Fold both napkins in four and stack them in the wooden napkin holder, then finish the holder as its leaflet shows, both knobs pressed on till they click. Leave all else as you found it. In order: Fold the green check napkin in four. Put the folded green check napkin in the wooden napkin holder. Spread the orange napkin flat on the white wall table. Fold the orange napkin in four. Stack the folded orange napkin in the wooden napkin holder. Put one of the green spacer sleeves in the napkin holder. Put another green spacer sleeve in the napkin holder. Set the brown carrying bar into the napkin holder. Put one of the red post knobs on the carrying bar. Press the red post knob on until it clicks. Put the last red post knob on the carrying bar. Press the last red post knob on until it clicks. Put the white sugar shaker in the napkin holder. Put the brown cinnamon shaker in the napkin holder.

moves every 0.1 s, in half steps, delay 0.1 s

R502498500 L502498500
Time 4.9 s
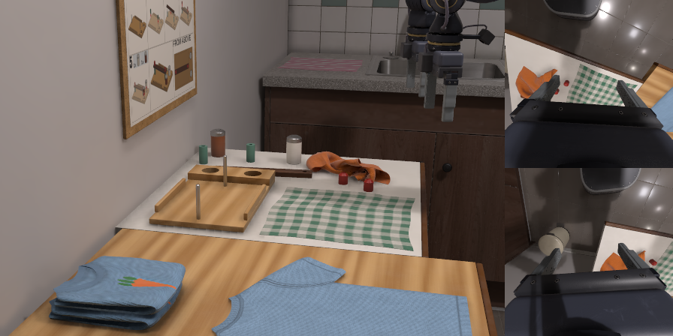C518 R604586678500600500504500400110e669494708 L594579588500600500504500400110e664496562

B502502499
B508508495
B516516489
B525524484
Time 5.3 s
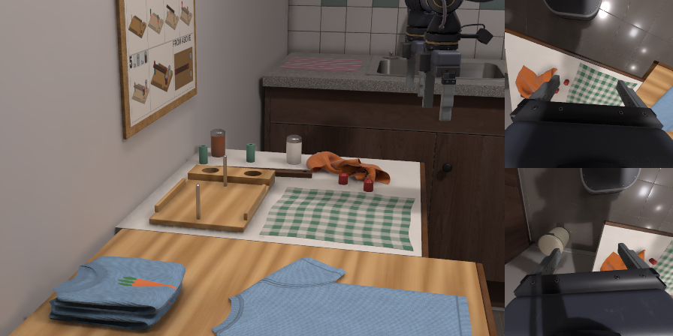C518 R603585678500600500503500400110e668494707 L591578588500600500503500400110e662496561

B531529481
B537535477
B542539473
B545542471
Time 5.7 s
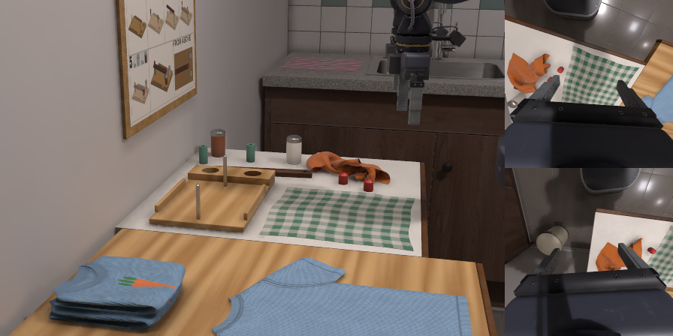C518 R592585670500600500497500400110e660495696 L574579580500600500497500400110e645496551

B547544470
B548545470
B546542471
B544541472
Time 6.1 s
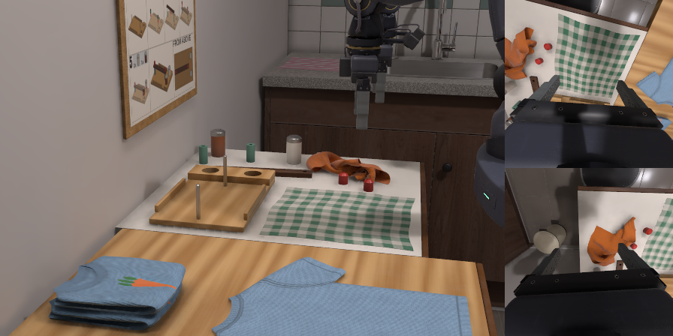C518 R575585660500600500487500401110e646495681 L549579572500600500488500401110e617496537

B539537475
B534532479
B528526482
B521520486
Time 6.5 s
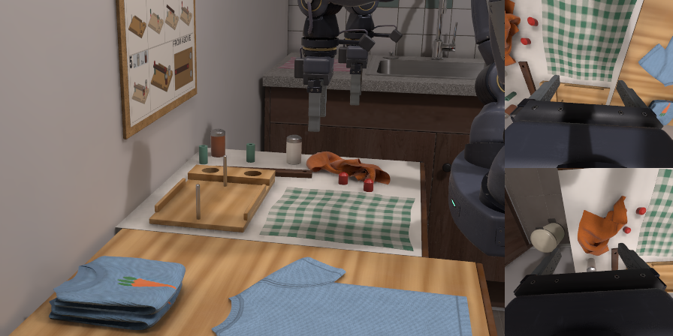C518 R561585653500600500480500402110e632494668 L529579568500600500480500402110e593496527

B513513492
hold
hold
hold
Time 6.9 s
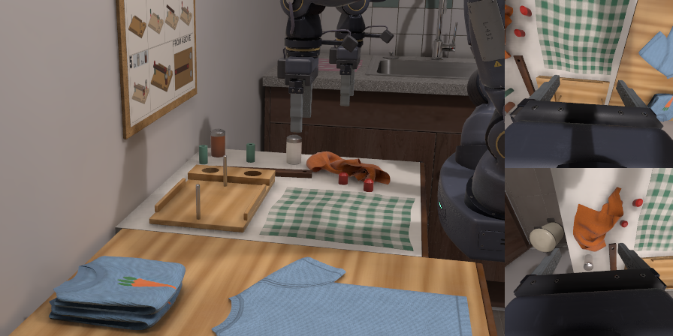C518 R557585651500600500478500402110e627494664 L523579567500600500478500402110e584496524

hold
hold
hold
hold
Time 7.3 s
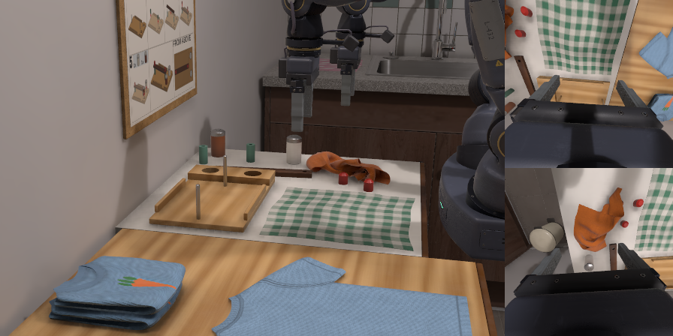C518 R557585652500600500478500402110e627494664 L523579567500600500478500402110e584496524

hold
R505504487 L498516505
R508512468 L493536510500500500460
R512522444 L486562517500502500460
R517528425 L481584526500502500460
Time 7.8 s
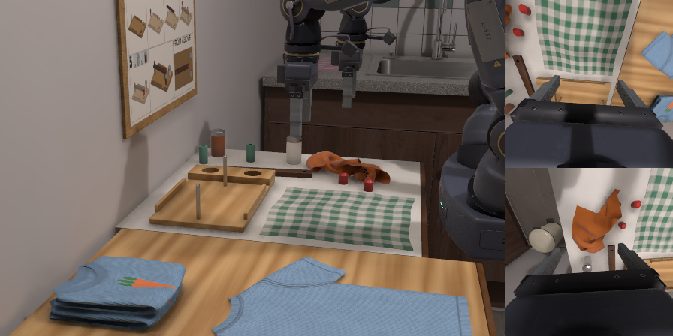C518 R557587649500600500478500402110e627494664 L522583569500600500478500402110e582497526

R519534410500502500500 L481600530500502500500
R521536405500502500460 L479604531501504502460
R520534408500500500460 L478598529501504502460
R521536405498500501460 L482592528501502502466
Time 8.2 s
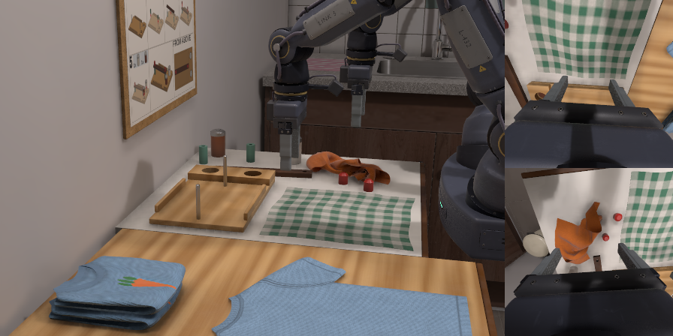C518 R561594630500600500477500403110e621494660 L517604575501600500476500403072e570503534

R520536403498502501500 L486572522
R521536405500502500460 L491546515501502502500
R520536408500500500460 L496520506
R520536408498500501465
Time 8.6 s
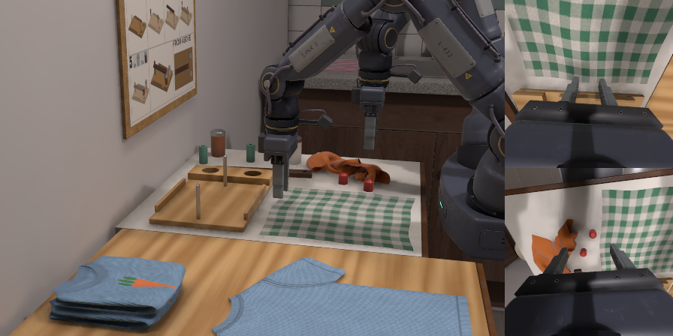C518 R565602609500600501476501403073e610495652 L514620580500600500475500403038e560511541

R519536406498502501500
R519536406
R520534408
R520534408
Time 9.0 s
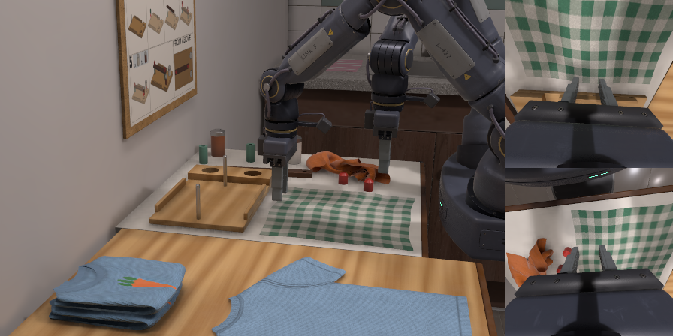C518 R569611589500600500476500403038e600498637 L514621580500600500474500403038e560512541

R520534412498502501500
R519534415
R513524440
R510514463
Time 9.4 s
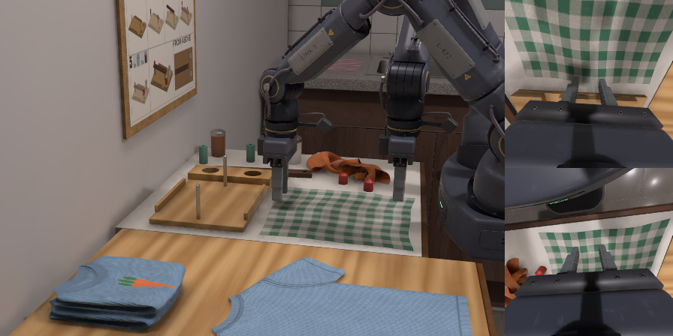C518 R573619569500600500475500403038e594503619 L514621580500600500474500403038e560512541

R506504484
R502500495
R500498500500500500500
hold
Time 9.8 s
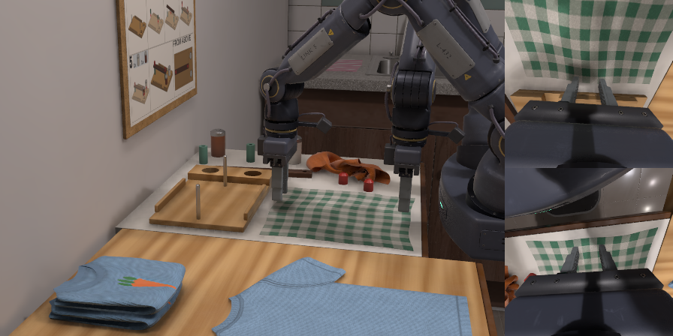C518 R574621564500600500475500403038e594505614 L514621580500600500474500403038e560512541

R503500503
hold
hold
hold
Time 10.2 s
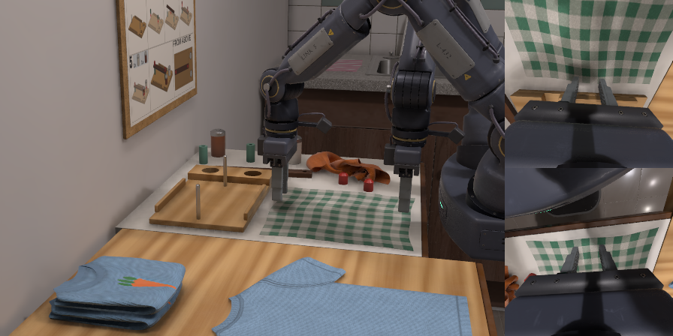C518 R574621564500600500475500403038e593505614 L514621580500600500474500403038e560512541

R503498501 L503498501
R503496501 L503496503
hold
L503498501
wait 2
R501510502 L502510499
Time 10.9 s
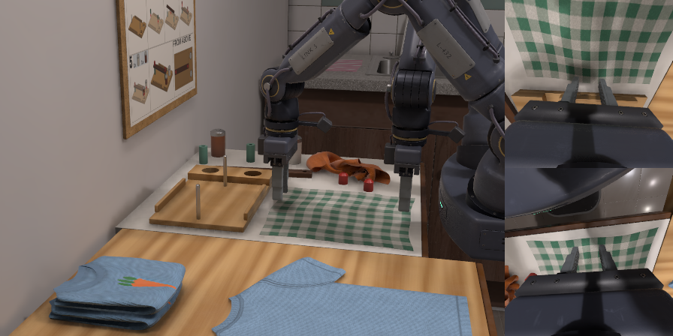C518 R574620564500600500475500403038e594505614 L514620580500600500474500403038e560511541

R501522502 L502520499
R501528502 L502526499500498500500
R502526499 L503526501
R503522501e483514492 L501524502500500500500
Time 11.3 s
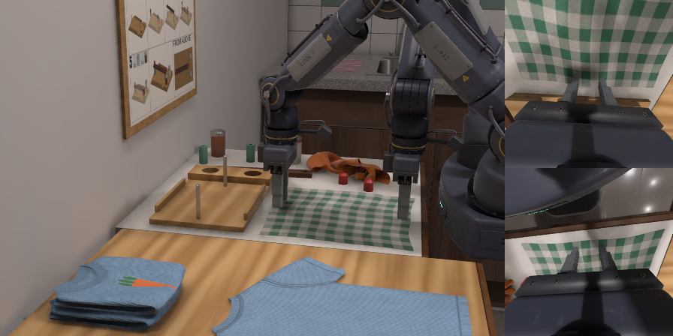C518 R574625564500600500475500403038e592507612 L514625580500600500475500403038e558513542

R503520501e485512496 L500518500
Re492508497 L502510499
R501508502
hold
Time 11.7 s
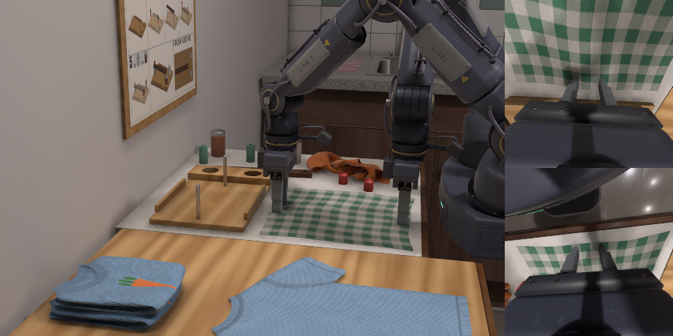C518 R574627564500600500475500403038e590508611 L514627580499600500475500403038e557515543

hold
R501506502
R501506502500500500490 L502506499499500498490
R503506501500502500500
R503506501500502500490 L502506499500502500490
hold
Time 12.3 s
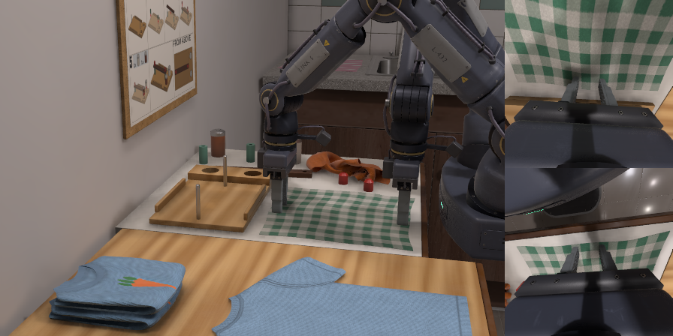C518 R574627564500600500474500403038e590509612 L514627580500600500475500403038e557515543

R503506501500500500490 L503506501500500500500
R503506501500500500490 L504506500499500498490
R503506501500500500490 L504506500499500498490
R503504501500500500490 L504506500500500500490
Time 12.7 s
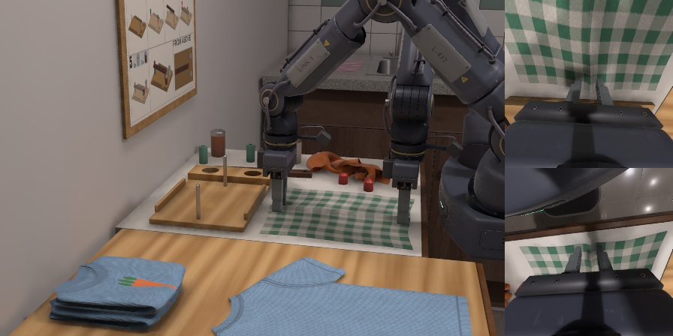C518 R574627564500600500474500403028e590509611 L513627580500600500474500403028e557515543

R503506501500500500490
R503506501500500500491
R503504501500498500493 L502506499499498498491
R503506501500498500495 L502506499499498498491
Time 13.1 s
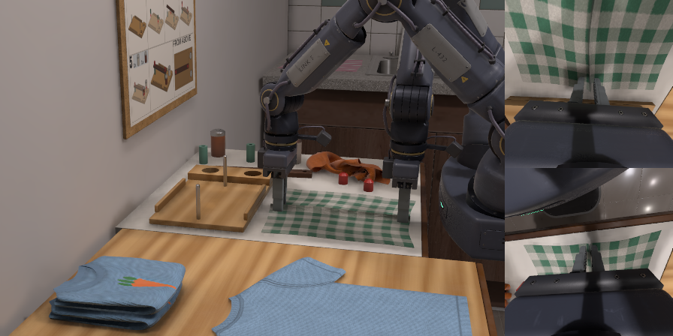C518 R574627564500600500474500403009e590509611 L514627580499600500474500403018e557515543

L504506498500500500495
hold
hold
hold
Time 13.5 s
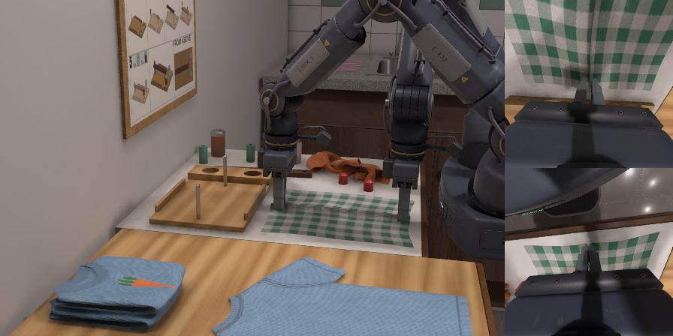C518 R574627564500600499475499403002e590509611 L513627580500600500475500403008e557515543

hold
hold
hold
R502490504 L504490500
R502472504 L505474502
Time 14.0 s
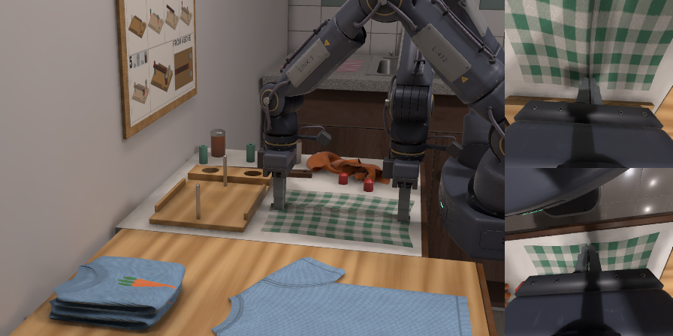C518 R574627564500600500475500403002e590509611 L514627580500600500475500403002e557515543

R502454504 L504454505
R502440505 L504438505
R505422511 L504422509
R506406519 L505404517500498500500
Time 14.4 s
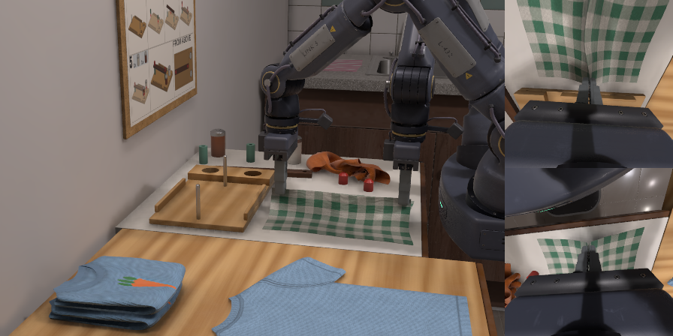C518 R574616565500600500475500403002e593504617 L514616580500600500475500403002e561511541

R510404537500498500500 L508402534
R514406555 L513406549500498500500
R518416571502496499500 L518416564499496498500
R518438571504496498500 L516436565502496499500
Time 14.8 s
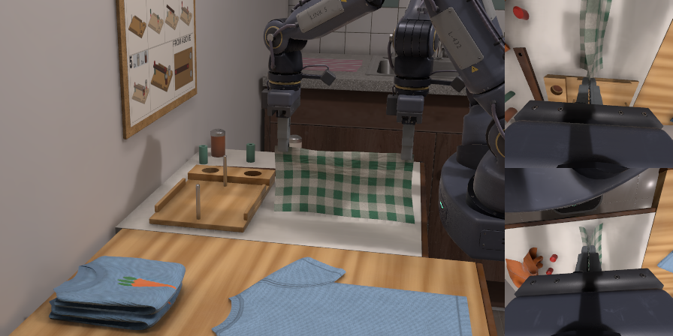C518 R576596574500600499476499403002e604496631 L516596589500600500477500403002e568504540

R509500529514498496500 L507500525514498496500
R497556479526500495500 L497558477525500493500
R488574444534500492500 L486576443532500492500
R485568432535500491500 L486566430534500494500
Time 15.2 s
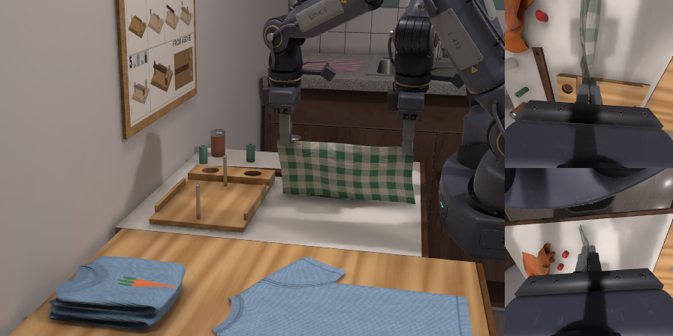C518 R577598577503599513478513403002e605496632 L516599591504599513478513403002e568505539

R485564426532500494500 L486562425532500494500
R486564425527500497500 L486562425528500494500
R487564427524500496500 L486564425525500493500
R487560431522500495500 L486560430524500494500
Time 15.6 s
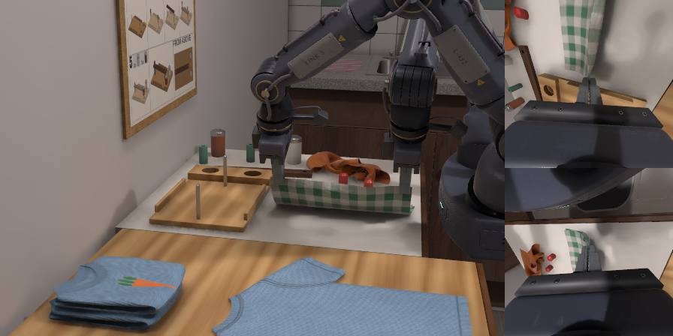C518 R573613561508593536479537410002e593511602 L513613574509593536479537409002e562511522

R488550444516500497500 L488546444518500496500
R491538456512500497500 L491536456513500499500
R494526468508500499500 L495526469508500499500
R496518476 L496518476504500500500
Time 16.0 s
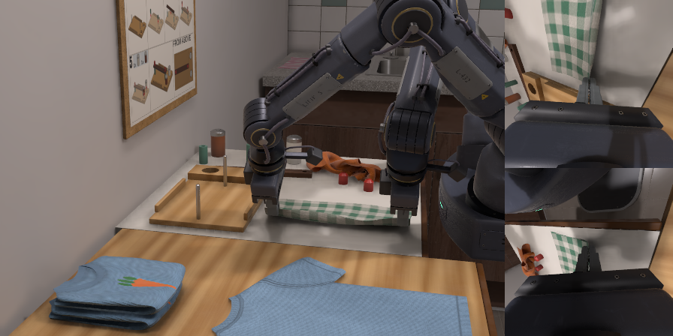C518 R570623549512587548480549415002e589529583 L510623562511587547481549415002e557520510

R499510487 L499510487
R501502497500498500500
hold
R503498501500500500500
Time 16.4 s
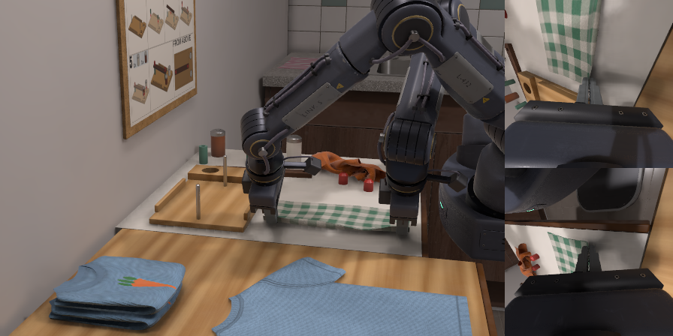C518 R570625546511587549481550416002e589533579 L509625560511587549480550416002e556522507

R503500501500500500516 L503498501500500500516
hold
hold
hold
hold
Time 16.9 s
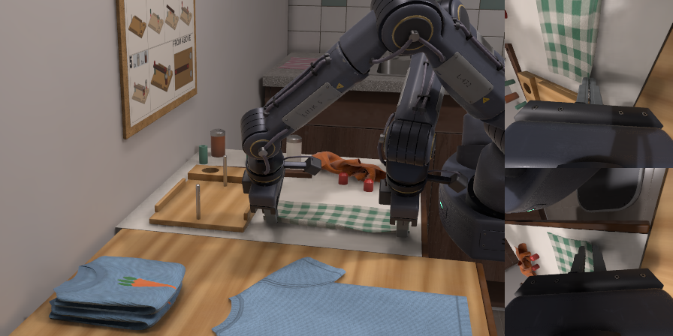C518 R570625546511587549481550416018e589534579 L509625560511587549480550416002e557522507

hold
hold
hold
R499484494498500501500 L500484491498500501500
R496468486495500502500e499492507 L498468481496500502500
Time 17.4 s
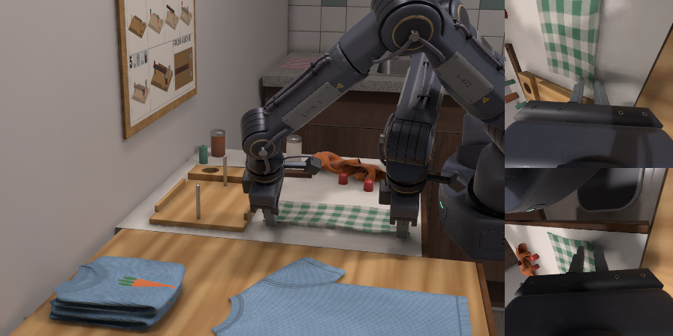C518 R570625546511587549481550416018e589534579 L509625560511587549480550416018e557522507

R494456485490492502500 L502456475494508505500
R489454494487484499500 L509454472491518509500
R488472516487476499500 L518472481493526510500
R488492536487468499500 L525492491497532512500
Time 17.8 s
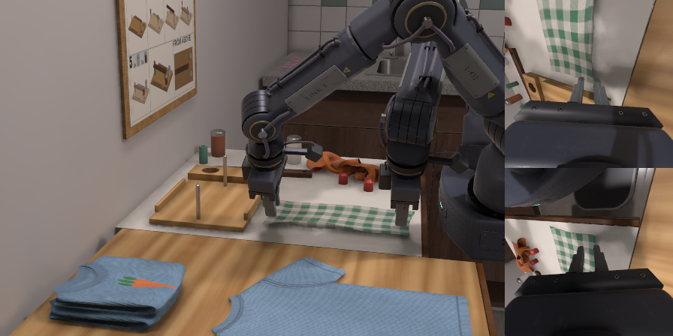C518 R568617543508590543486544411018e590529583 L509617554511589544473545415018e562517507

R487500545487466499500 L526500495498536514500
R490502546488466499500 L528502494498536514500
R490502546488464497500 L528502494497536512500
R489500544488466497500 L527500497497534512500
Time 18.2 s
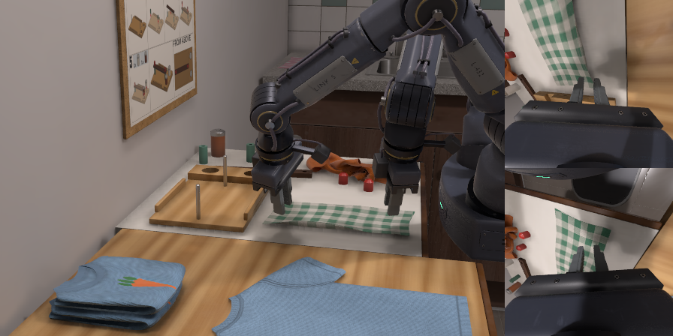C518 R565617552499594535509535407018e589520594 L515616552512591539448539424018e565515506

R489500544488466499500 L527500497499536513500
R491502543487464499500 L526502495499536513500
R490502542487464499500 L527502497498536514500
R487500541488466499500 L528502499497534512500
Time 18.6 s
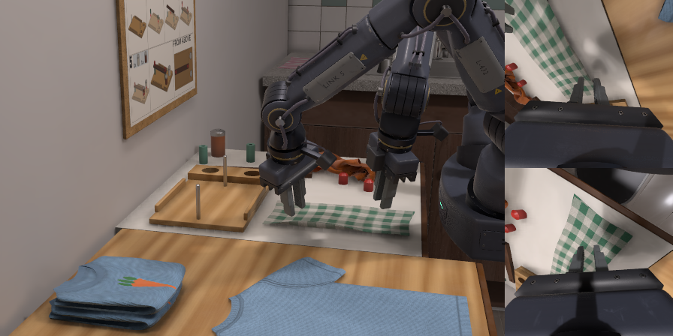C518 R562617561492597525535526410018e587513606 L520617551513593534426532441018e567513504

R488500538488466499500 L529502500497534512500e511496491
R487502534488466497500 L529502500498536514500
R485502531488466497500e483498560 L529502502499536513500
R482502528488466499540e483502560 L528502505499536513540
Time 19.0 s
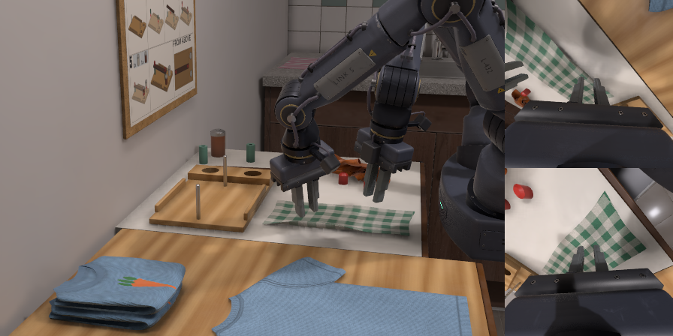C518 R559618569489599513558517420018e586510619 L526618551512595529410523463018e570512503

R482502523487466499500 L529502507497534512500
R482504519487466499500 L530504509497534512500
R481502515488466499500 L531502510498534514500
R479504512488466499500 L531502510498536514500
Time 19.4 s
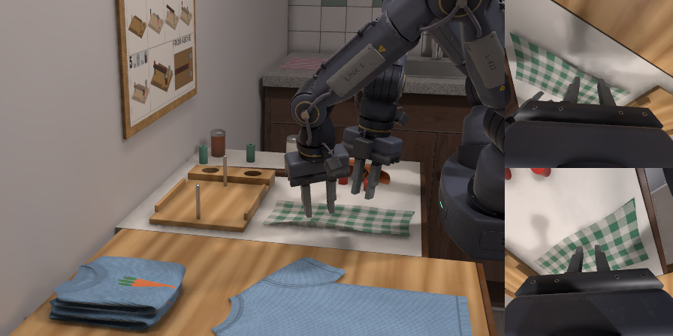C518 R554618575488599500577509437029e583511632 L532619552510596524401513489041e573510503

R476504511488466499500 L529504511499534512500
R478504510488466497500 L529504511499532512500
R479502507486466498500 L521502508498524510500
R479502507487468499500 L516500506499516507500
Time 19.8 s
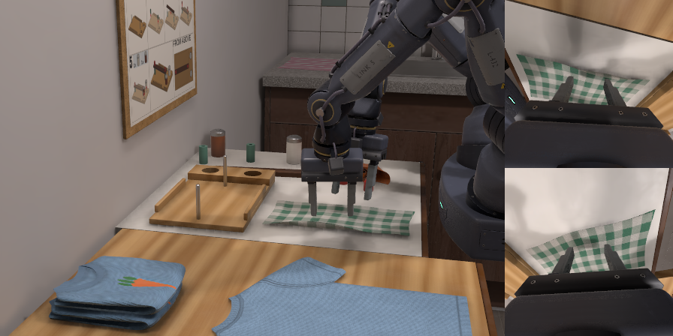C518 R549620577492599489591503459058e579515642 L538620554506598521401503515058e575508503

R483502505491476500500
R491502504496484500500 L503498501500502500500
hold
hold
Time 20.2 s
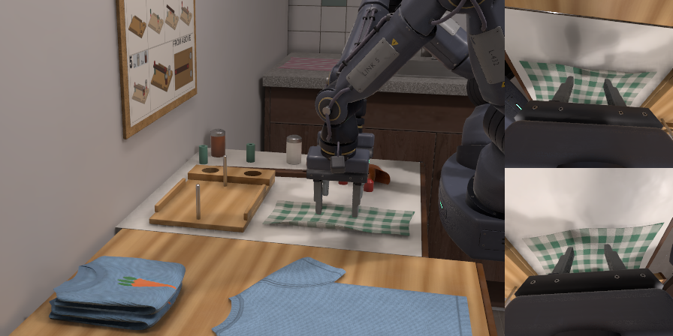C518 R545620578495598480597500477058e576520649 L540620555505598520402500522058e576507504

hold
R503508503 L504508505500502500500
R505518506498502501500 L506518508
R505524506 L506524508501502502500
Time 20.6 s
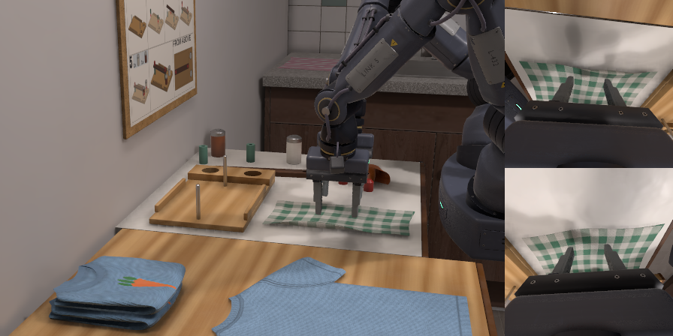C518 R545621578495598480597500477058e575520649 L540621555505598520403500523058e575508504

R507524506 L505524506501502502500
R505520502 L503522503
R503516501500502500500 L503518501
R501510502
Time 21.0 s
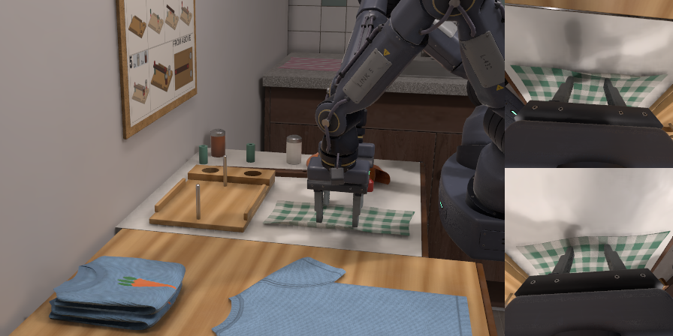C518 R546626579495598479597500476058e574522649 L541626556505598520403500524058e571510505

L503506501
hold
hold
R501504502500500500490 L503506501500502500490
R501504502500502500490 L502506499500502500490
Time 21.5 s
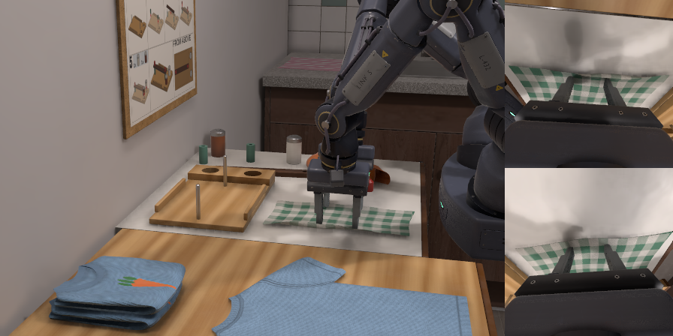C518 R546627579495598479597500476058e574522648 L541627556505598520403500524058e570510505

R501506502500500500490 L502506499500500500490
hold
R503504501502500499490 L503506501500500500490
R503506501502502499490 L503506501500500500490
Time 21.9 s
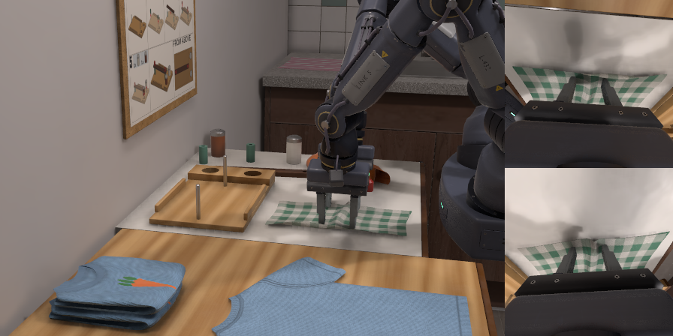C518 R546627579495598479597500476048e574522648 L541627556505598520403500525048e570510505

R503506501500500500490 L502506499500500500490
R503504503500498500490 L502506499500498500490
R503504503500500500490 L502506499500500500490
R503506501499502498490 L504506500501502502490
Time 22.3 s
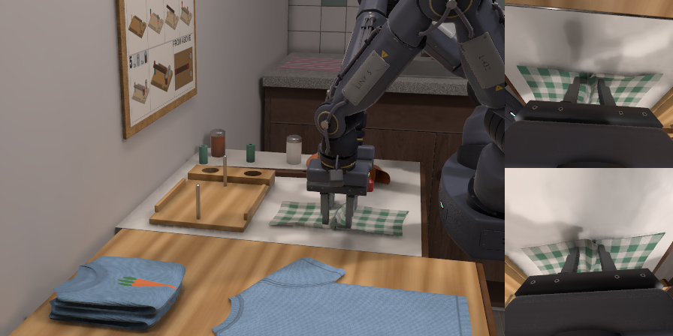C518 R546627579495598480597500476036e574522648 L541627556505598520403500524033e570510505

R503506501499500498490 L504506500500502500490
R503504501500500500490 L502506499500500500490
R503506501502500499491 L500506500500500500491
R503506501502500499492 L502506499500500500493
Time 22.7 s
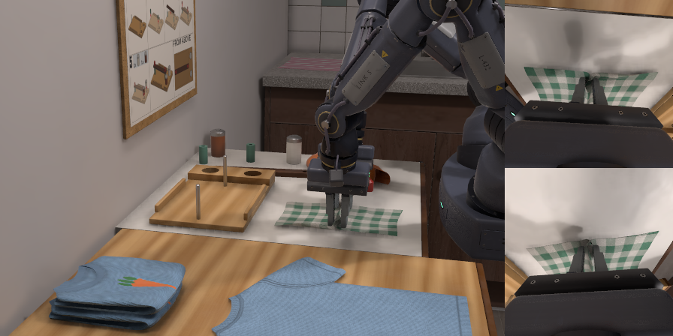C518 R546627579495598479597500475016e574522648 L541627557505598520403500525014e570510505

R503504503500500500495 L502506499500500500495
hold
hold
R502490504 L504492498
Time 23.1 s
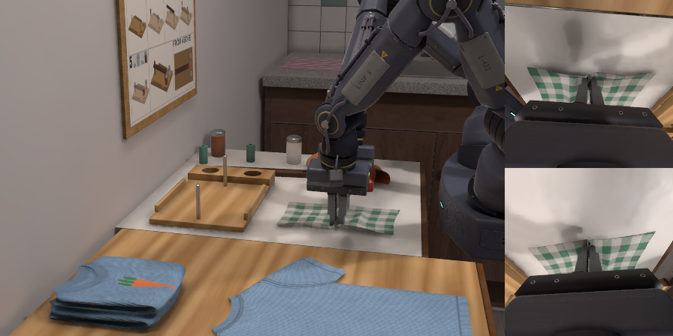C518 R546627579495598479597500475003e574522648 L541627557505598520403500525005e570510505

R501474502 L502474499500498500500
R500456500500498500500 L501458502
R498442501501498502500 L498442501501498502500
R491422504502498504500e526474519 L491422504500498504500
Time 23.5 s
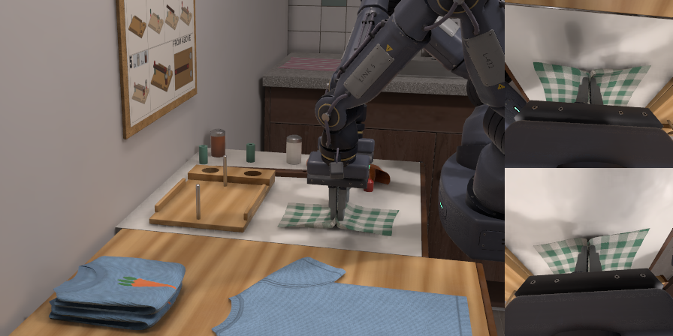C518 R546622579495598479597500476003e576520650 L540622557505598520403500524003e574508504

R483406505502498505500e530472519 L482406504501500506500
R471402509501500508500e531472515 L471400509501500508500
R460404509503500512500e528476509 L460404509502500510500
R438414514504500514500 L440416513504500514500
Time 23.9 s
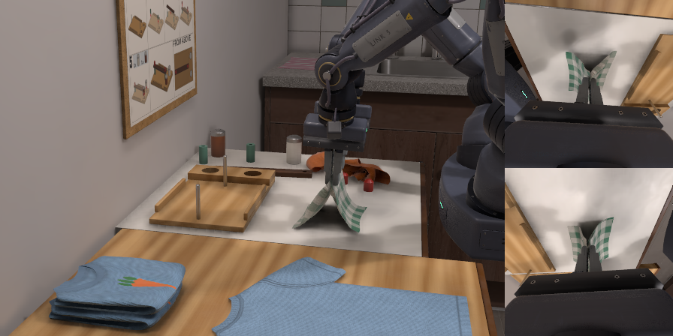C518 R542603580491598480597504476003e582514653 L536603557500598521403495523003e586501504

R421432515504498518500 L422432517505498517500
R403450519505498522500 L404450521504498520500
R396466522505498522500 L396466522503498523500
R392478524506500524500 L392478522506498524500
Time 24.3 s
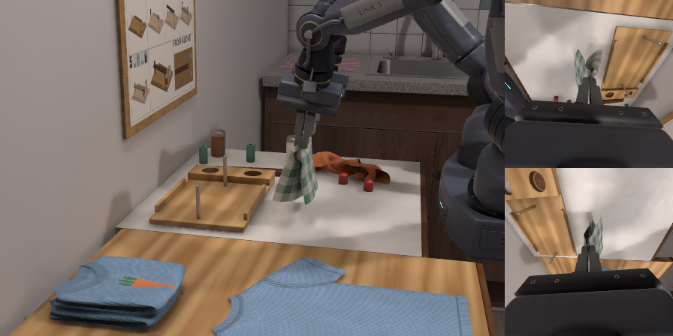C518 R527588582480597483596516477003e584512653 L522588560490597524404484522003e586501505

R392484524504500524500 L394484523507500525500
R392492524505500526500 L392492524505500526500
R393502526505500526500 L393500526505500526500
R393506526505500526500e465538485 L391506525505500526500
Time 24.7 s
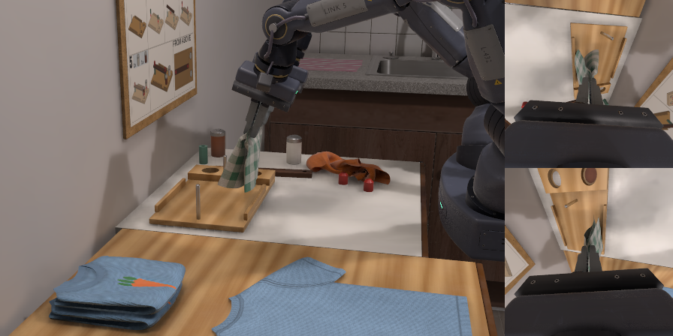C518 R500584588462592487591535479003e579517649 L495584566471592528409465521003e574506508

R391508525506500528500e462544484 L391508525506498528500
R391508526506500528500 L393508526506498528500
R393508526505500526500 L393508526506500528500
R395510525505500526500 L395512525505500526500
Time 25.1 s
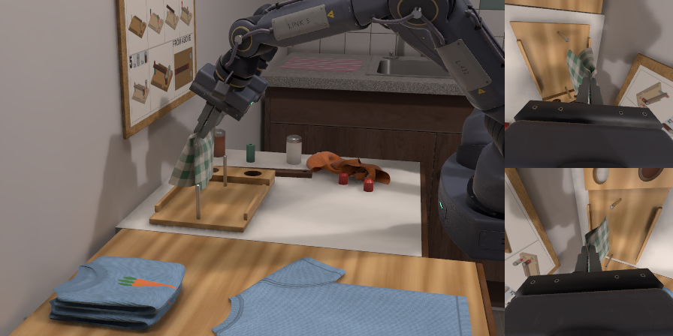C518 R476585594445583491583553481003e571525645 L471585571454583532417447519003e562514512

R405518523505500526500 L405518523504500524500
R438542514504500518500 L438542514504500518500
R482566504 L480566504
R530566493499500498500 L528568494499500498500
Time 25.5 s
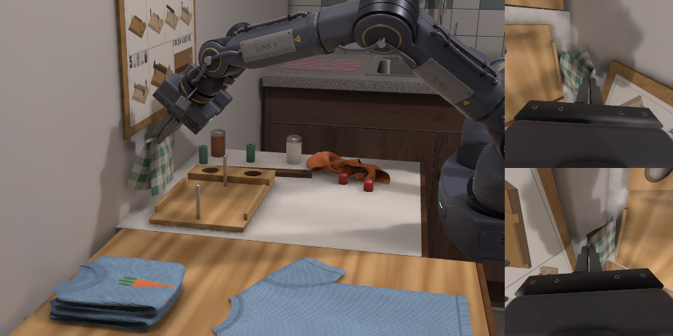C518 R457589598433574494574565483003e564536640 L452589576442574534426435517003e551525517

R564558487497500493500 L564558487499500492500
R589548483497500488500e517470519 L590548482497500488500
R600546479497500484500e519470518 L600544479495500485500
R600550479496500482500e516474512 L600548479496500482500
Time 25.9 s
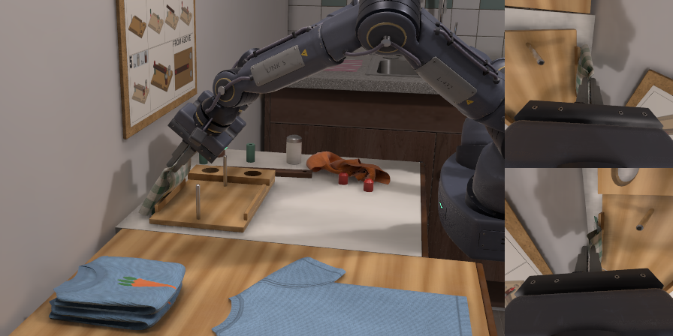C518 R467604596436577493576562483003e566533642 L462604573445577534424438517003e553523515

R594554480496500482500e510484507 L592554481496500482500
R576550484496500486500 L574550485496500486500
R554540489498500490500 L557540490498500490500
R541534493 L541532493
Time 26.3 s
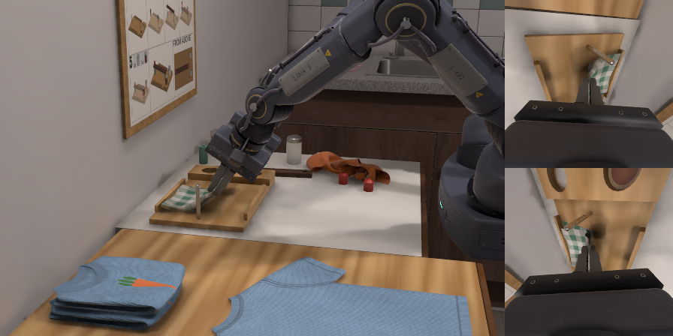C518 R486615591445583491583552481003e569528644 L481615569455583532417448519003e558518514

R528524494 L526524495
R516512497 L516514497
hold
L503498501
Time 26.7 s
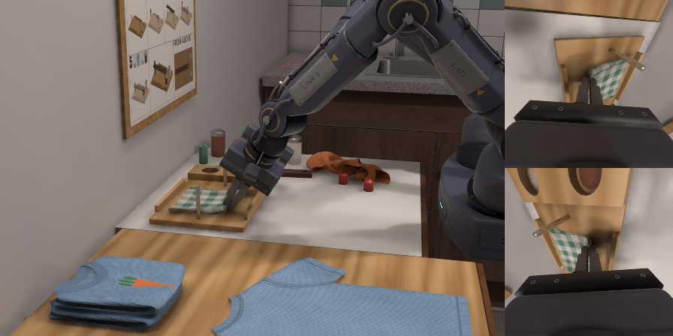C518 R493621590448585490584550481003e569527642 L488621568457584531416450519003e558517515

hold
R503498501500500500517 L503498501500500500517
hold
hold
hold
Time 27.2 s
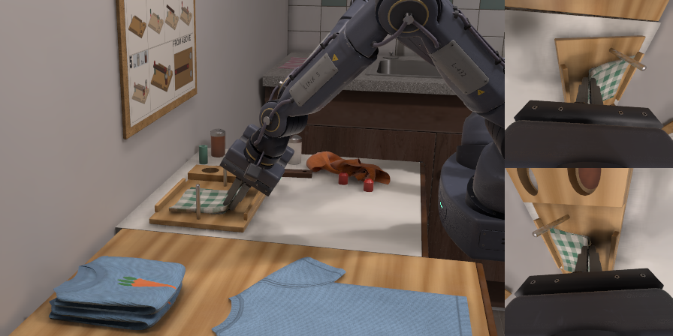C518 R493621590448585490585550481010e569527642 L488621568457584532416450519003e558517515

hold
hold
hold
hold
R511486500499500498500
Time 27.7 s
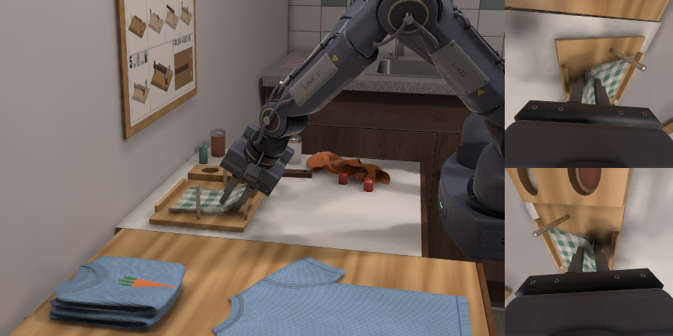C518 R493621590448585490585550481020e569527642 L488621568457585532416450519020e558517514

R523468497
R533440496498502496500
R540424497498504495500 L503496501
R547444516495516494500 L511484500499500498500
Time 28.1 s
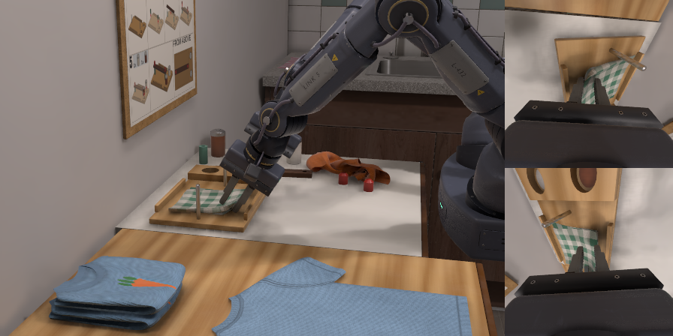C518 R498612589450586490585548480020e573523644 L488621568457585532416450519020e558517514

R551474536494528492500 L523470497498498496500
R551492545491534491500 L540454497499492494500
R548498544491536491500 L555444502500486491500
R545500543492536492500 L554460509502476490500
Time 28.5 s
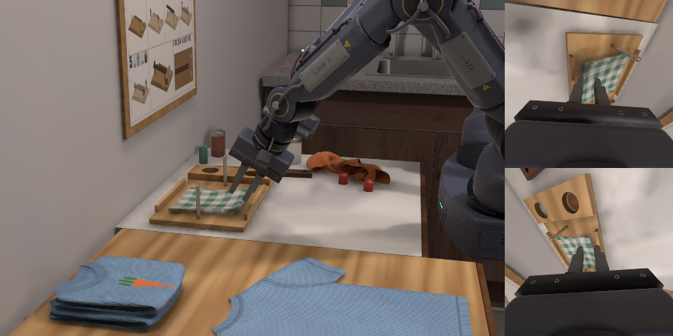C518 R508606596453588495582541460020e581514647 L494614567459586530413453515020e563512514

R547500542492536492500 L548478514504468489500e533466536
R544500540492536492500 L543488518503464488500e524474540
R543500538492536492510 L542488516503464488500
R545500537492534492500 L541488514504464489500
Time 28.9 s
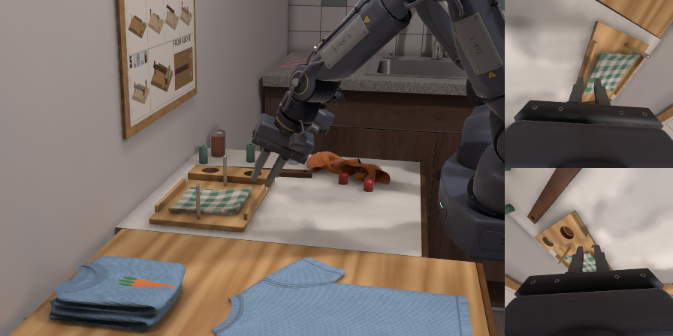C518 R518607605458591502569534436020e587509649 L504609570460589522408461493020e572504520

R545500537491534491500 L541490514504464489510
R543500538491536491500e520490520 L542490516503464488500
R543500538492536492500 L541490514503462488500
R542500536492536492500 L539490513504464489500
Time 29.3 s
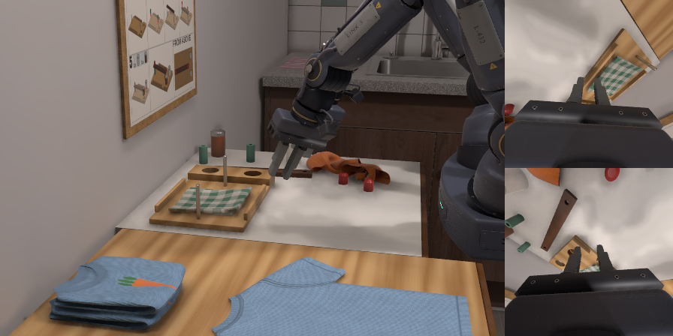C518 R527607614465593507551525418030e592505652 L513607573463592514411469466027e577499527

R541500534492536492500 L540490515504464489500
R541500534492536492500 L540490515503464488500
R541498534491536491500 L541490513503464488500
R541500534491534491500 L539490513504464489500
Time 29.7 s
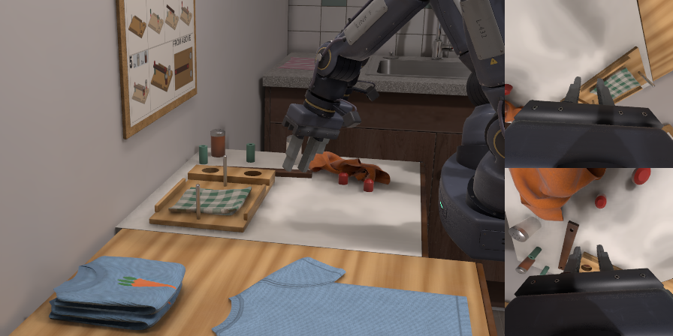C518 R536607621473596509528517406030e598502655 L521605576468594507422478442030e582497532

R544500535492534492500 L540492515504462489500
R544500535492534492500 L540490515503464488500
R543498533492536492500 L541490514503464488500
R543498533492536492500 L541490514504464489500
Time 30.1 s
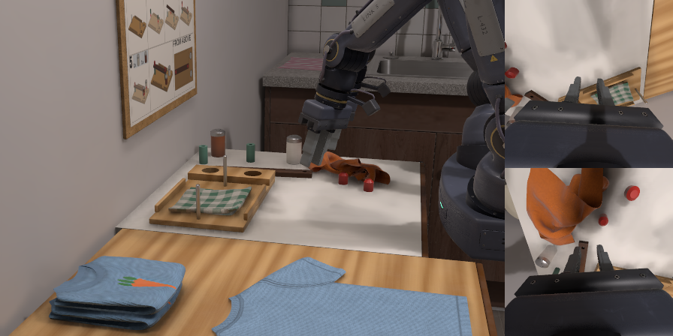C518 R545607629481598509503510401030e604500659 L530603579475597502439486422030e585495535

R543500533492536492500 L541490514504464489500
R544500535491534491500 L540490515503464488500
R546500534491534491500 L540490515503464488500
R547498536492536492500 L542490516504464489500
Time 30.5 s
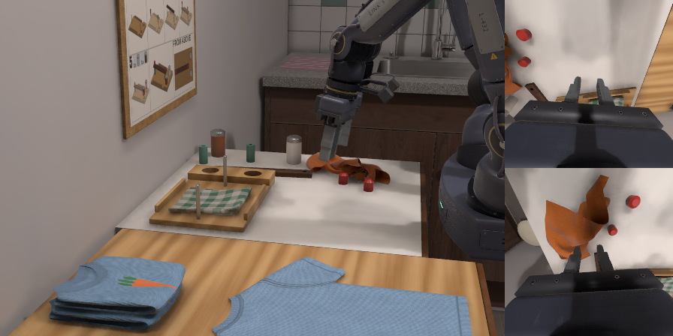C518 R554607637489599507476504403030e611498662 L538601583483599498462492408030e587494537

R547500536492536492500 L544488515504466489500
R549500537492536492500 L545488517504464489500
R550508539492534492500 L545490517504464489500
R548536538494526492500 L546488519504466489500
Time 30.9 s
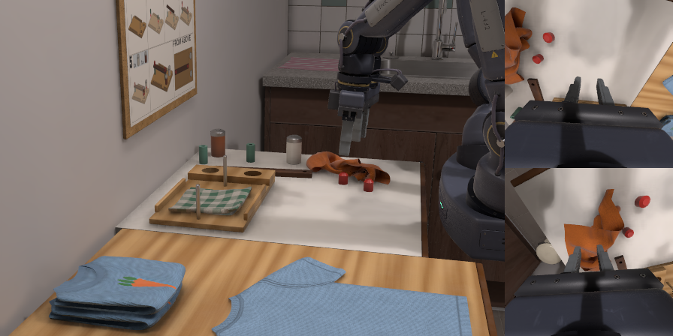C518 R565608645496600503451501413030e620496665 L548599587492600498489497401030e590493538

R541560532496518495500 L543488518504468489500
R529558520499510498500 L532492512502476490500
R516540511500504500500 L523494507502484495500
R506520504 L512496503501492497500
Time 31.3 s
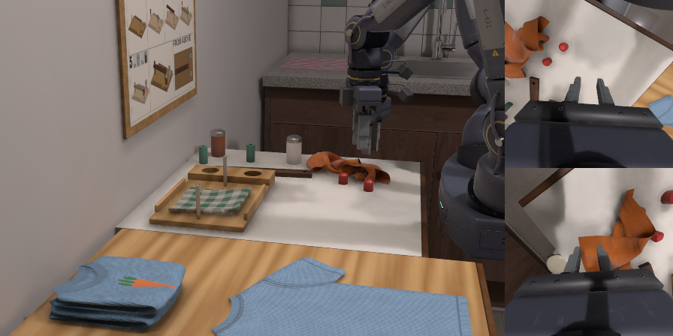C518 R572619651500600500441500419030e618498667 L556597590499600499510499400030e592492538

R502504499
L502500499
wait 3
L501500497
hold
R501498497
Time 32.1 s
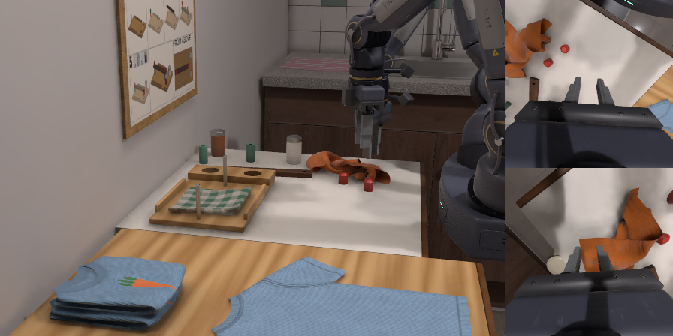C518 R572620651500600500441500420030e616499667 L557597591500600499512499401030e593492538

hold
hold
hold
R501510497
R501520497
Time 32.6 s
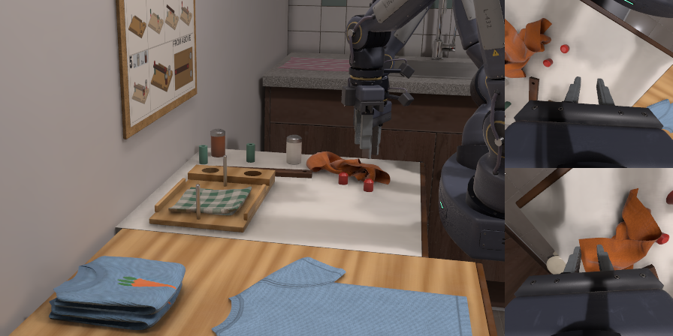C518 R572620651500600500441500420030e616499667 L557597591500600499512499401030e593492538

R501526497
R500526496
R500522496
R502516499
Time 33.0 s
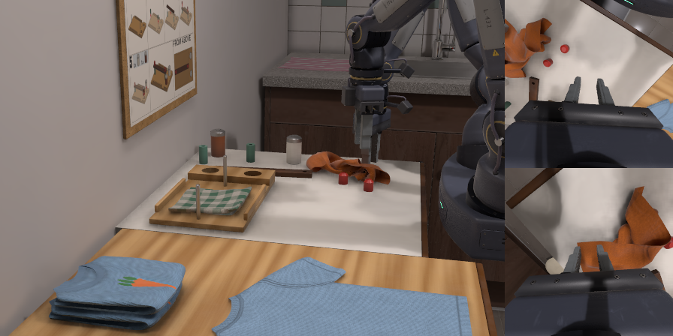C518 R572625651500600500441500420030e610501667 L557597591500600499512499401030e593492538

R502510499
R502504499499500498500
hold
hold
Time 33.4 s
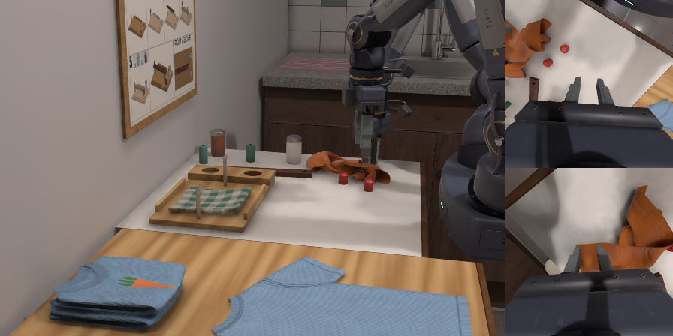C518 R572627651500600500441500420030e608501667 L557597591500600499512499401030e593492538

R502504499500500500490 L501498497
R502504499500502500490
R502504499500500500490
R502504499500498500490
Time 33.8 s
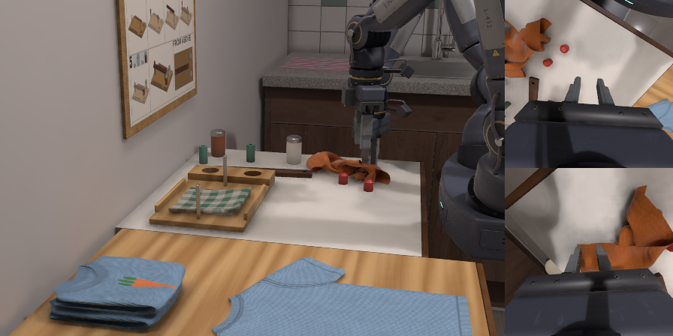C518 R572627650500600500440500420020e608502667 L557597590500600499512499401030e593492538

R502504499500500500490
R502504499500502500490
hold
hold
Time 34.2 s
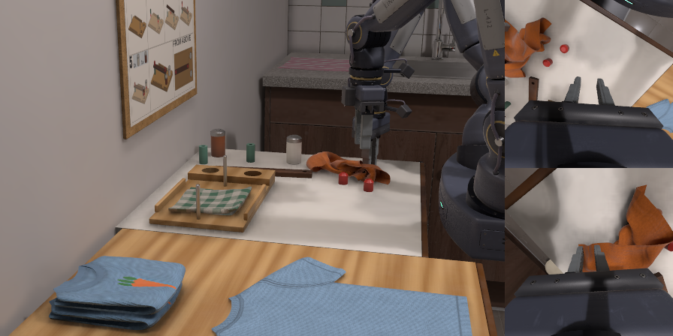C518 R572627650500600500440500420020e608502667 L557597590500600499512499401030e593492538

hold
hold
R502504499500500500493
R503504501500500500495
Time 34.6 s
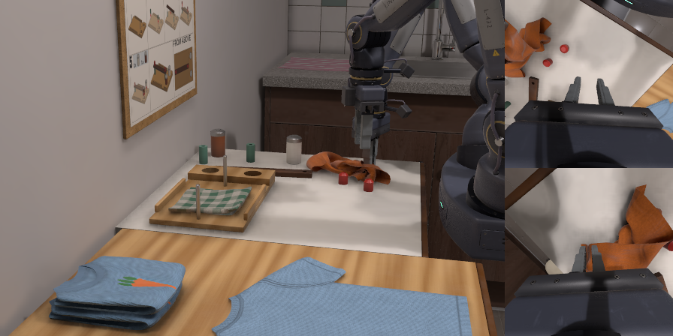C518 R572627650500600500440500420006e608502667 L557597590500600499512499401030e593492538

hold
hold
R502492499 L509502511500496500500
R502478499 L520506526500492500500
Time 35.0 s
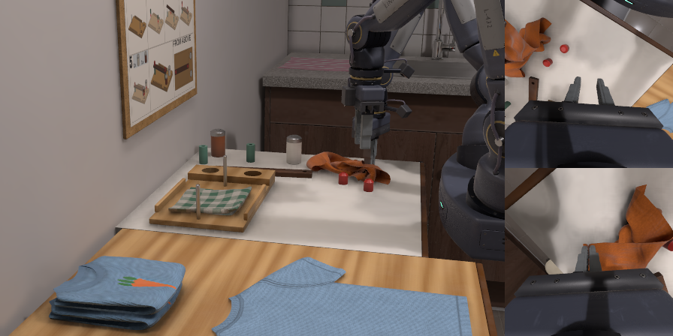C518 R572627651500600500440500420002e608502667 L557597591500600499512499401030e593492538

R501462502500498500500 L535512544500486500500
R503452507500496500500 L541514554500482500500
R504442520500492500500 L537512549501486502500
R505436535500490500500 L525508532503490501500
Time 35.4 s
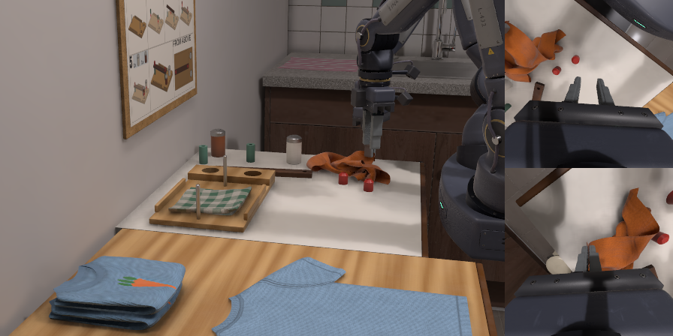C518 R572619652500600500442500419002e616499667 L564599601500600499523499403030e593493545

R505430546500486500500 L513504514
R504426553500484500500
R504428553502484499500 L502498499
R504434549502484499500 L502498499500500500500
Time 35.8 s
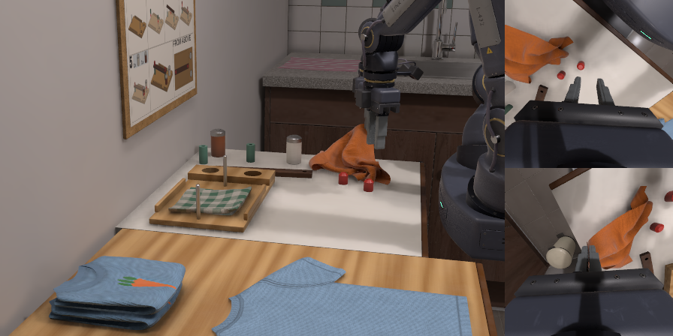C518 R573603663500600500451500413002e632495667 L566600604500600500526500403030e594493549

R505450537500488500500
R503470523500492500500
R502486510 L501500497
hold
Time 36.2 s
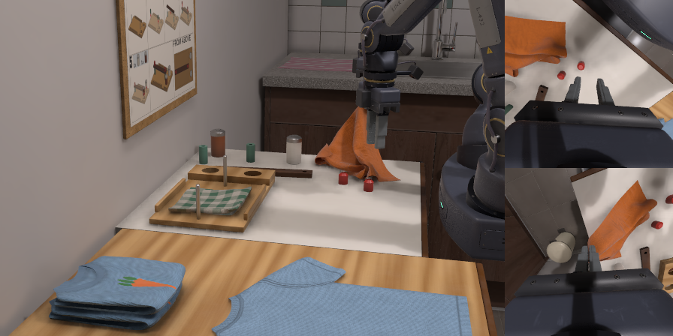C518 R573594670500600500458500409002e640494665 L566600604500600500526500403030e594493549

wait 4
R501500497
hold
hold
R501498497
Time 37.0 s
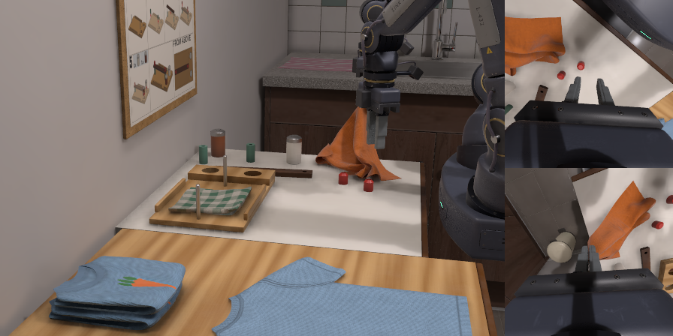C518 R573594670500600500458500409002e640494665 L566600604500600500526500403030e594493549

hold
L503500501
L509504511500498500500
L518510527500496500500
L532518552500494500500
L543526573500492500500
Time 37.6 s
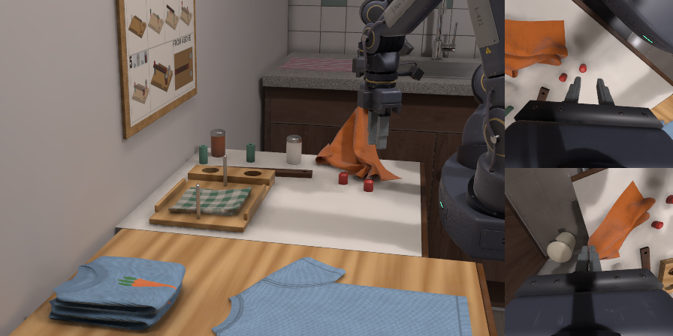C518 R573594670500600500458500409002e640494665 L568601607500600499527499404030e594493552

L549530581500490500500
L550536583500490500500
L544550575503492501500
L536560561503494501500
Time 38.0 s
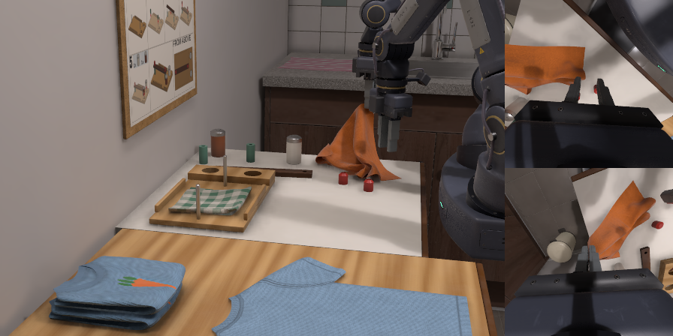C518 R573594670500600500458500409002e640494665 L578608624500600499534499406030e596498569

L523552536
L514540516
L505518502
hold
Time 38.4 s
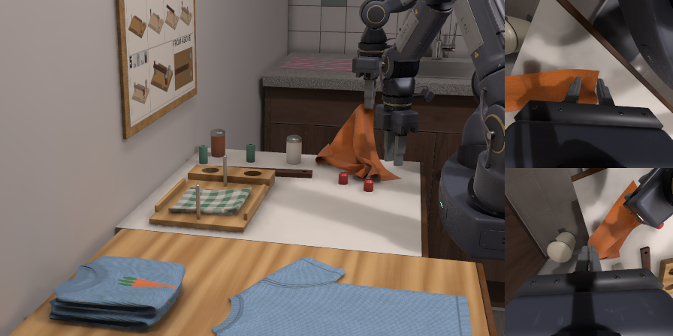C518 R573594670500600500458500409002e640494665 L583620634500600499537499407030e597505581

hold
hold
hold
R504502494 L498510496
R504506489 L498520496
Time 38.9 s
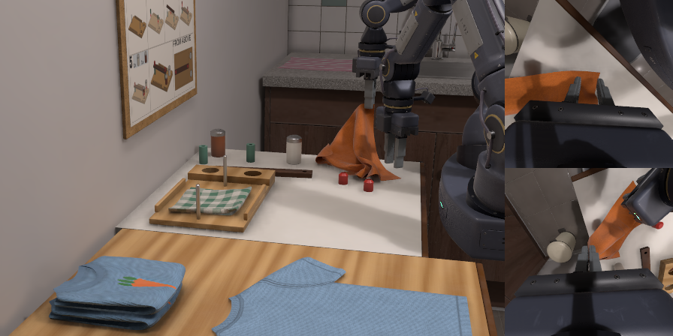C518 R573594670500600500458500409002e640494665 L583621634500600500536500407030e597505582

R504506489 L500524496500502500500
R504506489 L500524496
L500522496
L501516497
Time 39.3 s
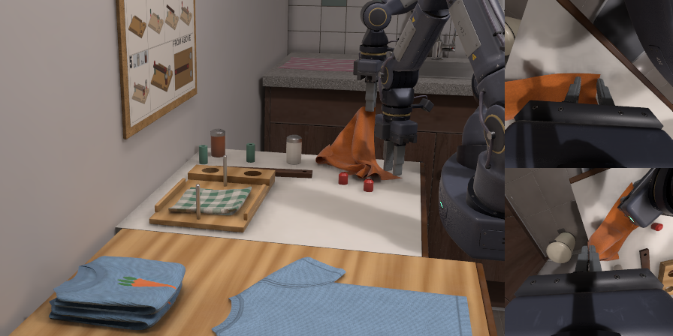C518 R574596668500600500458500409002e639494665 L583626633500600500536500407030e596507585

L501510497
hold
hold
L501506497500502500490
L501506497500502500490
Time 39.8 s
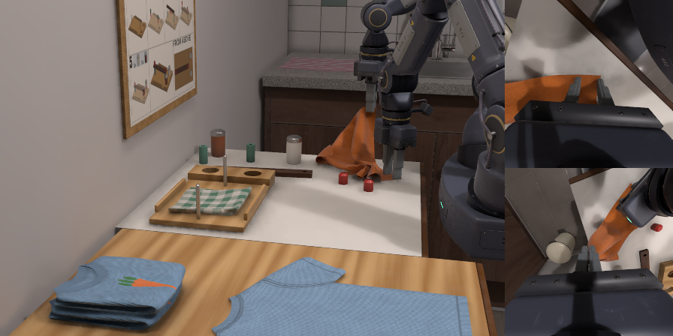C518 R574596668500600500458500409002e639494665 L583627633500600500536500407030e595508586

L501506497500500500490
hold
L503506497500500500490
L503506497500500500490
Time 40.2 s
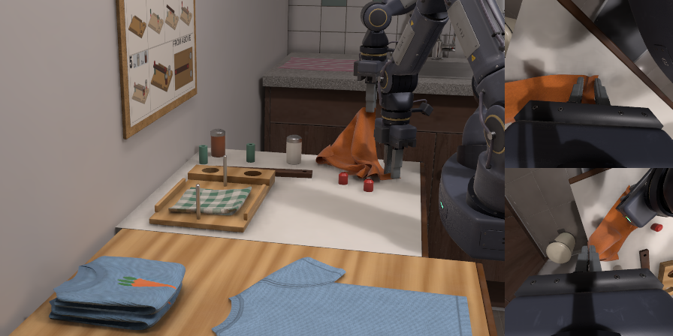C518 R574596668500600500458500409002e639494665 L583627633500600500535500406020e595508585

L503506497500500500490
L501506497500500500493
L501506497500502500495
hold
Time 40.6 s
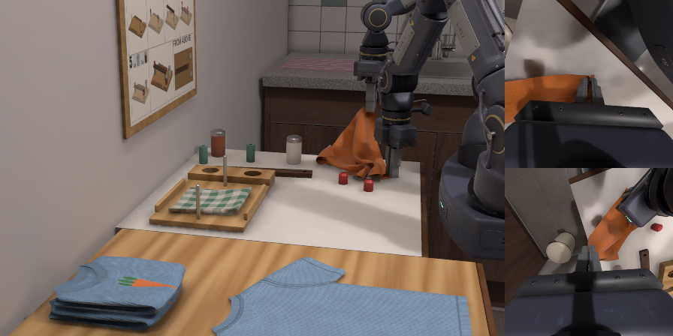C518 R574596668500600500458500409002e639494665 L583627633500600500535500406006e595508585

hold
hold
R501492497 L503488497
R501482497 L502470495
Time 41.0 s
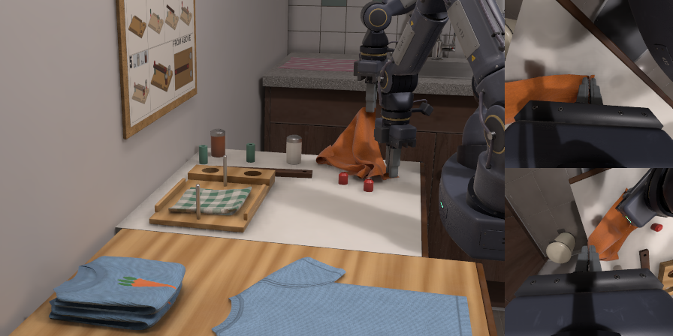C518 R574596668500600500458500409002e639494665 L583627633500600500534500406002e595508585

R504474498500496500500 L497446493500504500500
R504470500500492500500 L492428488500510500500
R503466503500486500500 L485412481500518500500
R504462505500478500500 L477400473500526500500
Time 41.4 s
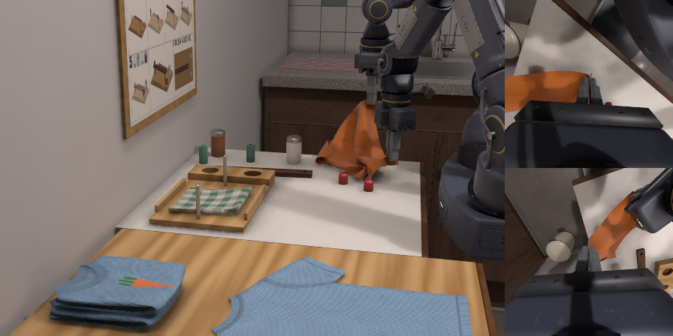C518 R574590669500600500462500407002e642494664 L581614632500600500529500404002e596503578

R507462506500476500500 L475396469500528500500
R507462506500476500500 L475396469500530500500
R507458506501478502500 L474396472498530501500
R504452505502480504500 L473394473499528503500
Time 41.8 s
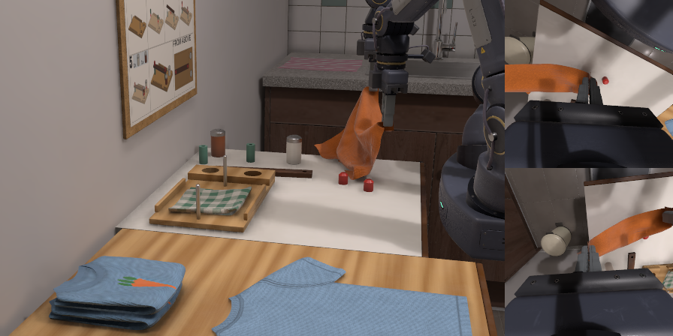C518 R575582670500600500479500402002e647493663 L576592625500600500507500400002e595495561

R502440504502486504500 L472394477500524504500
R498426501502494505500 L472396482500522509500
R495412498502502510500 L469392490501518513500
R491402495502508514500 L469394494501514513500
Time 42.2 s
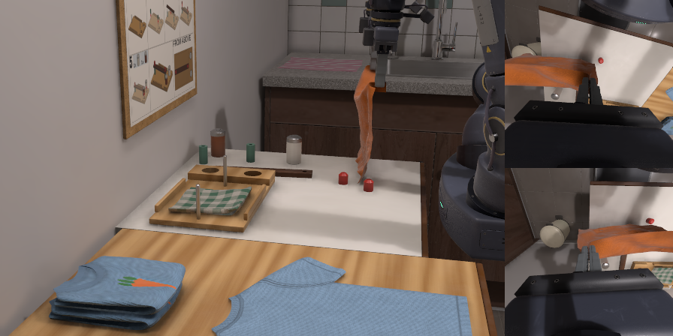C518 R575567671496600501487500401002e653493661 L569568621495600501489500401002e597492550

R487400490502510514500 L465398491502514514500
R480402480502512514500 L458400484502512514500
R463428455503510512500 L447428460501508513500
R446458432501506508500 L436458434501504508500
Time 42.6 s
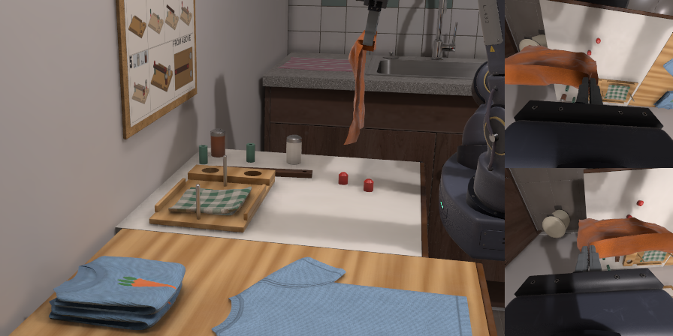C518 R571546668485599503480500402002e658494659 L560546619485599503480500402002e598491545

R434482416 L430482417501502506500
R432498412502500504500 L431498413
R432504410 L432504410501500502500
R432502412502500504500 L434504411501500502500
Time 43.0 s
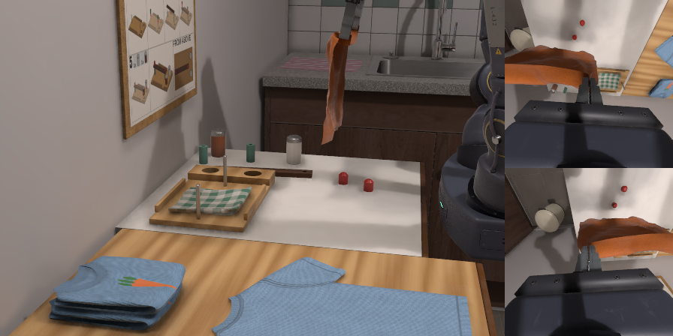C518 R556543650482598505478501402002e646493663 L545543601482598504478500402002e598491534

R432502410 L434502411500500504500
R434504411499500503500 L434504411500500504500
R433504409500500504500e403512484 L432504410
R432502412500500504500 L432502412501500502500
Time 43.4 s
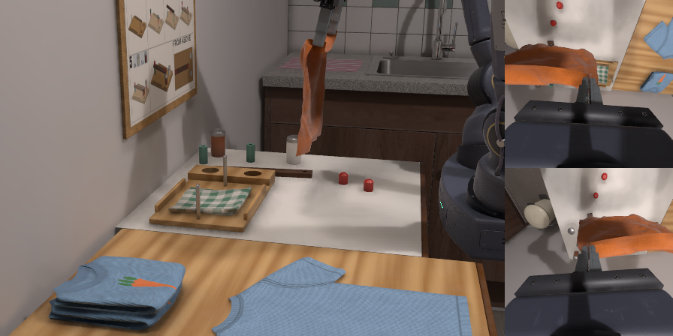C518 R541544631480598505478501403002e625494662 L529544581480598505478500402002e598491526

R432504412500500504500 L432502410500500504500
R433504414 L434502411
R436502415 L437502417
R440502419500500504500 L441502421501500502500
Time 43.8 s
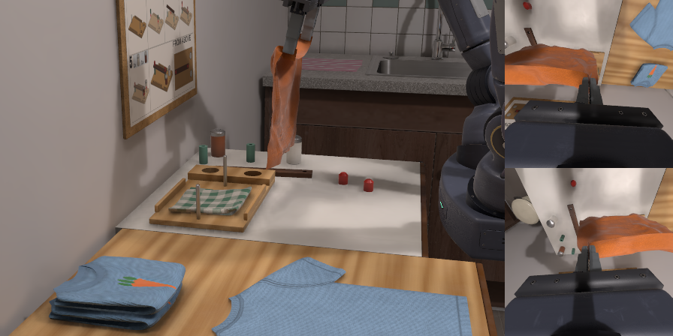C518 R526545611478598505477500403002e605498654 L514545562478597505478500403002e597492522

R454502442 L455502439
R473500464 L472500462499500503500
R488500483 L489498485
hold
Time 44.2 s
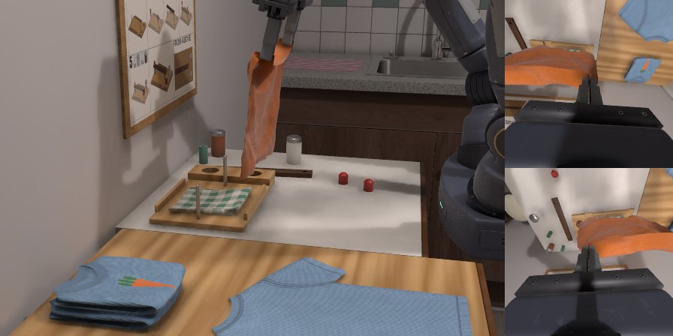C518 R516545599477597506477500403002e592503642 L505545550477597505477500403002e593493522

hold
hold
hold
hold
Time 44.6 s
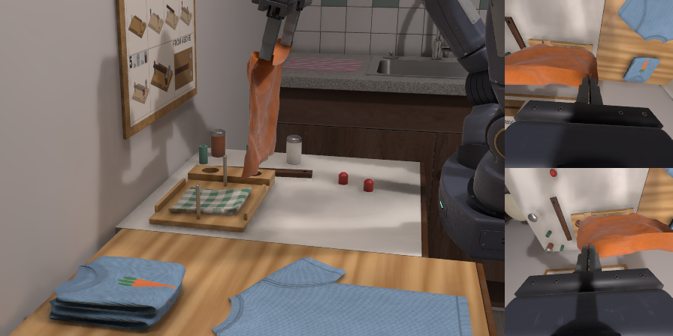C518 R516545599477597505477500403002e592504642 L505545550477597505478500403002e593493522

R504496505 L503498503
L504498505
hold
R503500501
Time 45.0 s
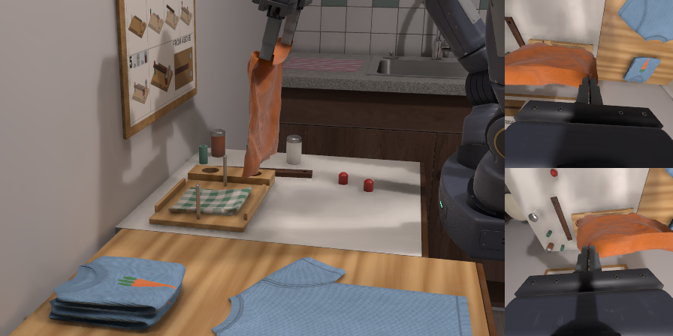C518 R516545600477597505478500403002e592503642 L505545550477597505477500403002e593493522

hold
hold
hold
R503502501 L503502501
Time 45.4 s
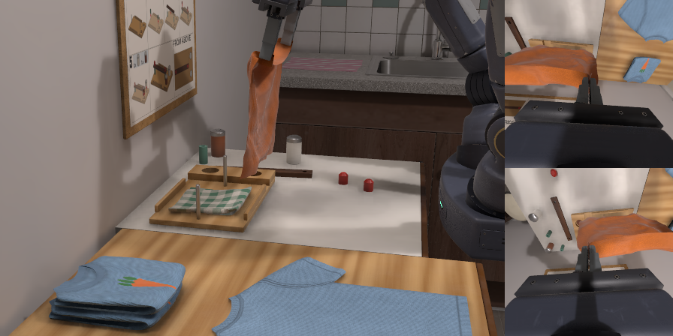C518 R516545600477597505478500403002e592503642 L505545550477597505478500403002e593493522

R503516501 L502516499
R507534501 L505534498
R520560500 L517560495
R536582497499500498500 L534580492499500498500
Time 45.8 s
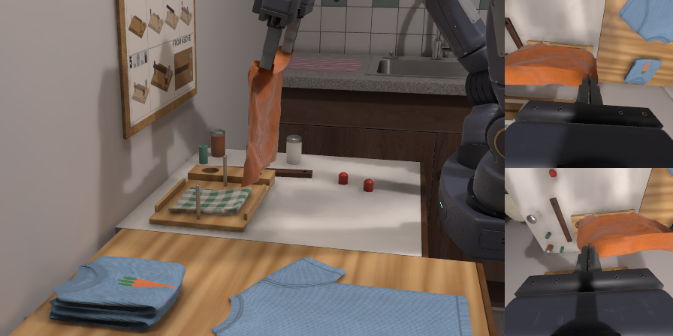C518 R517551600477597505478500403002e593503643 L505551550477597505478500403002e593493521

R557580490498500495500e516496526 L558580487500500496500
R578574483499500492500e519492522 L580574482499500494500
R586570482499500492500 L586570482499500492500
R584574482499500492500 L584572482499500492500
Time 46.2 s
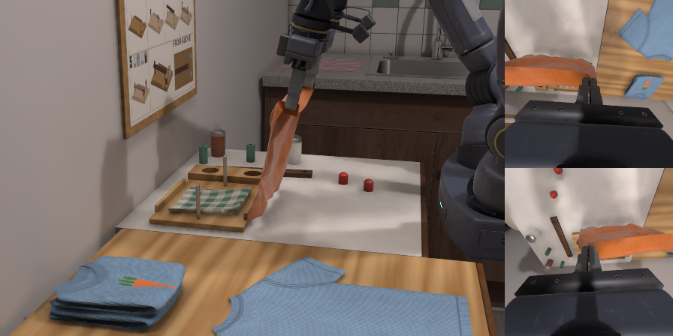C518 R530569597481598505478500403002e597502648 L519569547480598505478500403002e600493516

R579576485499500492500 L580576482497500493500
R578576483497500493500 L578576483497500493500
R578580483497500493500 L578580483499500492500
R576580484499498492500 L576580484499500492500
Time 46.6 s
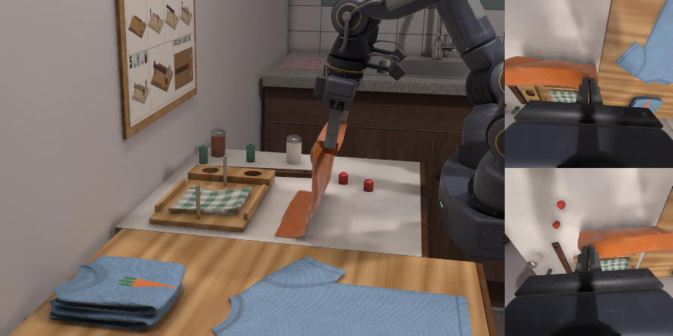C518 R548586593486599503477500403002e600500649 L536586543486599503478500403002e607493511

R572582485498498490500 L572582485498500490500
R570582486498500490500 L570582486498500490500
R572584485498500490500e469516479 L572584485498500490500
R571582484498500490500e466518473 L574582485499500492500
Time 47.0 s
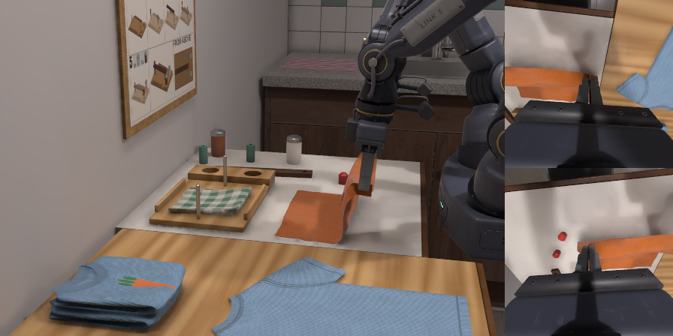C518 R563605590493600502478501402002e597501646 L552605539493600501478500403002e607493511

R571576484497500493500e469518465 L571576484499500492500
R570570484497500493500 L570568486499500492500
R551554486498500495500 L552552494498500495500
R529540487498500496500 L531538501498500496500
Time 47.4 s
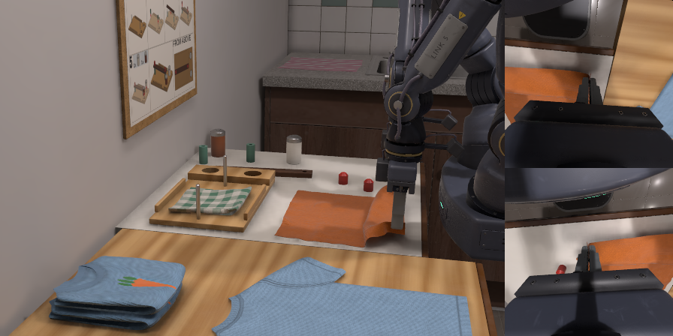C518 R578621586499600500478500402002e590504639 L566621536499600500478500402002e599493514

R512530488 L517530508
R505522491500500500508 L509522509500500500508
R503512503 L504512498
R506504513500500500518 L499504487500500500518
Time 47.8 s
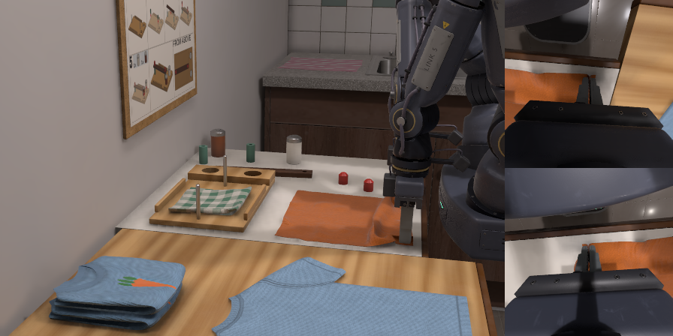C518 R580627584500600500478500402002e587507632 L569627537500600500478500403002e590495520

R505500517 L497500484
R503500516500500500512 L498500486500500500528
R503500516 L498500486
R505500515 L499500487
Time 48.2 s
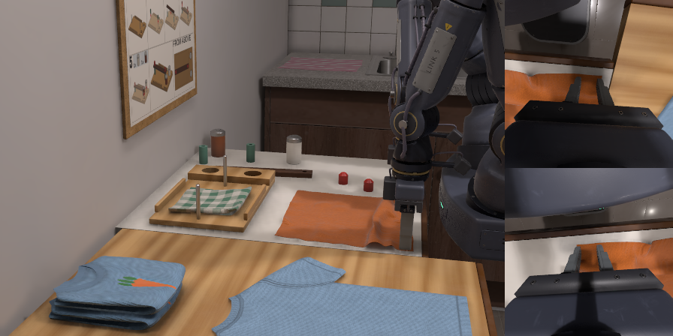C518 R581627587500600500478500402029e587507634 L569627534500600500478500403030e590495519

L499500492
L501500497
hold
hold
L503486501
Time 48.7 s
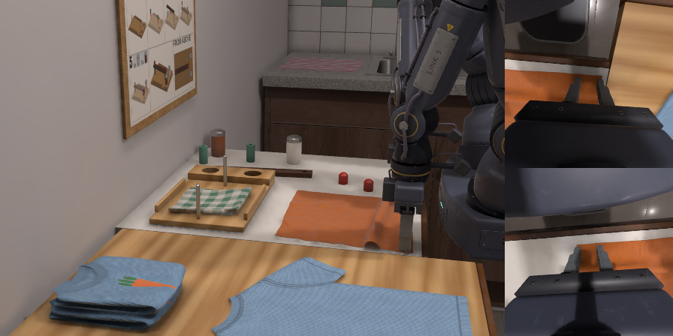C518 R581627588500600500478500402029e588506635 L568627532500600500478500403030e590495518

L499472503
L478466519
L455470537
L437480554
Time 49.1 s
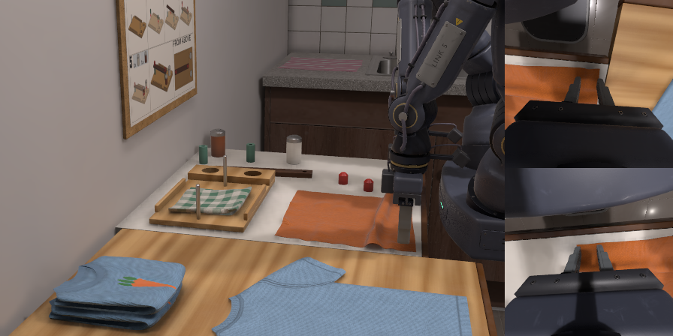C518 R581627588500600500478500402029e588506635 L566623534500600500478500402030e595494515

L427492563500500500508
L425500564
R503498501 L424500565
R503488501 L424500565
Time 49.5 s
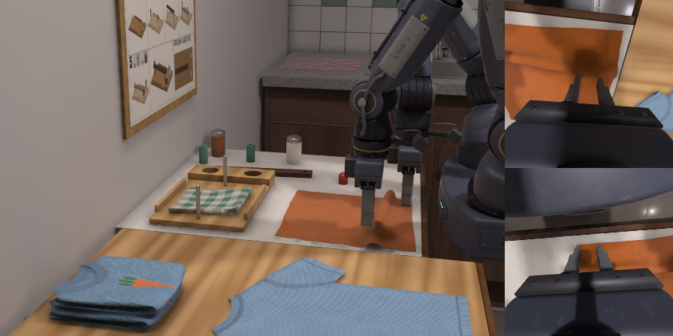C518 R581627588500600500478500402029e588506635 L551620546501600500478500402036e585496523

R501476497 L425500562
R497468477 L425498562
R490466454500500500508 L424498565
R484480430 L426500559
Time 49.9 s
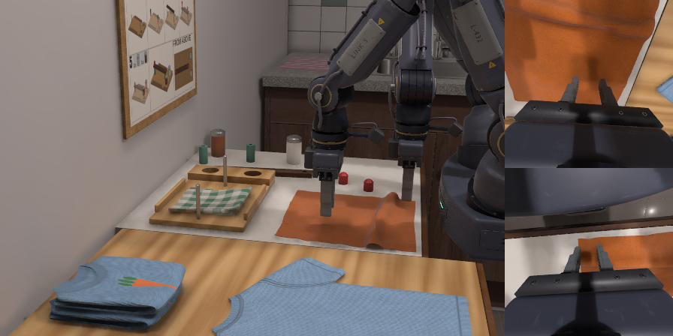C518 R581623586500600500478500403029e590505636 L534621560501600500478500402038e574501532

R480494417 L433500556
R482500416e471528445 L450500540
R485500421 L468498527
R487500442 L486498513
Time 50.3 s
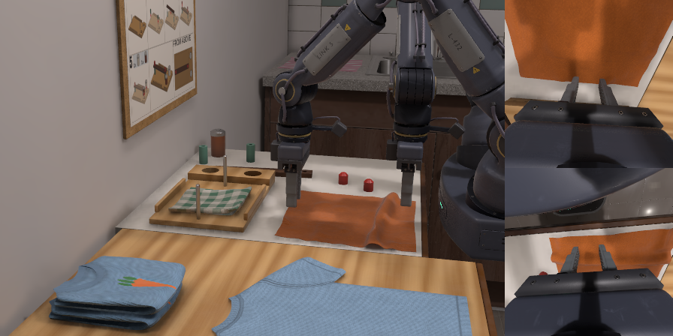C518 R577621570500600501478501403037e586509626 L519621572501600500478500402038e565507540

R492500466
R498498486
hold
hold
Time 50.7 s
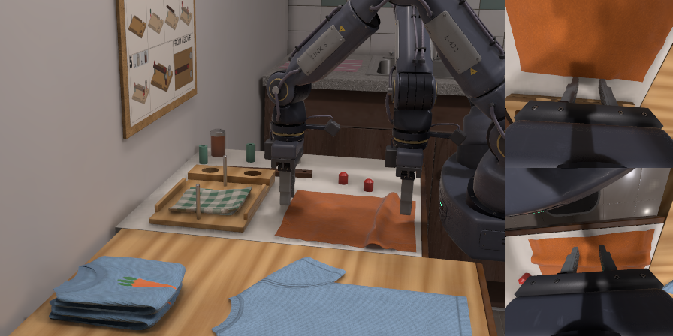C518 R574621561500600500478501403037e584512620 L517621574500600500478500403038e564508541

R501500502
hold
hold
R504508498500502500500 L511506504500502500500
R505516498500504500500 L518516505500504500500
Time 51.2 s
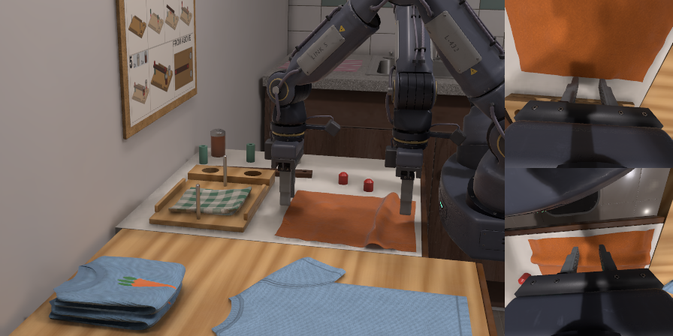C518 R574621561500600500477500403037e584512620 L517621574500600500478500403038e564508541

R505522498498504501500 L520522506498506501500
R504524500498504501500 L518524505
R504524500 L512524503500502500500
R502518499 L504518500
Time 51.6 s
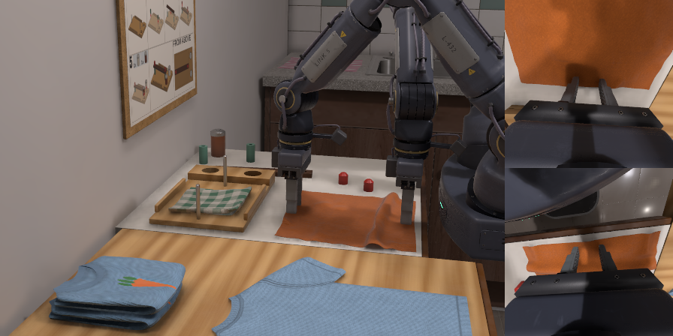C518 R575626560500600500474500403037e583513617 L521626575500600499475499403038e563509543

R502510499 L503510501
hold
hold
R503504501500502500490 L503504501500502500490
R503504501500502500490 L503504501500502500490
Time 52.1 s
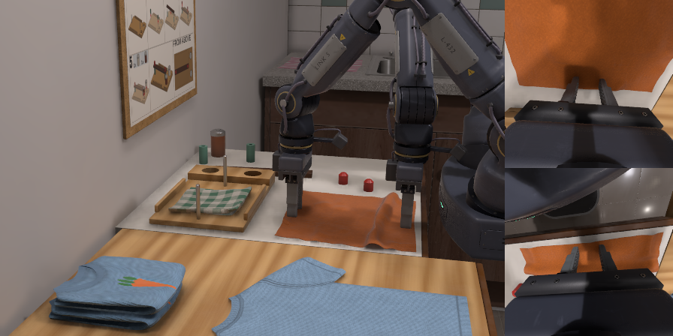C518 R575627560500600500474500403037e582514616 L521627575500600500474500403038e562510544

R503504501500500500490 L503504501500500500490
L502504499500498500490
R501504502500500500490 L502504499500500500490
R501504502500502500490 L502504499499502498490
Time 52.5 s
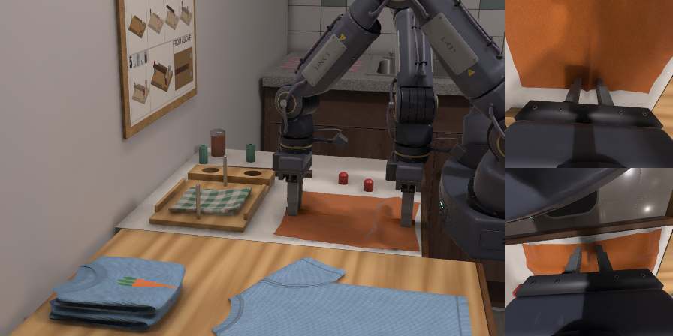C518 R575627560500600500474500403021e582514616 L521627575499600500474500403028e562510544

R503504501500500500491
R503504501500498500491 L502504499500498500500
R503504501500498500495 L504504500500498500491
L503504501500500500491
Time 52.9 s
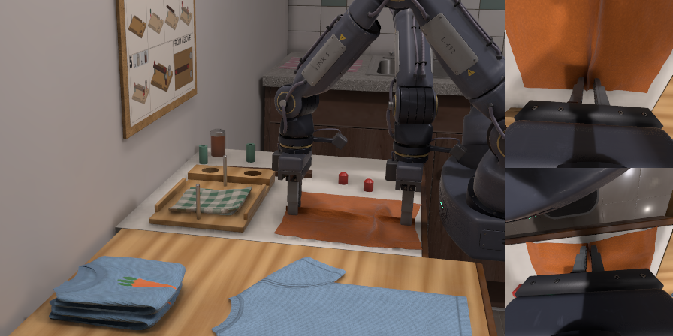C518 R575627560500600500474500403002e582514616 L521627575500600500474500403012e562510543

L502504499500500500495
L502504499500500500495
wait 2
R501492502 L504492498
R501476502 L504476498
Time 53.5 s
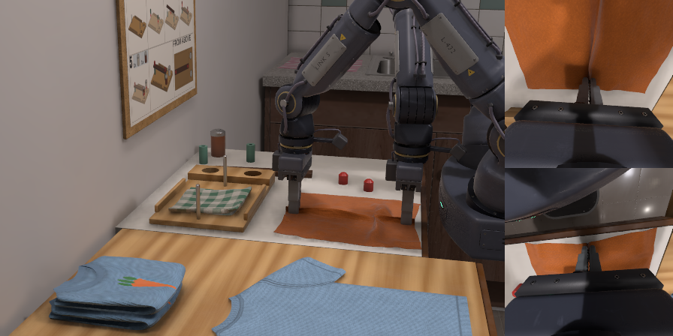C518 R575627560500600500474500403002e582514616 L521627575499600500474500403002e562510543

R501458502 L503458503
R502446504e513480529 L504446505
R503432512e519474542 L502430510498498501500
R503418521500498500500e529466551 L501416517
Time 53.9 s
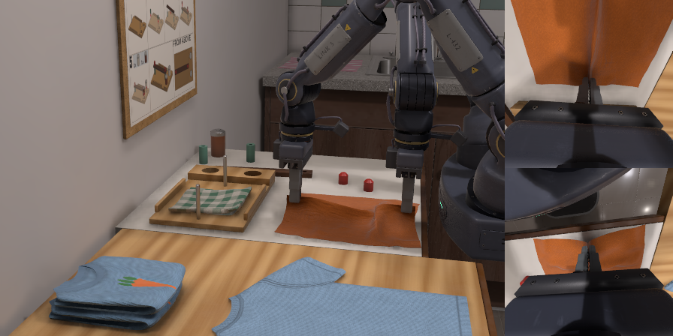C518 R575620561500600500474500403002e585511620 L521620575500600500474500403002e566506541

R507410534e538462560 L505410531499498498500
R511412545500498500500e543462568 L504412544
R514422562500498500500e553466575 L503422560500498500500
R516438571502496499500e554472572 L504436568500496500500
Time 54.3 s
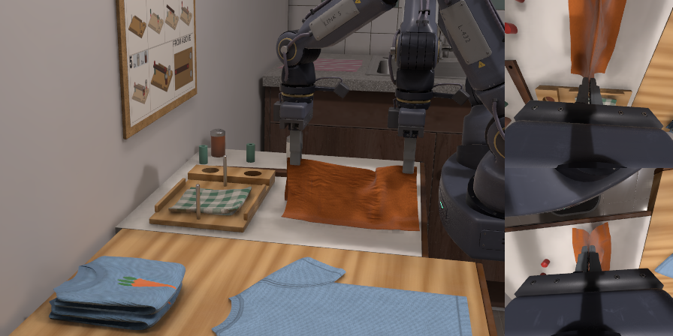C518 R576601567500600499476499403002e593502633 L521601581500600500475500403002e574501540

R515468563506496499500 L504468559504496498500
R510502542510498498500 L500502539510498498500
R499534498520500496500 L494536496520500496500
R493556459530500493500 L490556458530500493500
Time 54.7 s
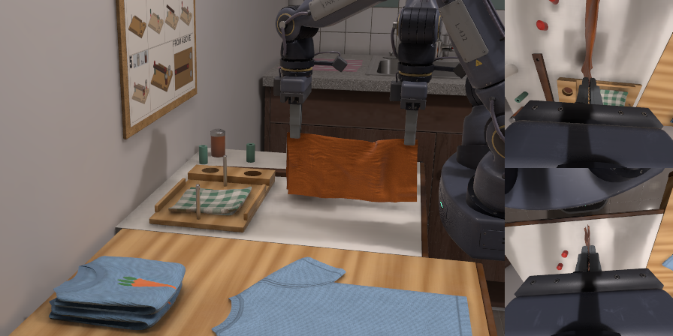C518 R579593581500600503478503403002e601498644 L522593594501600503478503403002e574501544

R488564433534500492500 L486562434534498494500
R486562430532500492500 L486560430532500494500
R485562428528500494500 L487560427528500494500
R484558430524500496500 L486558430526500495500
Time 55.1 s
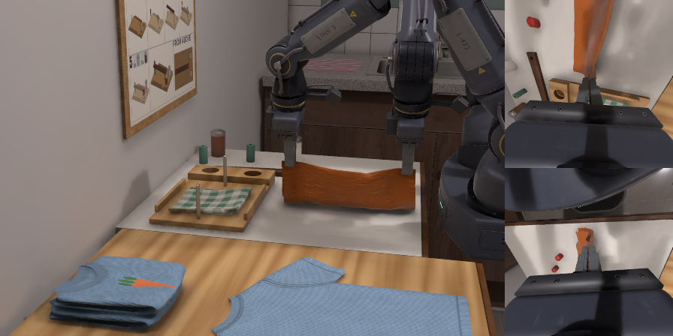C518 R576606569507596526479527406002e587509618 L519606582506596526478526406002e568505530

R487558431523500497500e475584391 L487558431524500496500
R488554438521500497500e485584406 L488552438520500496500
R491544451514500498500 L491542449515500495500
R494532461508500499500 L494532461510500498500
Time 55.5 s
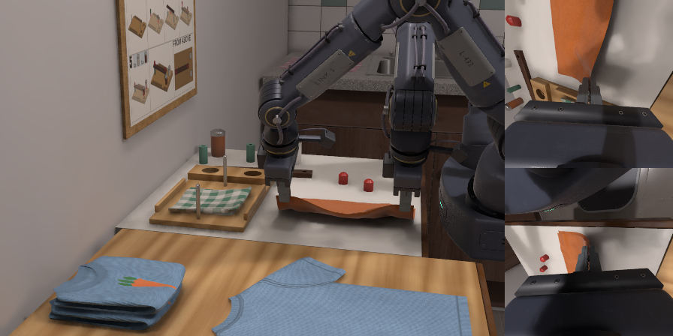C518 R572619554510590543480545413002e582527594 L515619567510590543480544412002e562513516

R494522472506500499500 L497522473506500499500
R497516479 L497516479504500500500
R499510487502498499500 L497508488
hold
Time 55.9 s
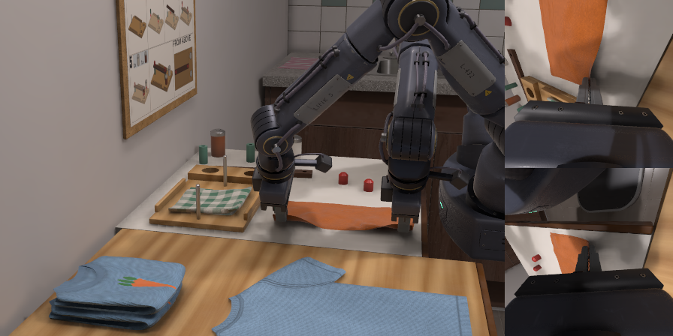C518 R571625546511587548480550415002e582536585 L514625559511587548481550415002e559518510

hold
hold
R503498501498500501516 L503500501500500500516
hold
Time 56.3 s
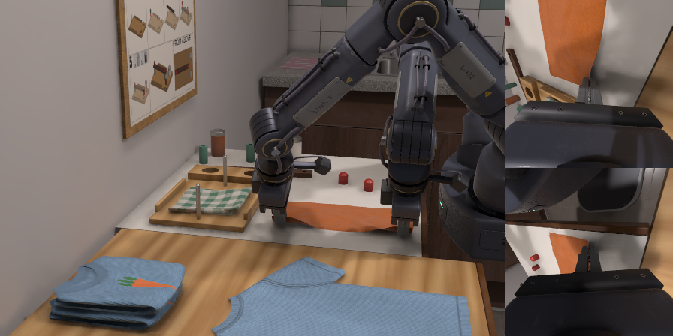C518 R570625546511587549481550416002e582537584 L513625559511587549481550415002e559519510

L503498501
hold
hold
hold
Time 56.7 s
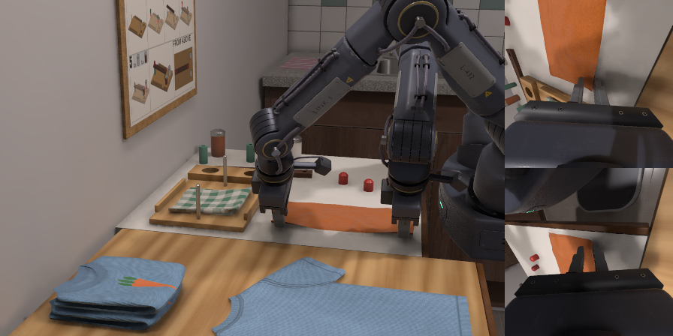C518 R571625546511587548481550415018e582537584 L513625559511587549481550416018e559519509

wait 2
R499484494498500501500 L501484493498500501500
R498470486496500502500 L499468483495502502500
R494458485492492501500 L501456473492508506500
R490454493487484501500 L507454471492518508500
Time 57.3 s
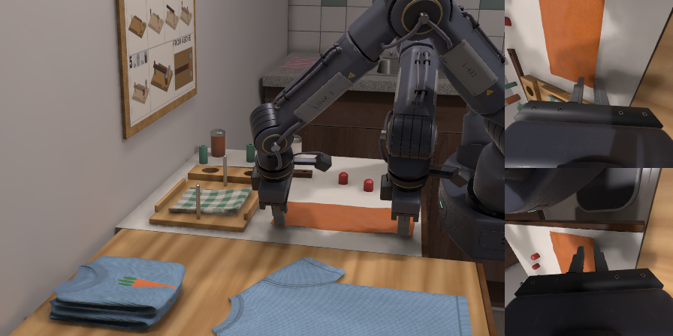C518 R570622544511587547481548415018e583536584 L513622557511588547480548415018e561517510

R489470516485476500500 L516472482493526510500
R490492537486468498500 L522492490497532512500
R490500546488466497500 L524500496498536514500
R491502543488466499500e486472557 L524500496498536514500
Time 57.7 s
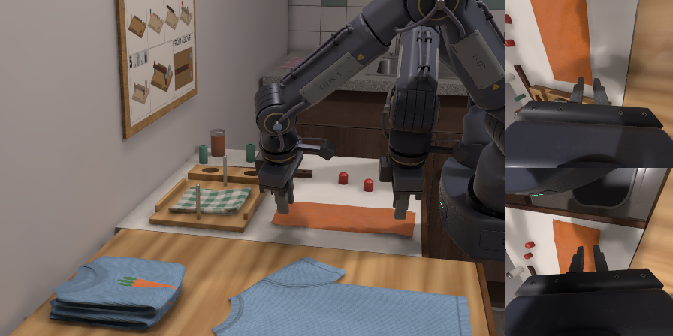C518 R567616547503592539497539408018e582527592 L516616552512590541461542418018e566512509

R491502543488466499500e485476559 L525502498497536512500
R491502543488466499500 L524502496499534512500
R491500543488466499500 L524500496499534513500
R493500543487464499500 L524500496498536514500
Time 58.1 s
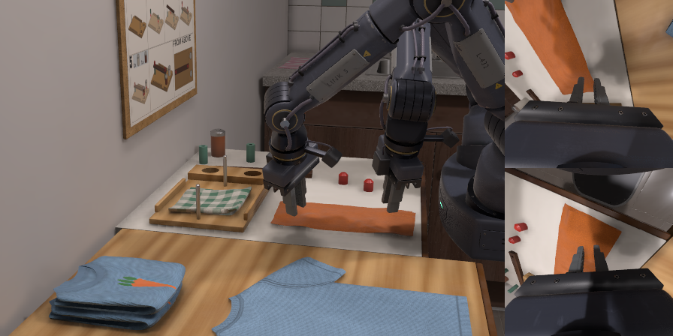C518 R565617556495595530522531407018e580521605 L521617551513592536436536432018e568511508

R493500543486466498500 L523502498498536514500
R492502541488466497500 L526502499497534512500
R490502537488466499500 L527502501497534512500
R487502534488466499500 L528502503498536514500
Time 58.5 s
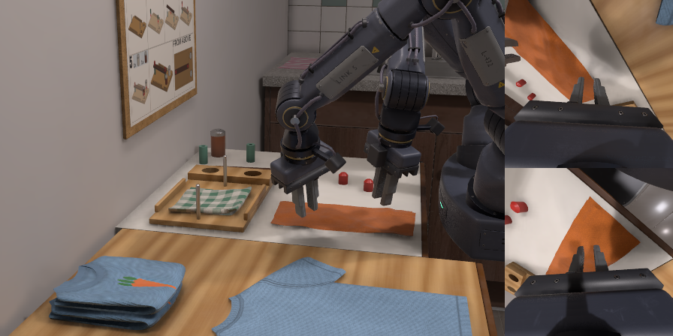C518 R563617565490598519547521414018e579517619 L526617550513594531417527451018e571509507

R485502531488466499500 L528502503499536513500
R484502527488466499540 L528502505499536513540
R484502523488466499500e489510560 L529502507498534514500
R483502521487466499500 L530504509497534512500
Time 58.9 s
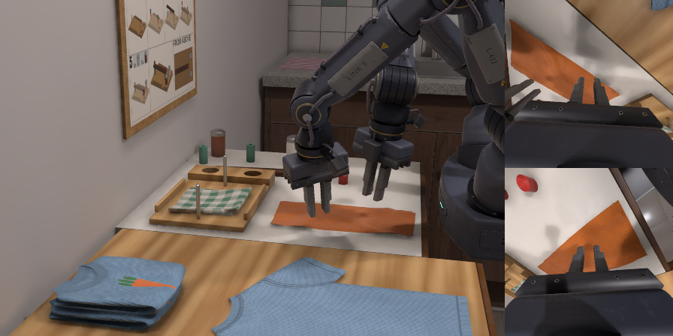C518 R559618572488599507568513428018e578515631 L532618551511596527404517476018e574507506

R481504517486466498500 L530504509497534512500
R479504512488466497500 L531502510498536514500
R478504510488464499500 L529502511499536513500
R477502508488466499500 L527502512499532512500
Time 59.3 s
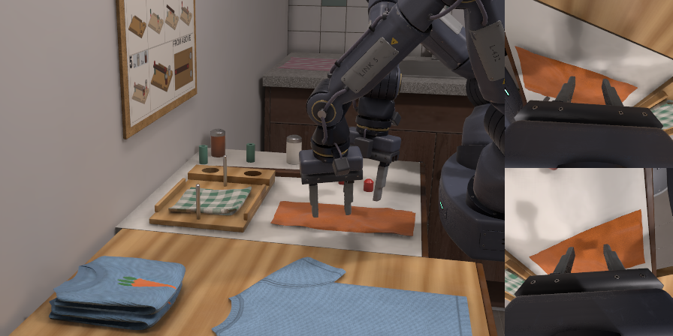C518 R554619575490599494585506448058e575519644 L538619553507597523400507503058e576505507

R477504508487466499500 L523502507498524510500
R479504507488468499500 L516502506499516507500
R485502505491476500500
R490500502494484501500 L503498501500502500500
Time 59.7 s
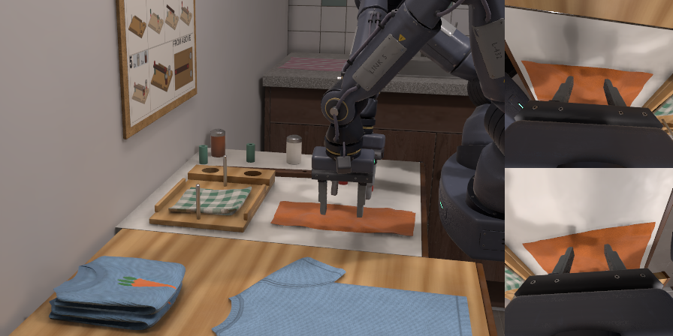C518 R549620577494598483596501471058e573525653 L542620554504598520402500521058e578504507

hold
hold
hold
hold
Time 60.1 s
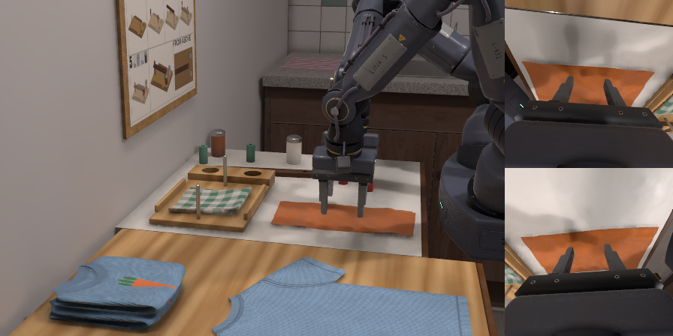C518 R548620577495598479597500478058e572527655 L542620554505598520403500522058e578504507

R502510504 L502510504
R501520506501500497500 L503520507
R501524506 L503524507
R502524504 L502524504500498500500
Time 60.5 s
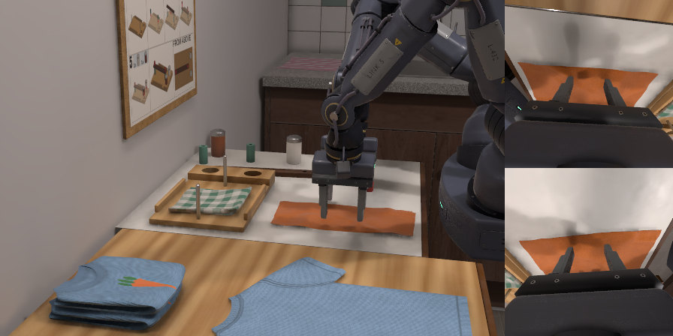C518 R547623578496598480597499478058e571528655 L543623555505598520403500522058e576505508

R503522503 L503522503
R503516501e492514501 L501516502
R503508501 L503508501
hold
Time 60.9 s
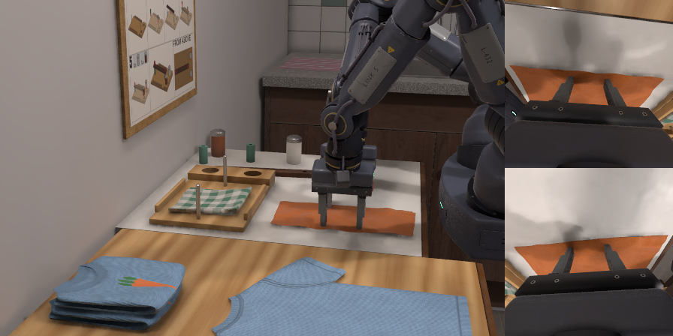C518 R548627578496598480597500478058e570530655 L542627556505598520402500522058e572507509

R503506501
hold
R503506501500500500490 L502506499500500500490
R503506501500500500490 L502506499500500500490
R503506501499502498490 L502506499500502500490
R503506501499500498500 L502506499500500500490
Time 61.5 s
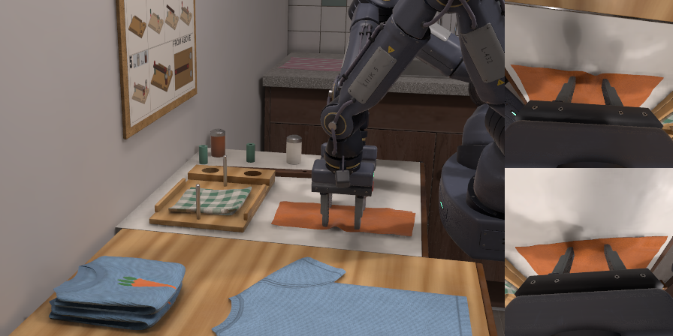C518 R548627578495598480597500478058e570531655 L542627556505598520402500522048e572507509

L502506499500498500490
R503506501502500499490 L503506501500500500490
R503506501502502499490 L503506501500502500490
R503506501499500498490 L502506499500500500490
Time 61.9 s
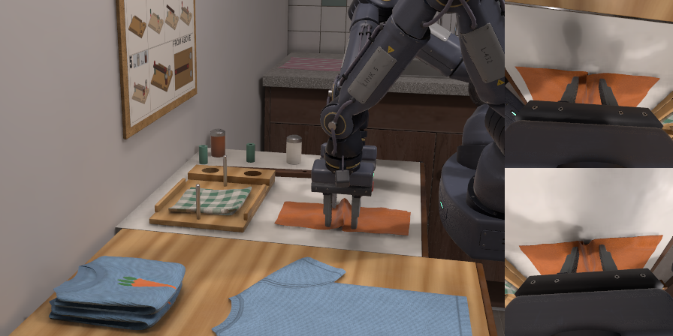C518 R547627578495598480597500478038e570531655 L542627556505598520403500522033e572507509

R503506501499498498490 L502506499500498500490
R503506501500500500490 L502506499500500500490
R503506501500502500500 L502506499500502500490
R503506503499502498490 L502506499500500500491
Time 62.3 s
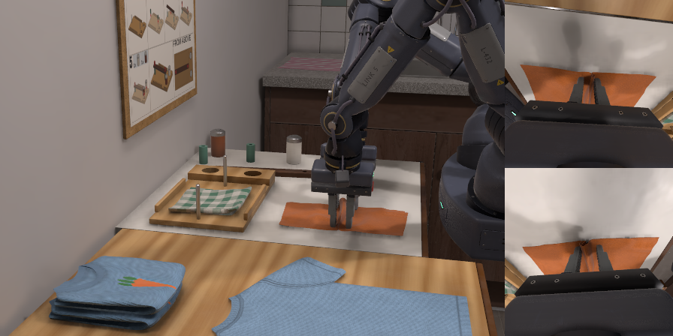C518 R547627578495598480597500478028e570531655 L542627556505598520403500523014e572507509

R503506503499500498490 L503506501500500500493
R503506501502500499490 L503506501500500500495
R503506501502500499490
R503506501500500500491
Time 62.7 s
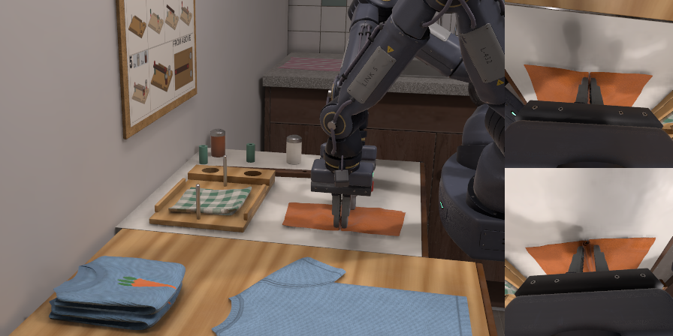C518 R547627578496598480597500477019e570531655 L542627556504598520403500523004e572507509

R503506501500502500491
R503506503500502500493
R502506504500500500494
R501506502499500498494
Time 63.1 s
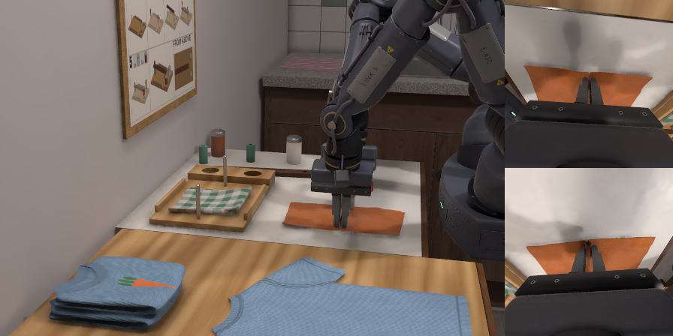C518 R548627578495598480597500477011e570530655 L542627556504598520403500523004e572507509

R501506502501500497494
hold
R503506503500500500500
hold
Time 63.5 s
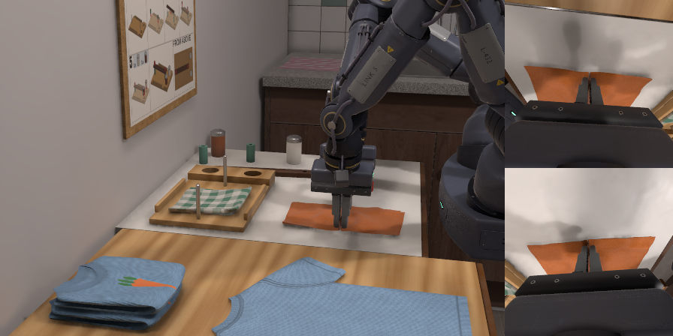C518 R547627578496598480597499477003e570531655 L542627556504598520403500523004e572507509

hold
hold
R503492501 L504490500
R503474501 L504474500
R500454500501498502500 L501456502501498502500
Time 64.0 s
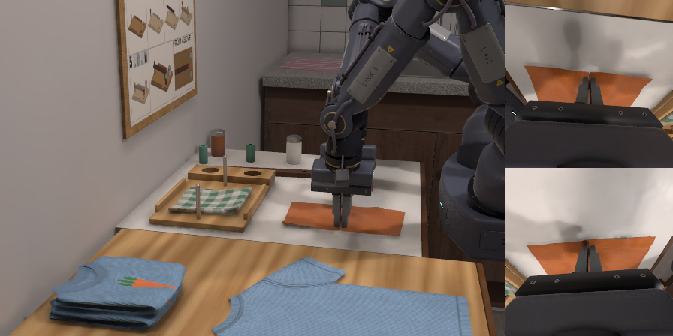C518 R547626578496598480597499477003e570531655 L542626556505598520403500523003e573507509

R498440501 L496440502
R490422502502500504500 L489422505502500504500
R481408506501500506500e528468514 L479408507502500505500
R471400509501500508500e528470514 L470400507501500508500
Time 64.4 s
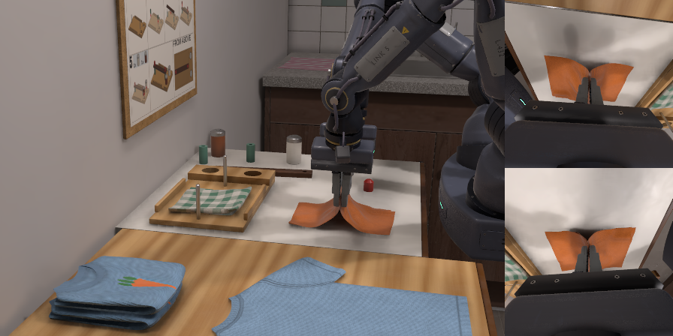C518 R546613578495598480598501478003e575524657 L541613556503598521402498522003e583502507

R458404510502500510500e525474506 L460402509502500510500
R440414513504500514500e517480499 L441414515504500514500
R422426517504500518500e506490495 L420426518503500516500
R407446522504500520500 L407446522504500518500
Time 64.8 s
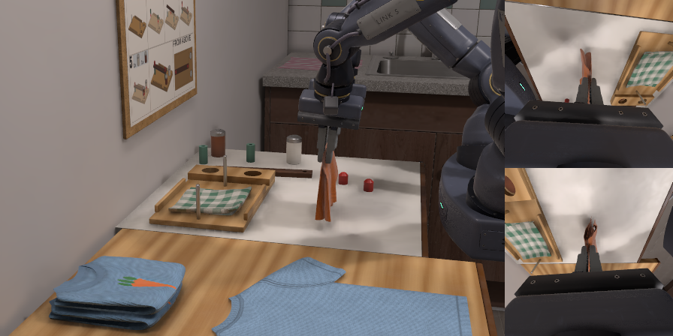C518 R538595580488598481597507478003e580518659 L533595558496597522403491522003e592498507

R399460523505500522500 L397458524505500522500
R392470524506500524500 L392470524506500524500
R394478523506500524500 L394480523506500524500
R392492524504500524500e473526484 L392492524504500524500
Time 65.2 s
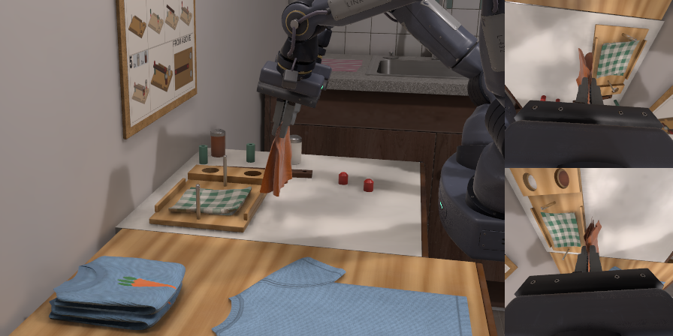C518 R514583585472595485595525479003e578519656 L509583563481595526406475521003e583501509

R389502525505500526500e469532485 L389502525505500526500
R388510528506500528500e468536482 L390510527506500528500
R391512525506500528500 L391512526506500528500
R391514525506500528500 L391514525506498528500
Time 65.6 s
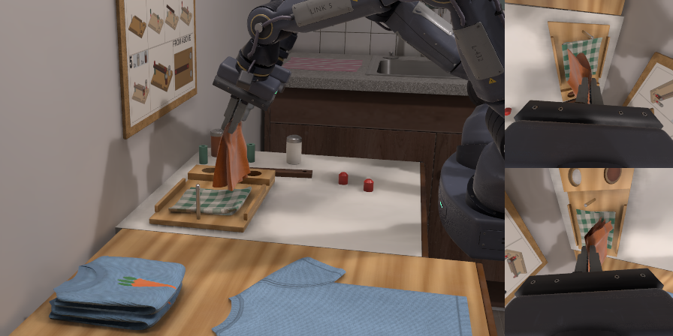C518 R489583591455589489588542480003e572525652 L484583569464588530412457520003e570507513

R391514525506500528500 L391514525506498528500
R391514525505500526500 L391514526506500528500
R399518523505500526500 L399518525505500526500
R433542517504500518500 L433542517504500518500
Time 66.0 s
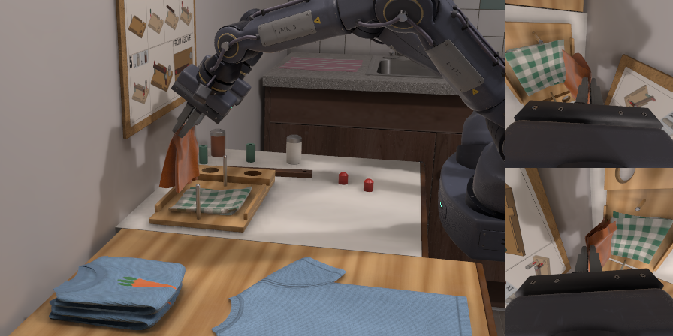C518 R465586596439579493579559483003e565535645 L460586574447578533422440517003e557517518

R475564507500500511500e482540499 L475562507
R518566496499500503500e494520516 L520566496500500500500
R558556487498500495500e504494524 L556556488499500494500
R586540482497500488500 L586540482498500490500
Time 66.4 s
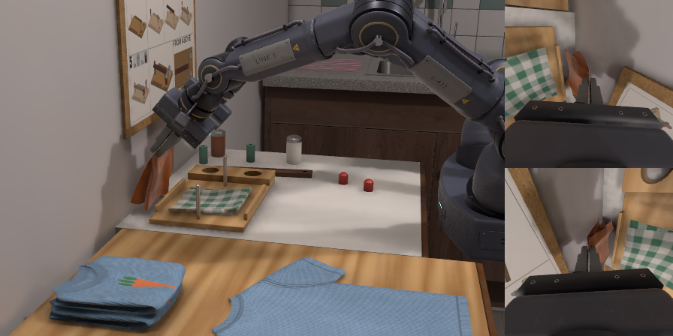C518 R457598598433574494574565484003e562542644 L453598576442574534426435517003e551524520

R600534478497500484500 L600534479496500486500
R603542480496500482500 L602542479496500482500
R597552481496500482500 L597552481496500480500
R576550484495500485500 L576548484495500485500
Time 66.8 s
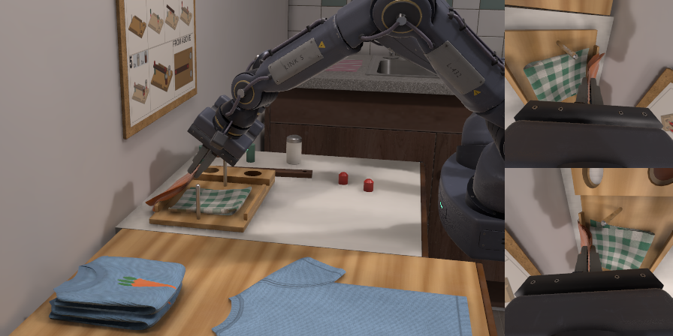C518 R478607593441581492580557482003e566535649 L473607571450580533420443518003e558517517

R558542487498500490500e499504507 L556540488498500490500
R541532493499500494500 L541532493
R528524494 L529524496
R514512498 L514512498
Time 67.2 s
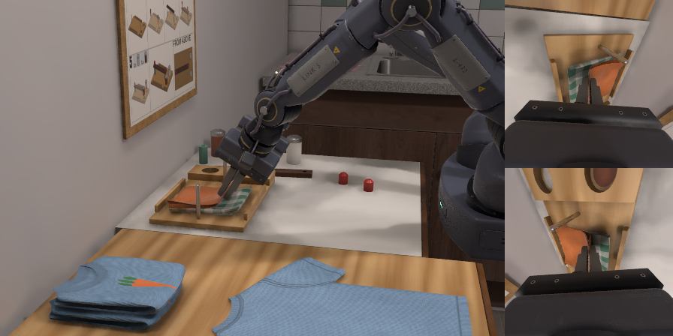C518 R491617590448585491585550481003e567534651 L486617568456584531416450518003e560515516

hold
hold
L503498501
R503498501500500500517 L503498501500500500517
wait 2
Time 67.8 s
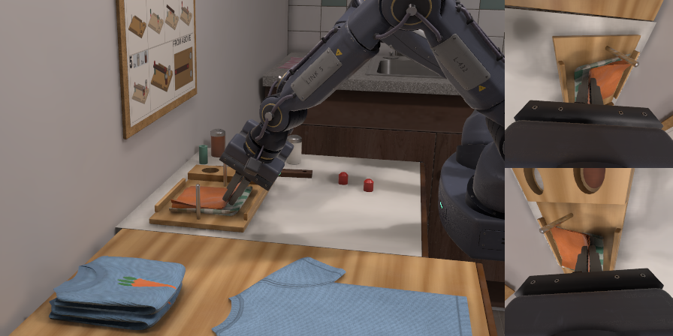C518 R493618590448585491585549481003e567534651 L488618568457585531415450518003e560515517

hold
hold
hold
hold
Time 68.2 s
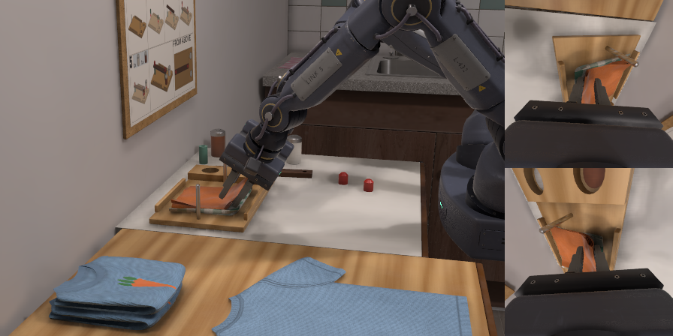C518 R493618590448585491585549481020e567534651 L488618568457585531415450518020e560515516

hold
R510486498 L513484499499500498500
R522472499499500498500 L524468496498500496500
R534456511495502494500 L540452487499494492500
R536450532491506491500 L549442478500486489500
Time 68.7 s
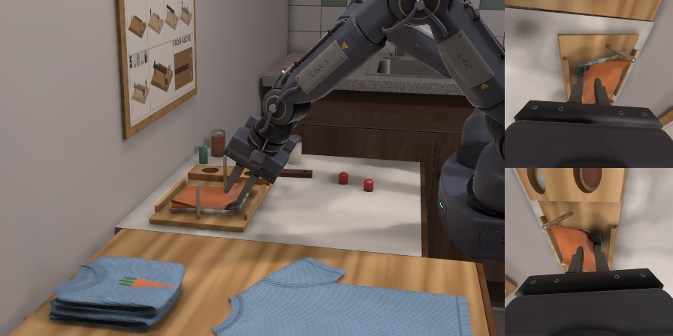C518 R495614590450586490585548481020e568532651 L491614567458586531414452518020e562512515

R524468564486512489500 L548452470498476486500
R509490588482516488526 L542472466497470484500
R500502603480516489500e529516585 L535482465499466483500
R500504603480516489500e531522585 L535482465499466483540
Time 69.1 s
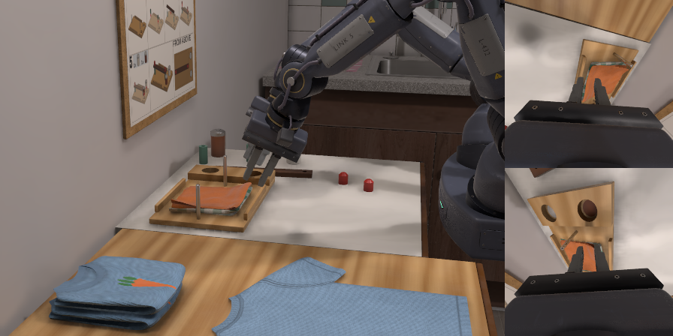C518 R499609605455588485587538467020e575527664 L500605560463590522408462502020e574504515

R500502603480518489500e533524579 L537480464499466483540
R499500601480518489500 L537480464499466483540
R499502601480518489500 L536480462499466483540
R499502601480516489500 L535480465499466483540
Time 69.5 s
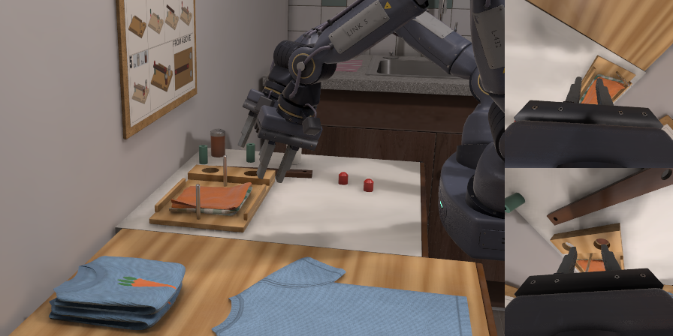C518 R499610628460589477584525451046e583532681 L508601552470595513406474477034e581500515

R500502603482516488500 L537480464499466483538
R500502598482516488500 L536482467497466484500
R499500597482516488500e524544544 L537482466499466483500
R499500590483516490500 L537480464499466483500
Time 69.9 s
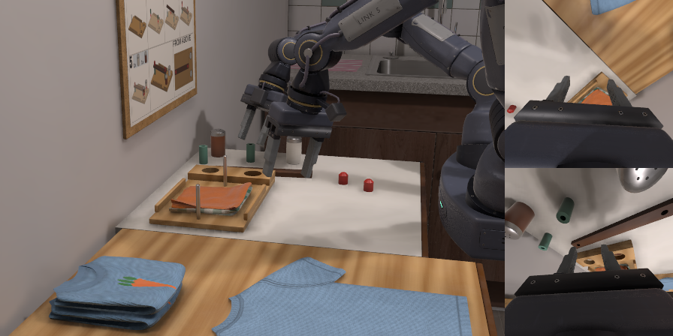C518 R498610650465588468578509438046e590538693 L516597544480598505413485453078e587497514

R500500568486512493500 L537480464499466483500
R501500541491508495500 L537480466499466483500
R501500517 L537480464499468483500
L536480467498470486500
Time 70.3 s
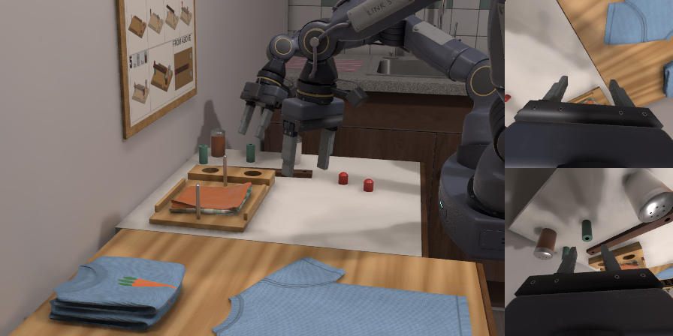C518 R498611663467587463573499432046e593545699 L524593537492600501427495432080e592496513

R502498499 L530486474500476489500
L519492483499486492500
L509496491500492496500
hold
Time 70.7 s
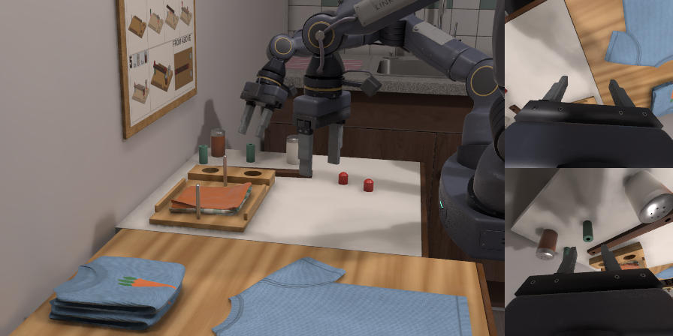C518 R498611663467587463573499432046e593545699 L529590532500600500438500421080e595495512

L502498499500500500500
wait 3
R501498497 L501500497
hold
hold
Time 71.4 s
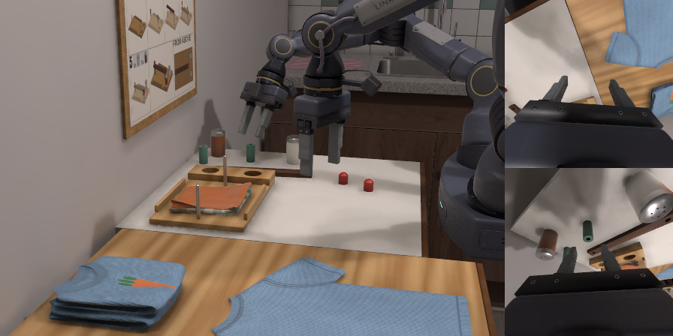C518 R498611663467587463573499432046e593545699 L529590531500600500439500421080e595495512

hold
R502510499
R502522499
R502534499501500502500
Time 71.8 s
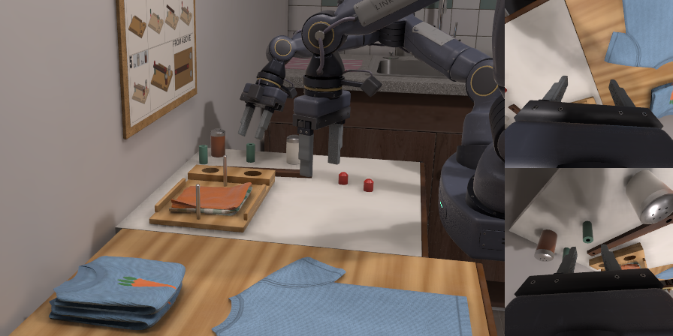C518 R498612663467587463573499432046e593546699 L529590531500600500439500421080e595495512

R502542499
R502536499
R503524501
R503510501
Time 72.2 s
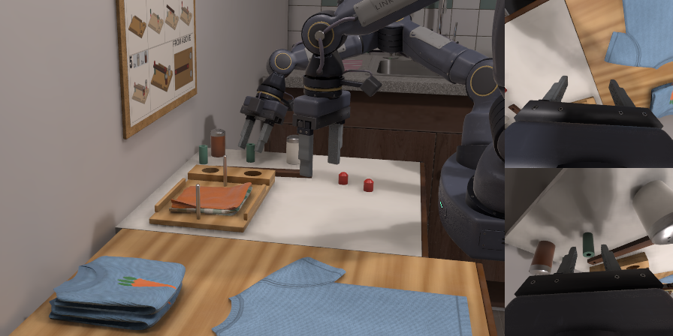C518 R498620663466587463573500432046e592549700 L529590531500600500439500421080e595495512

hold
hold
R502498499500500500460
R502498499500500500460
R502498499500500500460
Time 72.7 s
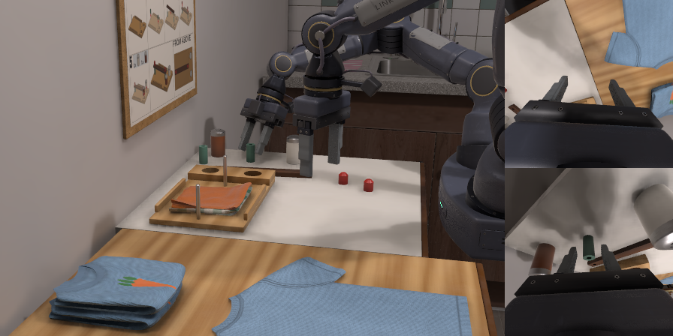C518 R498621663466587464573500432046e592550700 L529590531500600500439500421080e595495512

R502498499500500500461
hold
hold
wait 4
R502484499
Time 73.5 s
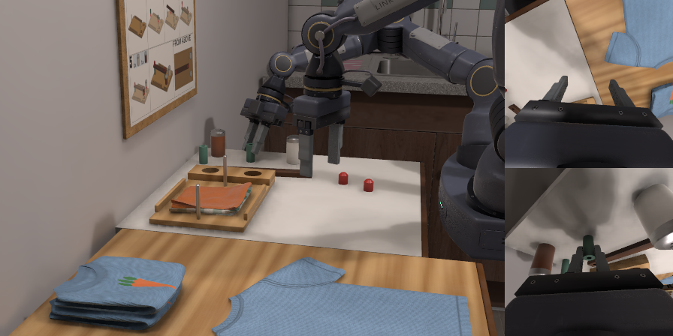C518 R498621663466587463573500432021e592550700 L529590531500600500439500421080e595495512

R502464499
R502436499
R500414496e508466492
R496408482
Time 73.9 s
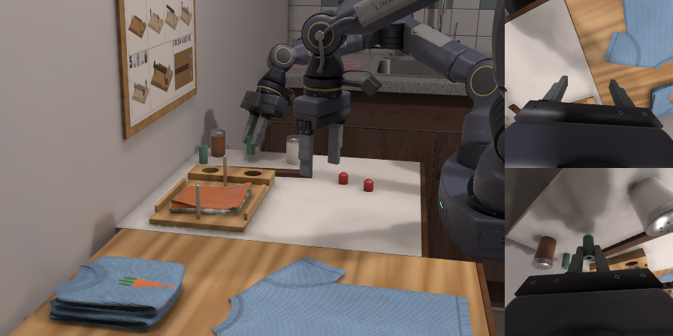C518 R498614663466587464573500432021e593546700 L529590531500600500439500421080e595495512

R493420464
R486448434
R480480410
R477494399
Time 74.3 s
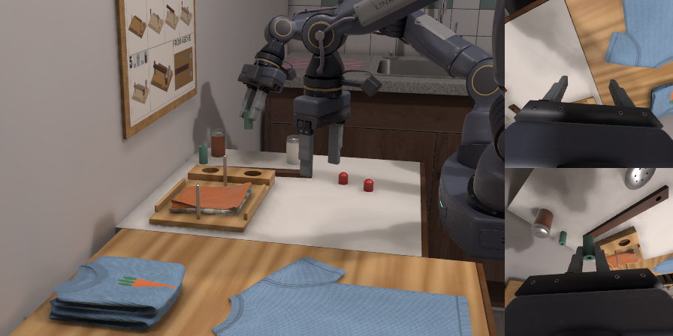C518 R496598655466587464573500432021e592538695 L529590531500600500439500421080e595495512

R478496396e456500456
R479494398 L502498499
R479494400
R479494400
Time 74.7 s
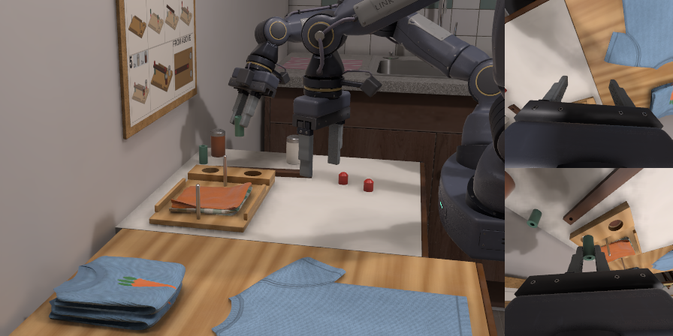C518 R491597633466587464573500432021e582537685 L529590531500600500439500421080e595495512

R479492400
R478494402
R478494402e459510433
R479494400e459514428
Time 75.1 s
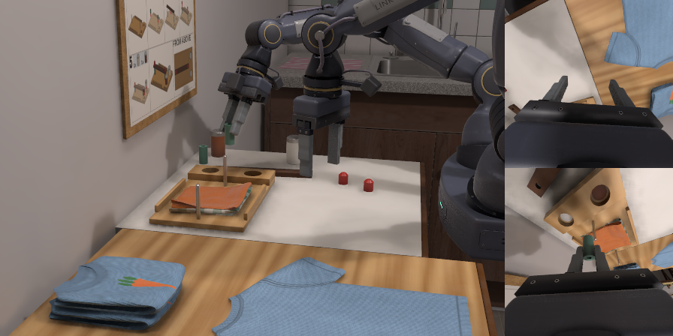C518 R485596611466587464573500432021e573536671 L529590531500600500439500421080e595495512

R479494400e464514424
R479494398e467516416
R478494400e469520411
R478494402
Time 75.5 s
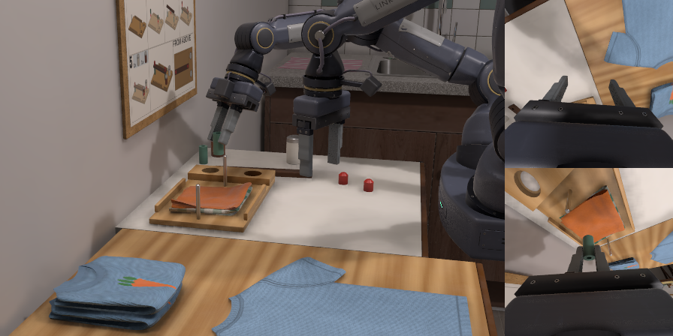C518 R480595588466587463573500432021e565539654 L529590531500600500439500421080e595495512

R480494402
R480494406
R480492410
R486494434
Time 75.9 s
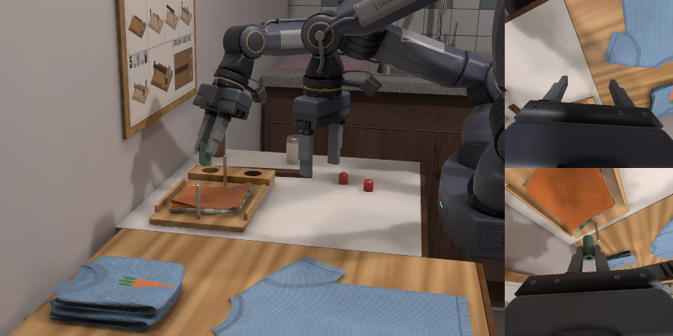C518 R475594566467587463573500432021e560545631 L529590531500600500439500421080e595495512

R493496459
R498496486
R501496497
hold
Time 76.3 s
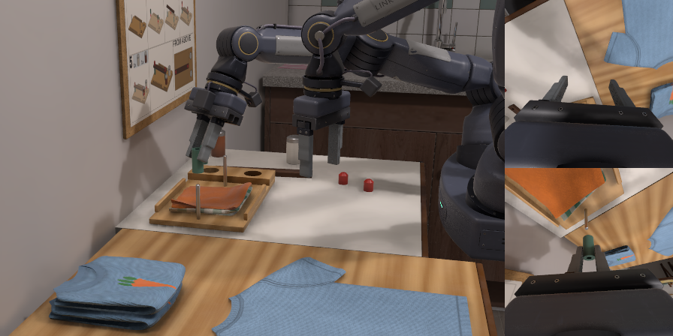C518 R473594556466587464573500432021e561550616 L529590531500600500439500421080e595495512

hold
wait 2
R504498505
hold
R504498505
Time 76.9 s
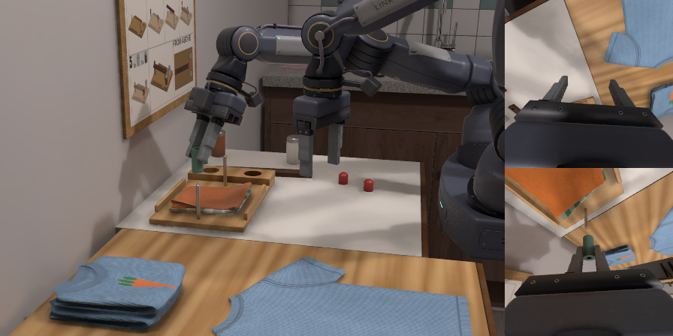C518 R473593556466587464573500432021e561550616 L529590531500600500439500421080e595495512

hold
hold
hold
R503510501
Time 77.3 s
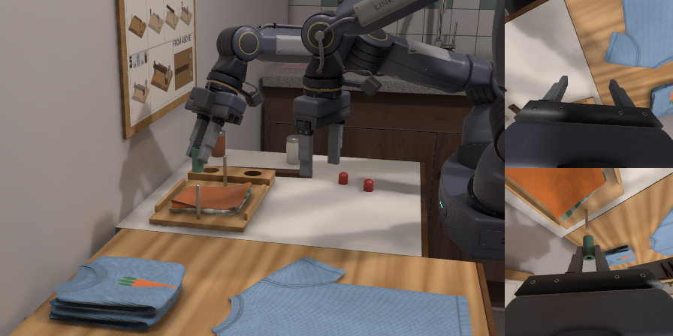C518 R473593556466587464573500432021e561550617 L529590531500600500439500421080e595495512

R501522502
R501528502
R501526502
R501522502
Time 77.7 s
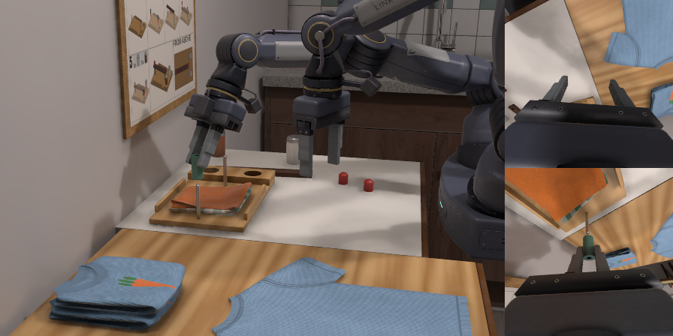C518 R472598556466587464573500432021e560552617 L529590531500600500439500421080e595495512

R503524503
R503540503
R503566501
R502560499
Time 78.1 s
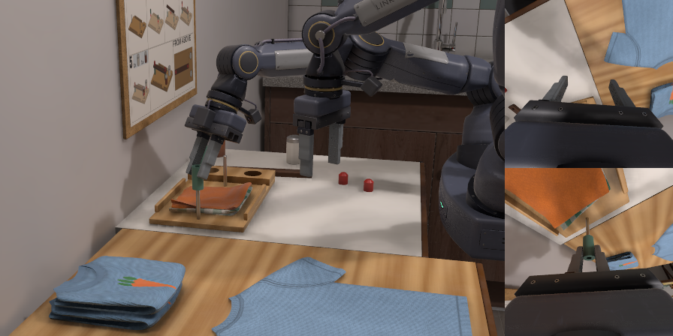C518 R472604556466587464573500432021e559554619 L529590531500600500439500421080e595495512

R503550501
R503538501
R503522501
hold
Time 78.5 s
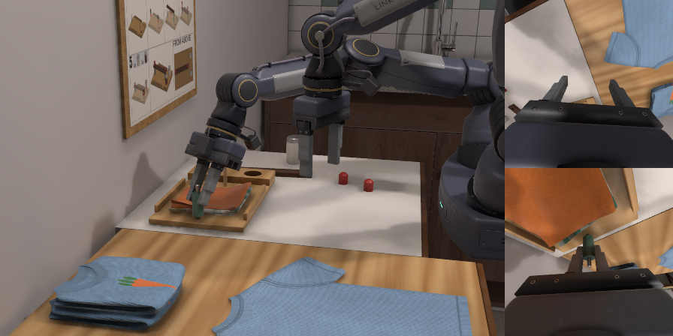C518 R472616556466587464573500432021e558559620 L529590531500600500439500421080e595495512

R503500503
hold
hold
R503498501500500500515
hold
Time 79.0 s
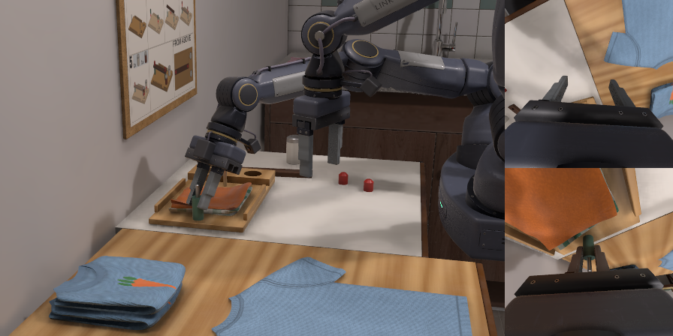C518 R472618556466587464573500432021e558559620 L529590531500600500439500421080e595495512

hold
hold
hold
hold
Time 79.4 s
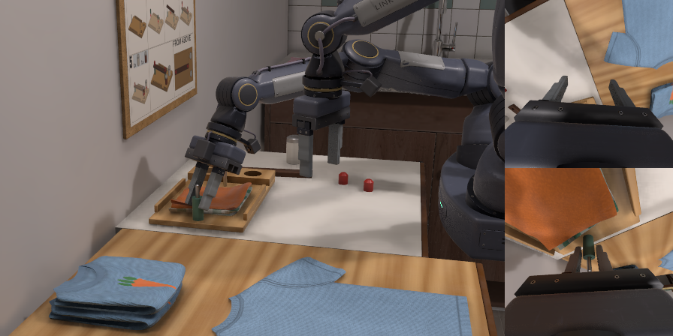C518 R472618556466587464573500432027e558559620 L529590531500600500439500421080e595495512

hold
hold
R503482501
R503462503
R503434503e505480496
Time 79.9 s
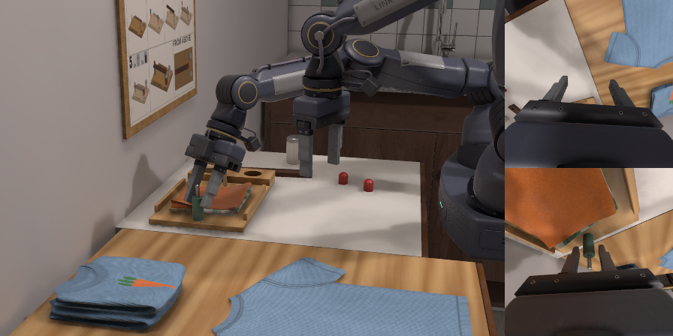C518 R472615556466587464573500432036e558559620 L528590531500600500439500421080e595495512

R503416507500502500500e507472497
R501426537500512500500e505460526
R498448573500522500500
R496478600500528500500
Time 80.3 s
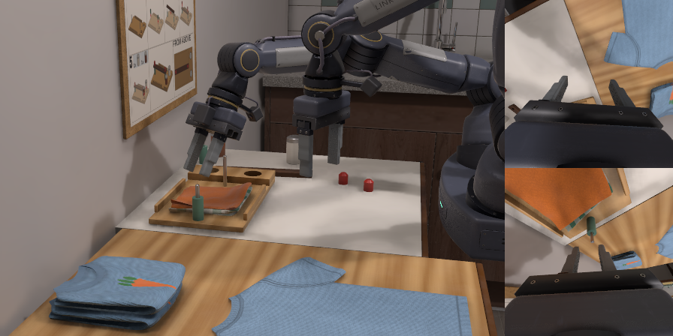C518 R472600561464587466569500427036e559551622 L529590531500600500439500421080e595495512

R497492606500530500510
R497500611500532500500
R496500609500532500500
R496500609500532500500
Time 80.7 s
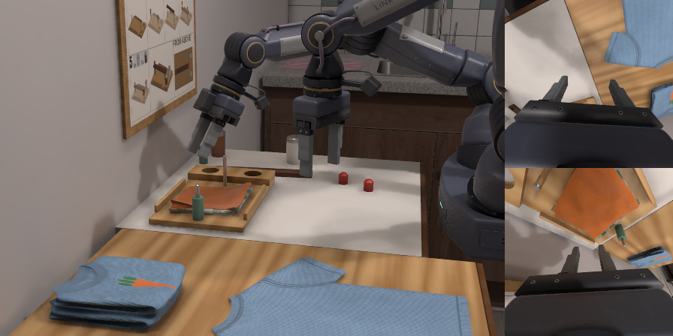C518 R471599585457587475550500413036e561542640 L529590531500600500439500421080e595495512

R496500609500532500500e517482554
R498500613500534500500e518484551
R498500608500532500500e517486543
R498498608500532500500e516486537
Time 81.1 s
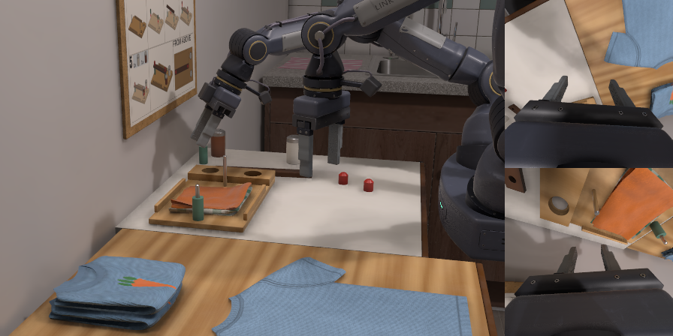C518 R469599609452587487527500404046e566537652 L529590531500600500439500421080e595495512

R499500606500532500500e515490533
R499500610500534500500e513492529
R499500610500534500500e512496527
R497502606500532500500e509502525
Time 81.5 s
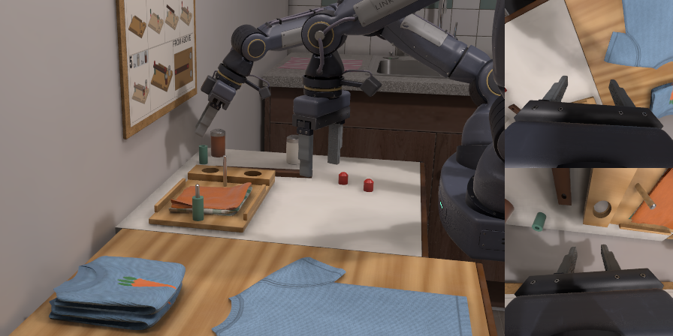C518 R469600633450587499502500400046e570534660 L529590531500600500439500421080e595495512

R498506608502530499500e506506524
R499524597502526499500e501516522
R499544577500520500500
R500546550501512502500
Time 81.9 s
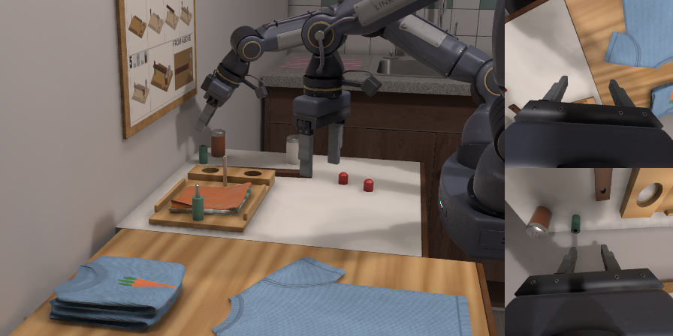C518 R468604655452587510481500402046e571535666 L529590531500600500439500421080e595495512

R502534523
R503518507
hold
hold
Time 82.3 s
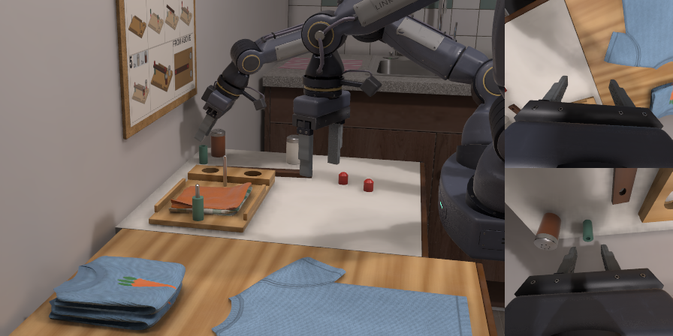C518 R468610660451587512477500403046e571538668 L529590531500600500439500421080e595495512

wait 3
R501496497
R500496496
R501498497
hold
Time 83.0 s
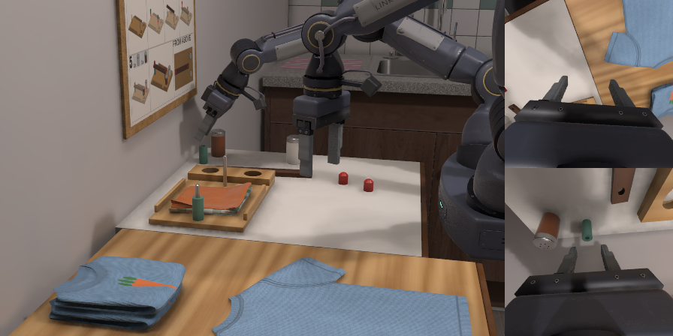C518 R467610659451586512478500403046e570538668 L529590531500600500439500421080e595495512

hold
R503510503
R504522505
R504536505
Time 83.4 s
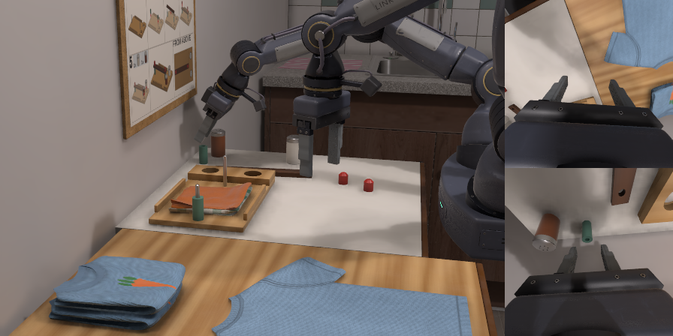C518 R468612660451586512477500403046e570538668 L529590531500600500439500421080e595495512

R505544502
R504540500
R503526501
hold
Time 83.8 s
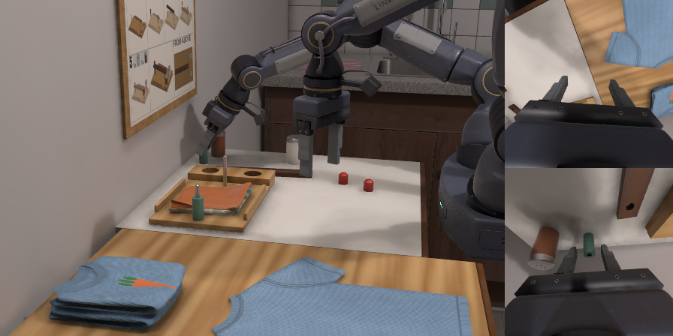C518 R468620660451586512478500403046e569542668 L529590531500600500439500421080e595495512

R502502499
R502498499
R502498499499500498460
R503498501500500500460
R503498501500500500460
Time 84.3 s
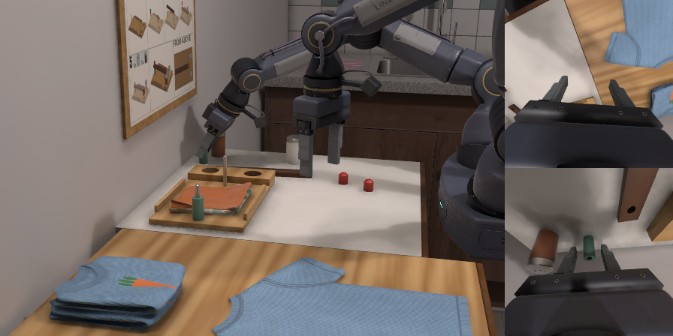C518 R468621660452587511477500403046e568543668 L529590531500600500439500421080e595495512

hold
hold
R502498499500500500470
hold
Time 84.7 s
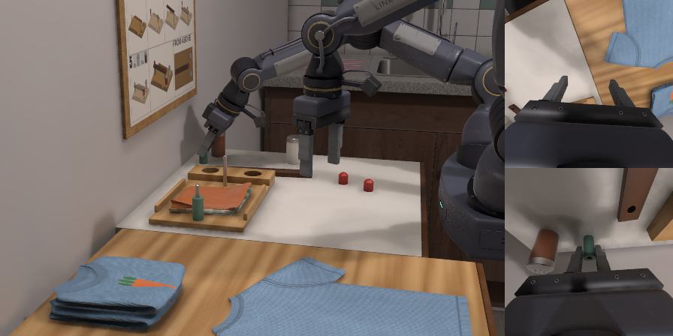C518 R468621660452587511477500403020e568543668 L529590531500600500439500421080e595495512

hold
hold
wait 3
R503484497
R506470489500496500500
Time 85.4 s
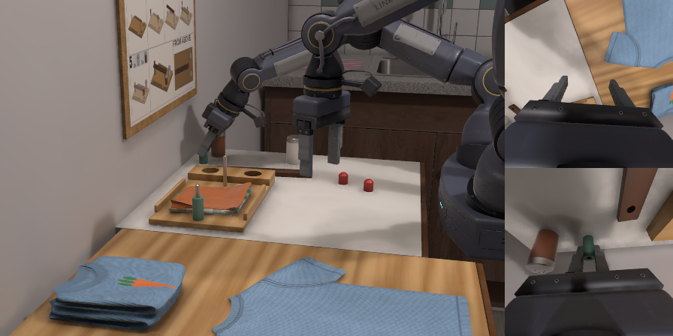C518 R468621660452587511477500403019e568543668 L529590531500600500439500421080e595495512

R514462459500488500500
R521460429498480501500
R524456411500476500500e512472492
R527458409500474500500
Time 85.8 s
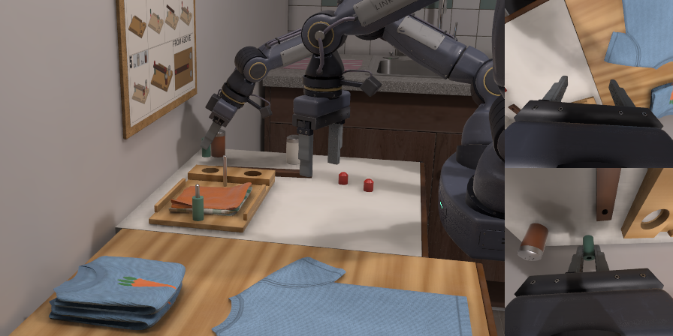C518 R471613649451587506488500401019e571537667 L529590531500600500439500421080e595495512

R528456405500474500500
R527456407500474500500
R528456406500474500500
R529456408499474498500
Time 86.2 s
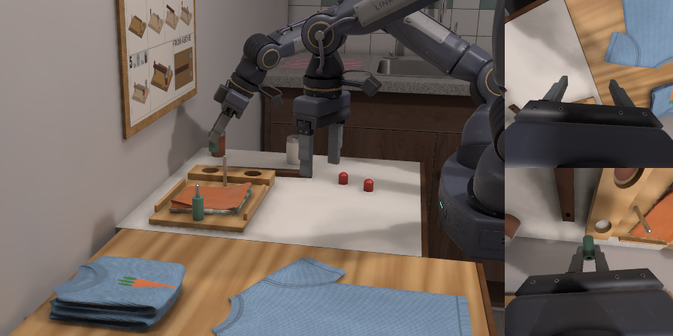C518 R477604628450587496508500400019e573530664 L529590531500600500439500421080e595495512

R528458411499474498500
R526462416500476500500
R519472439500484500500
R513480461498490501500
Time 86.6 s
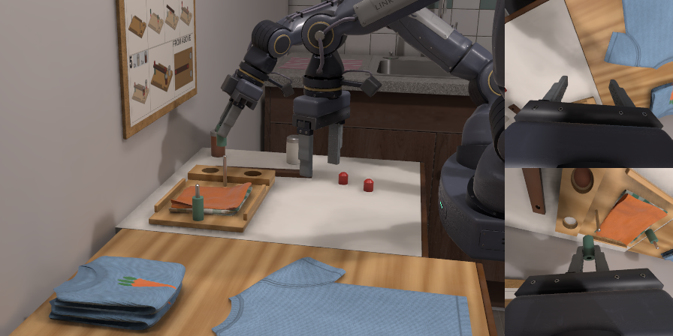C518 R482595609452587487526500404019e574526659 L529590531500600500439500421080e595495512

R507490482498494501500
hold
hold
hold
hold
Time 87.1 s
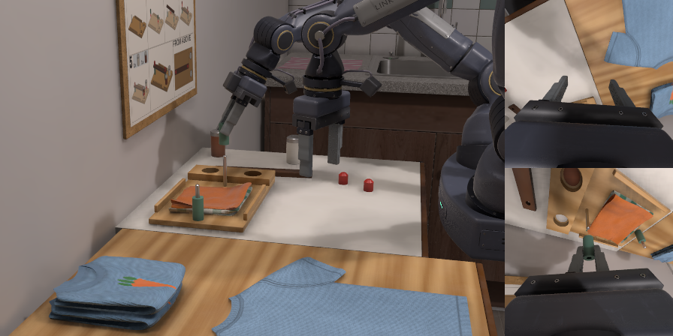C518 R483594605453587485530500404019e574525657 L529590531500600500439500421080e595495512

hold
R502498504
hold
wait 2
R504510498e495510502
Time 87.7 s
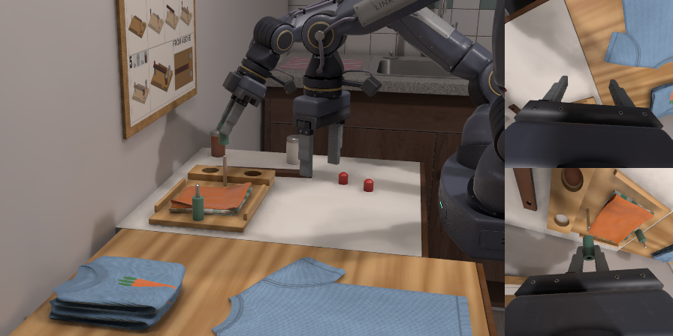C518 R483594606453587485530500404019e574525658 L529590531500600500439500421080e595495512

R504524498e492512501
R504528498e491512500
R504524498e493510499
R503522501e493510499
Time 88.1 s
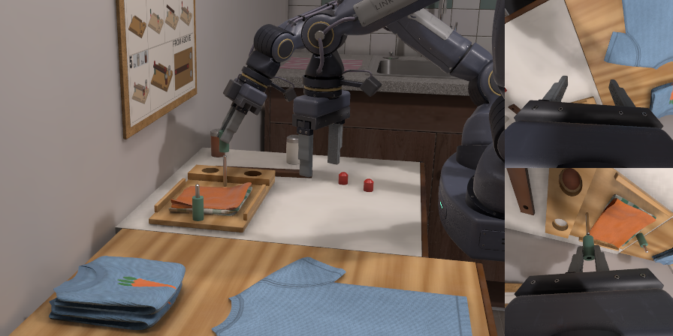C518 R483598605453587485530500404019e573527658 L529590531500600500439500421080e595495512

R503526501e493510499
R503542501e488516497
R501568502e481526496
R500564500e483526497
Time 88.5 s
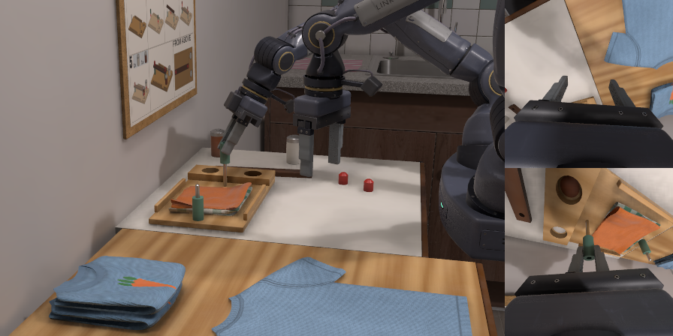C518 R483607605453587485530500404019e572529658 L529590531500600500439500421080e595495512

R503550501e487520495
R503538501e489518496
R503522501e492512497
R503510501e496508500
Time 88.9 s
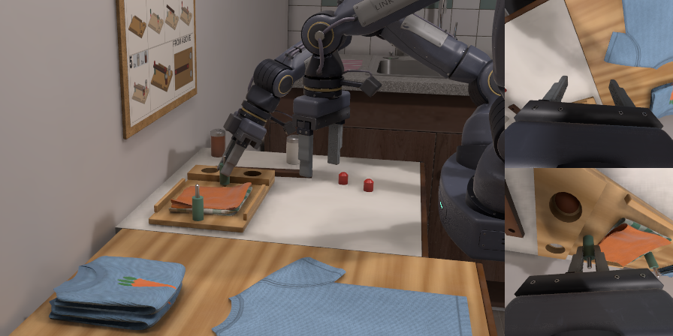C518 R483617605453587485530500404019e569533657 L529590531500600500439500421080e595495512

Re497504499
hold
hold
R503496501501500502517
hold
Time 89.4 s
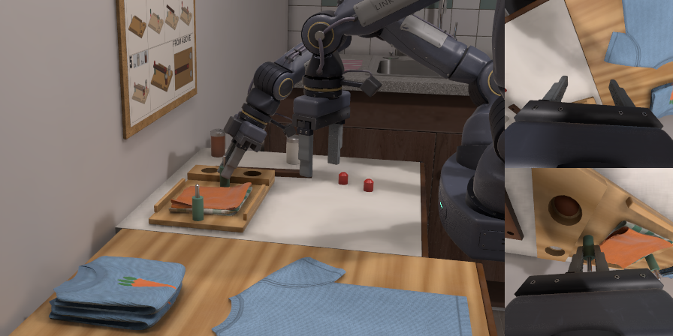C518 R483618605453587485530500404019e568534657 L529590531500600500439500421080e596495512

hold
hold
hold
hold
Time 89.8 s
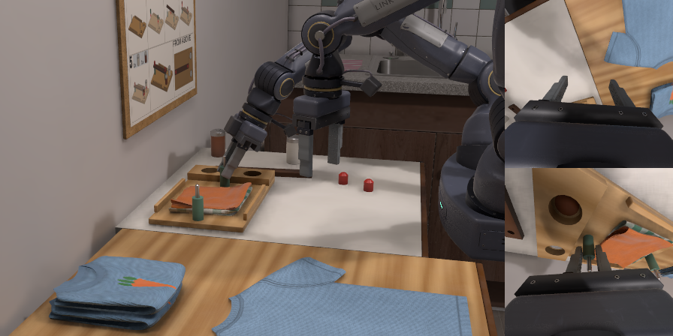C518 R483618605452587486530500404032e568533656 L529590531500600500439500421080e596495512

hold
hold
R503484501
R503464501
R503436503500502500500
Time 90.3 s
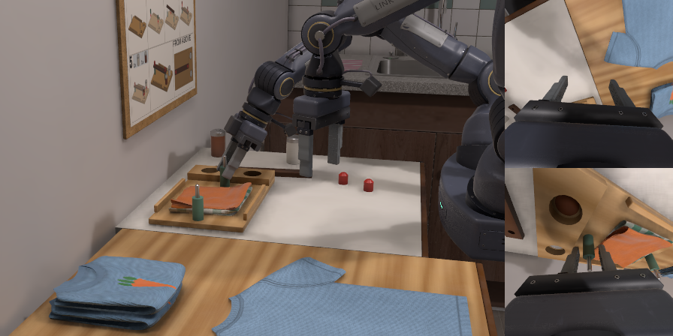C518 R483617605452587486529500404036e569533657 L528590531500600500439500421080e596495512

R507418510500504500518
R525436537500516500500e533460520
R546468565500528500500
R556490582500534500500
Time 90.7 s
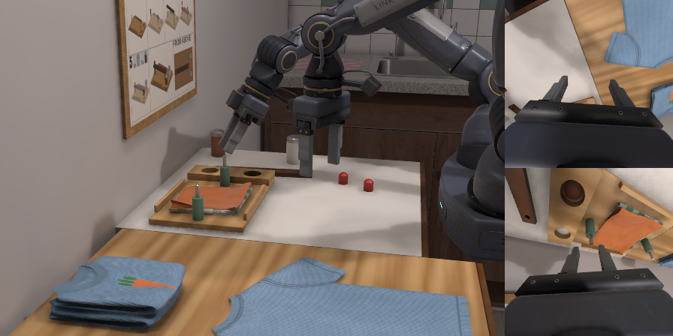C518 R486603609452587488524500403036e574525659 L529590531500600500439500421080e596495512

R559502583500536500500
R559514583500536500500
R555528579500532500500
R543554562500522500500
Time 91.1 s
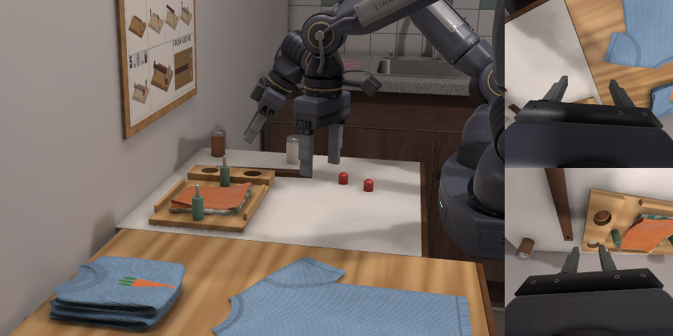C518 R498603627450587502497500400043e586515663 L529590531500600500439500421080e595495512

R532572543500512500500e490512507
R519562524e483518505
R513542514
R506518504
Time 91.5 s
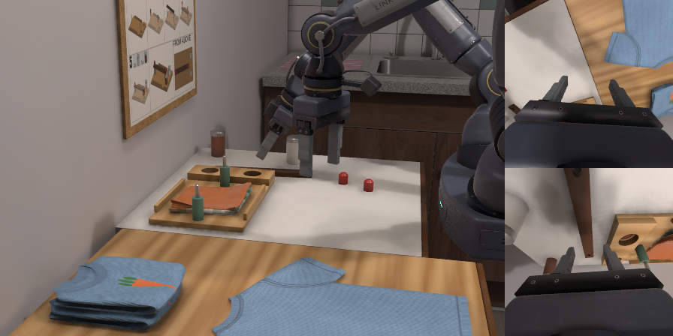C518 R505616637450587507486500401054e586515664 L528590531500600500439500421080e595495512

hold
hold
hold
R500514500
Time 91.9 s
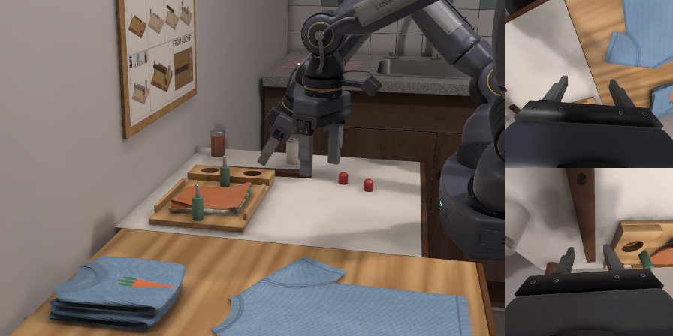C518 R506619638450587507486500401054e585516664 L529590531500600500439500421080e595495512

R500528500
R500532500500502500500
R502528499
R503516501
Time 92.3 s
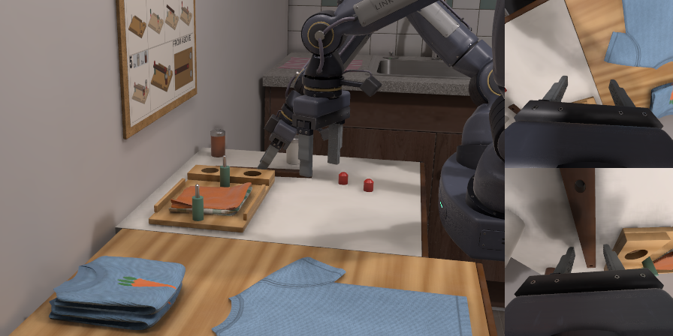C518 R505625638451587507485500401054e582518662 L529590531500600500439500421080e595495512

hold
hold
R502498499500500500460
R502498499500500500460
R502500499500500500460
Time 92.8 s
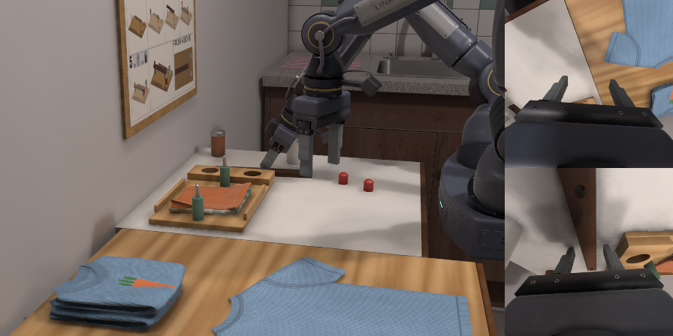C518 R505626638451587508485500401054e581519662 L529590531500600500439500421080e595495512

hold
R503498501500500500460
R503498501500500500468
hold
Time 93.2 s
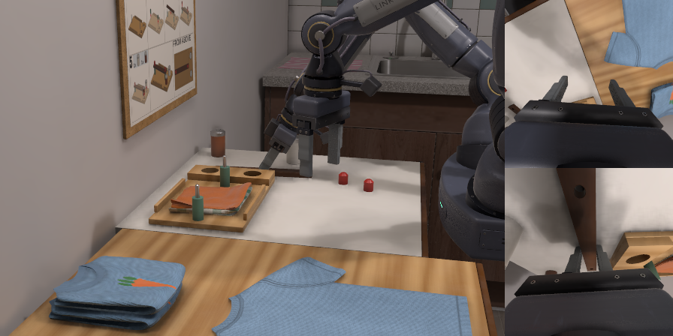C518 R505626638451587508485500401027e581519662 L529590531500600500439500421080e595495512

R502498499
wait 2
R502482499
R503462501
R503434501
R502410499500498500500
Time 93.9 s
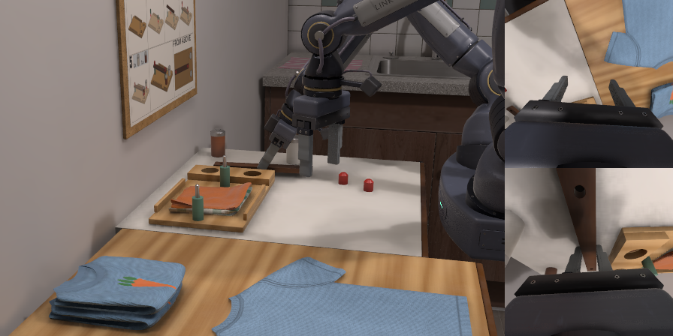C518 R505622638451587507485500401027e583517662 L529590531500600500439500421080e595495512

R498398495500494500500
R494408487500490500500
R484442470500480500500
R477478453500468500500
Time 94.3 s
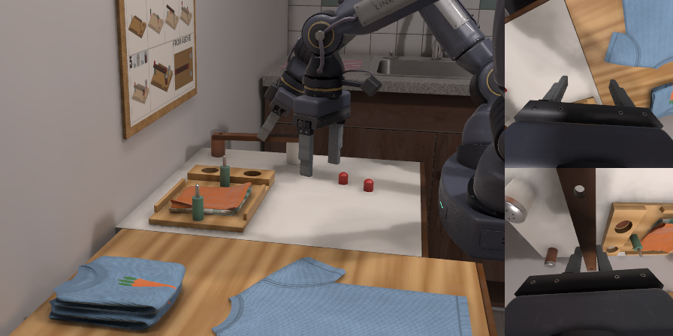C518 R505602636450587505490500401027e592510666 L529590531500600500439500421080e595495512

R475500450500464500500e472532517
R475500450498462501500
R478498451498462501500
R478498451501464502500
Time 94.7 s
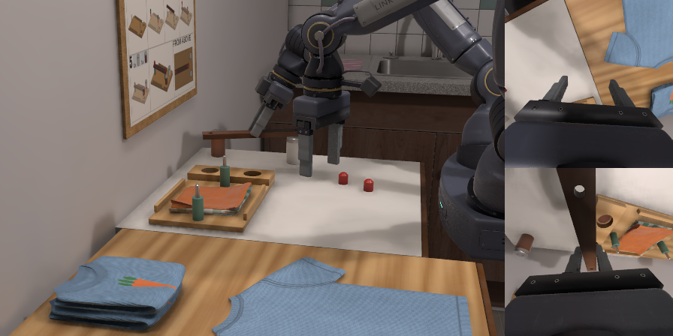C518 R499600626451587492516500401027e588516669 L528590531500600500439500421080e595495512

R478498451501464502500
R481498452500464500500
R481500452500462500500
R479500452498462501500
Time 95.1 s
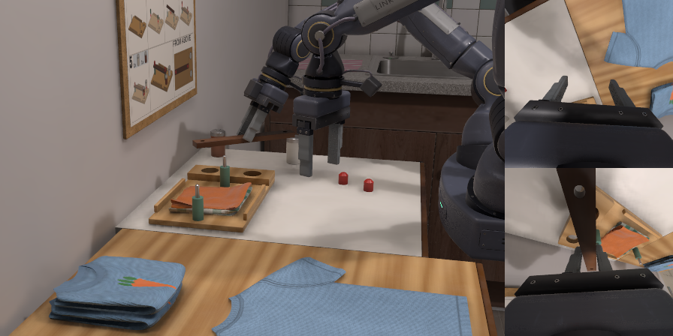C518 R494600615455587479542500409027e581523670 L529590531500600500439500421080e595495512

R480498454498464501500
R482498453501464502500
R482498453501464502500
R482500453500464500500
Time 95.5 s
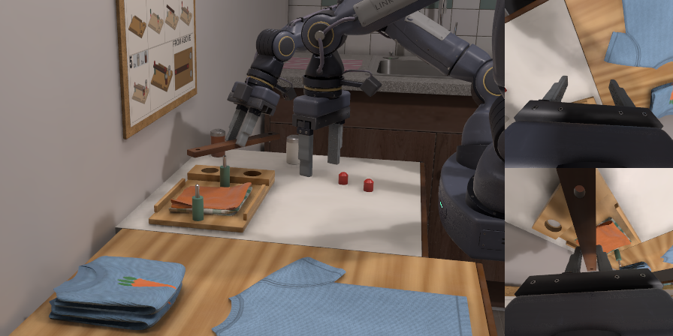C518 R489600604463587467566500425027e574533668 L529590531500600500439500421080e595495512

R481500452500462500500
R483498451499462503500
R482498453499464503500
R481498452500464500500
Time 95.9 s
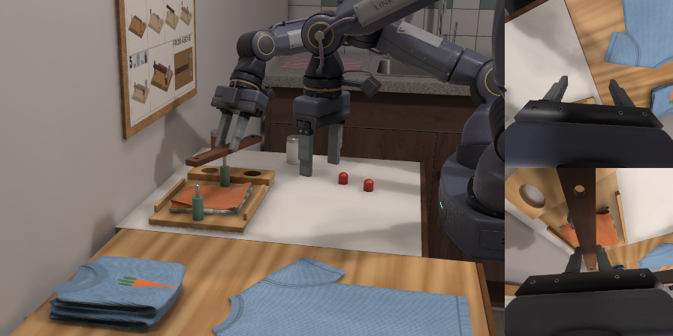C518 R485600594473587458584500446027e566543662 L528590531500600500439500421080e595495512

R479498452500464500500
R481498456501468502500
R488498468501476502500
R493498479501484502500
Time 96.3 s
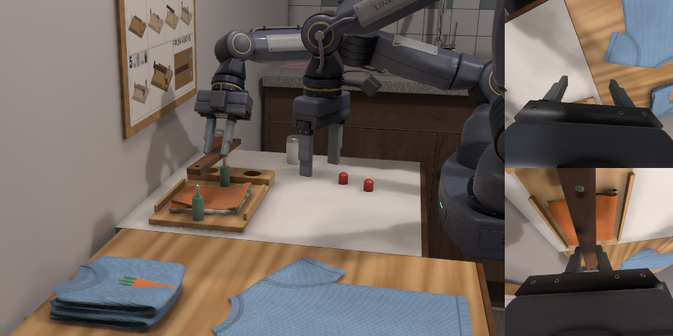C518 R480600584485587452596500471027e559552646 L528590531500600500439500421080e596495512

R499498492500492500500
hold
hold
hold
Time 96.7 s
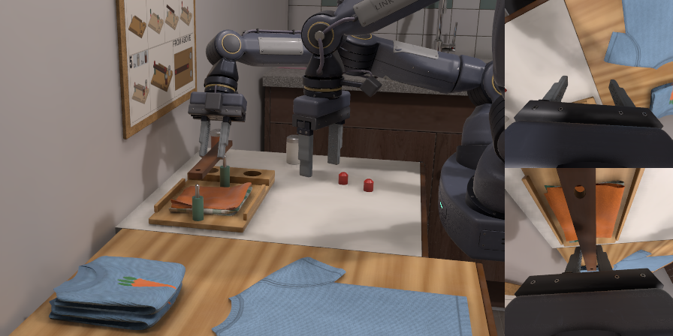C518 R479600580489587452598500478027e558554639 L529590531500600500439500421080e596495512

hold
R502508504
R502518504498502501500
R503522501
R503522501
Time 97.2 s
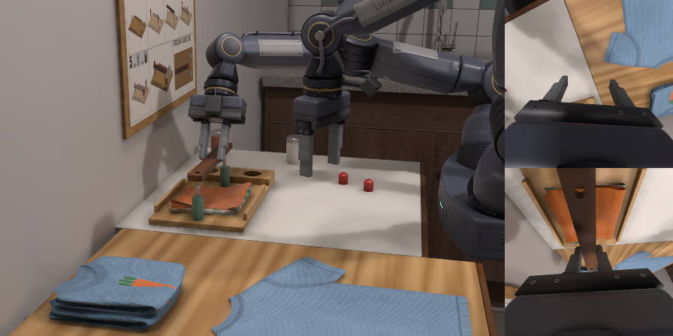C518 R478602581489587451597500478027e558555640 L529590531500600500439500421080e596495512

R503524501
R503528501
R503524501
R503518501
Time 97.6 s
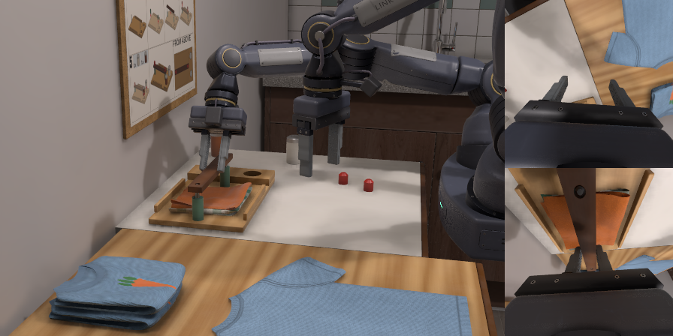C518 R479609581489587451597500477027e557558641 L529590531500600500439500421080e596495512

hold
hold
hold
R503498501
R503498501501500502515
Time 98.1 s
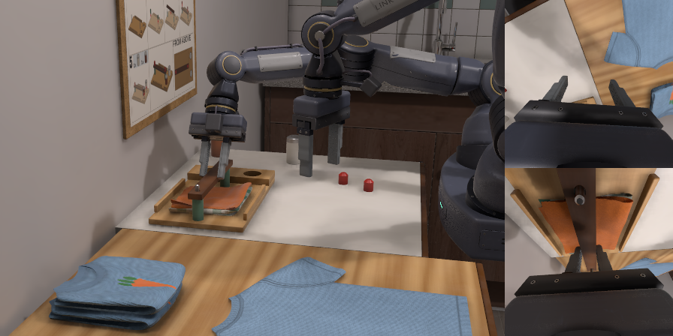C518 R479611581488586451597500477027e557559642 L529590531500600500439500421080e596495512

hold
R503498503
hold
hold
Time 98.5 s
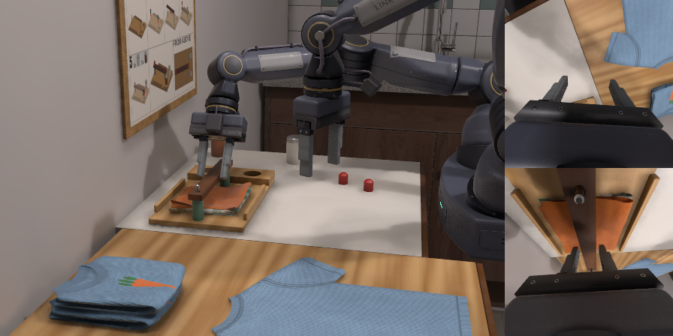C518 R479611581488587451597501477042e557558642 L529590531500600500439500421080e596495512

hold
R503482501e495504494 L508502514
R504468505 L516508532501502502500
R523462527501508497500 L529516559502502504500
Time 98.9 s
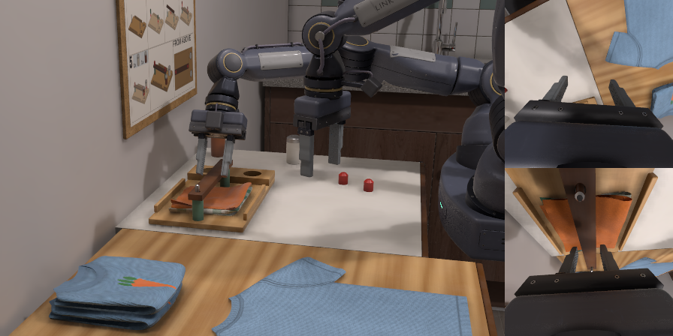C518 R479609581488587451597501477042e557559642 L529591533500600500439500421080e596495512

R545464552504516494500 L538522581504502505466
R561472573508522492500 L543526592504504505500
R567484577509524491500 L543528592504504505500
R570488578509524490500 L545528592504502505500
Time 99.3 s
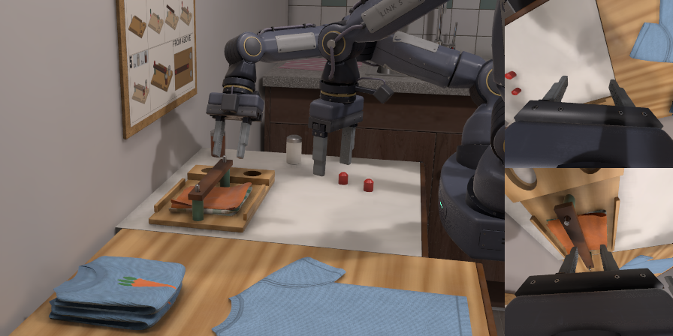C518 R488603593486589457593498465042e562549657 L537596551497600503437500422080e595494514

R570488578509524490538 L545528592504502505500
R571486580509526490500e556452563 L544528594504504505500
R571488580510526489500e560454556 L544528594504504505500
R571488580510526489500e562452547 L544528594504502505500
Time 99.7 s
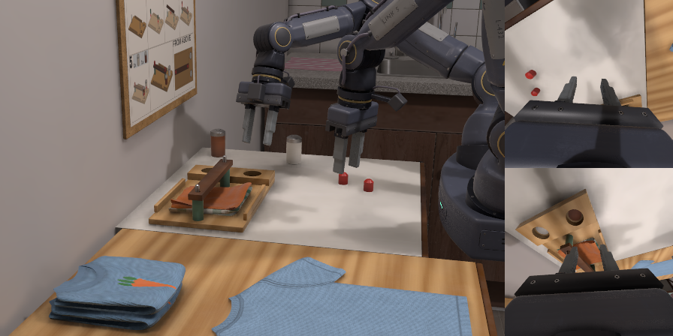C518 R504600610485593466584494447042e574536673 L547603571493600505435500424046e590494520

R570486578509526490500e566452541 L543528592506502504500
R570486578509526490500e566456534 L544528590506504504500
R570488578510526489500 L542528591504504505500
R570488578510526489500 L542528589504502505500
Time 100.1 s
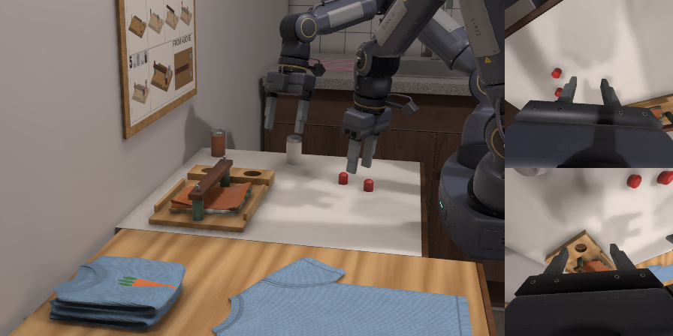C518 R519598628486596476571493430080e590525683 L556610592490599509433500425046e584495534

R570486578509526490500 L539526583504502505500
R570486578509526490500 L530518563503502503500
R570486578510526489500 L520510539503502501500
R572486578510526489500 L510504517
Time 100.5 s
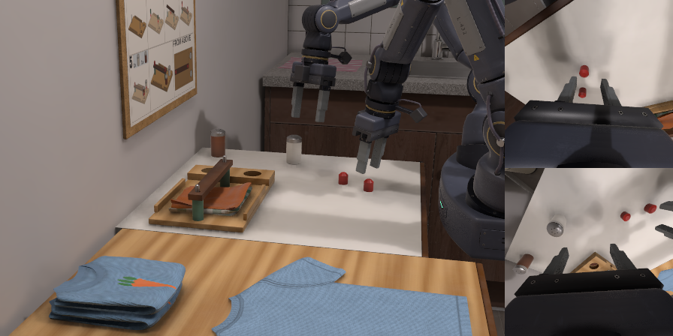C518 R534595646489598485555493416080e606515686 L564615608488599511432499426046e582497551

R571486576509526491500e569470498
R571486576509526491500e568472491
R570488578510526489500
R569486577509524490500
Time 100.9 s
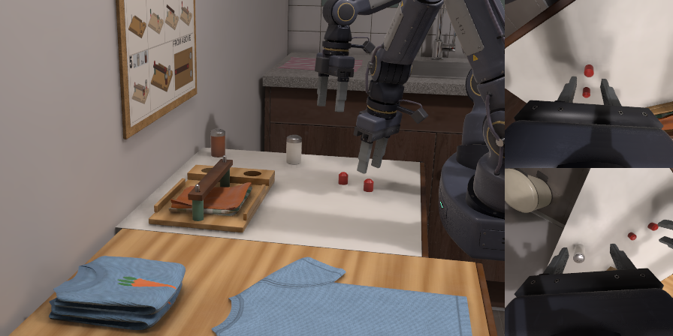C518 R550592663494600494536496407080e623507685 L564615610488599511432500427046e582498553

R563486568508522492500
R551490552508516492500
R531494530505510496500
R515496513
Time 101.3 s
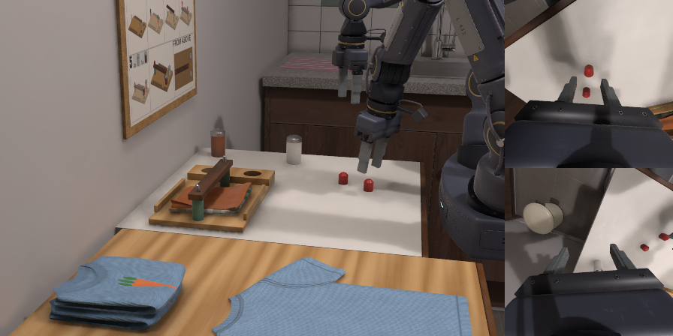C518 R562590677499600499522500403080e634501679 L564615609488599511432500427046e582498553

hold
R501498497
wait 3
R500498496
hold
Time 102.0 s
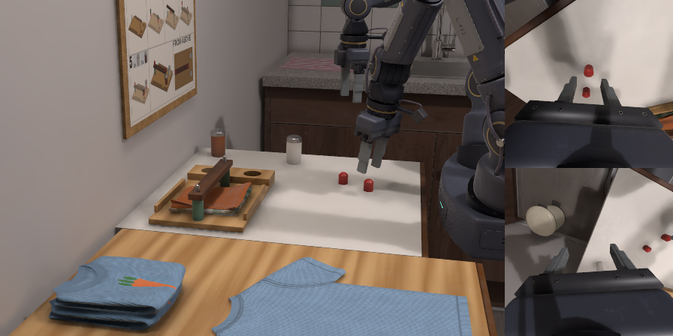C518 R563590678499600500521500402080e635501678 L564615609488599511432500427046e582498553

R500498496
hold
hold
hold
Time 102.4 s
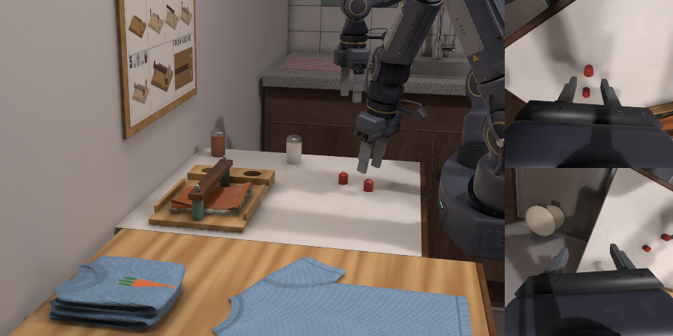C518 R562590678499600500521500402080e635501678 L564615609488599511432500427046e582498553

L501510497
L504522498501500502500
L504534498
L502540499
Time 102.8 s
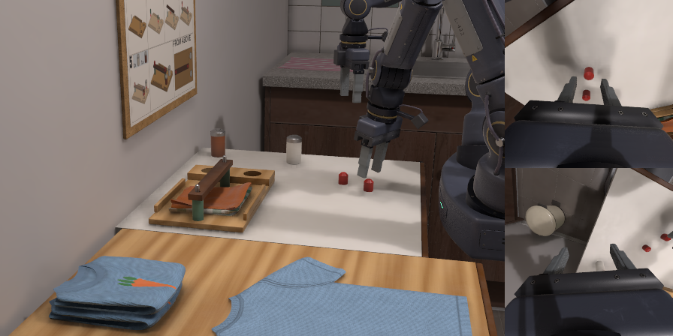C518 R562590678499600500521500402080e635501678 L564619609487598512432500427046e582499555

L501536497
L501524497
L501512497
hold
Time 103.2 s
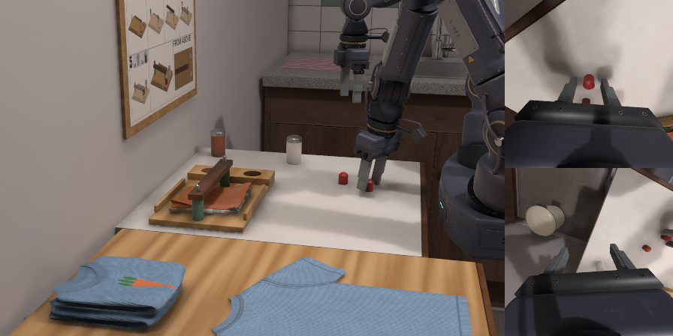C518 R562590678499600500521500402080e635501678 L564626609487598512432500427046e581501562

hold
L502498499502502499460
L502498499502502499460
L501498497500500500460
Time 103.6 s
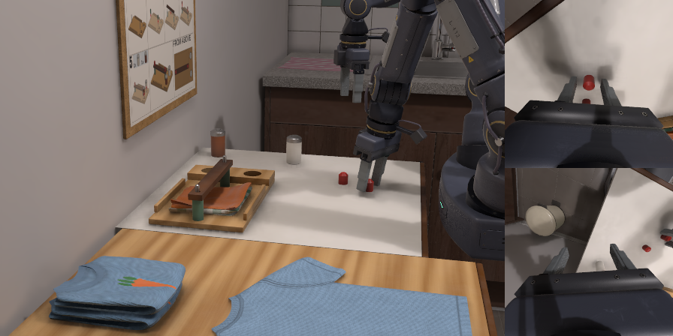C518 R562590678499600500521500402080e635501678 L564626610487598512432500427046e580502562

L501498497500500500460
L501498497500500500473
hold
hold
hold
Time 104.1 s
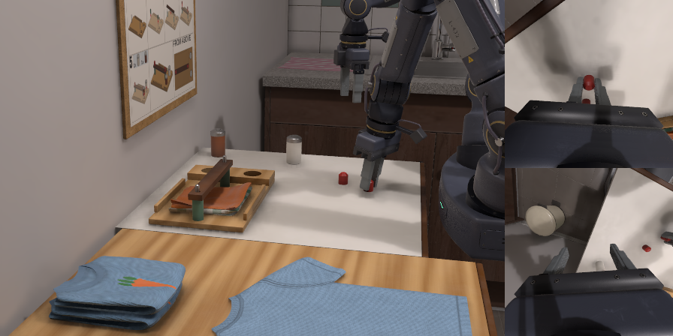C518 R562590678499600500521500402080e635501678 L564626609487598512432500427021e580502562

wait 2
L497486499
L488472499
L456468495
L423470495
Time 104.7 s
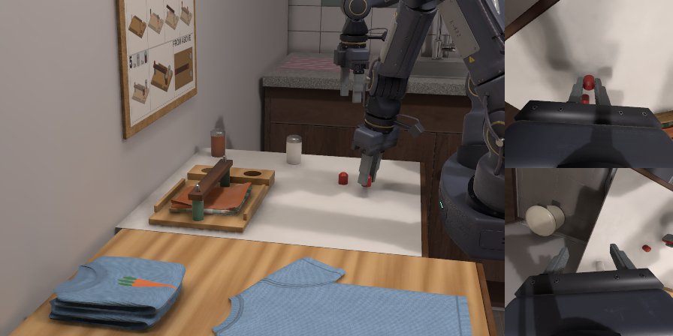C518 R562590678499600500521500402080e635501678 L562622609487598512431500427021e580501559

L405470494
L401468494
L404468495501500502500
L401470494
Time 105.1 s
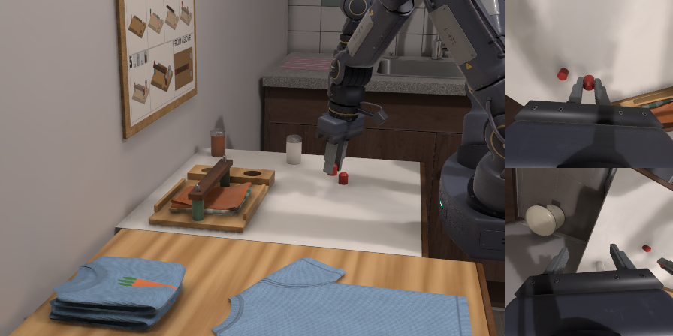C518 R562590678499600500521500402080e635501678 L541615608488599512432500427021e572503550

L401470494
L401468494
L402468496
L401468494
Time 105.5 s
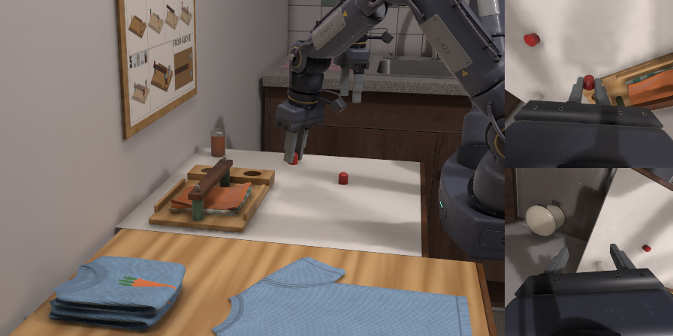C518 R562590678499600500521500402080e635501678 L519609608487598512431500427021e565508546

L404468495
L402468496
L406470496
L410470494
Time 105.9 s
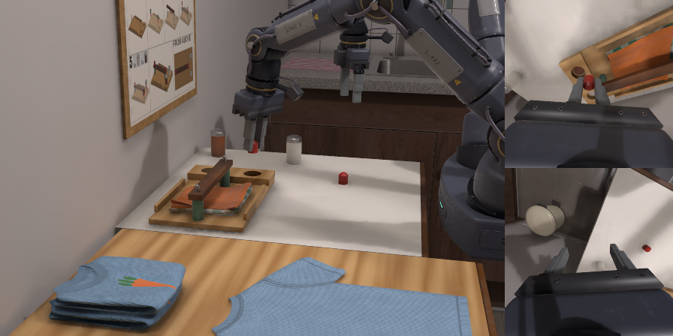C518 R562590678499600500521500402080e635501678 L497602607488598512431500427021e557515547

L432478495
L459486496
L483492497
hold
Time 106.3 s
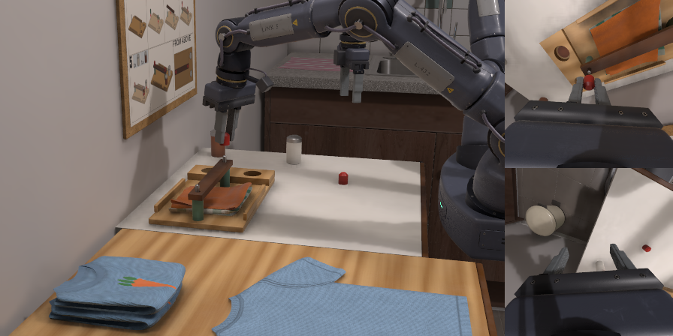C518 R562590678499600500521500402080e635501678 L484598606487598512432500427021e551523550

L502498499
hold
L502500499
L502510499
L504520500
L504524498500498500500
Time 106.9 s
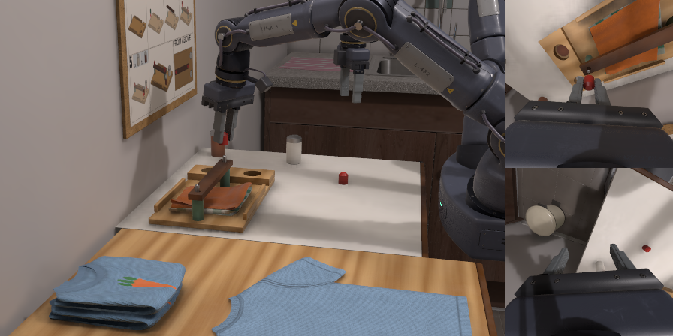C518 R562590678499600500521500402080e635501678 L484599606487598512432500427021e551524550

L504524498
L502522499
L502520499
L501518497
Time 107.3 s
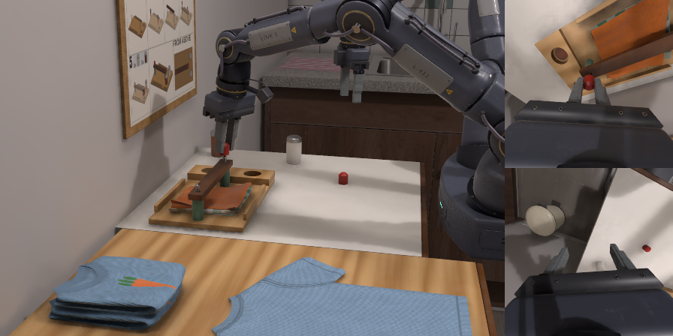C518 R562590678499600500521500402080e635501678 L484604606487598512432500426021e550525551

L503520497
L502514499
hold
hold
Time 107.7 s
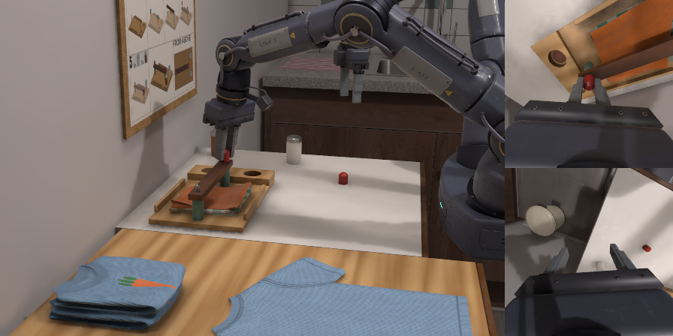C518 R562590678499600500521500402080e635501678 L484608606487598512432500426021e549526551

hold
L502498499500500500515
hold
hold
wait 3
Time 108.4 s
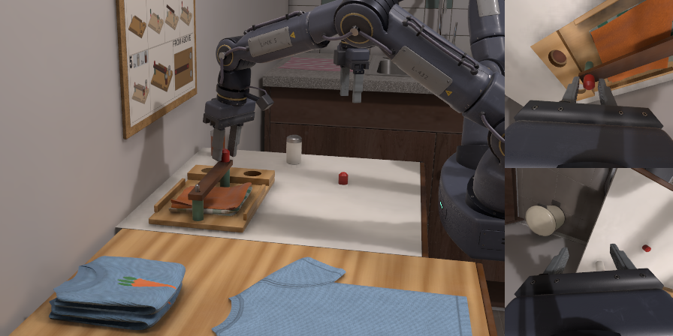C518 R562590678499600500521500402080e635501678 L484608606487598512432500426036e549526551

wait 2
L502484499
L500472500
L497468503
L492472506
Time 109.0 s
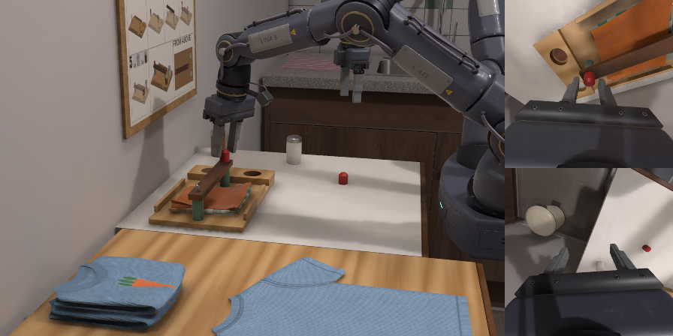C518 R562590678499600500521500402080e635501678 L484605607487598512432500426036e550525551

L495482504
L500494500
hold
L501498497500500500464
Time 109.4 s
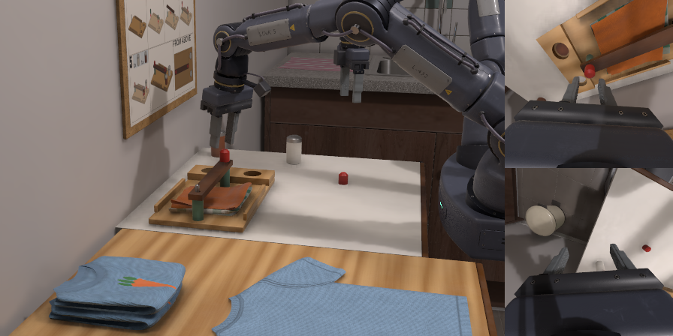C518 R562590678499600500521500402080e635501678 L483601608487598512432500426036e550525552

hold
hold
hold
hold
hold
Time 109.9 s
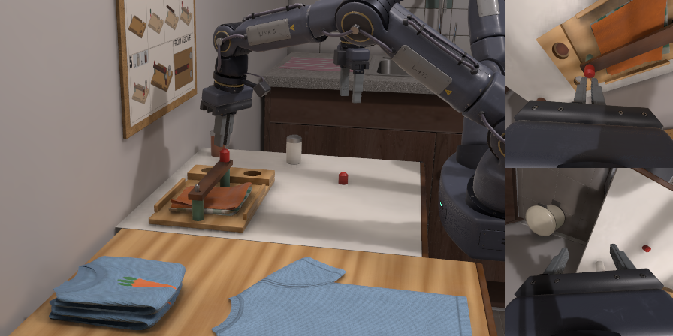C518 R562590678499600500521500402080e635501678 L483601608487598512432500427002e550526552

L502500499
L502504499
L501506497
L501508497
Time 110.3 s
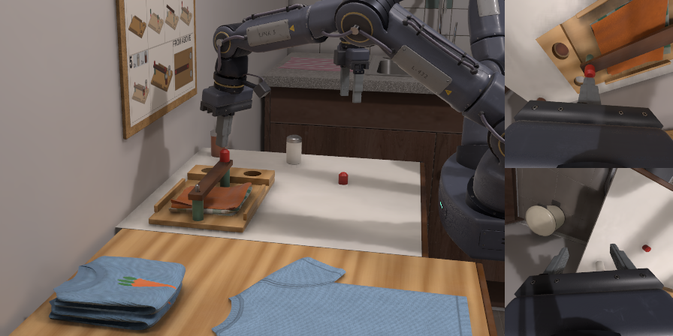C518 R562590678499600500521500402080e635501678 L483602608487598512432500427000e550526552

L501508497
hold
L503504497
hold
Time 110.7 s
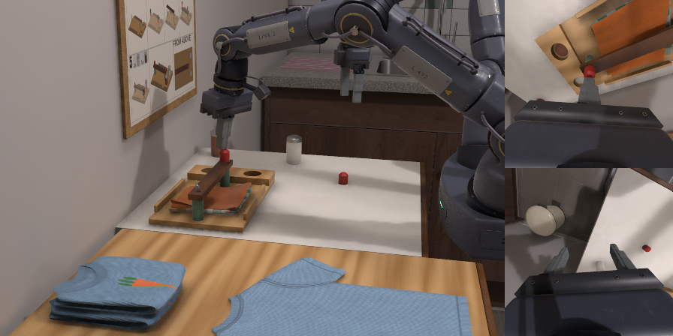C518 R562590678499600500521500402080e635501678 L483603608487598512432500427000e549526552

hold
L501516497
L502530499
L503544497
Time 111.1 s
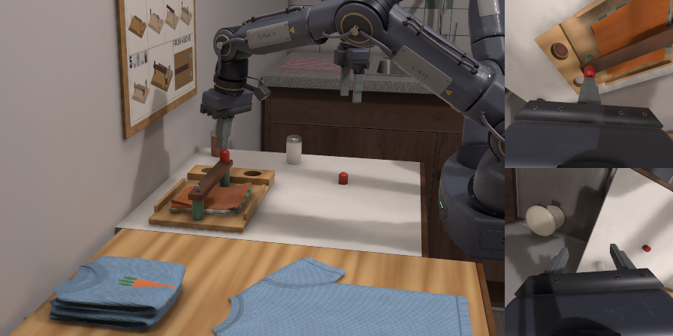C518 R562590678499600500521500402080e635501678 L483603608486598512432500426000e549526552

L503554497
L503556497
L503554497
R497500499 L503544497
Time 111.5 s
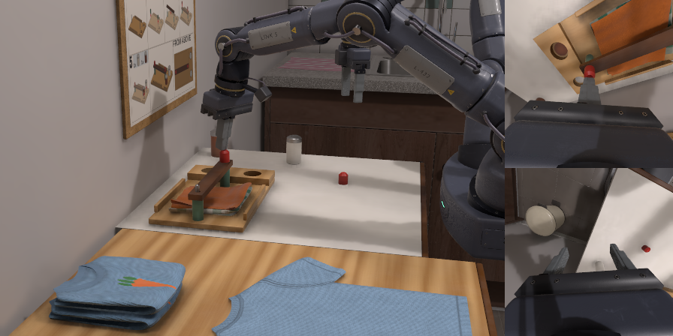C518 R563590677499600500521500402080e635501679 L482603608485598513432500426000e549526552

L503530497
L503518497
L503506497
L503504497
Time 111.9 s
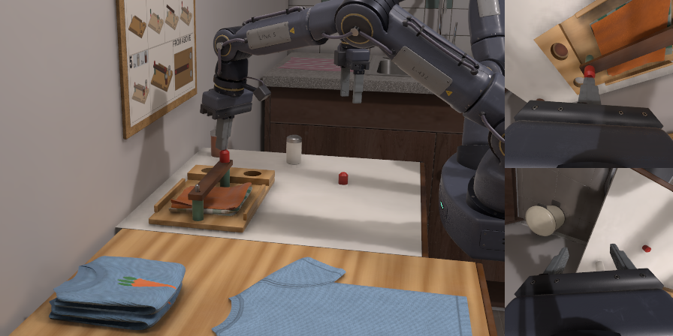C518 R562590678499600500521500402080e635501679 L483603608487598512432500426000e549527552

hold
hold
hold
L506492499
L518484501
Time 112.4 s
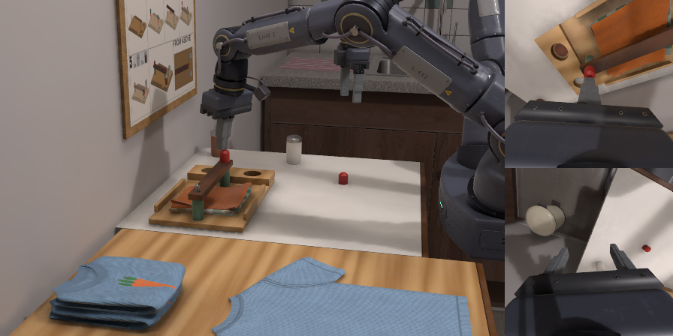C518 R562590678499600500521500402080e635501678 L483603608487598512432500426000e549526552

L550492509499500498500
L581508514496500495540e522468495
L596516519495500494540
L600520519496500495540
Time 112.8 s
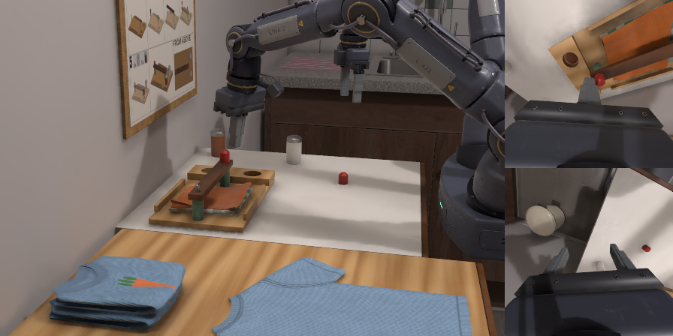C518 R562590677499600500521500402080e635500678 L490602609488599511432500426000e553521551

L602520518496500495540
L600520517495500494534
L598520518495500494500
L602520518495500494500
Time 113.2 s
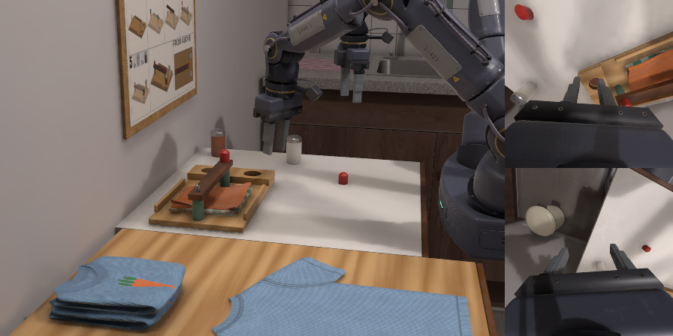C518 R562590678499600500521500402080e635501678 L514607614493599507432500426041e560514553

L600520517495502494500
L602520518495502494500
L598520518496500495500
L591518517496500495500
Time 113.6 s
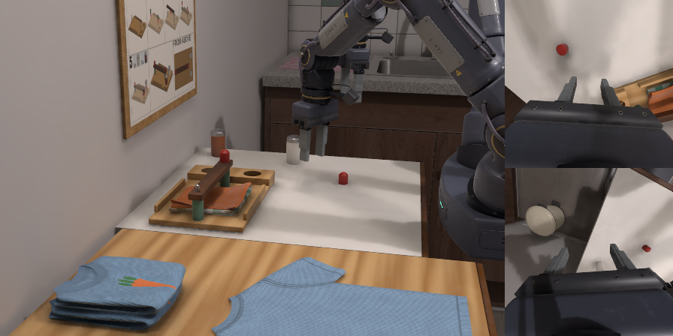C518 R562590678499600500521500402080e635501678 L536612618497600503432500427046e566510557

L567512512
L544508506498500496500
L521504502
L506500499
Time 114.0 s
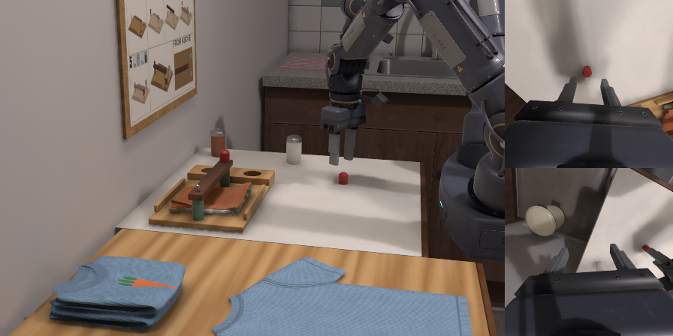C518 R562590678499600500521500402080e635501678 L551615621499600500432500427046e570508562

hold
hold
L501510497
L502522495
L502536495
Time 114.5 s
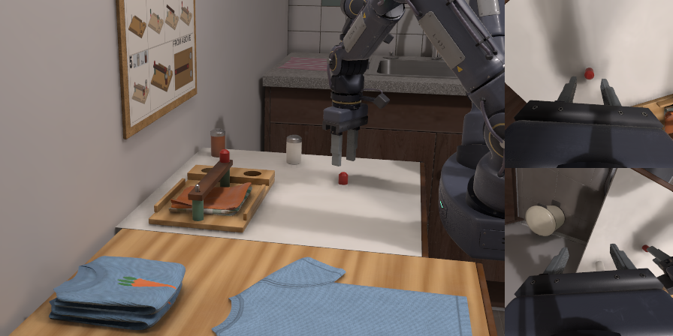C518 R562590678499600500521500402080e635501678 L552616622500600500432500427046e570508563

L501542497
L501536497
L501524497
L501512497
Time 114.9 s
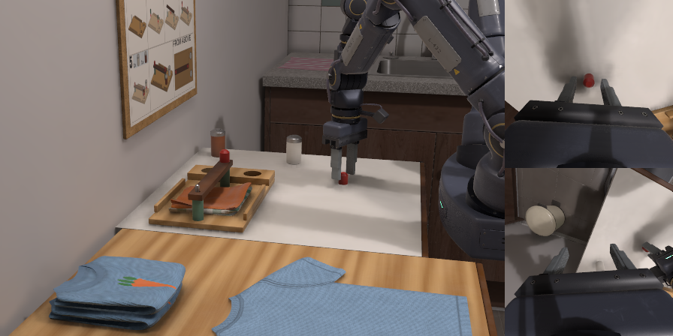C518 R562590678499600500521500402080e635501678 L552624621500600500432500427046e568512566

hold
hold
L501498497500500500460
L502498499500500500460
L502498499500500500460
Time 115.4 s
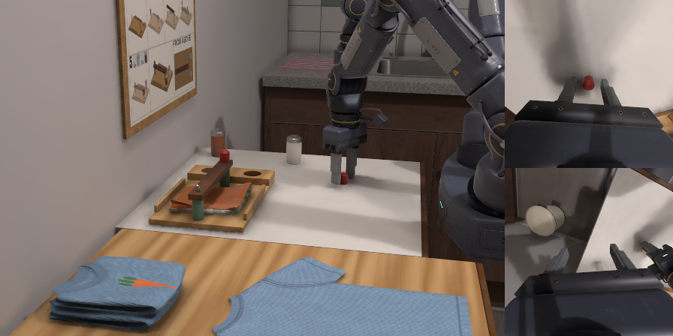C518 R562590678499600500521500402080e635501678 L552626621500600500432500427046e567513567

hold
L501498497500500500462
hold
hold
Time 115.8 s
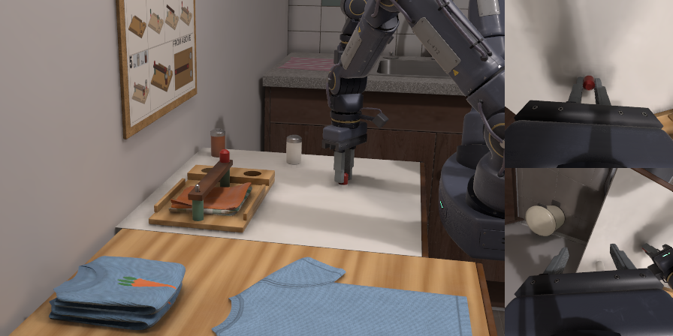C518 R562590678499600500521500402080e635501678 L552626621500600500432500427021e567513567

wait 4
L498486496
L491472491
L467470471
L440474450e479496448
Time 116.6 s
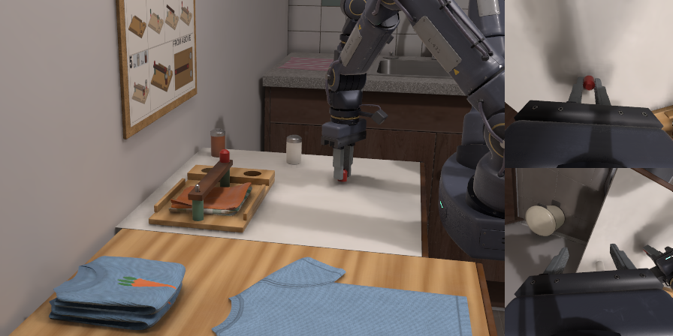C518 R562590678499600500521500402080e635501678 L551623621500600500432500427021e568511565

L427476438e474500442
L424476437
L424476437
L424474437
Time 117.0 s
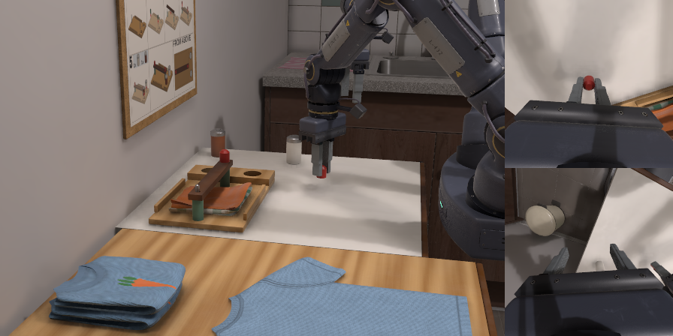C518 R562590678499600500521500402080e635501678 L536618609500600500432500427021e563511553

L423474436
L424476437
L421476436
L425476439
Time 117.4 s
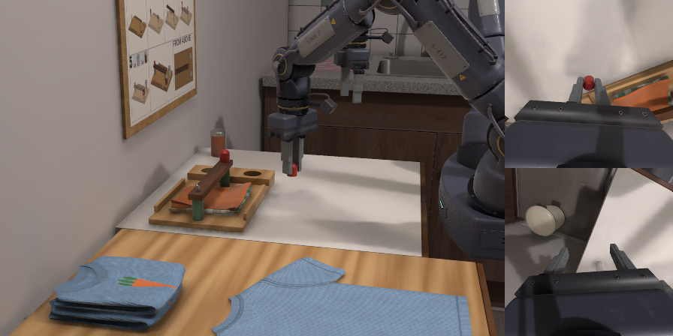C518 R562590678499600500521500402080e635500678 L521613597500600500432500427021e560511543

L424474437
L423474436
L427476438
L424476437
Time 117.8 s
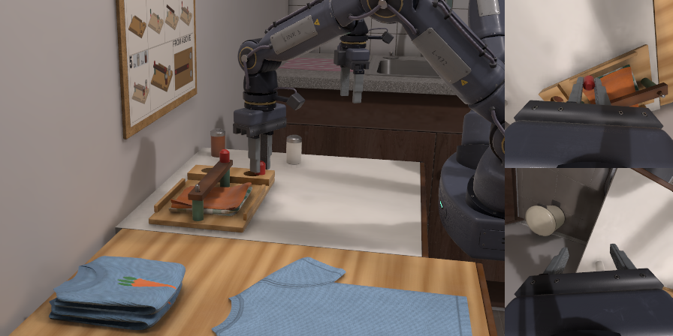C518 R562590677499600500521500402080e635500678 L501607582501600500432501427021e557515537

L424476437
L421474436
L426476441
L431478443
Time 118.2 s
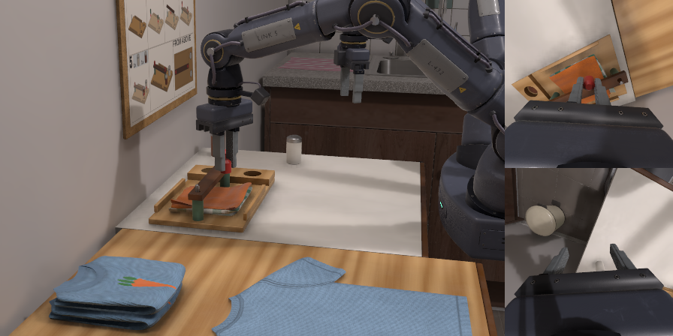C518 R562590677499600500521500402080e635500678 L484602568501600500432501427021e551521533

L451484458
L471488474
L488492488
L498498496
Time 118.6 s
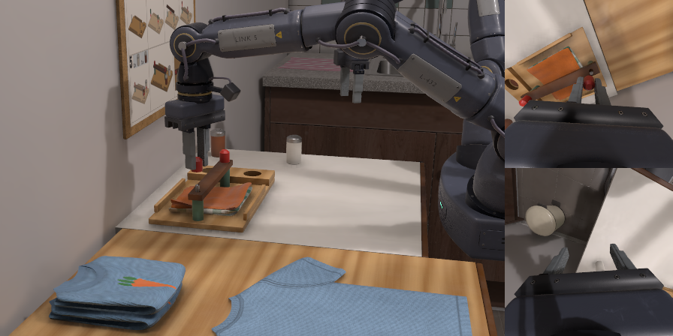C518 R562590677499600500521500402080e635500678 L472598558501600500432501427021e546529533

hold
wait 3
L501498502
hold
L503498501
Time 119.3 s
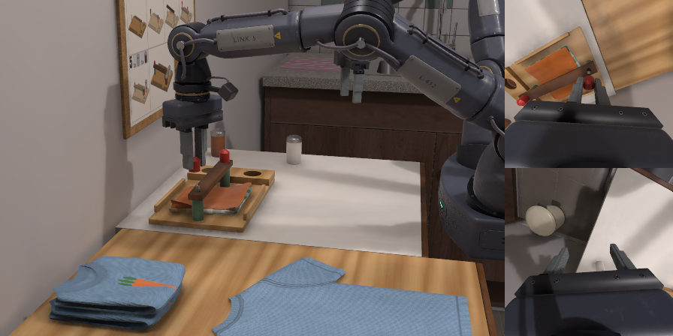C518 R562590677499600500521500402080e635500678 L472598558500600500432500427021e546529534

hold
hold
L505510496
L508520492
L508524492
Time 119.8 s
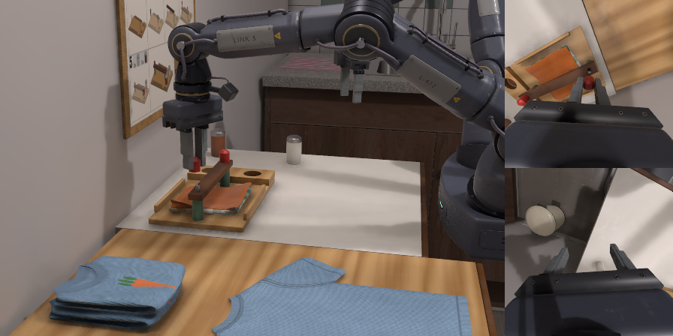C518 R562590677499600500521500402080e635500678 L472599558500600500432500427021e546529533

L506524495
L505522496
L504520498
L502518499
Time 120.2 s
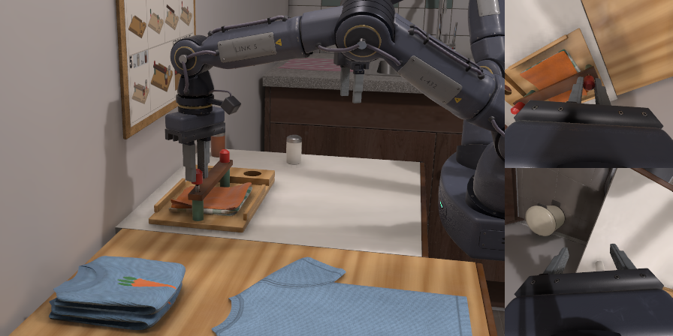C518 R562590677499600500521500402080e635500678 L473604557500600500432500427021e546529532

L502514499
L502508499
hold
hold
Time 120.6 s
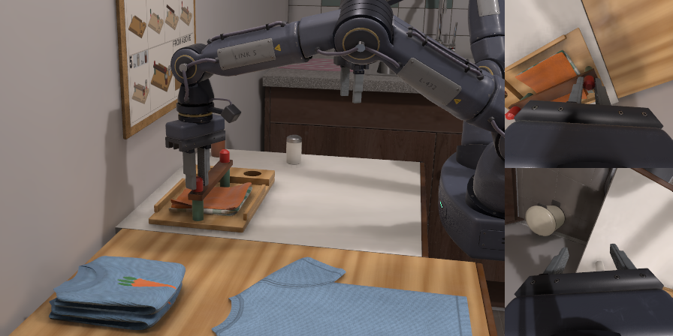C518 R562590677499600500521500402080e635500678 L473608557500600500432500427021e545530532

L502498499500500500515
hold
hold
hold
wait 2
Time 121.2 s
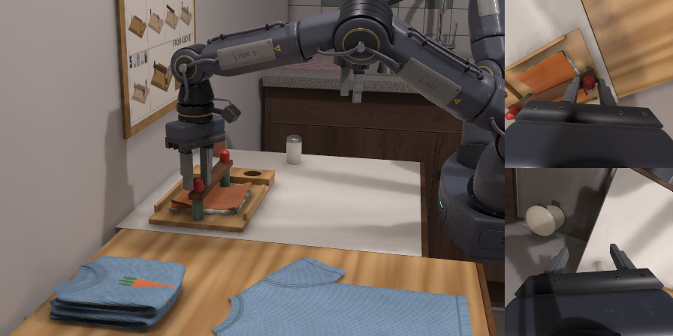C518 R562590677499600500521500402080e635500678 L473608557500600500432500427036e545530532

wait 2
L502486499
L502474499
L502468499
L504472498
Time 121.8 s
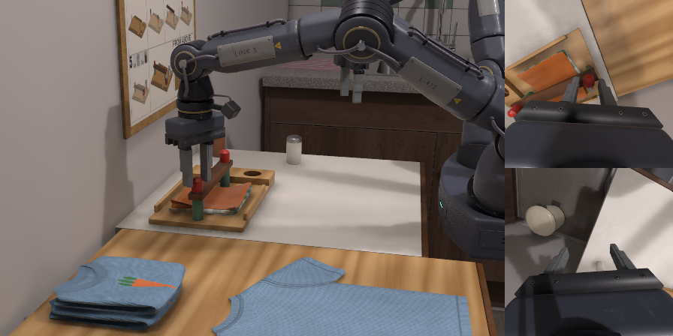C518 R562590677499600500521500402080e635500678 L473605557500600500432500427036e545529532

L504482498
L502492499
hold
L502500499500500500464
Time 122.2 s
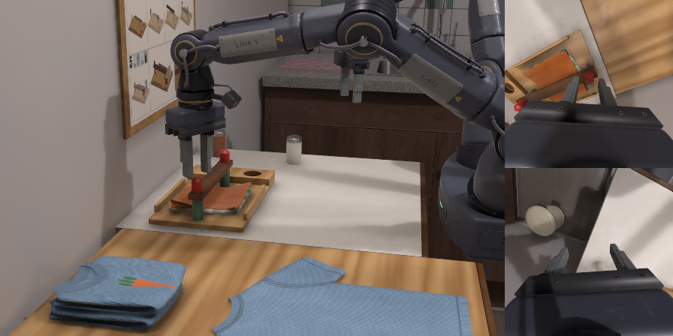C518 R562590677499600500521500402080e635500678 L473601557500600500432500427036e546528532

hold
hold
hold
hold
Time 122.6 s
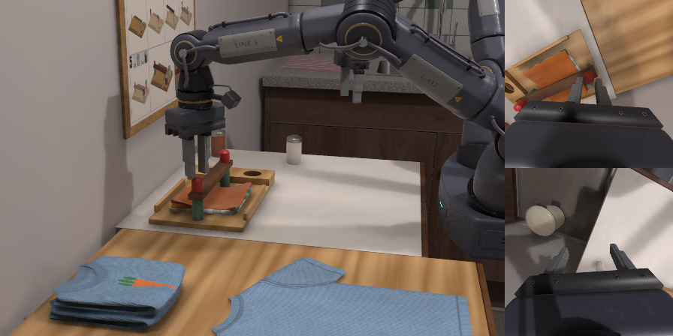C518 R562590677499600500521500402080e635500678 L473601557500600500432500427016e546528532

hold
hold
L502502499
L502506499
L502510499
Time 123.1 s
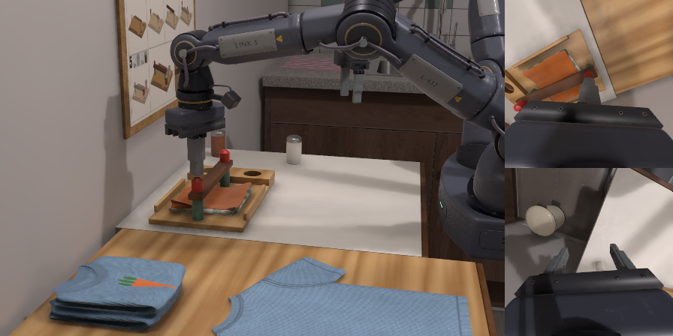C518 R562590677499600500521500402080e635500678 L473601557500600500432500427000e546528532

L502508499
L504504498
hold
hold
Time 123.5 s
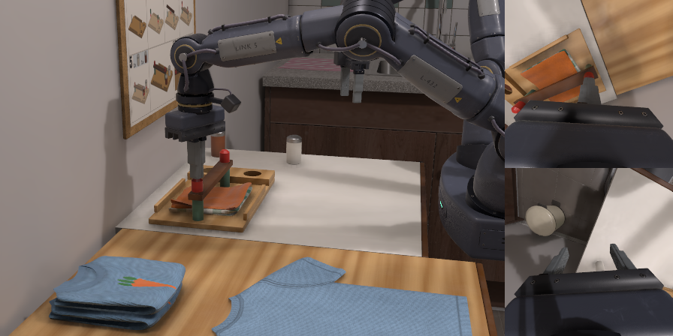C518 R562590677499600500521500402080e635500678 L473603557500600500432500427000e546529532

hold
L502516499
L502528499
L502540499
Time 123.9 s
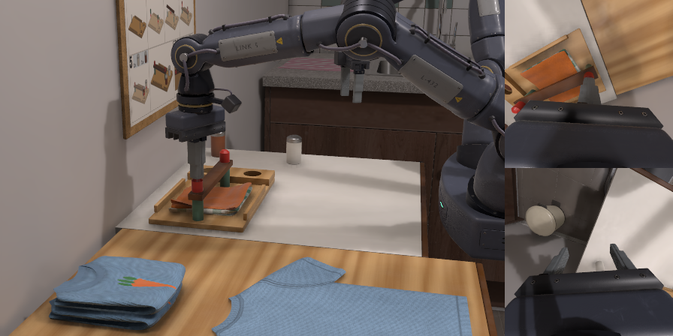C518 R563590677499600500521500402080e635500678 L473603557500600500432500427000e546529532

L504550498
L504552498
L504550498498502496500
L504540498
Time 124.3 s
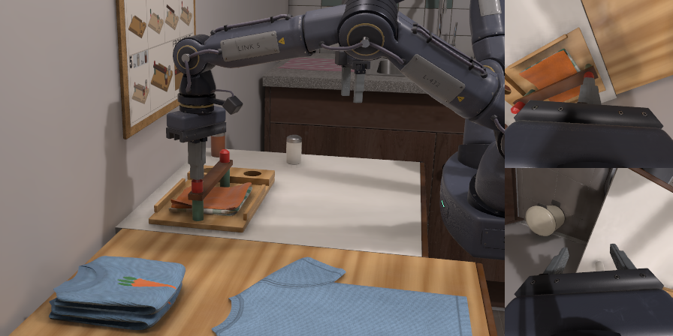C518 R563590678499600500521500402080e635501679 L473603557498600500432499427000e546529532

L504528498
L504516498
L504504498
L504502498
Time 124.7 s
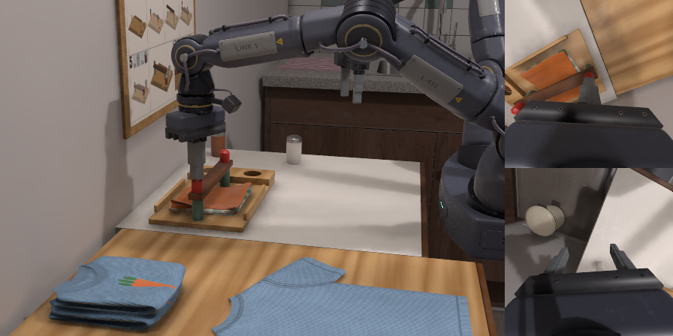C518 R562590678499600500521500402080e635501679 L473603557500600499432499427000e546529533

hold
hold
hold
R491504495501504502500 L507488497
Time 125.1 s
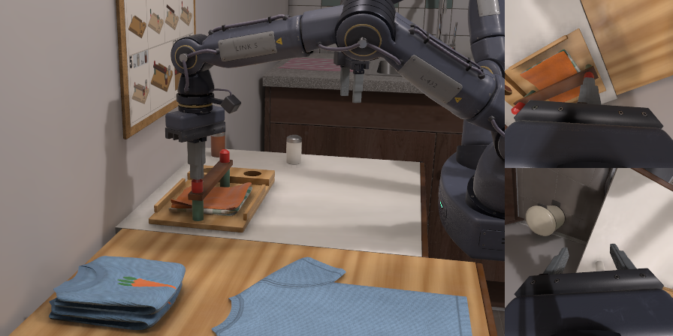C518 R562590677499600500521500402080e635501678 L473603557500600499432500427000e546529532

R477508488500508504500 L516476493
R458516479500514511500 L546474480500498500500
R442522473501520517484 L579478465500496500540e553436448
R432526469500524520500 L594480456500494500540e566432442
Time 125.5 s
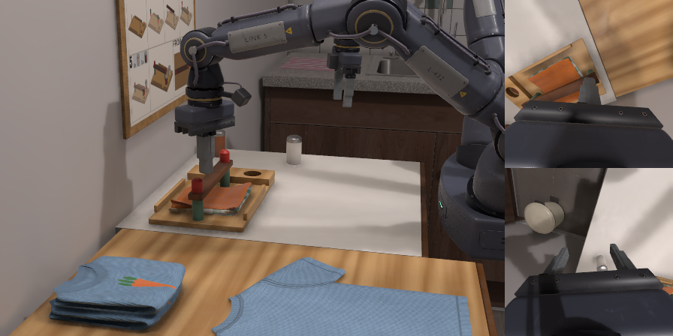C518 R555593674494600501513501401080e632502680 L480599554500600499432500426000e550523530

R424526468501526522500 L596480455500496500540
R422528467501526522500 L596482455502496499540
R424528468500524524500 L598482454502496499540
R430524470499524522500 L597482457499496498540
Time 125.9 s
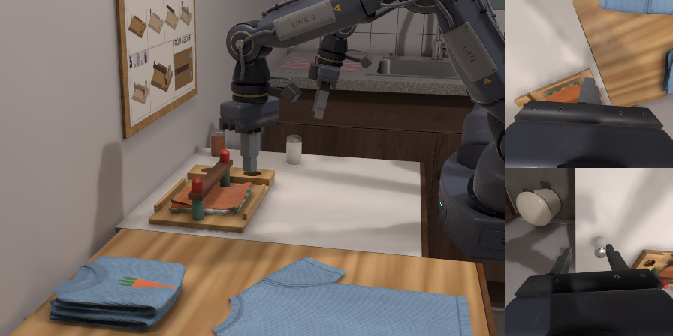C518 R539599667479598503494502400064e620507683 L500595545499600500435500424000e566509518

R435522472500522520500e445520498 L599480456499496498540
R452516480502516514500e457516497 L592482457500496500540
R468510488500510511500 L589482458500496500540
R486504493501506506500 L568486470501496497540
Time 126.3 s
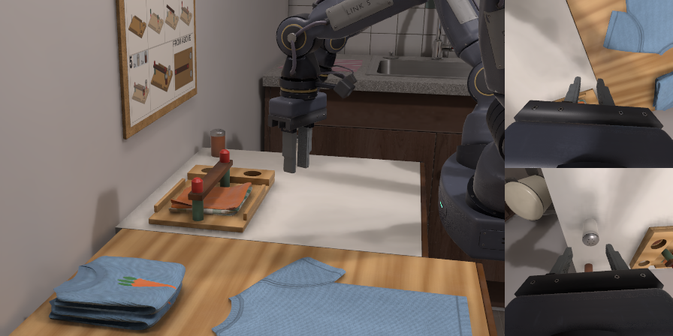C518 R526604662468594507479501402064e610510683 L521592535499600500437499422038e585499511

L542492481501498497535
L520496491
hold
hold
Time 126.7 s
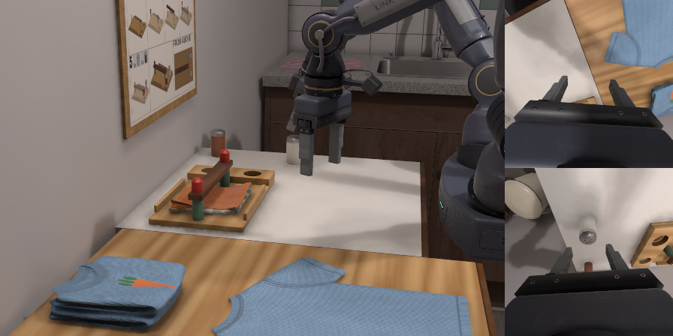C518 R525604662467594508477500403064e608511682 L529590531500600500438500421080e595496509

hold
hold
R503498501
R503498503
hold
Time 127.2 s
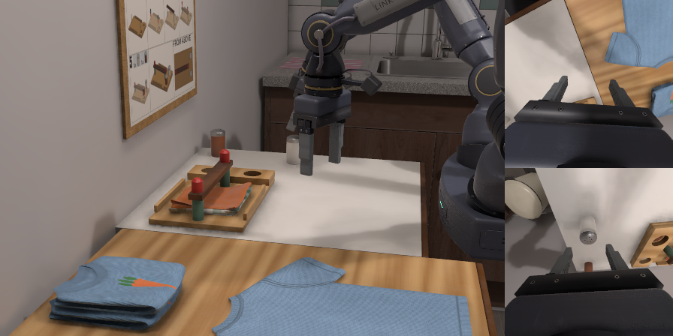C518 R525604662467594508477501403064e608511682 L529590531500600500438500421080e595496509

hold
hold
R502512499
R502528499
R502546499
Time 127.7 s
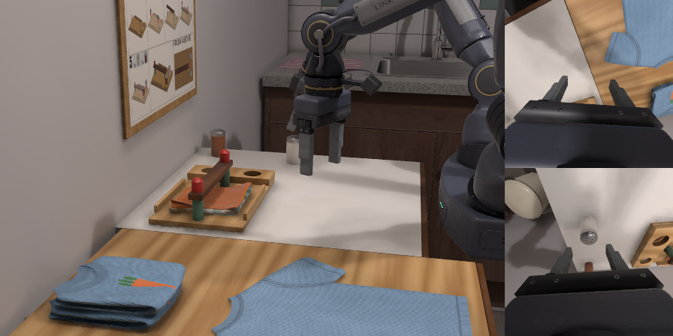C518 R525605662467594508477500403064e608511682 L529590531500600500438500421080e595496509

R502556499497500499500
R501544497
R502530499
R504512498
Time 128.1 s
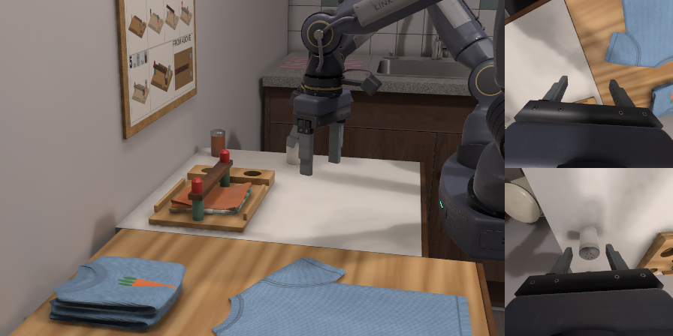C518 R525616662467594507477500403064e602515683 L529590531500600500438500421080e595496509

hold
hold
R500498500501500502460
R500498500501500502460
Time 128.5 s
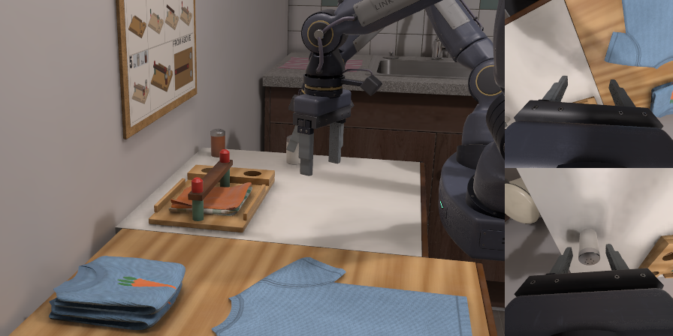C518 R525618662467594507477500403064e602515683 L529590531500600500438500421080e595496509

R502498499500500500460
R502498499500500500460
R502500499500500500460
R502500499500500500490
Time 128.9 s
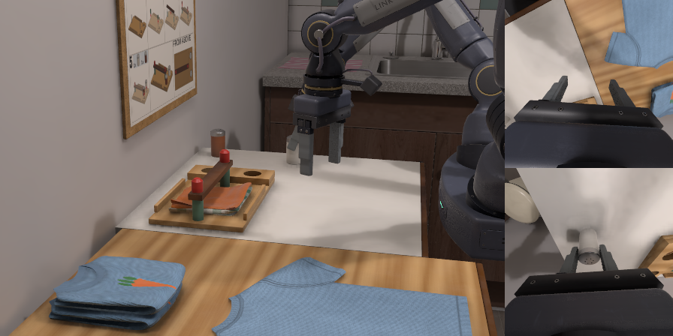C518 R525617662467594507477500403037e602515683 L529590531500600500438500421080e595496509

R502500499500500500490
R502500499500500500490
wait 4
R503484501
R499468498
R486448489
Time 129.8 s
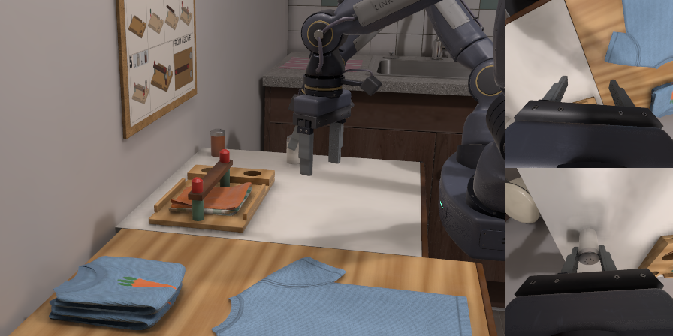C518 R525616662467594507477500403037e602515683 L529590531500600500438500421080e595496509

R469440474
R446460458e464514488
R429484444 L502500499
R422494438
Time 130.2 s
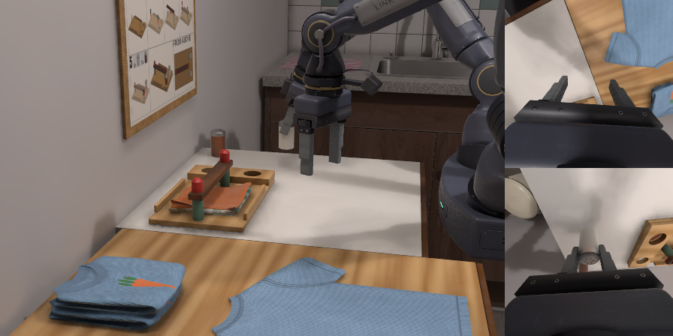C518 R518606656467594507477500403037e600514681 L529590531500600500438500421080e595496509

R421494436
R421496436
R422496438
R422494438
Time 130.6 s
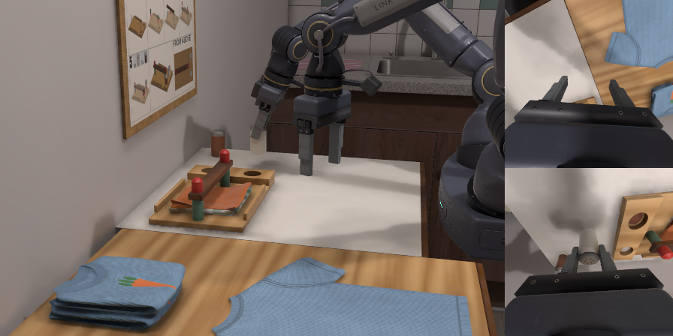C518 R500606643467594508477500403037e584522672 L529590531500600500438500421080e595496509

R422494438e436552445
R424494442
R431496448
R448496457
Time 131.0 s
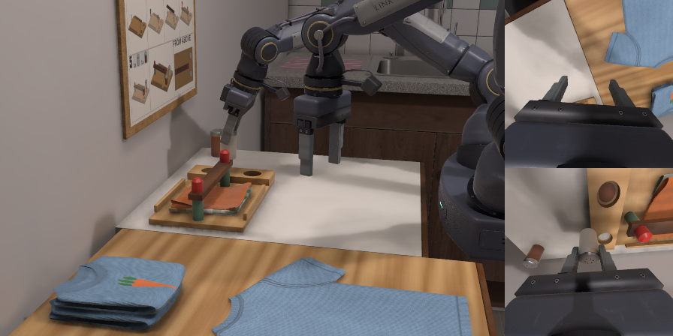C518 R483605629467594507477500403037e570532660 L529590531500600500438500421080e595496509

R469496474
R484496489
hold
hold
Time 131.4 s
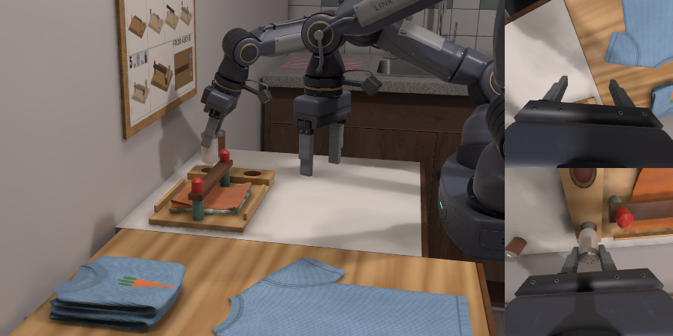C518 R474605622467594508477500403037e564539650 L529590531500600500438500421080e595496509

hold
hold
R504506500
R506518499
R504522500
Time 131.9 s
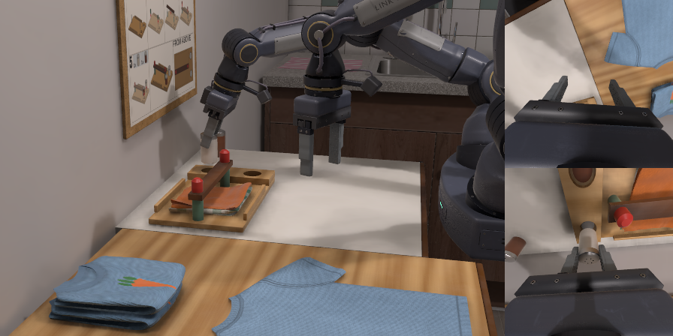C518 R474605622467594508477500403037e564539650 L529590531500600500438500421080e595496509

R502520499
R502518499
R504518500
R503518501
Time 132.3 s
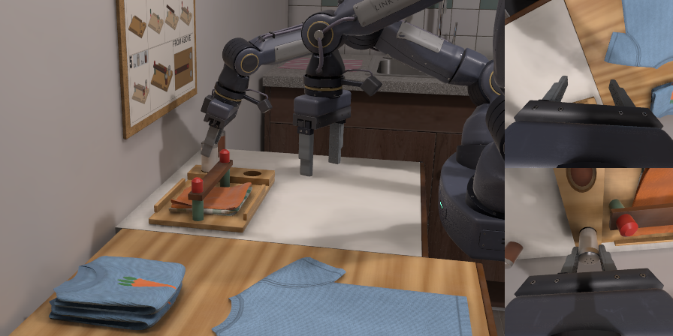C518 R474610622467594508477500403037e564540651 L529590531500600500438500421080e595496509

R503514501
R503506501
hold
hold
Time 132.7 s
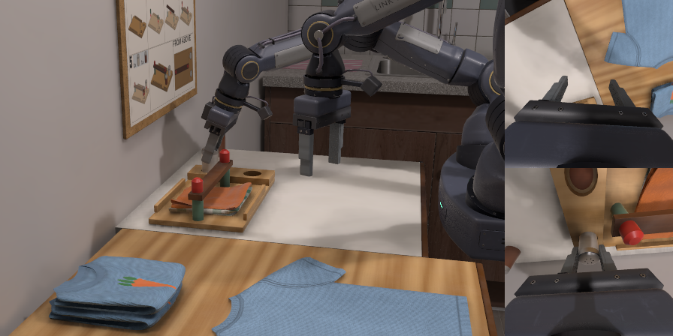C518 R474614622467594508477500403037e563541651 L529590531500600500438500421080e595496509

hold
R503498501500500500515
hold
hold
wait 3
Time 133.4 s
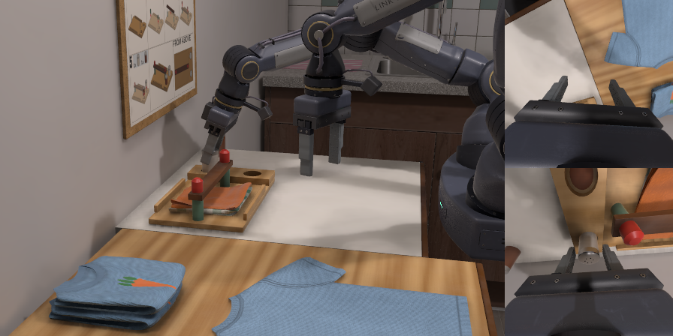C518 R474614622467594508477500403052e563541651 L529590531500600500438500421080e595496509

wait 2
R503484501
R501466502
R501438502
R503422507
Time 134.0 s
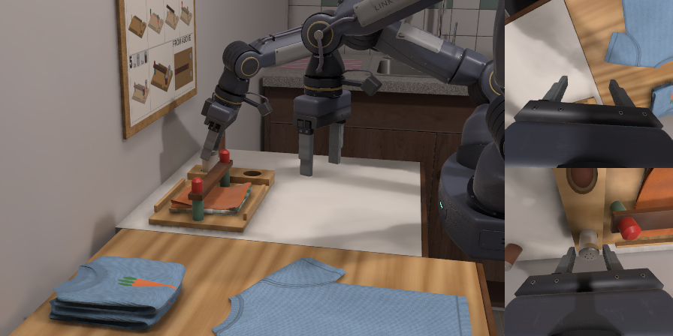C518 R474610622467594508477500403052e564540651 L529590531500600500438500421080e595496509

R504436540
R505462575500500500512e516492545
R505486596
R505498601
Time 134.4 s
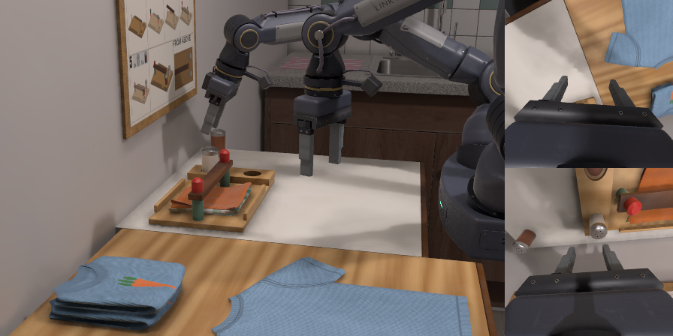C518 R475597631467594508478500403052e567535655 L529590531500600500438500421080e595496509

R506502602
R506502602
R506502602
R505504601
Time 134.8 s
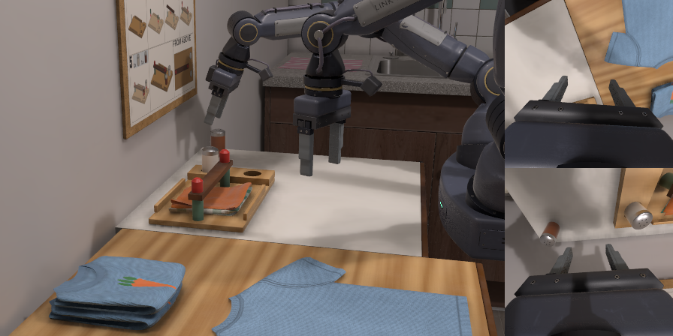C518 R475598653467594508478500403064e571535666 L529590531500600500438500421080e595496509

R504510592
R504518583e506528534
R505526555
R503526527
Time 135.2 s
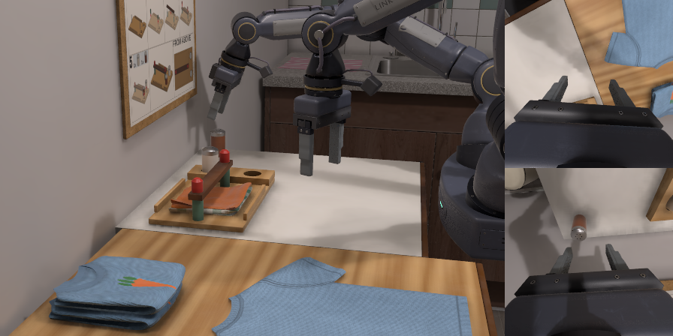C518 R476600674467594507478500403064e574539675 L529590531500600500438500421080e595496509

R502516510
R503502501
hold
hold
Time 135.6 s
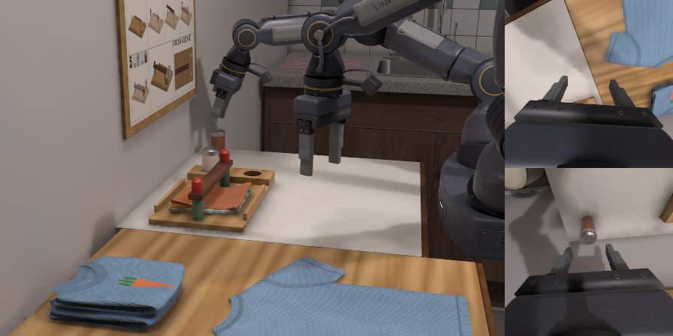C518 R476604677467594508478500403064e574541677 L529590531500600500438500421080e595496509

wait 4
R502498499
hold
hold
R502512499
R504528498
R504544498
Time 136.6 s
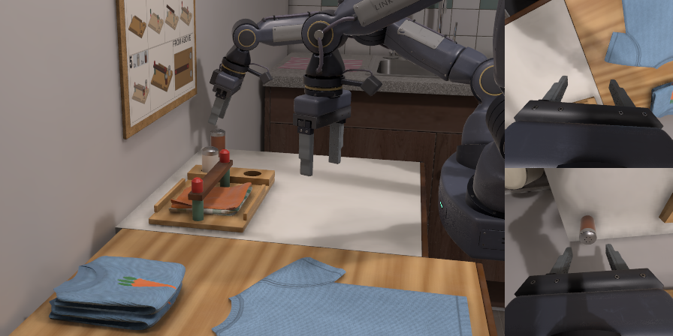C518 R476605677467594508478500403064e574542677 L529590531500600500438500421080e595496509

R502554499
R503548501
R503530501
R504512498
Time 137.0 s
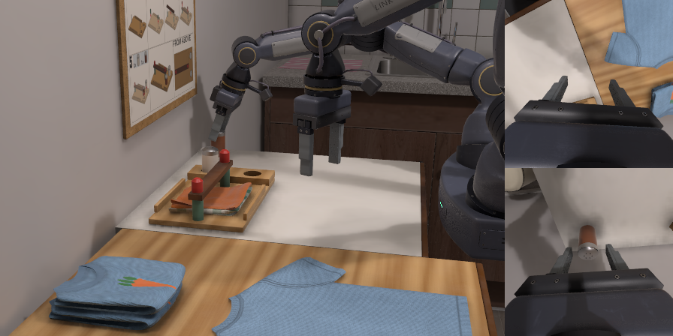C518 R476616677467594508478500403064e573545678 L529590531500600500438500421080e595496509

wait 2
R502498499500500500460
R502498499500500500460
R502498499500500500460
hold
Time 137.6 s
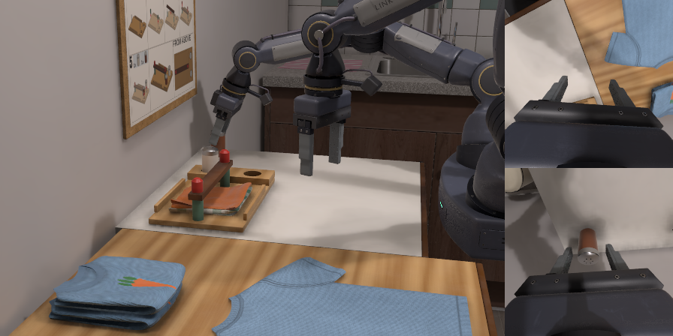C518 R476617677467594508477500403064e573546678 L529590531500600500438500421080e595496509

R502498499501500502460
R502498499501500502460
R503498501500500500490
R503498501500500500490
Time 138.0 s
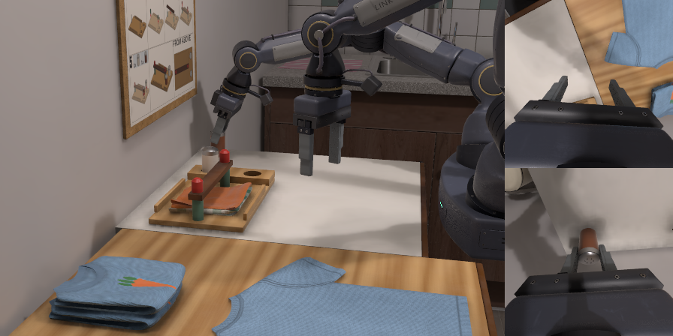C518 R476617677466594508477500403037e573546678 L529590531500600500438500421080e595496509

R503498501500500500490
hold
hold
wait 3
R502484499
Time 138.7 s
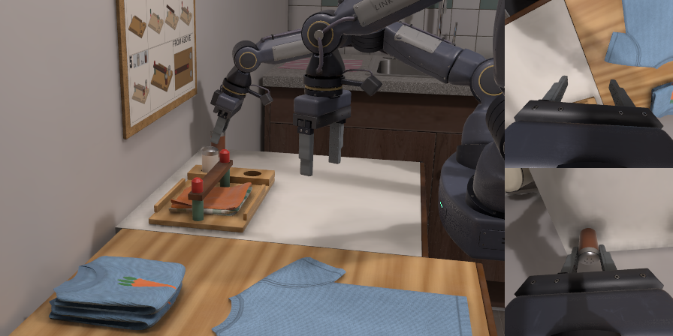C518 R476617677467594508477500403037e573546678 L529590531500600500438500421080e595496509

R503468497
R509448481498496501500
R515440460498494501500
R525456434500492500500e515464494
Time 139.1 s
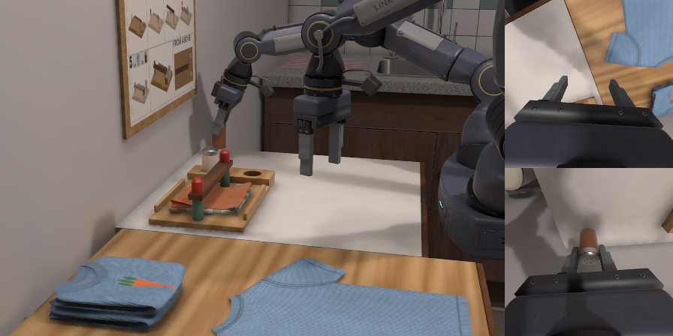C518 R477610674466594507479499402037e574542678 L529590531500600500438500421080e595496509

R533482413502490499500e514468492
R537494405500488500500
R538494402500488500500
R538496404500488500500
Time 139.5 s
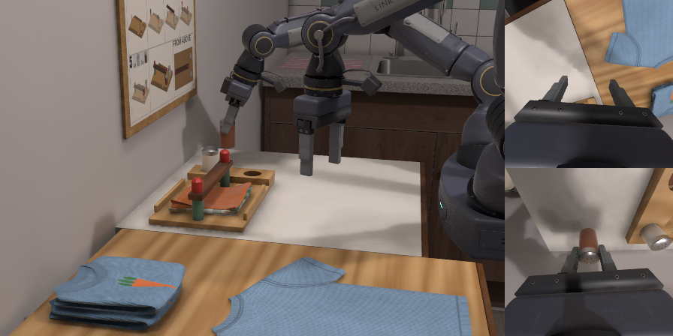C518 R484606655466594505487500401037e577534676 L529590531500600500438500421080e595496509

R538496404500488500500
R537494405500488500500
R537494405499488498500e496486476
R536494408499488498500e493490475
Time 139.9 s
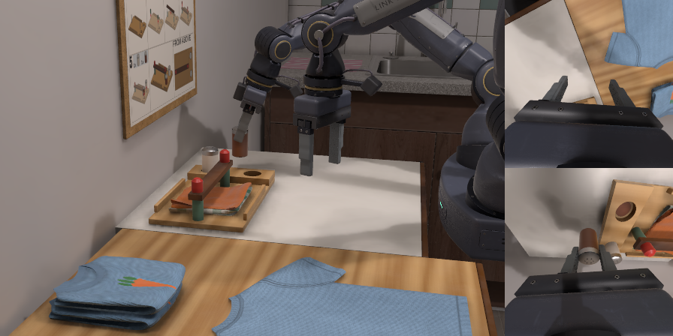C518 R492605634466594502496501400037e578527670 L529590531500600500438500421080e595496509

R534496415500490500500e494490472
R526496436498492501500
R515496460498494501500
R509498481
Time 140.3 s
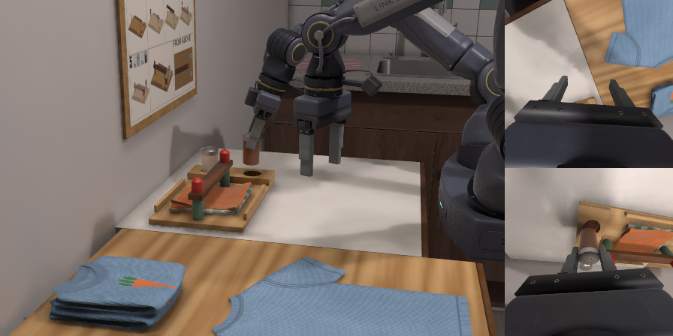C518 R498604618466594499503500400037e577525664 L529590531500600500438500421080e595496509

hold
hold
hold
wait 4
R502508504
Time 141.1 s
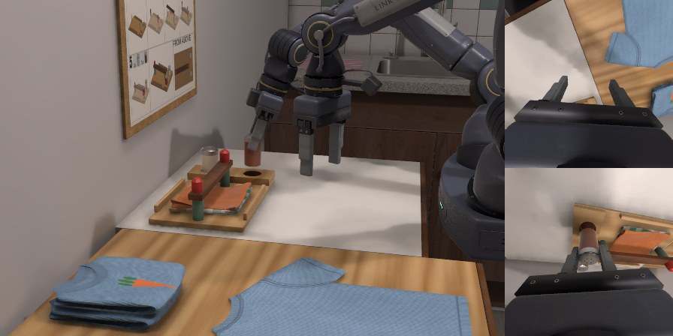C518 R499604616466594498504500400037e577525664 L529590531500600500438500421080e595496509

R502518504
R503522501
R503520501
R503520501502500499500
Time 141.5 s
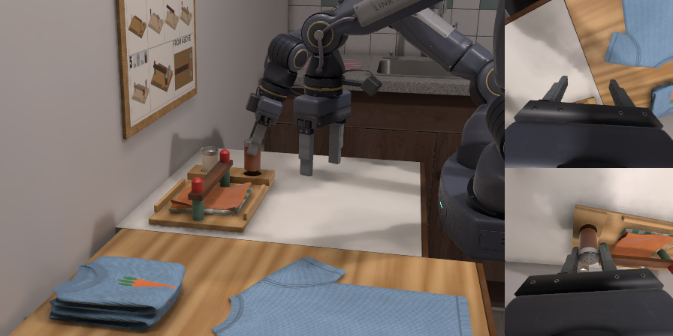C518 R499608616466594498504500400037e576526664 L529590531500600500438500421080e595496509

R503520501
R502518499
R502514499
R503506501
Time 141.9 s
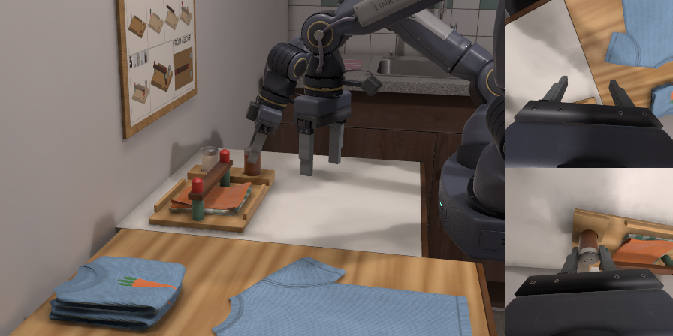C518 R499613616466594499504501400037e575527663 L529590531500600500438500421080e595496509

hold
hold
hold
R500498500500500500515
hold
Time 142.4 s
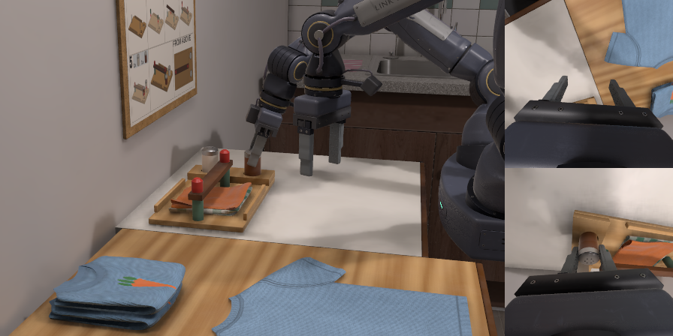C518 R499614616466594499504501400037e574528663 L529590531500600500438500421080e595496509

hold
R504498500
hold
hold
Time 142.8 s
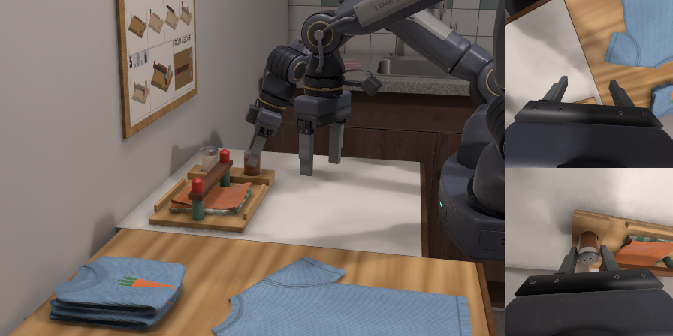C518 R499614616466594499504501400051e574528663 L529590531500600500438500421080e595496509

hold
hold
R501486502
R503468501
R508442503
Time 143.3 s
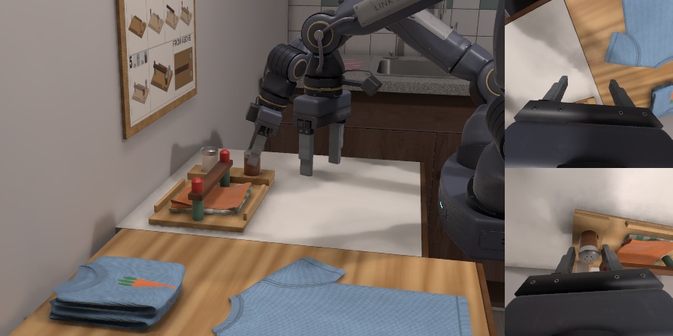C518 R498612617466594499504501400052e575527663 L529590531500600500438500421080e595496509

R521426508
R550440519e547460527
R577470531500500500540e559458539
R591484536498500501540e570456539
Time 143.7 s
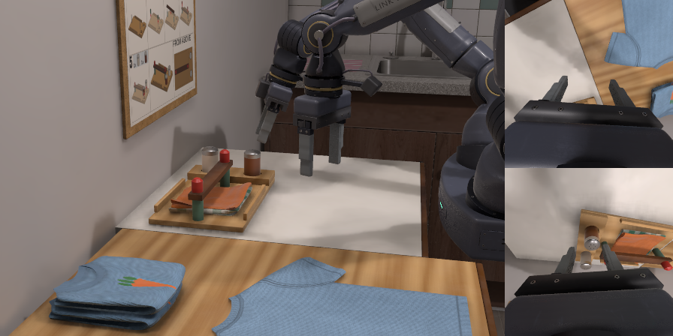C518 R506599619466594499504501400052e582520666 L529590531500600500438500421080e595496509

R593490537500500500540e575456535
R594492539500500500540e578460529
R596490538500500500540e585460524
R594490535499500498537
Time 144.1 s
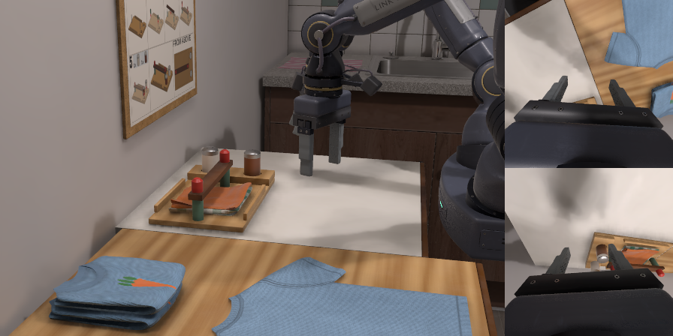C518 R526597628465594499504500400080e599510673 L529590531500600500438500421080e595496509

R592490536
R588492535
R581492534
R562494525
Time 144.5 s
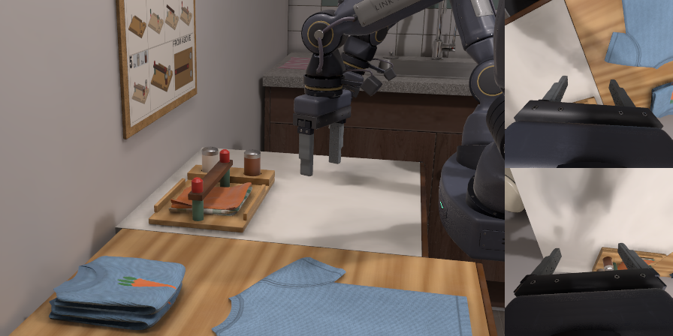C518 R546595636466594499504500400110e620501675 L529590531500600500438500421080e595496509

R540496515
R518498505
hold
hold
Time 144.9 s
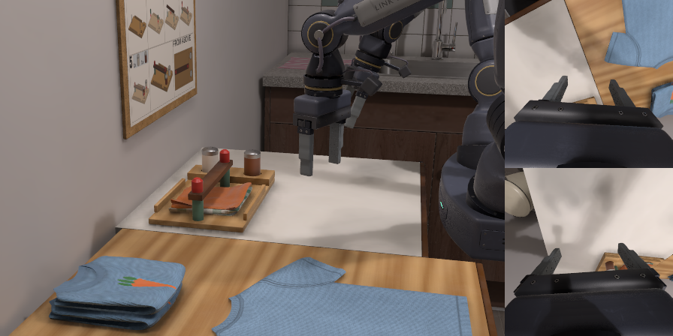C518 R553595638466594499504500400110e631498672 L529590531500600500438500421080e595496509

hold
hold
hold
hold
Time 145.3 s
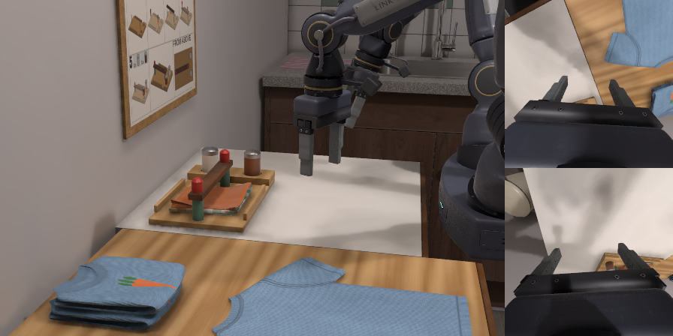C518 R553595638466594499504500400110e631498672 L529590531500600500438500421080e595496509

hold
hold
hold
hold
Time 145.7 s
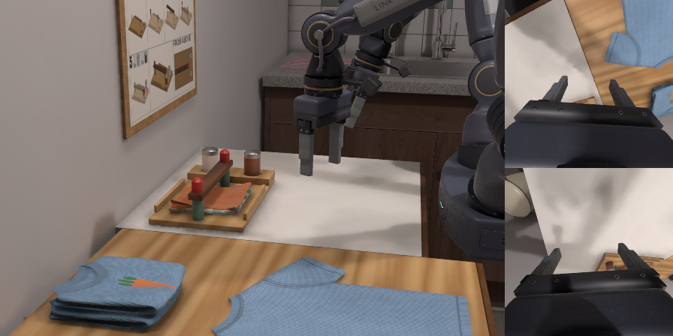C518 R553595638466594499504500400110e631498672 L529590531500600500438500421080e595496509

done
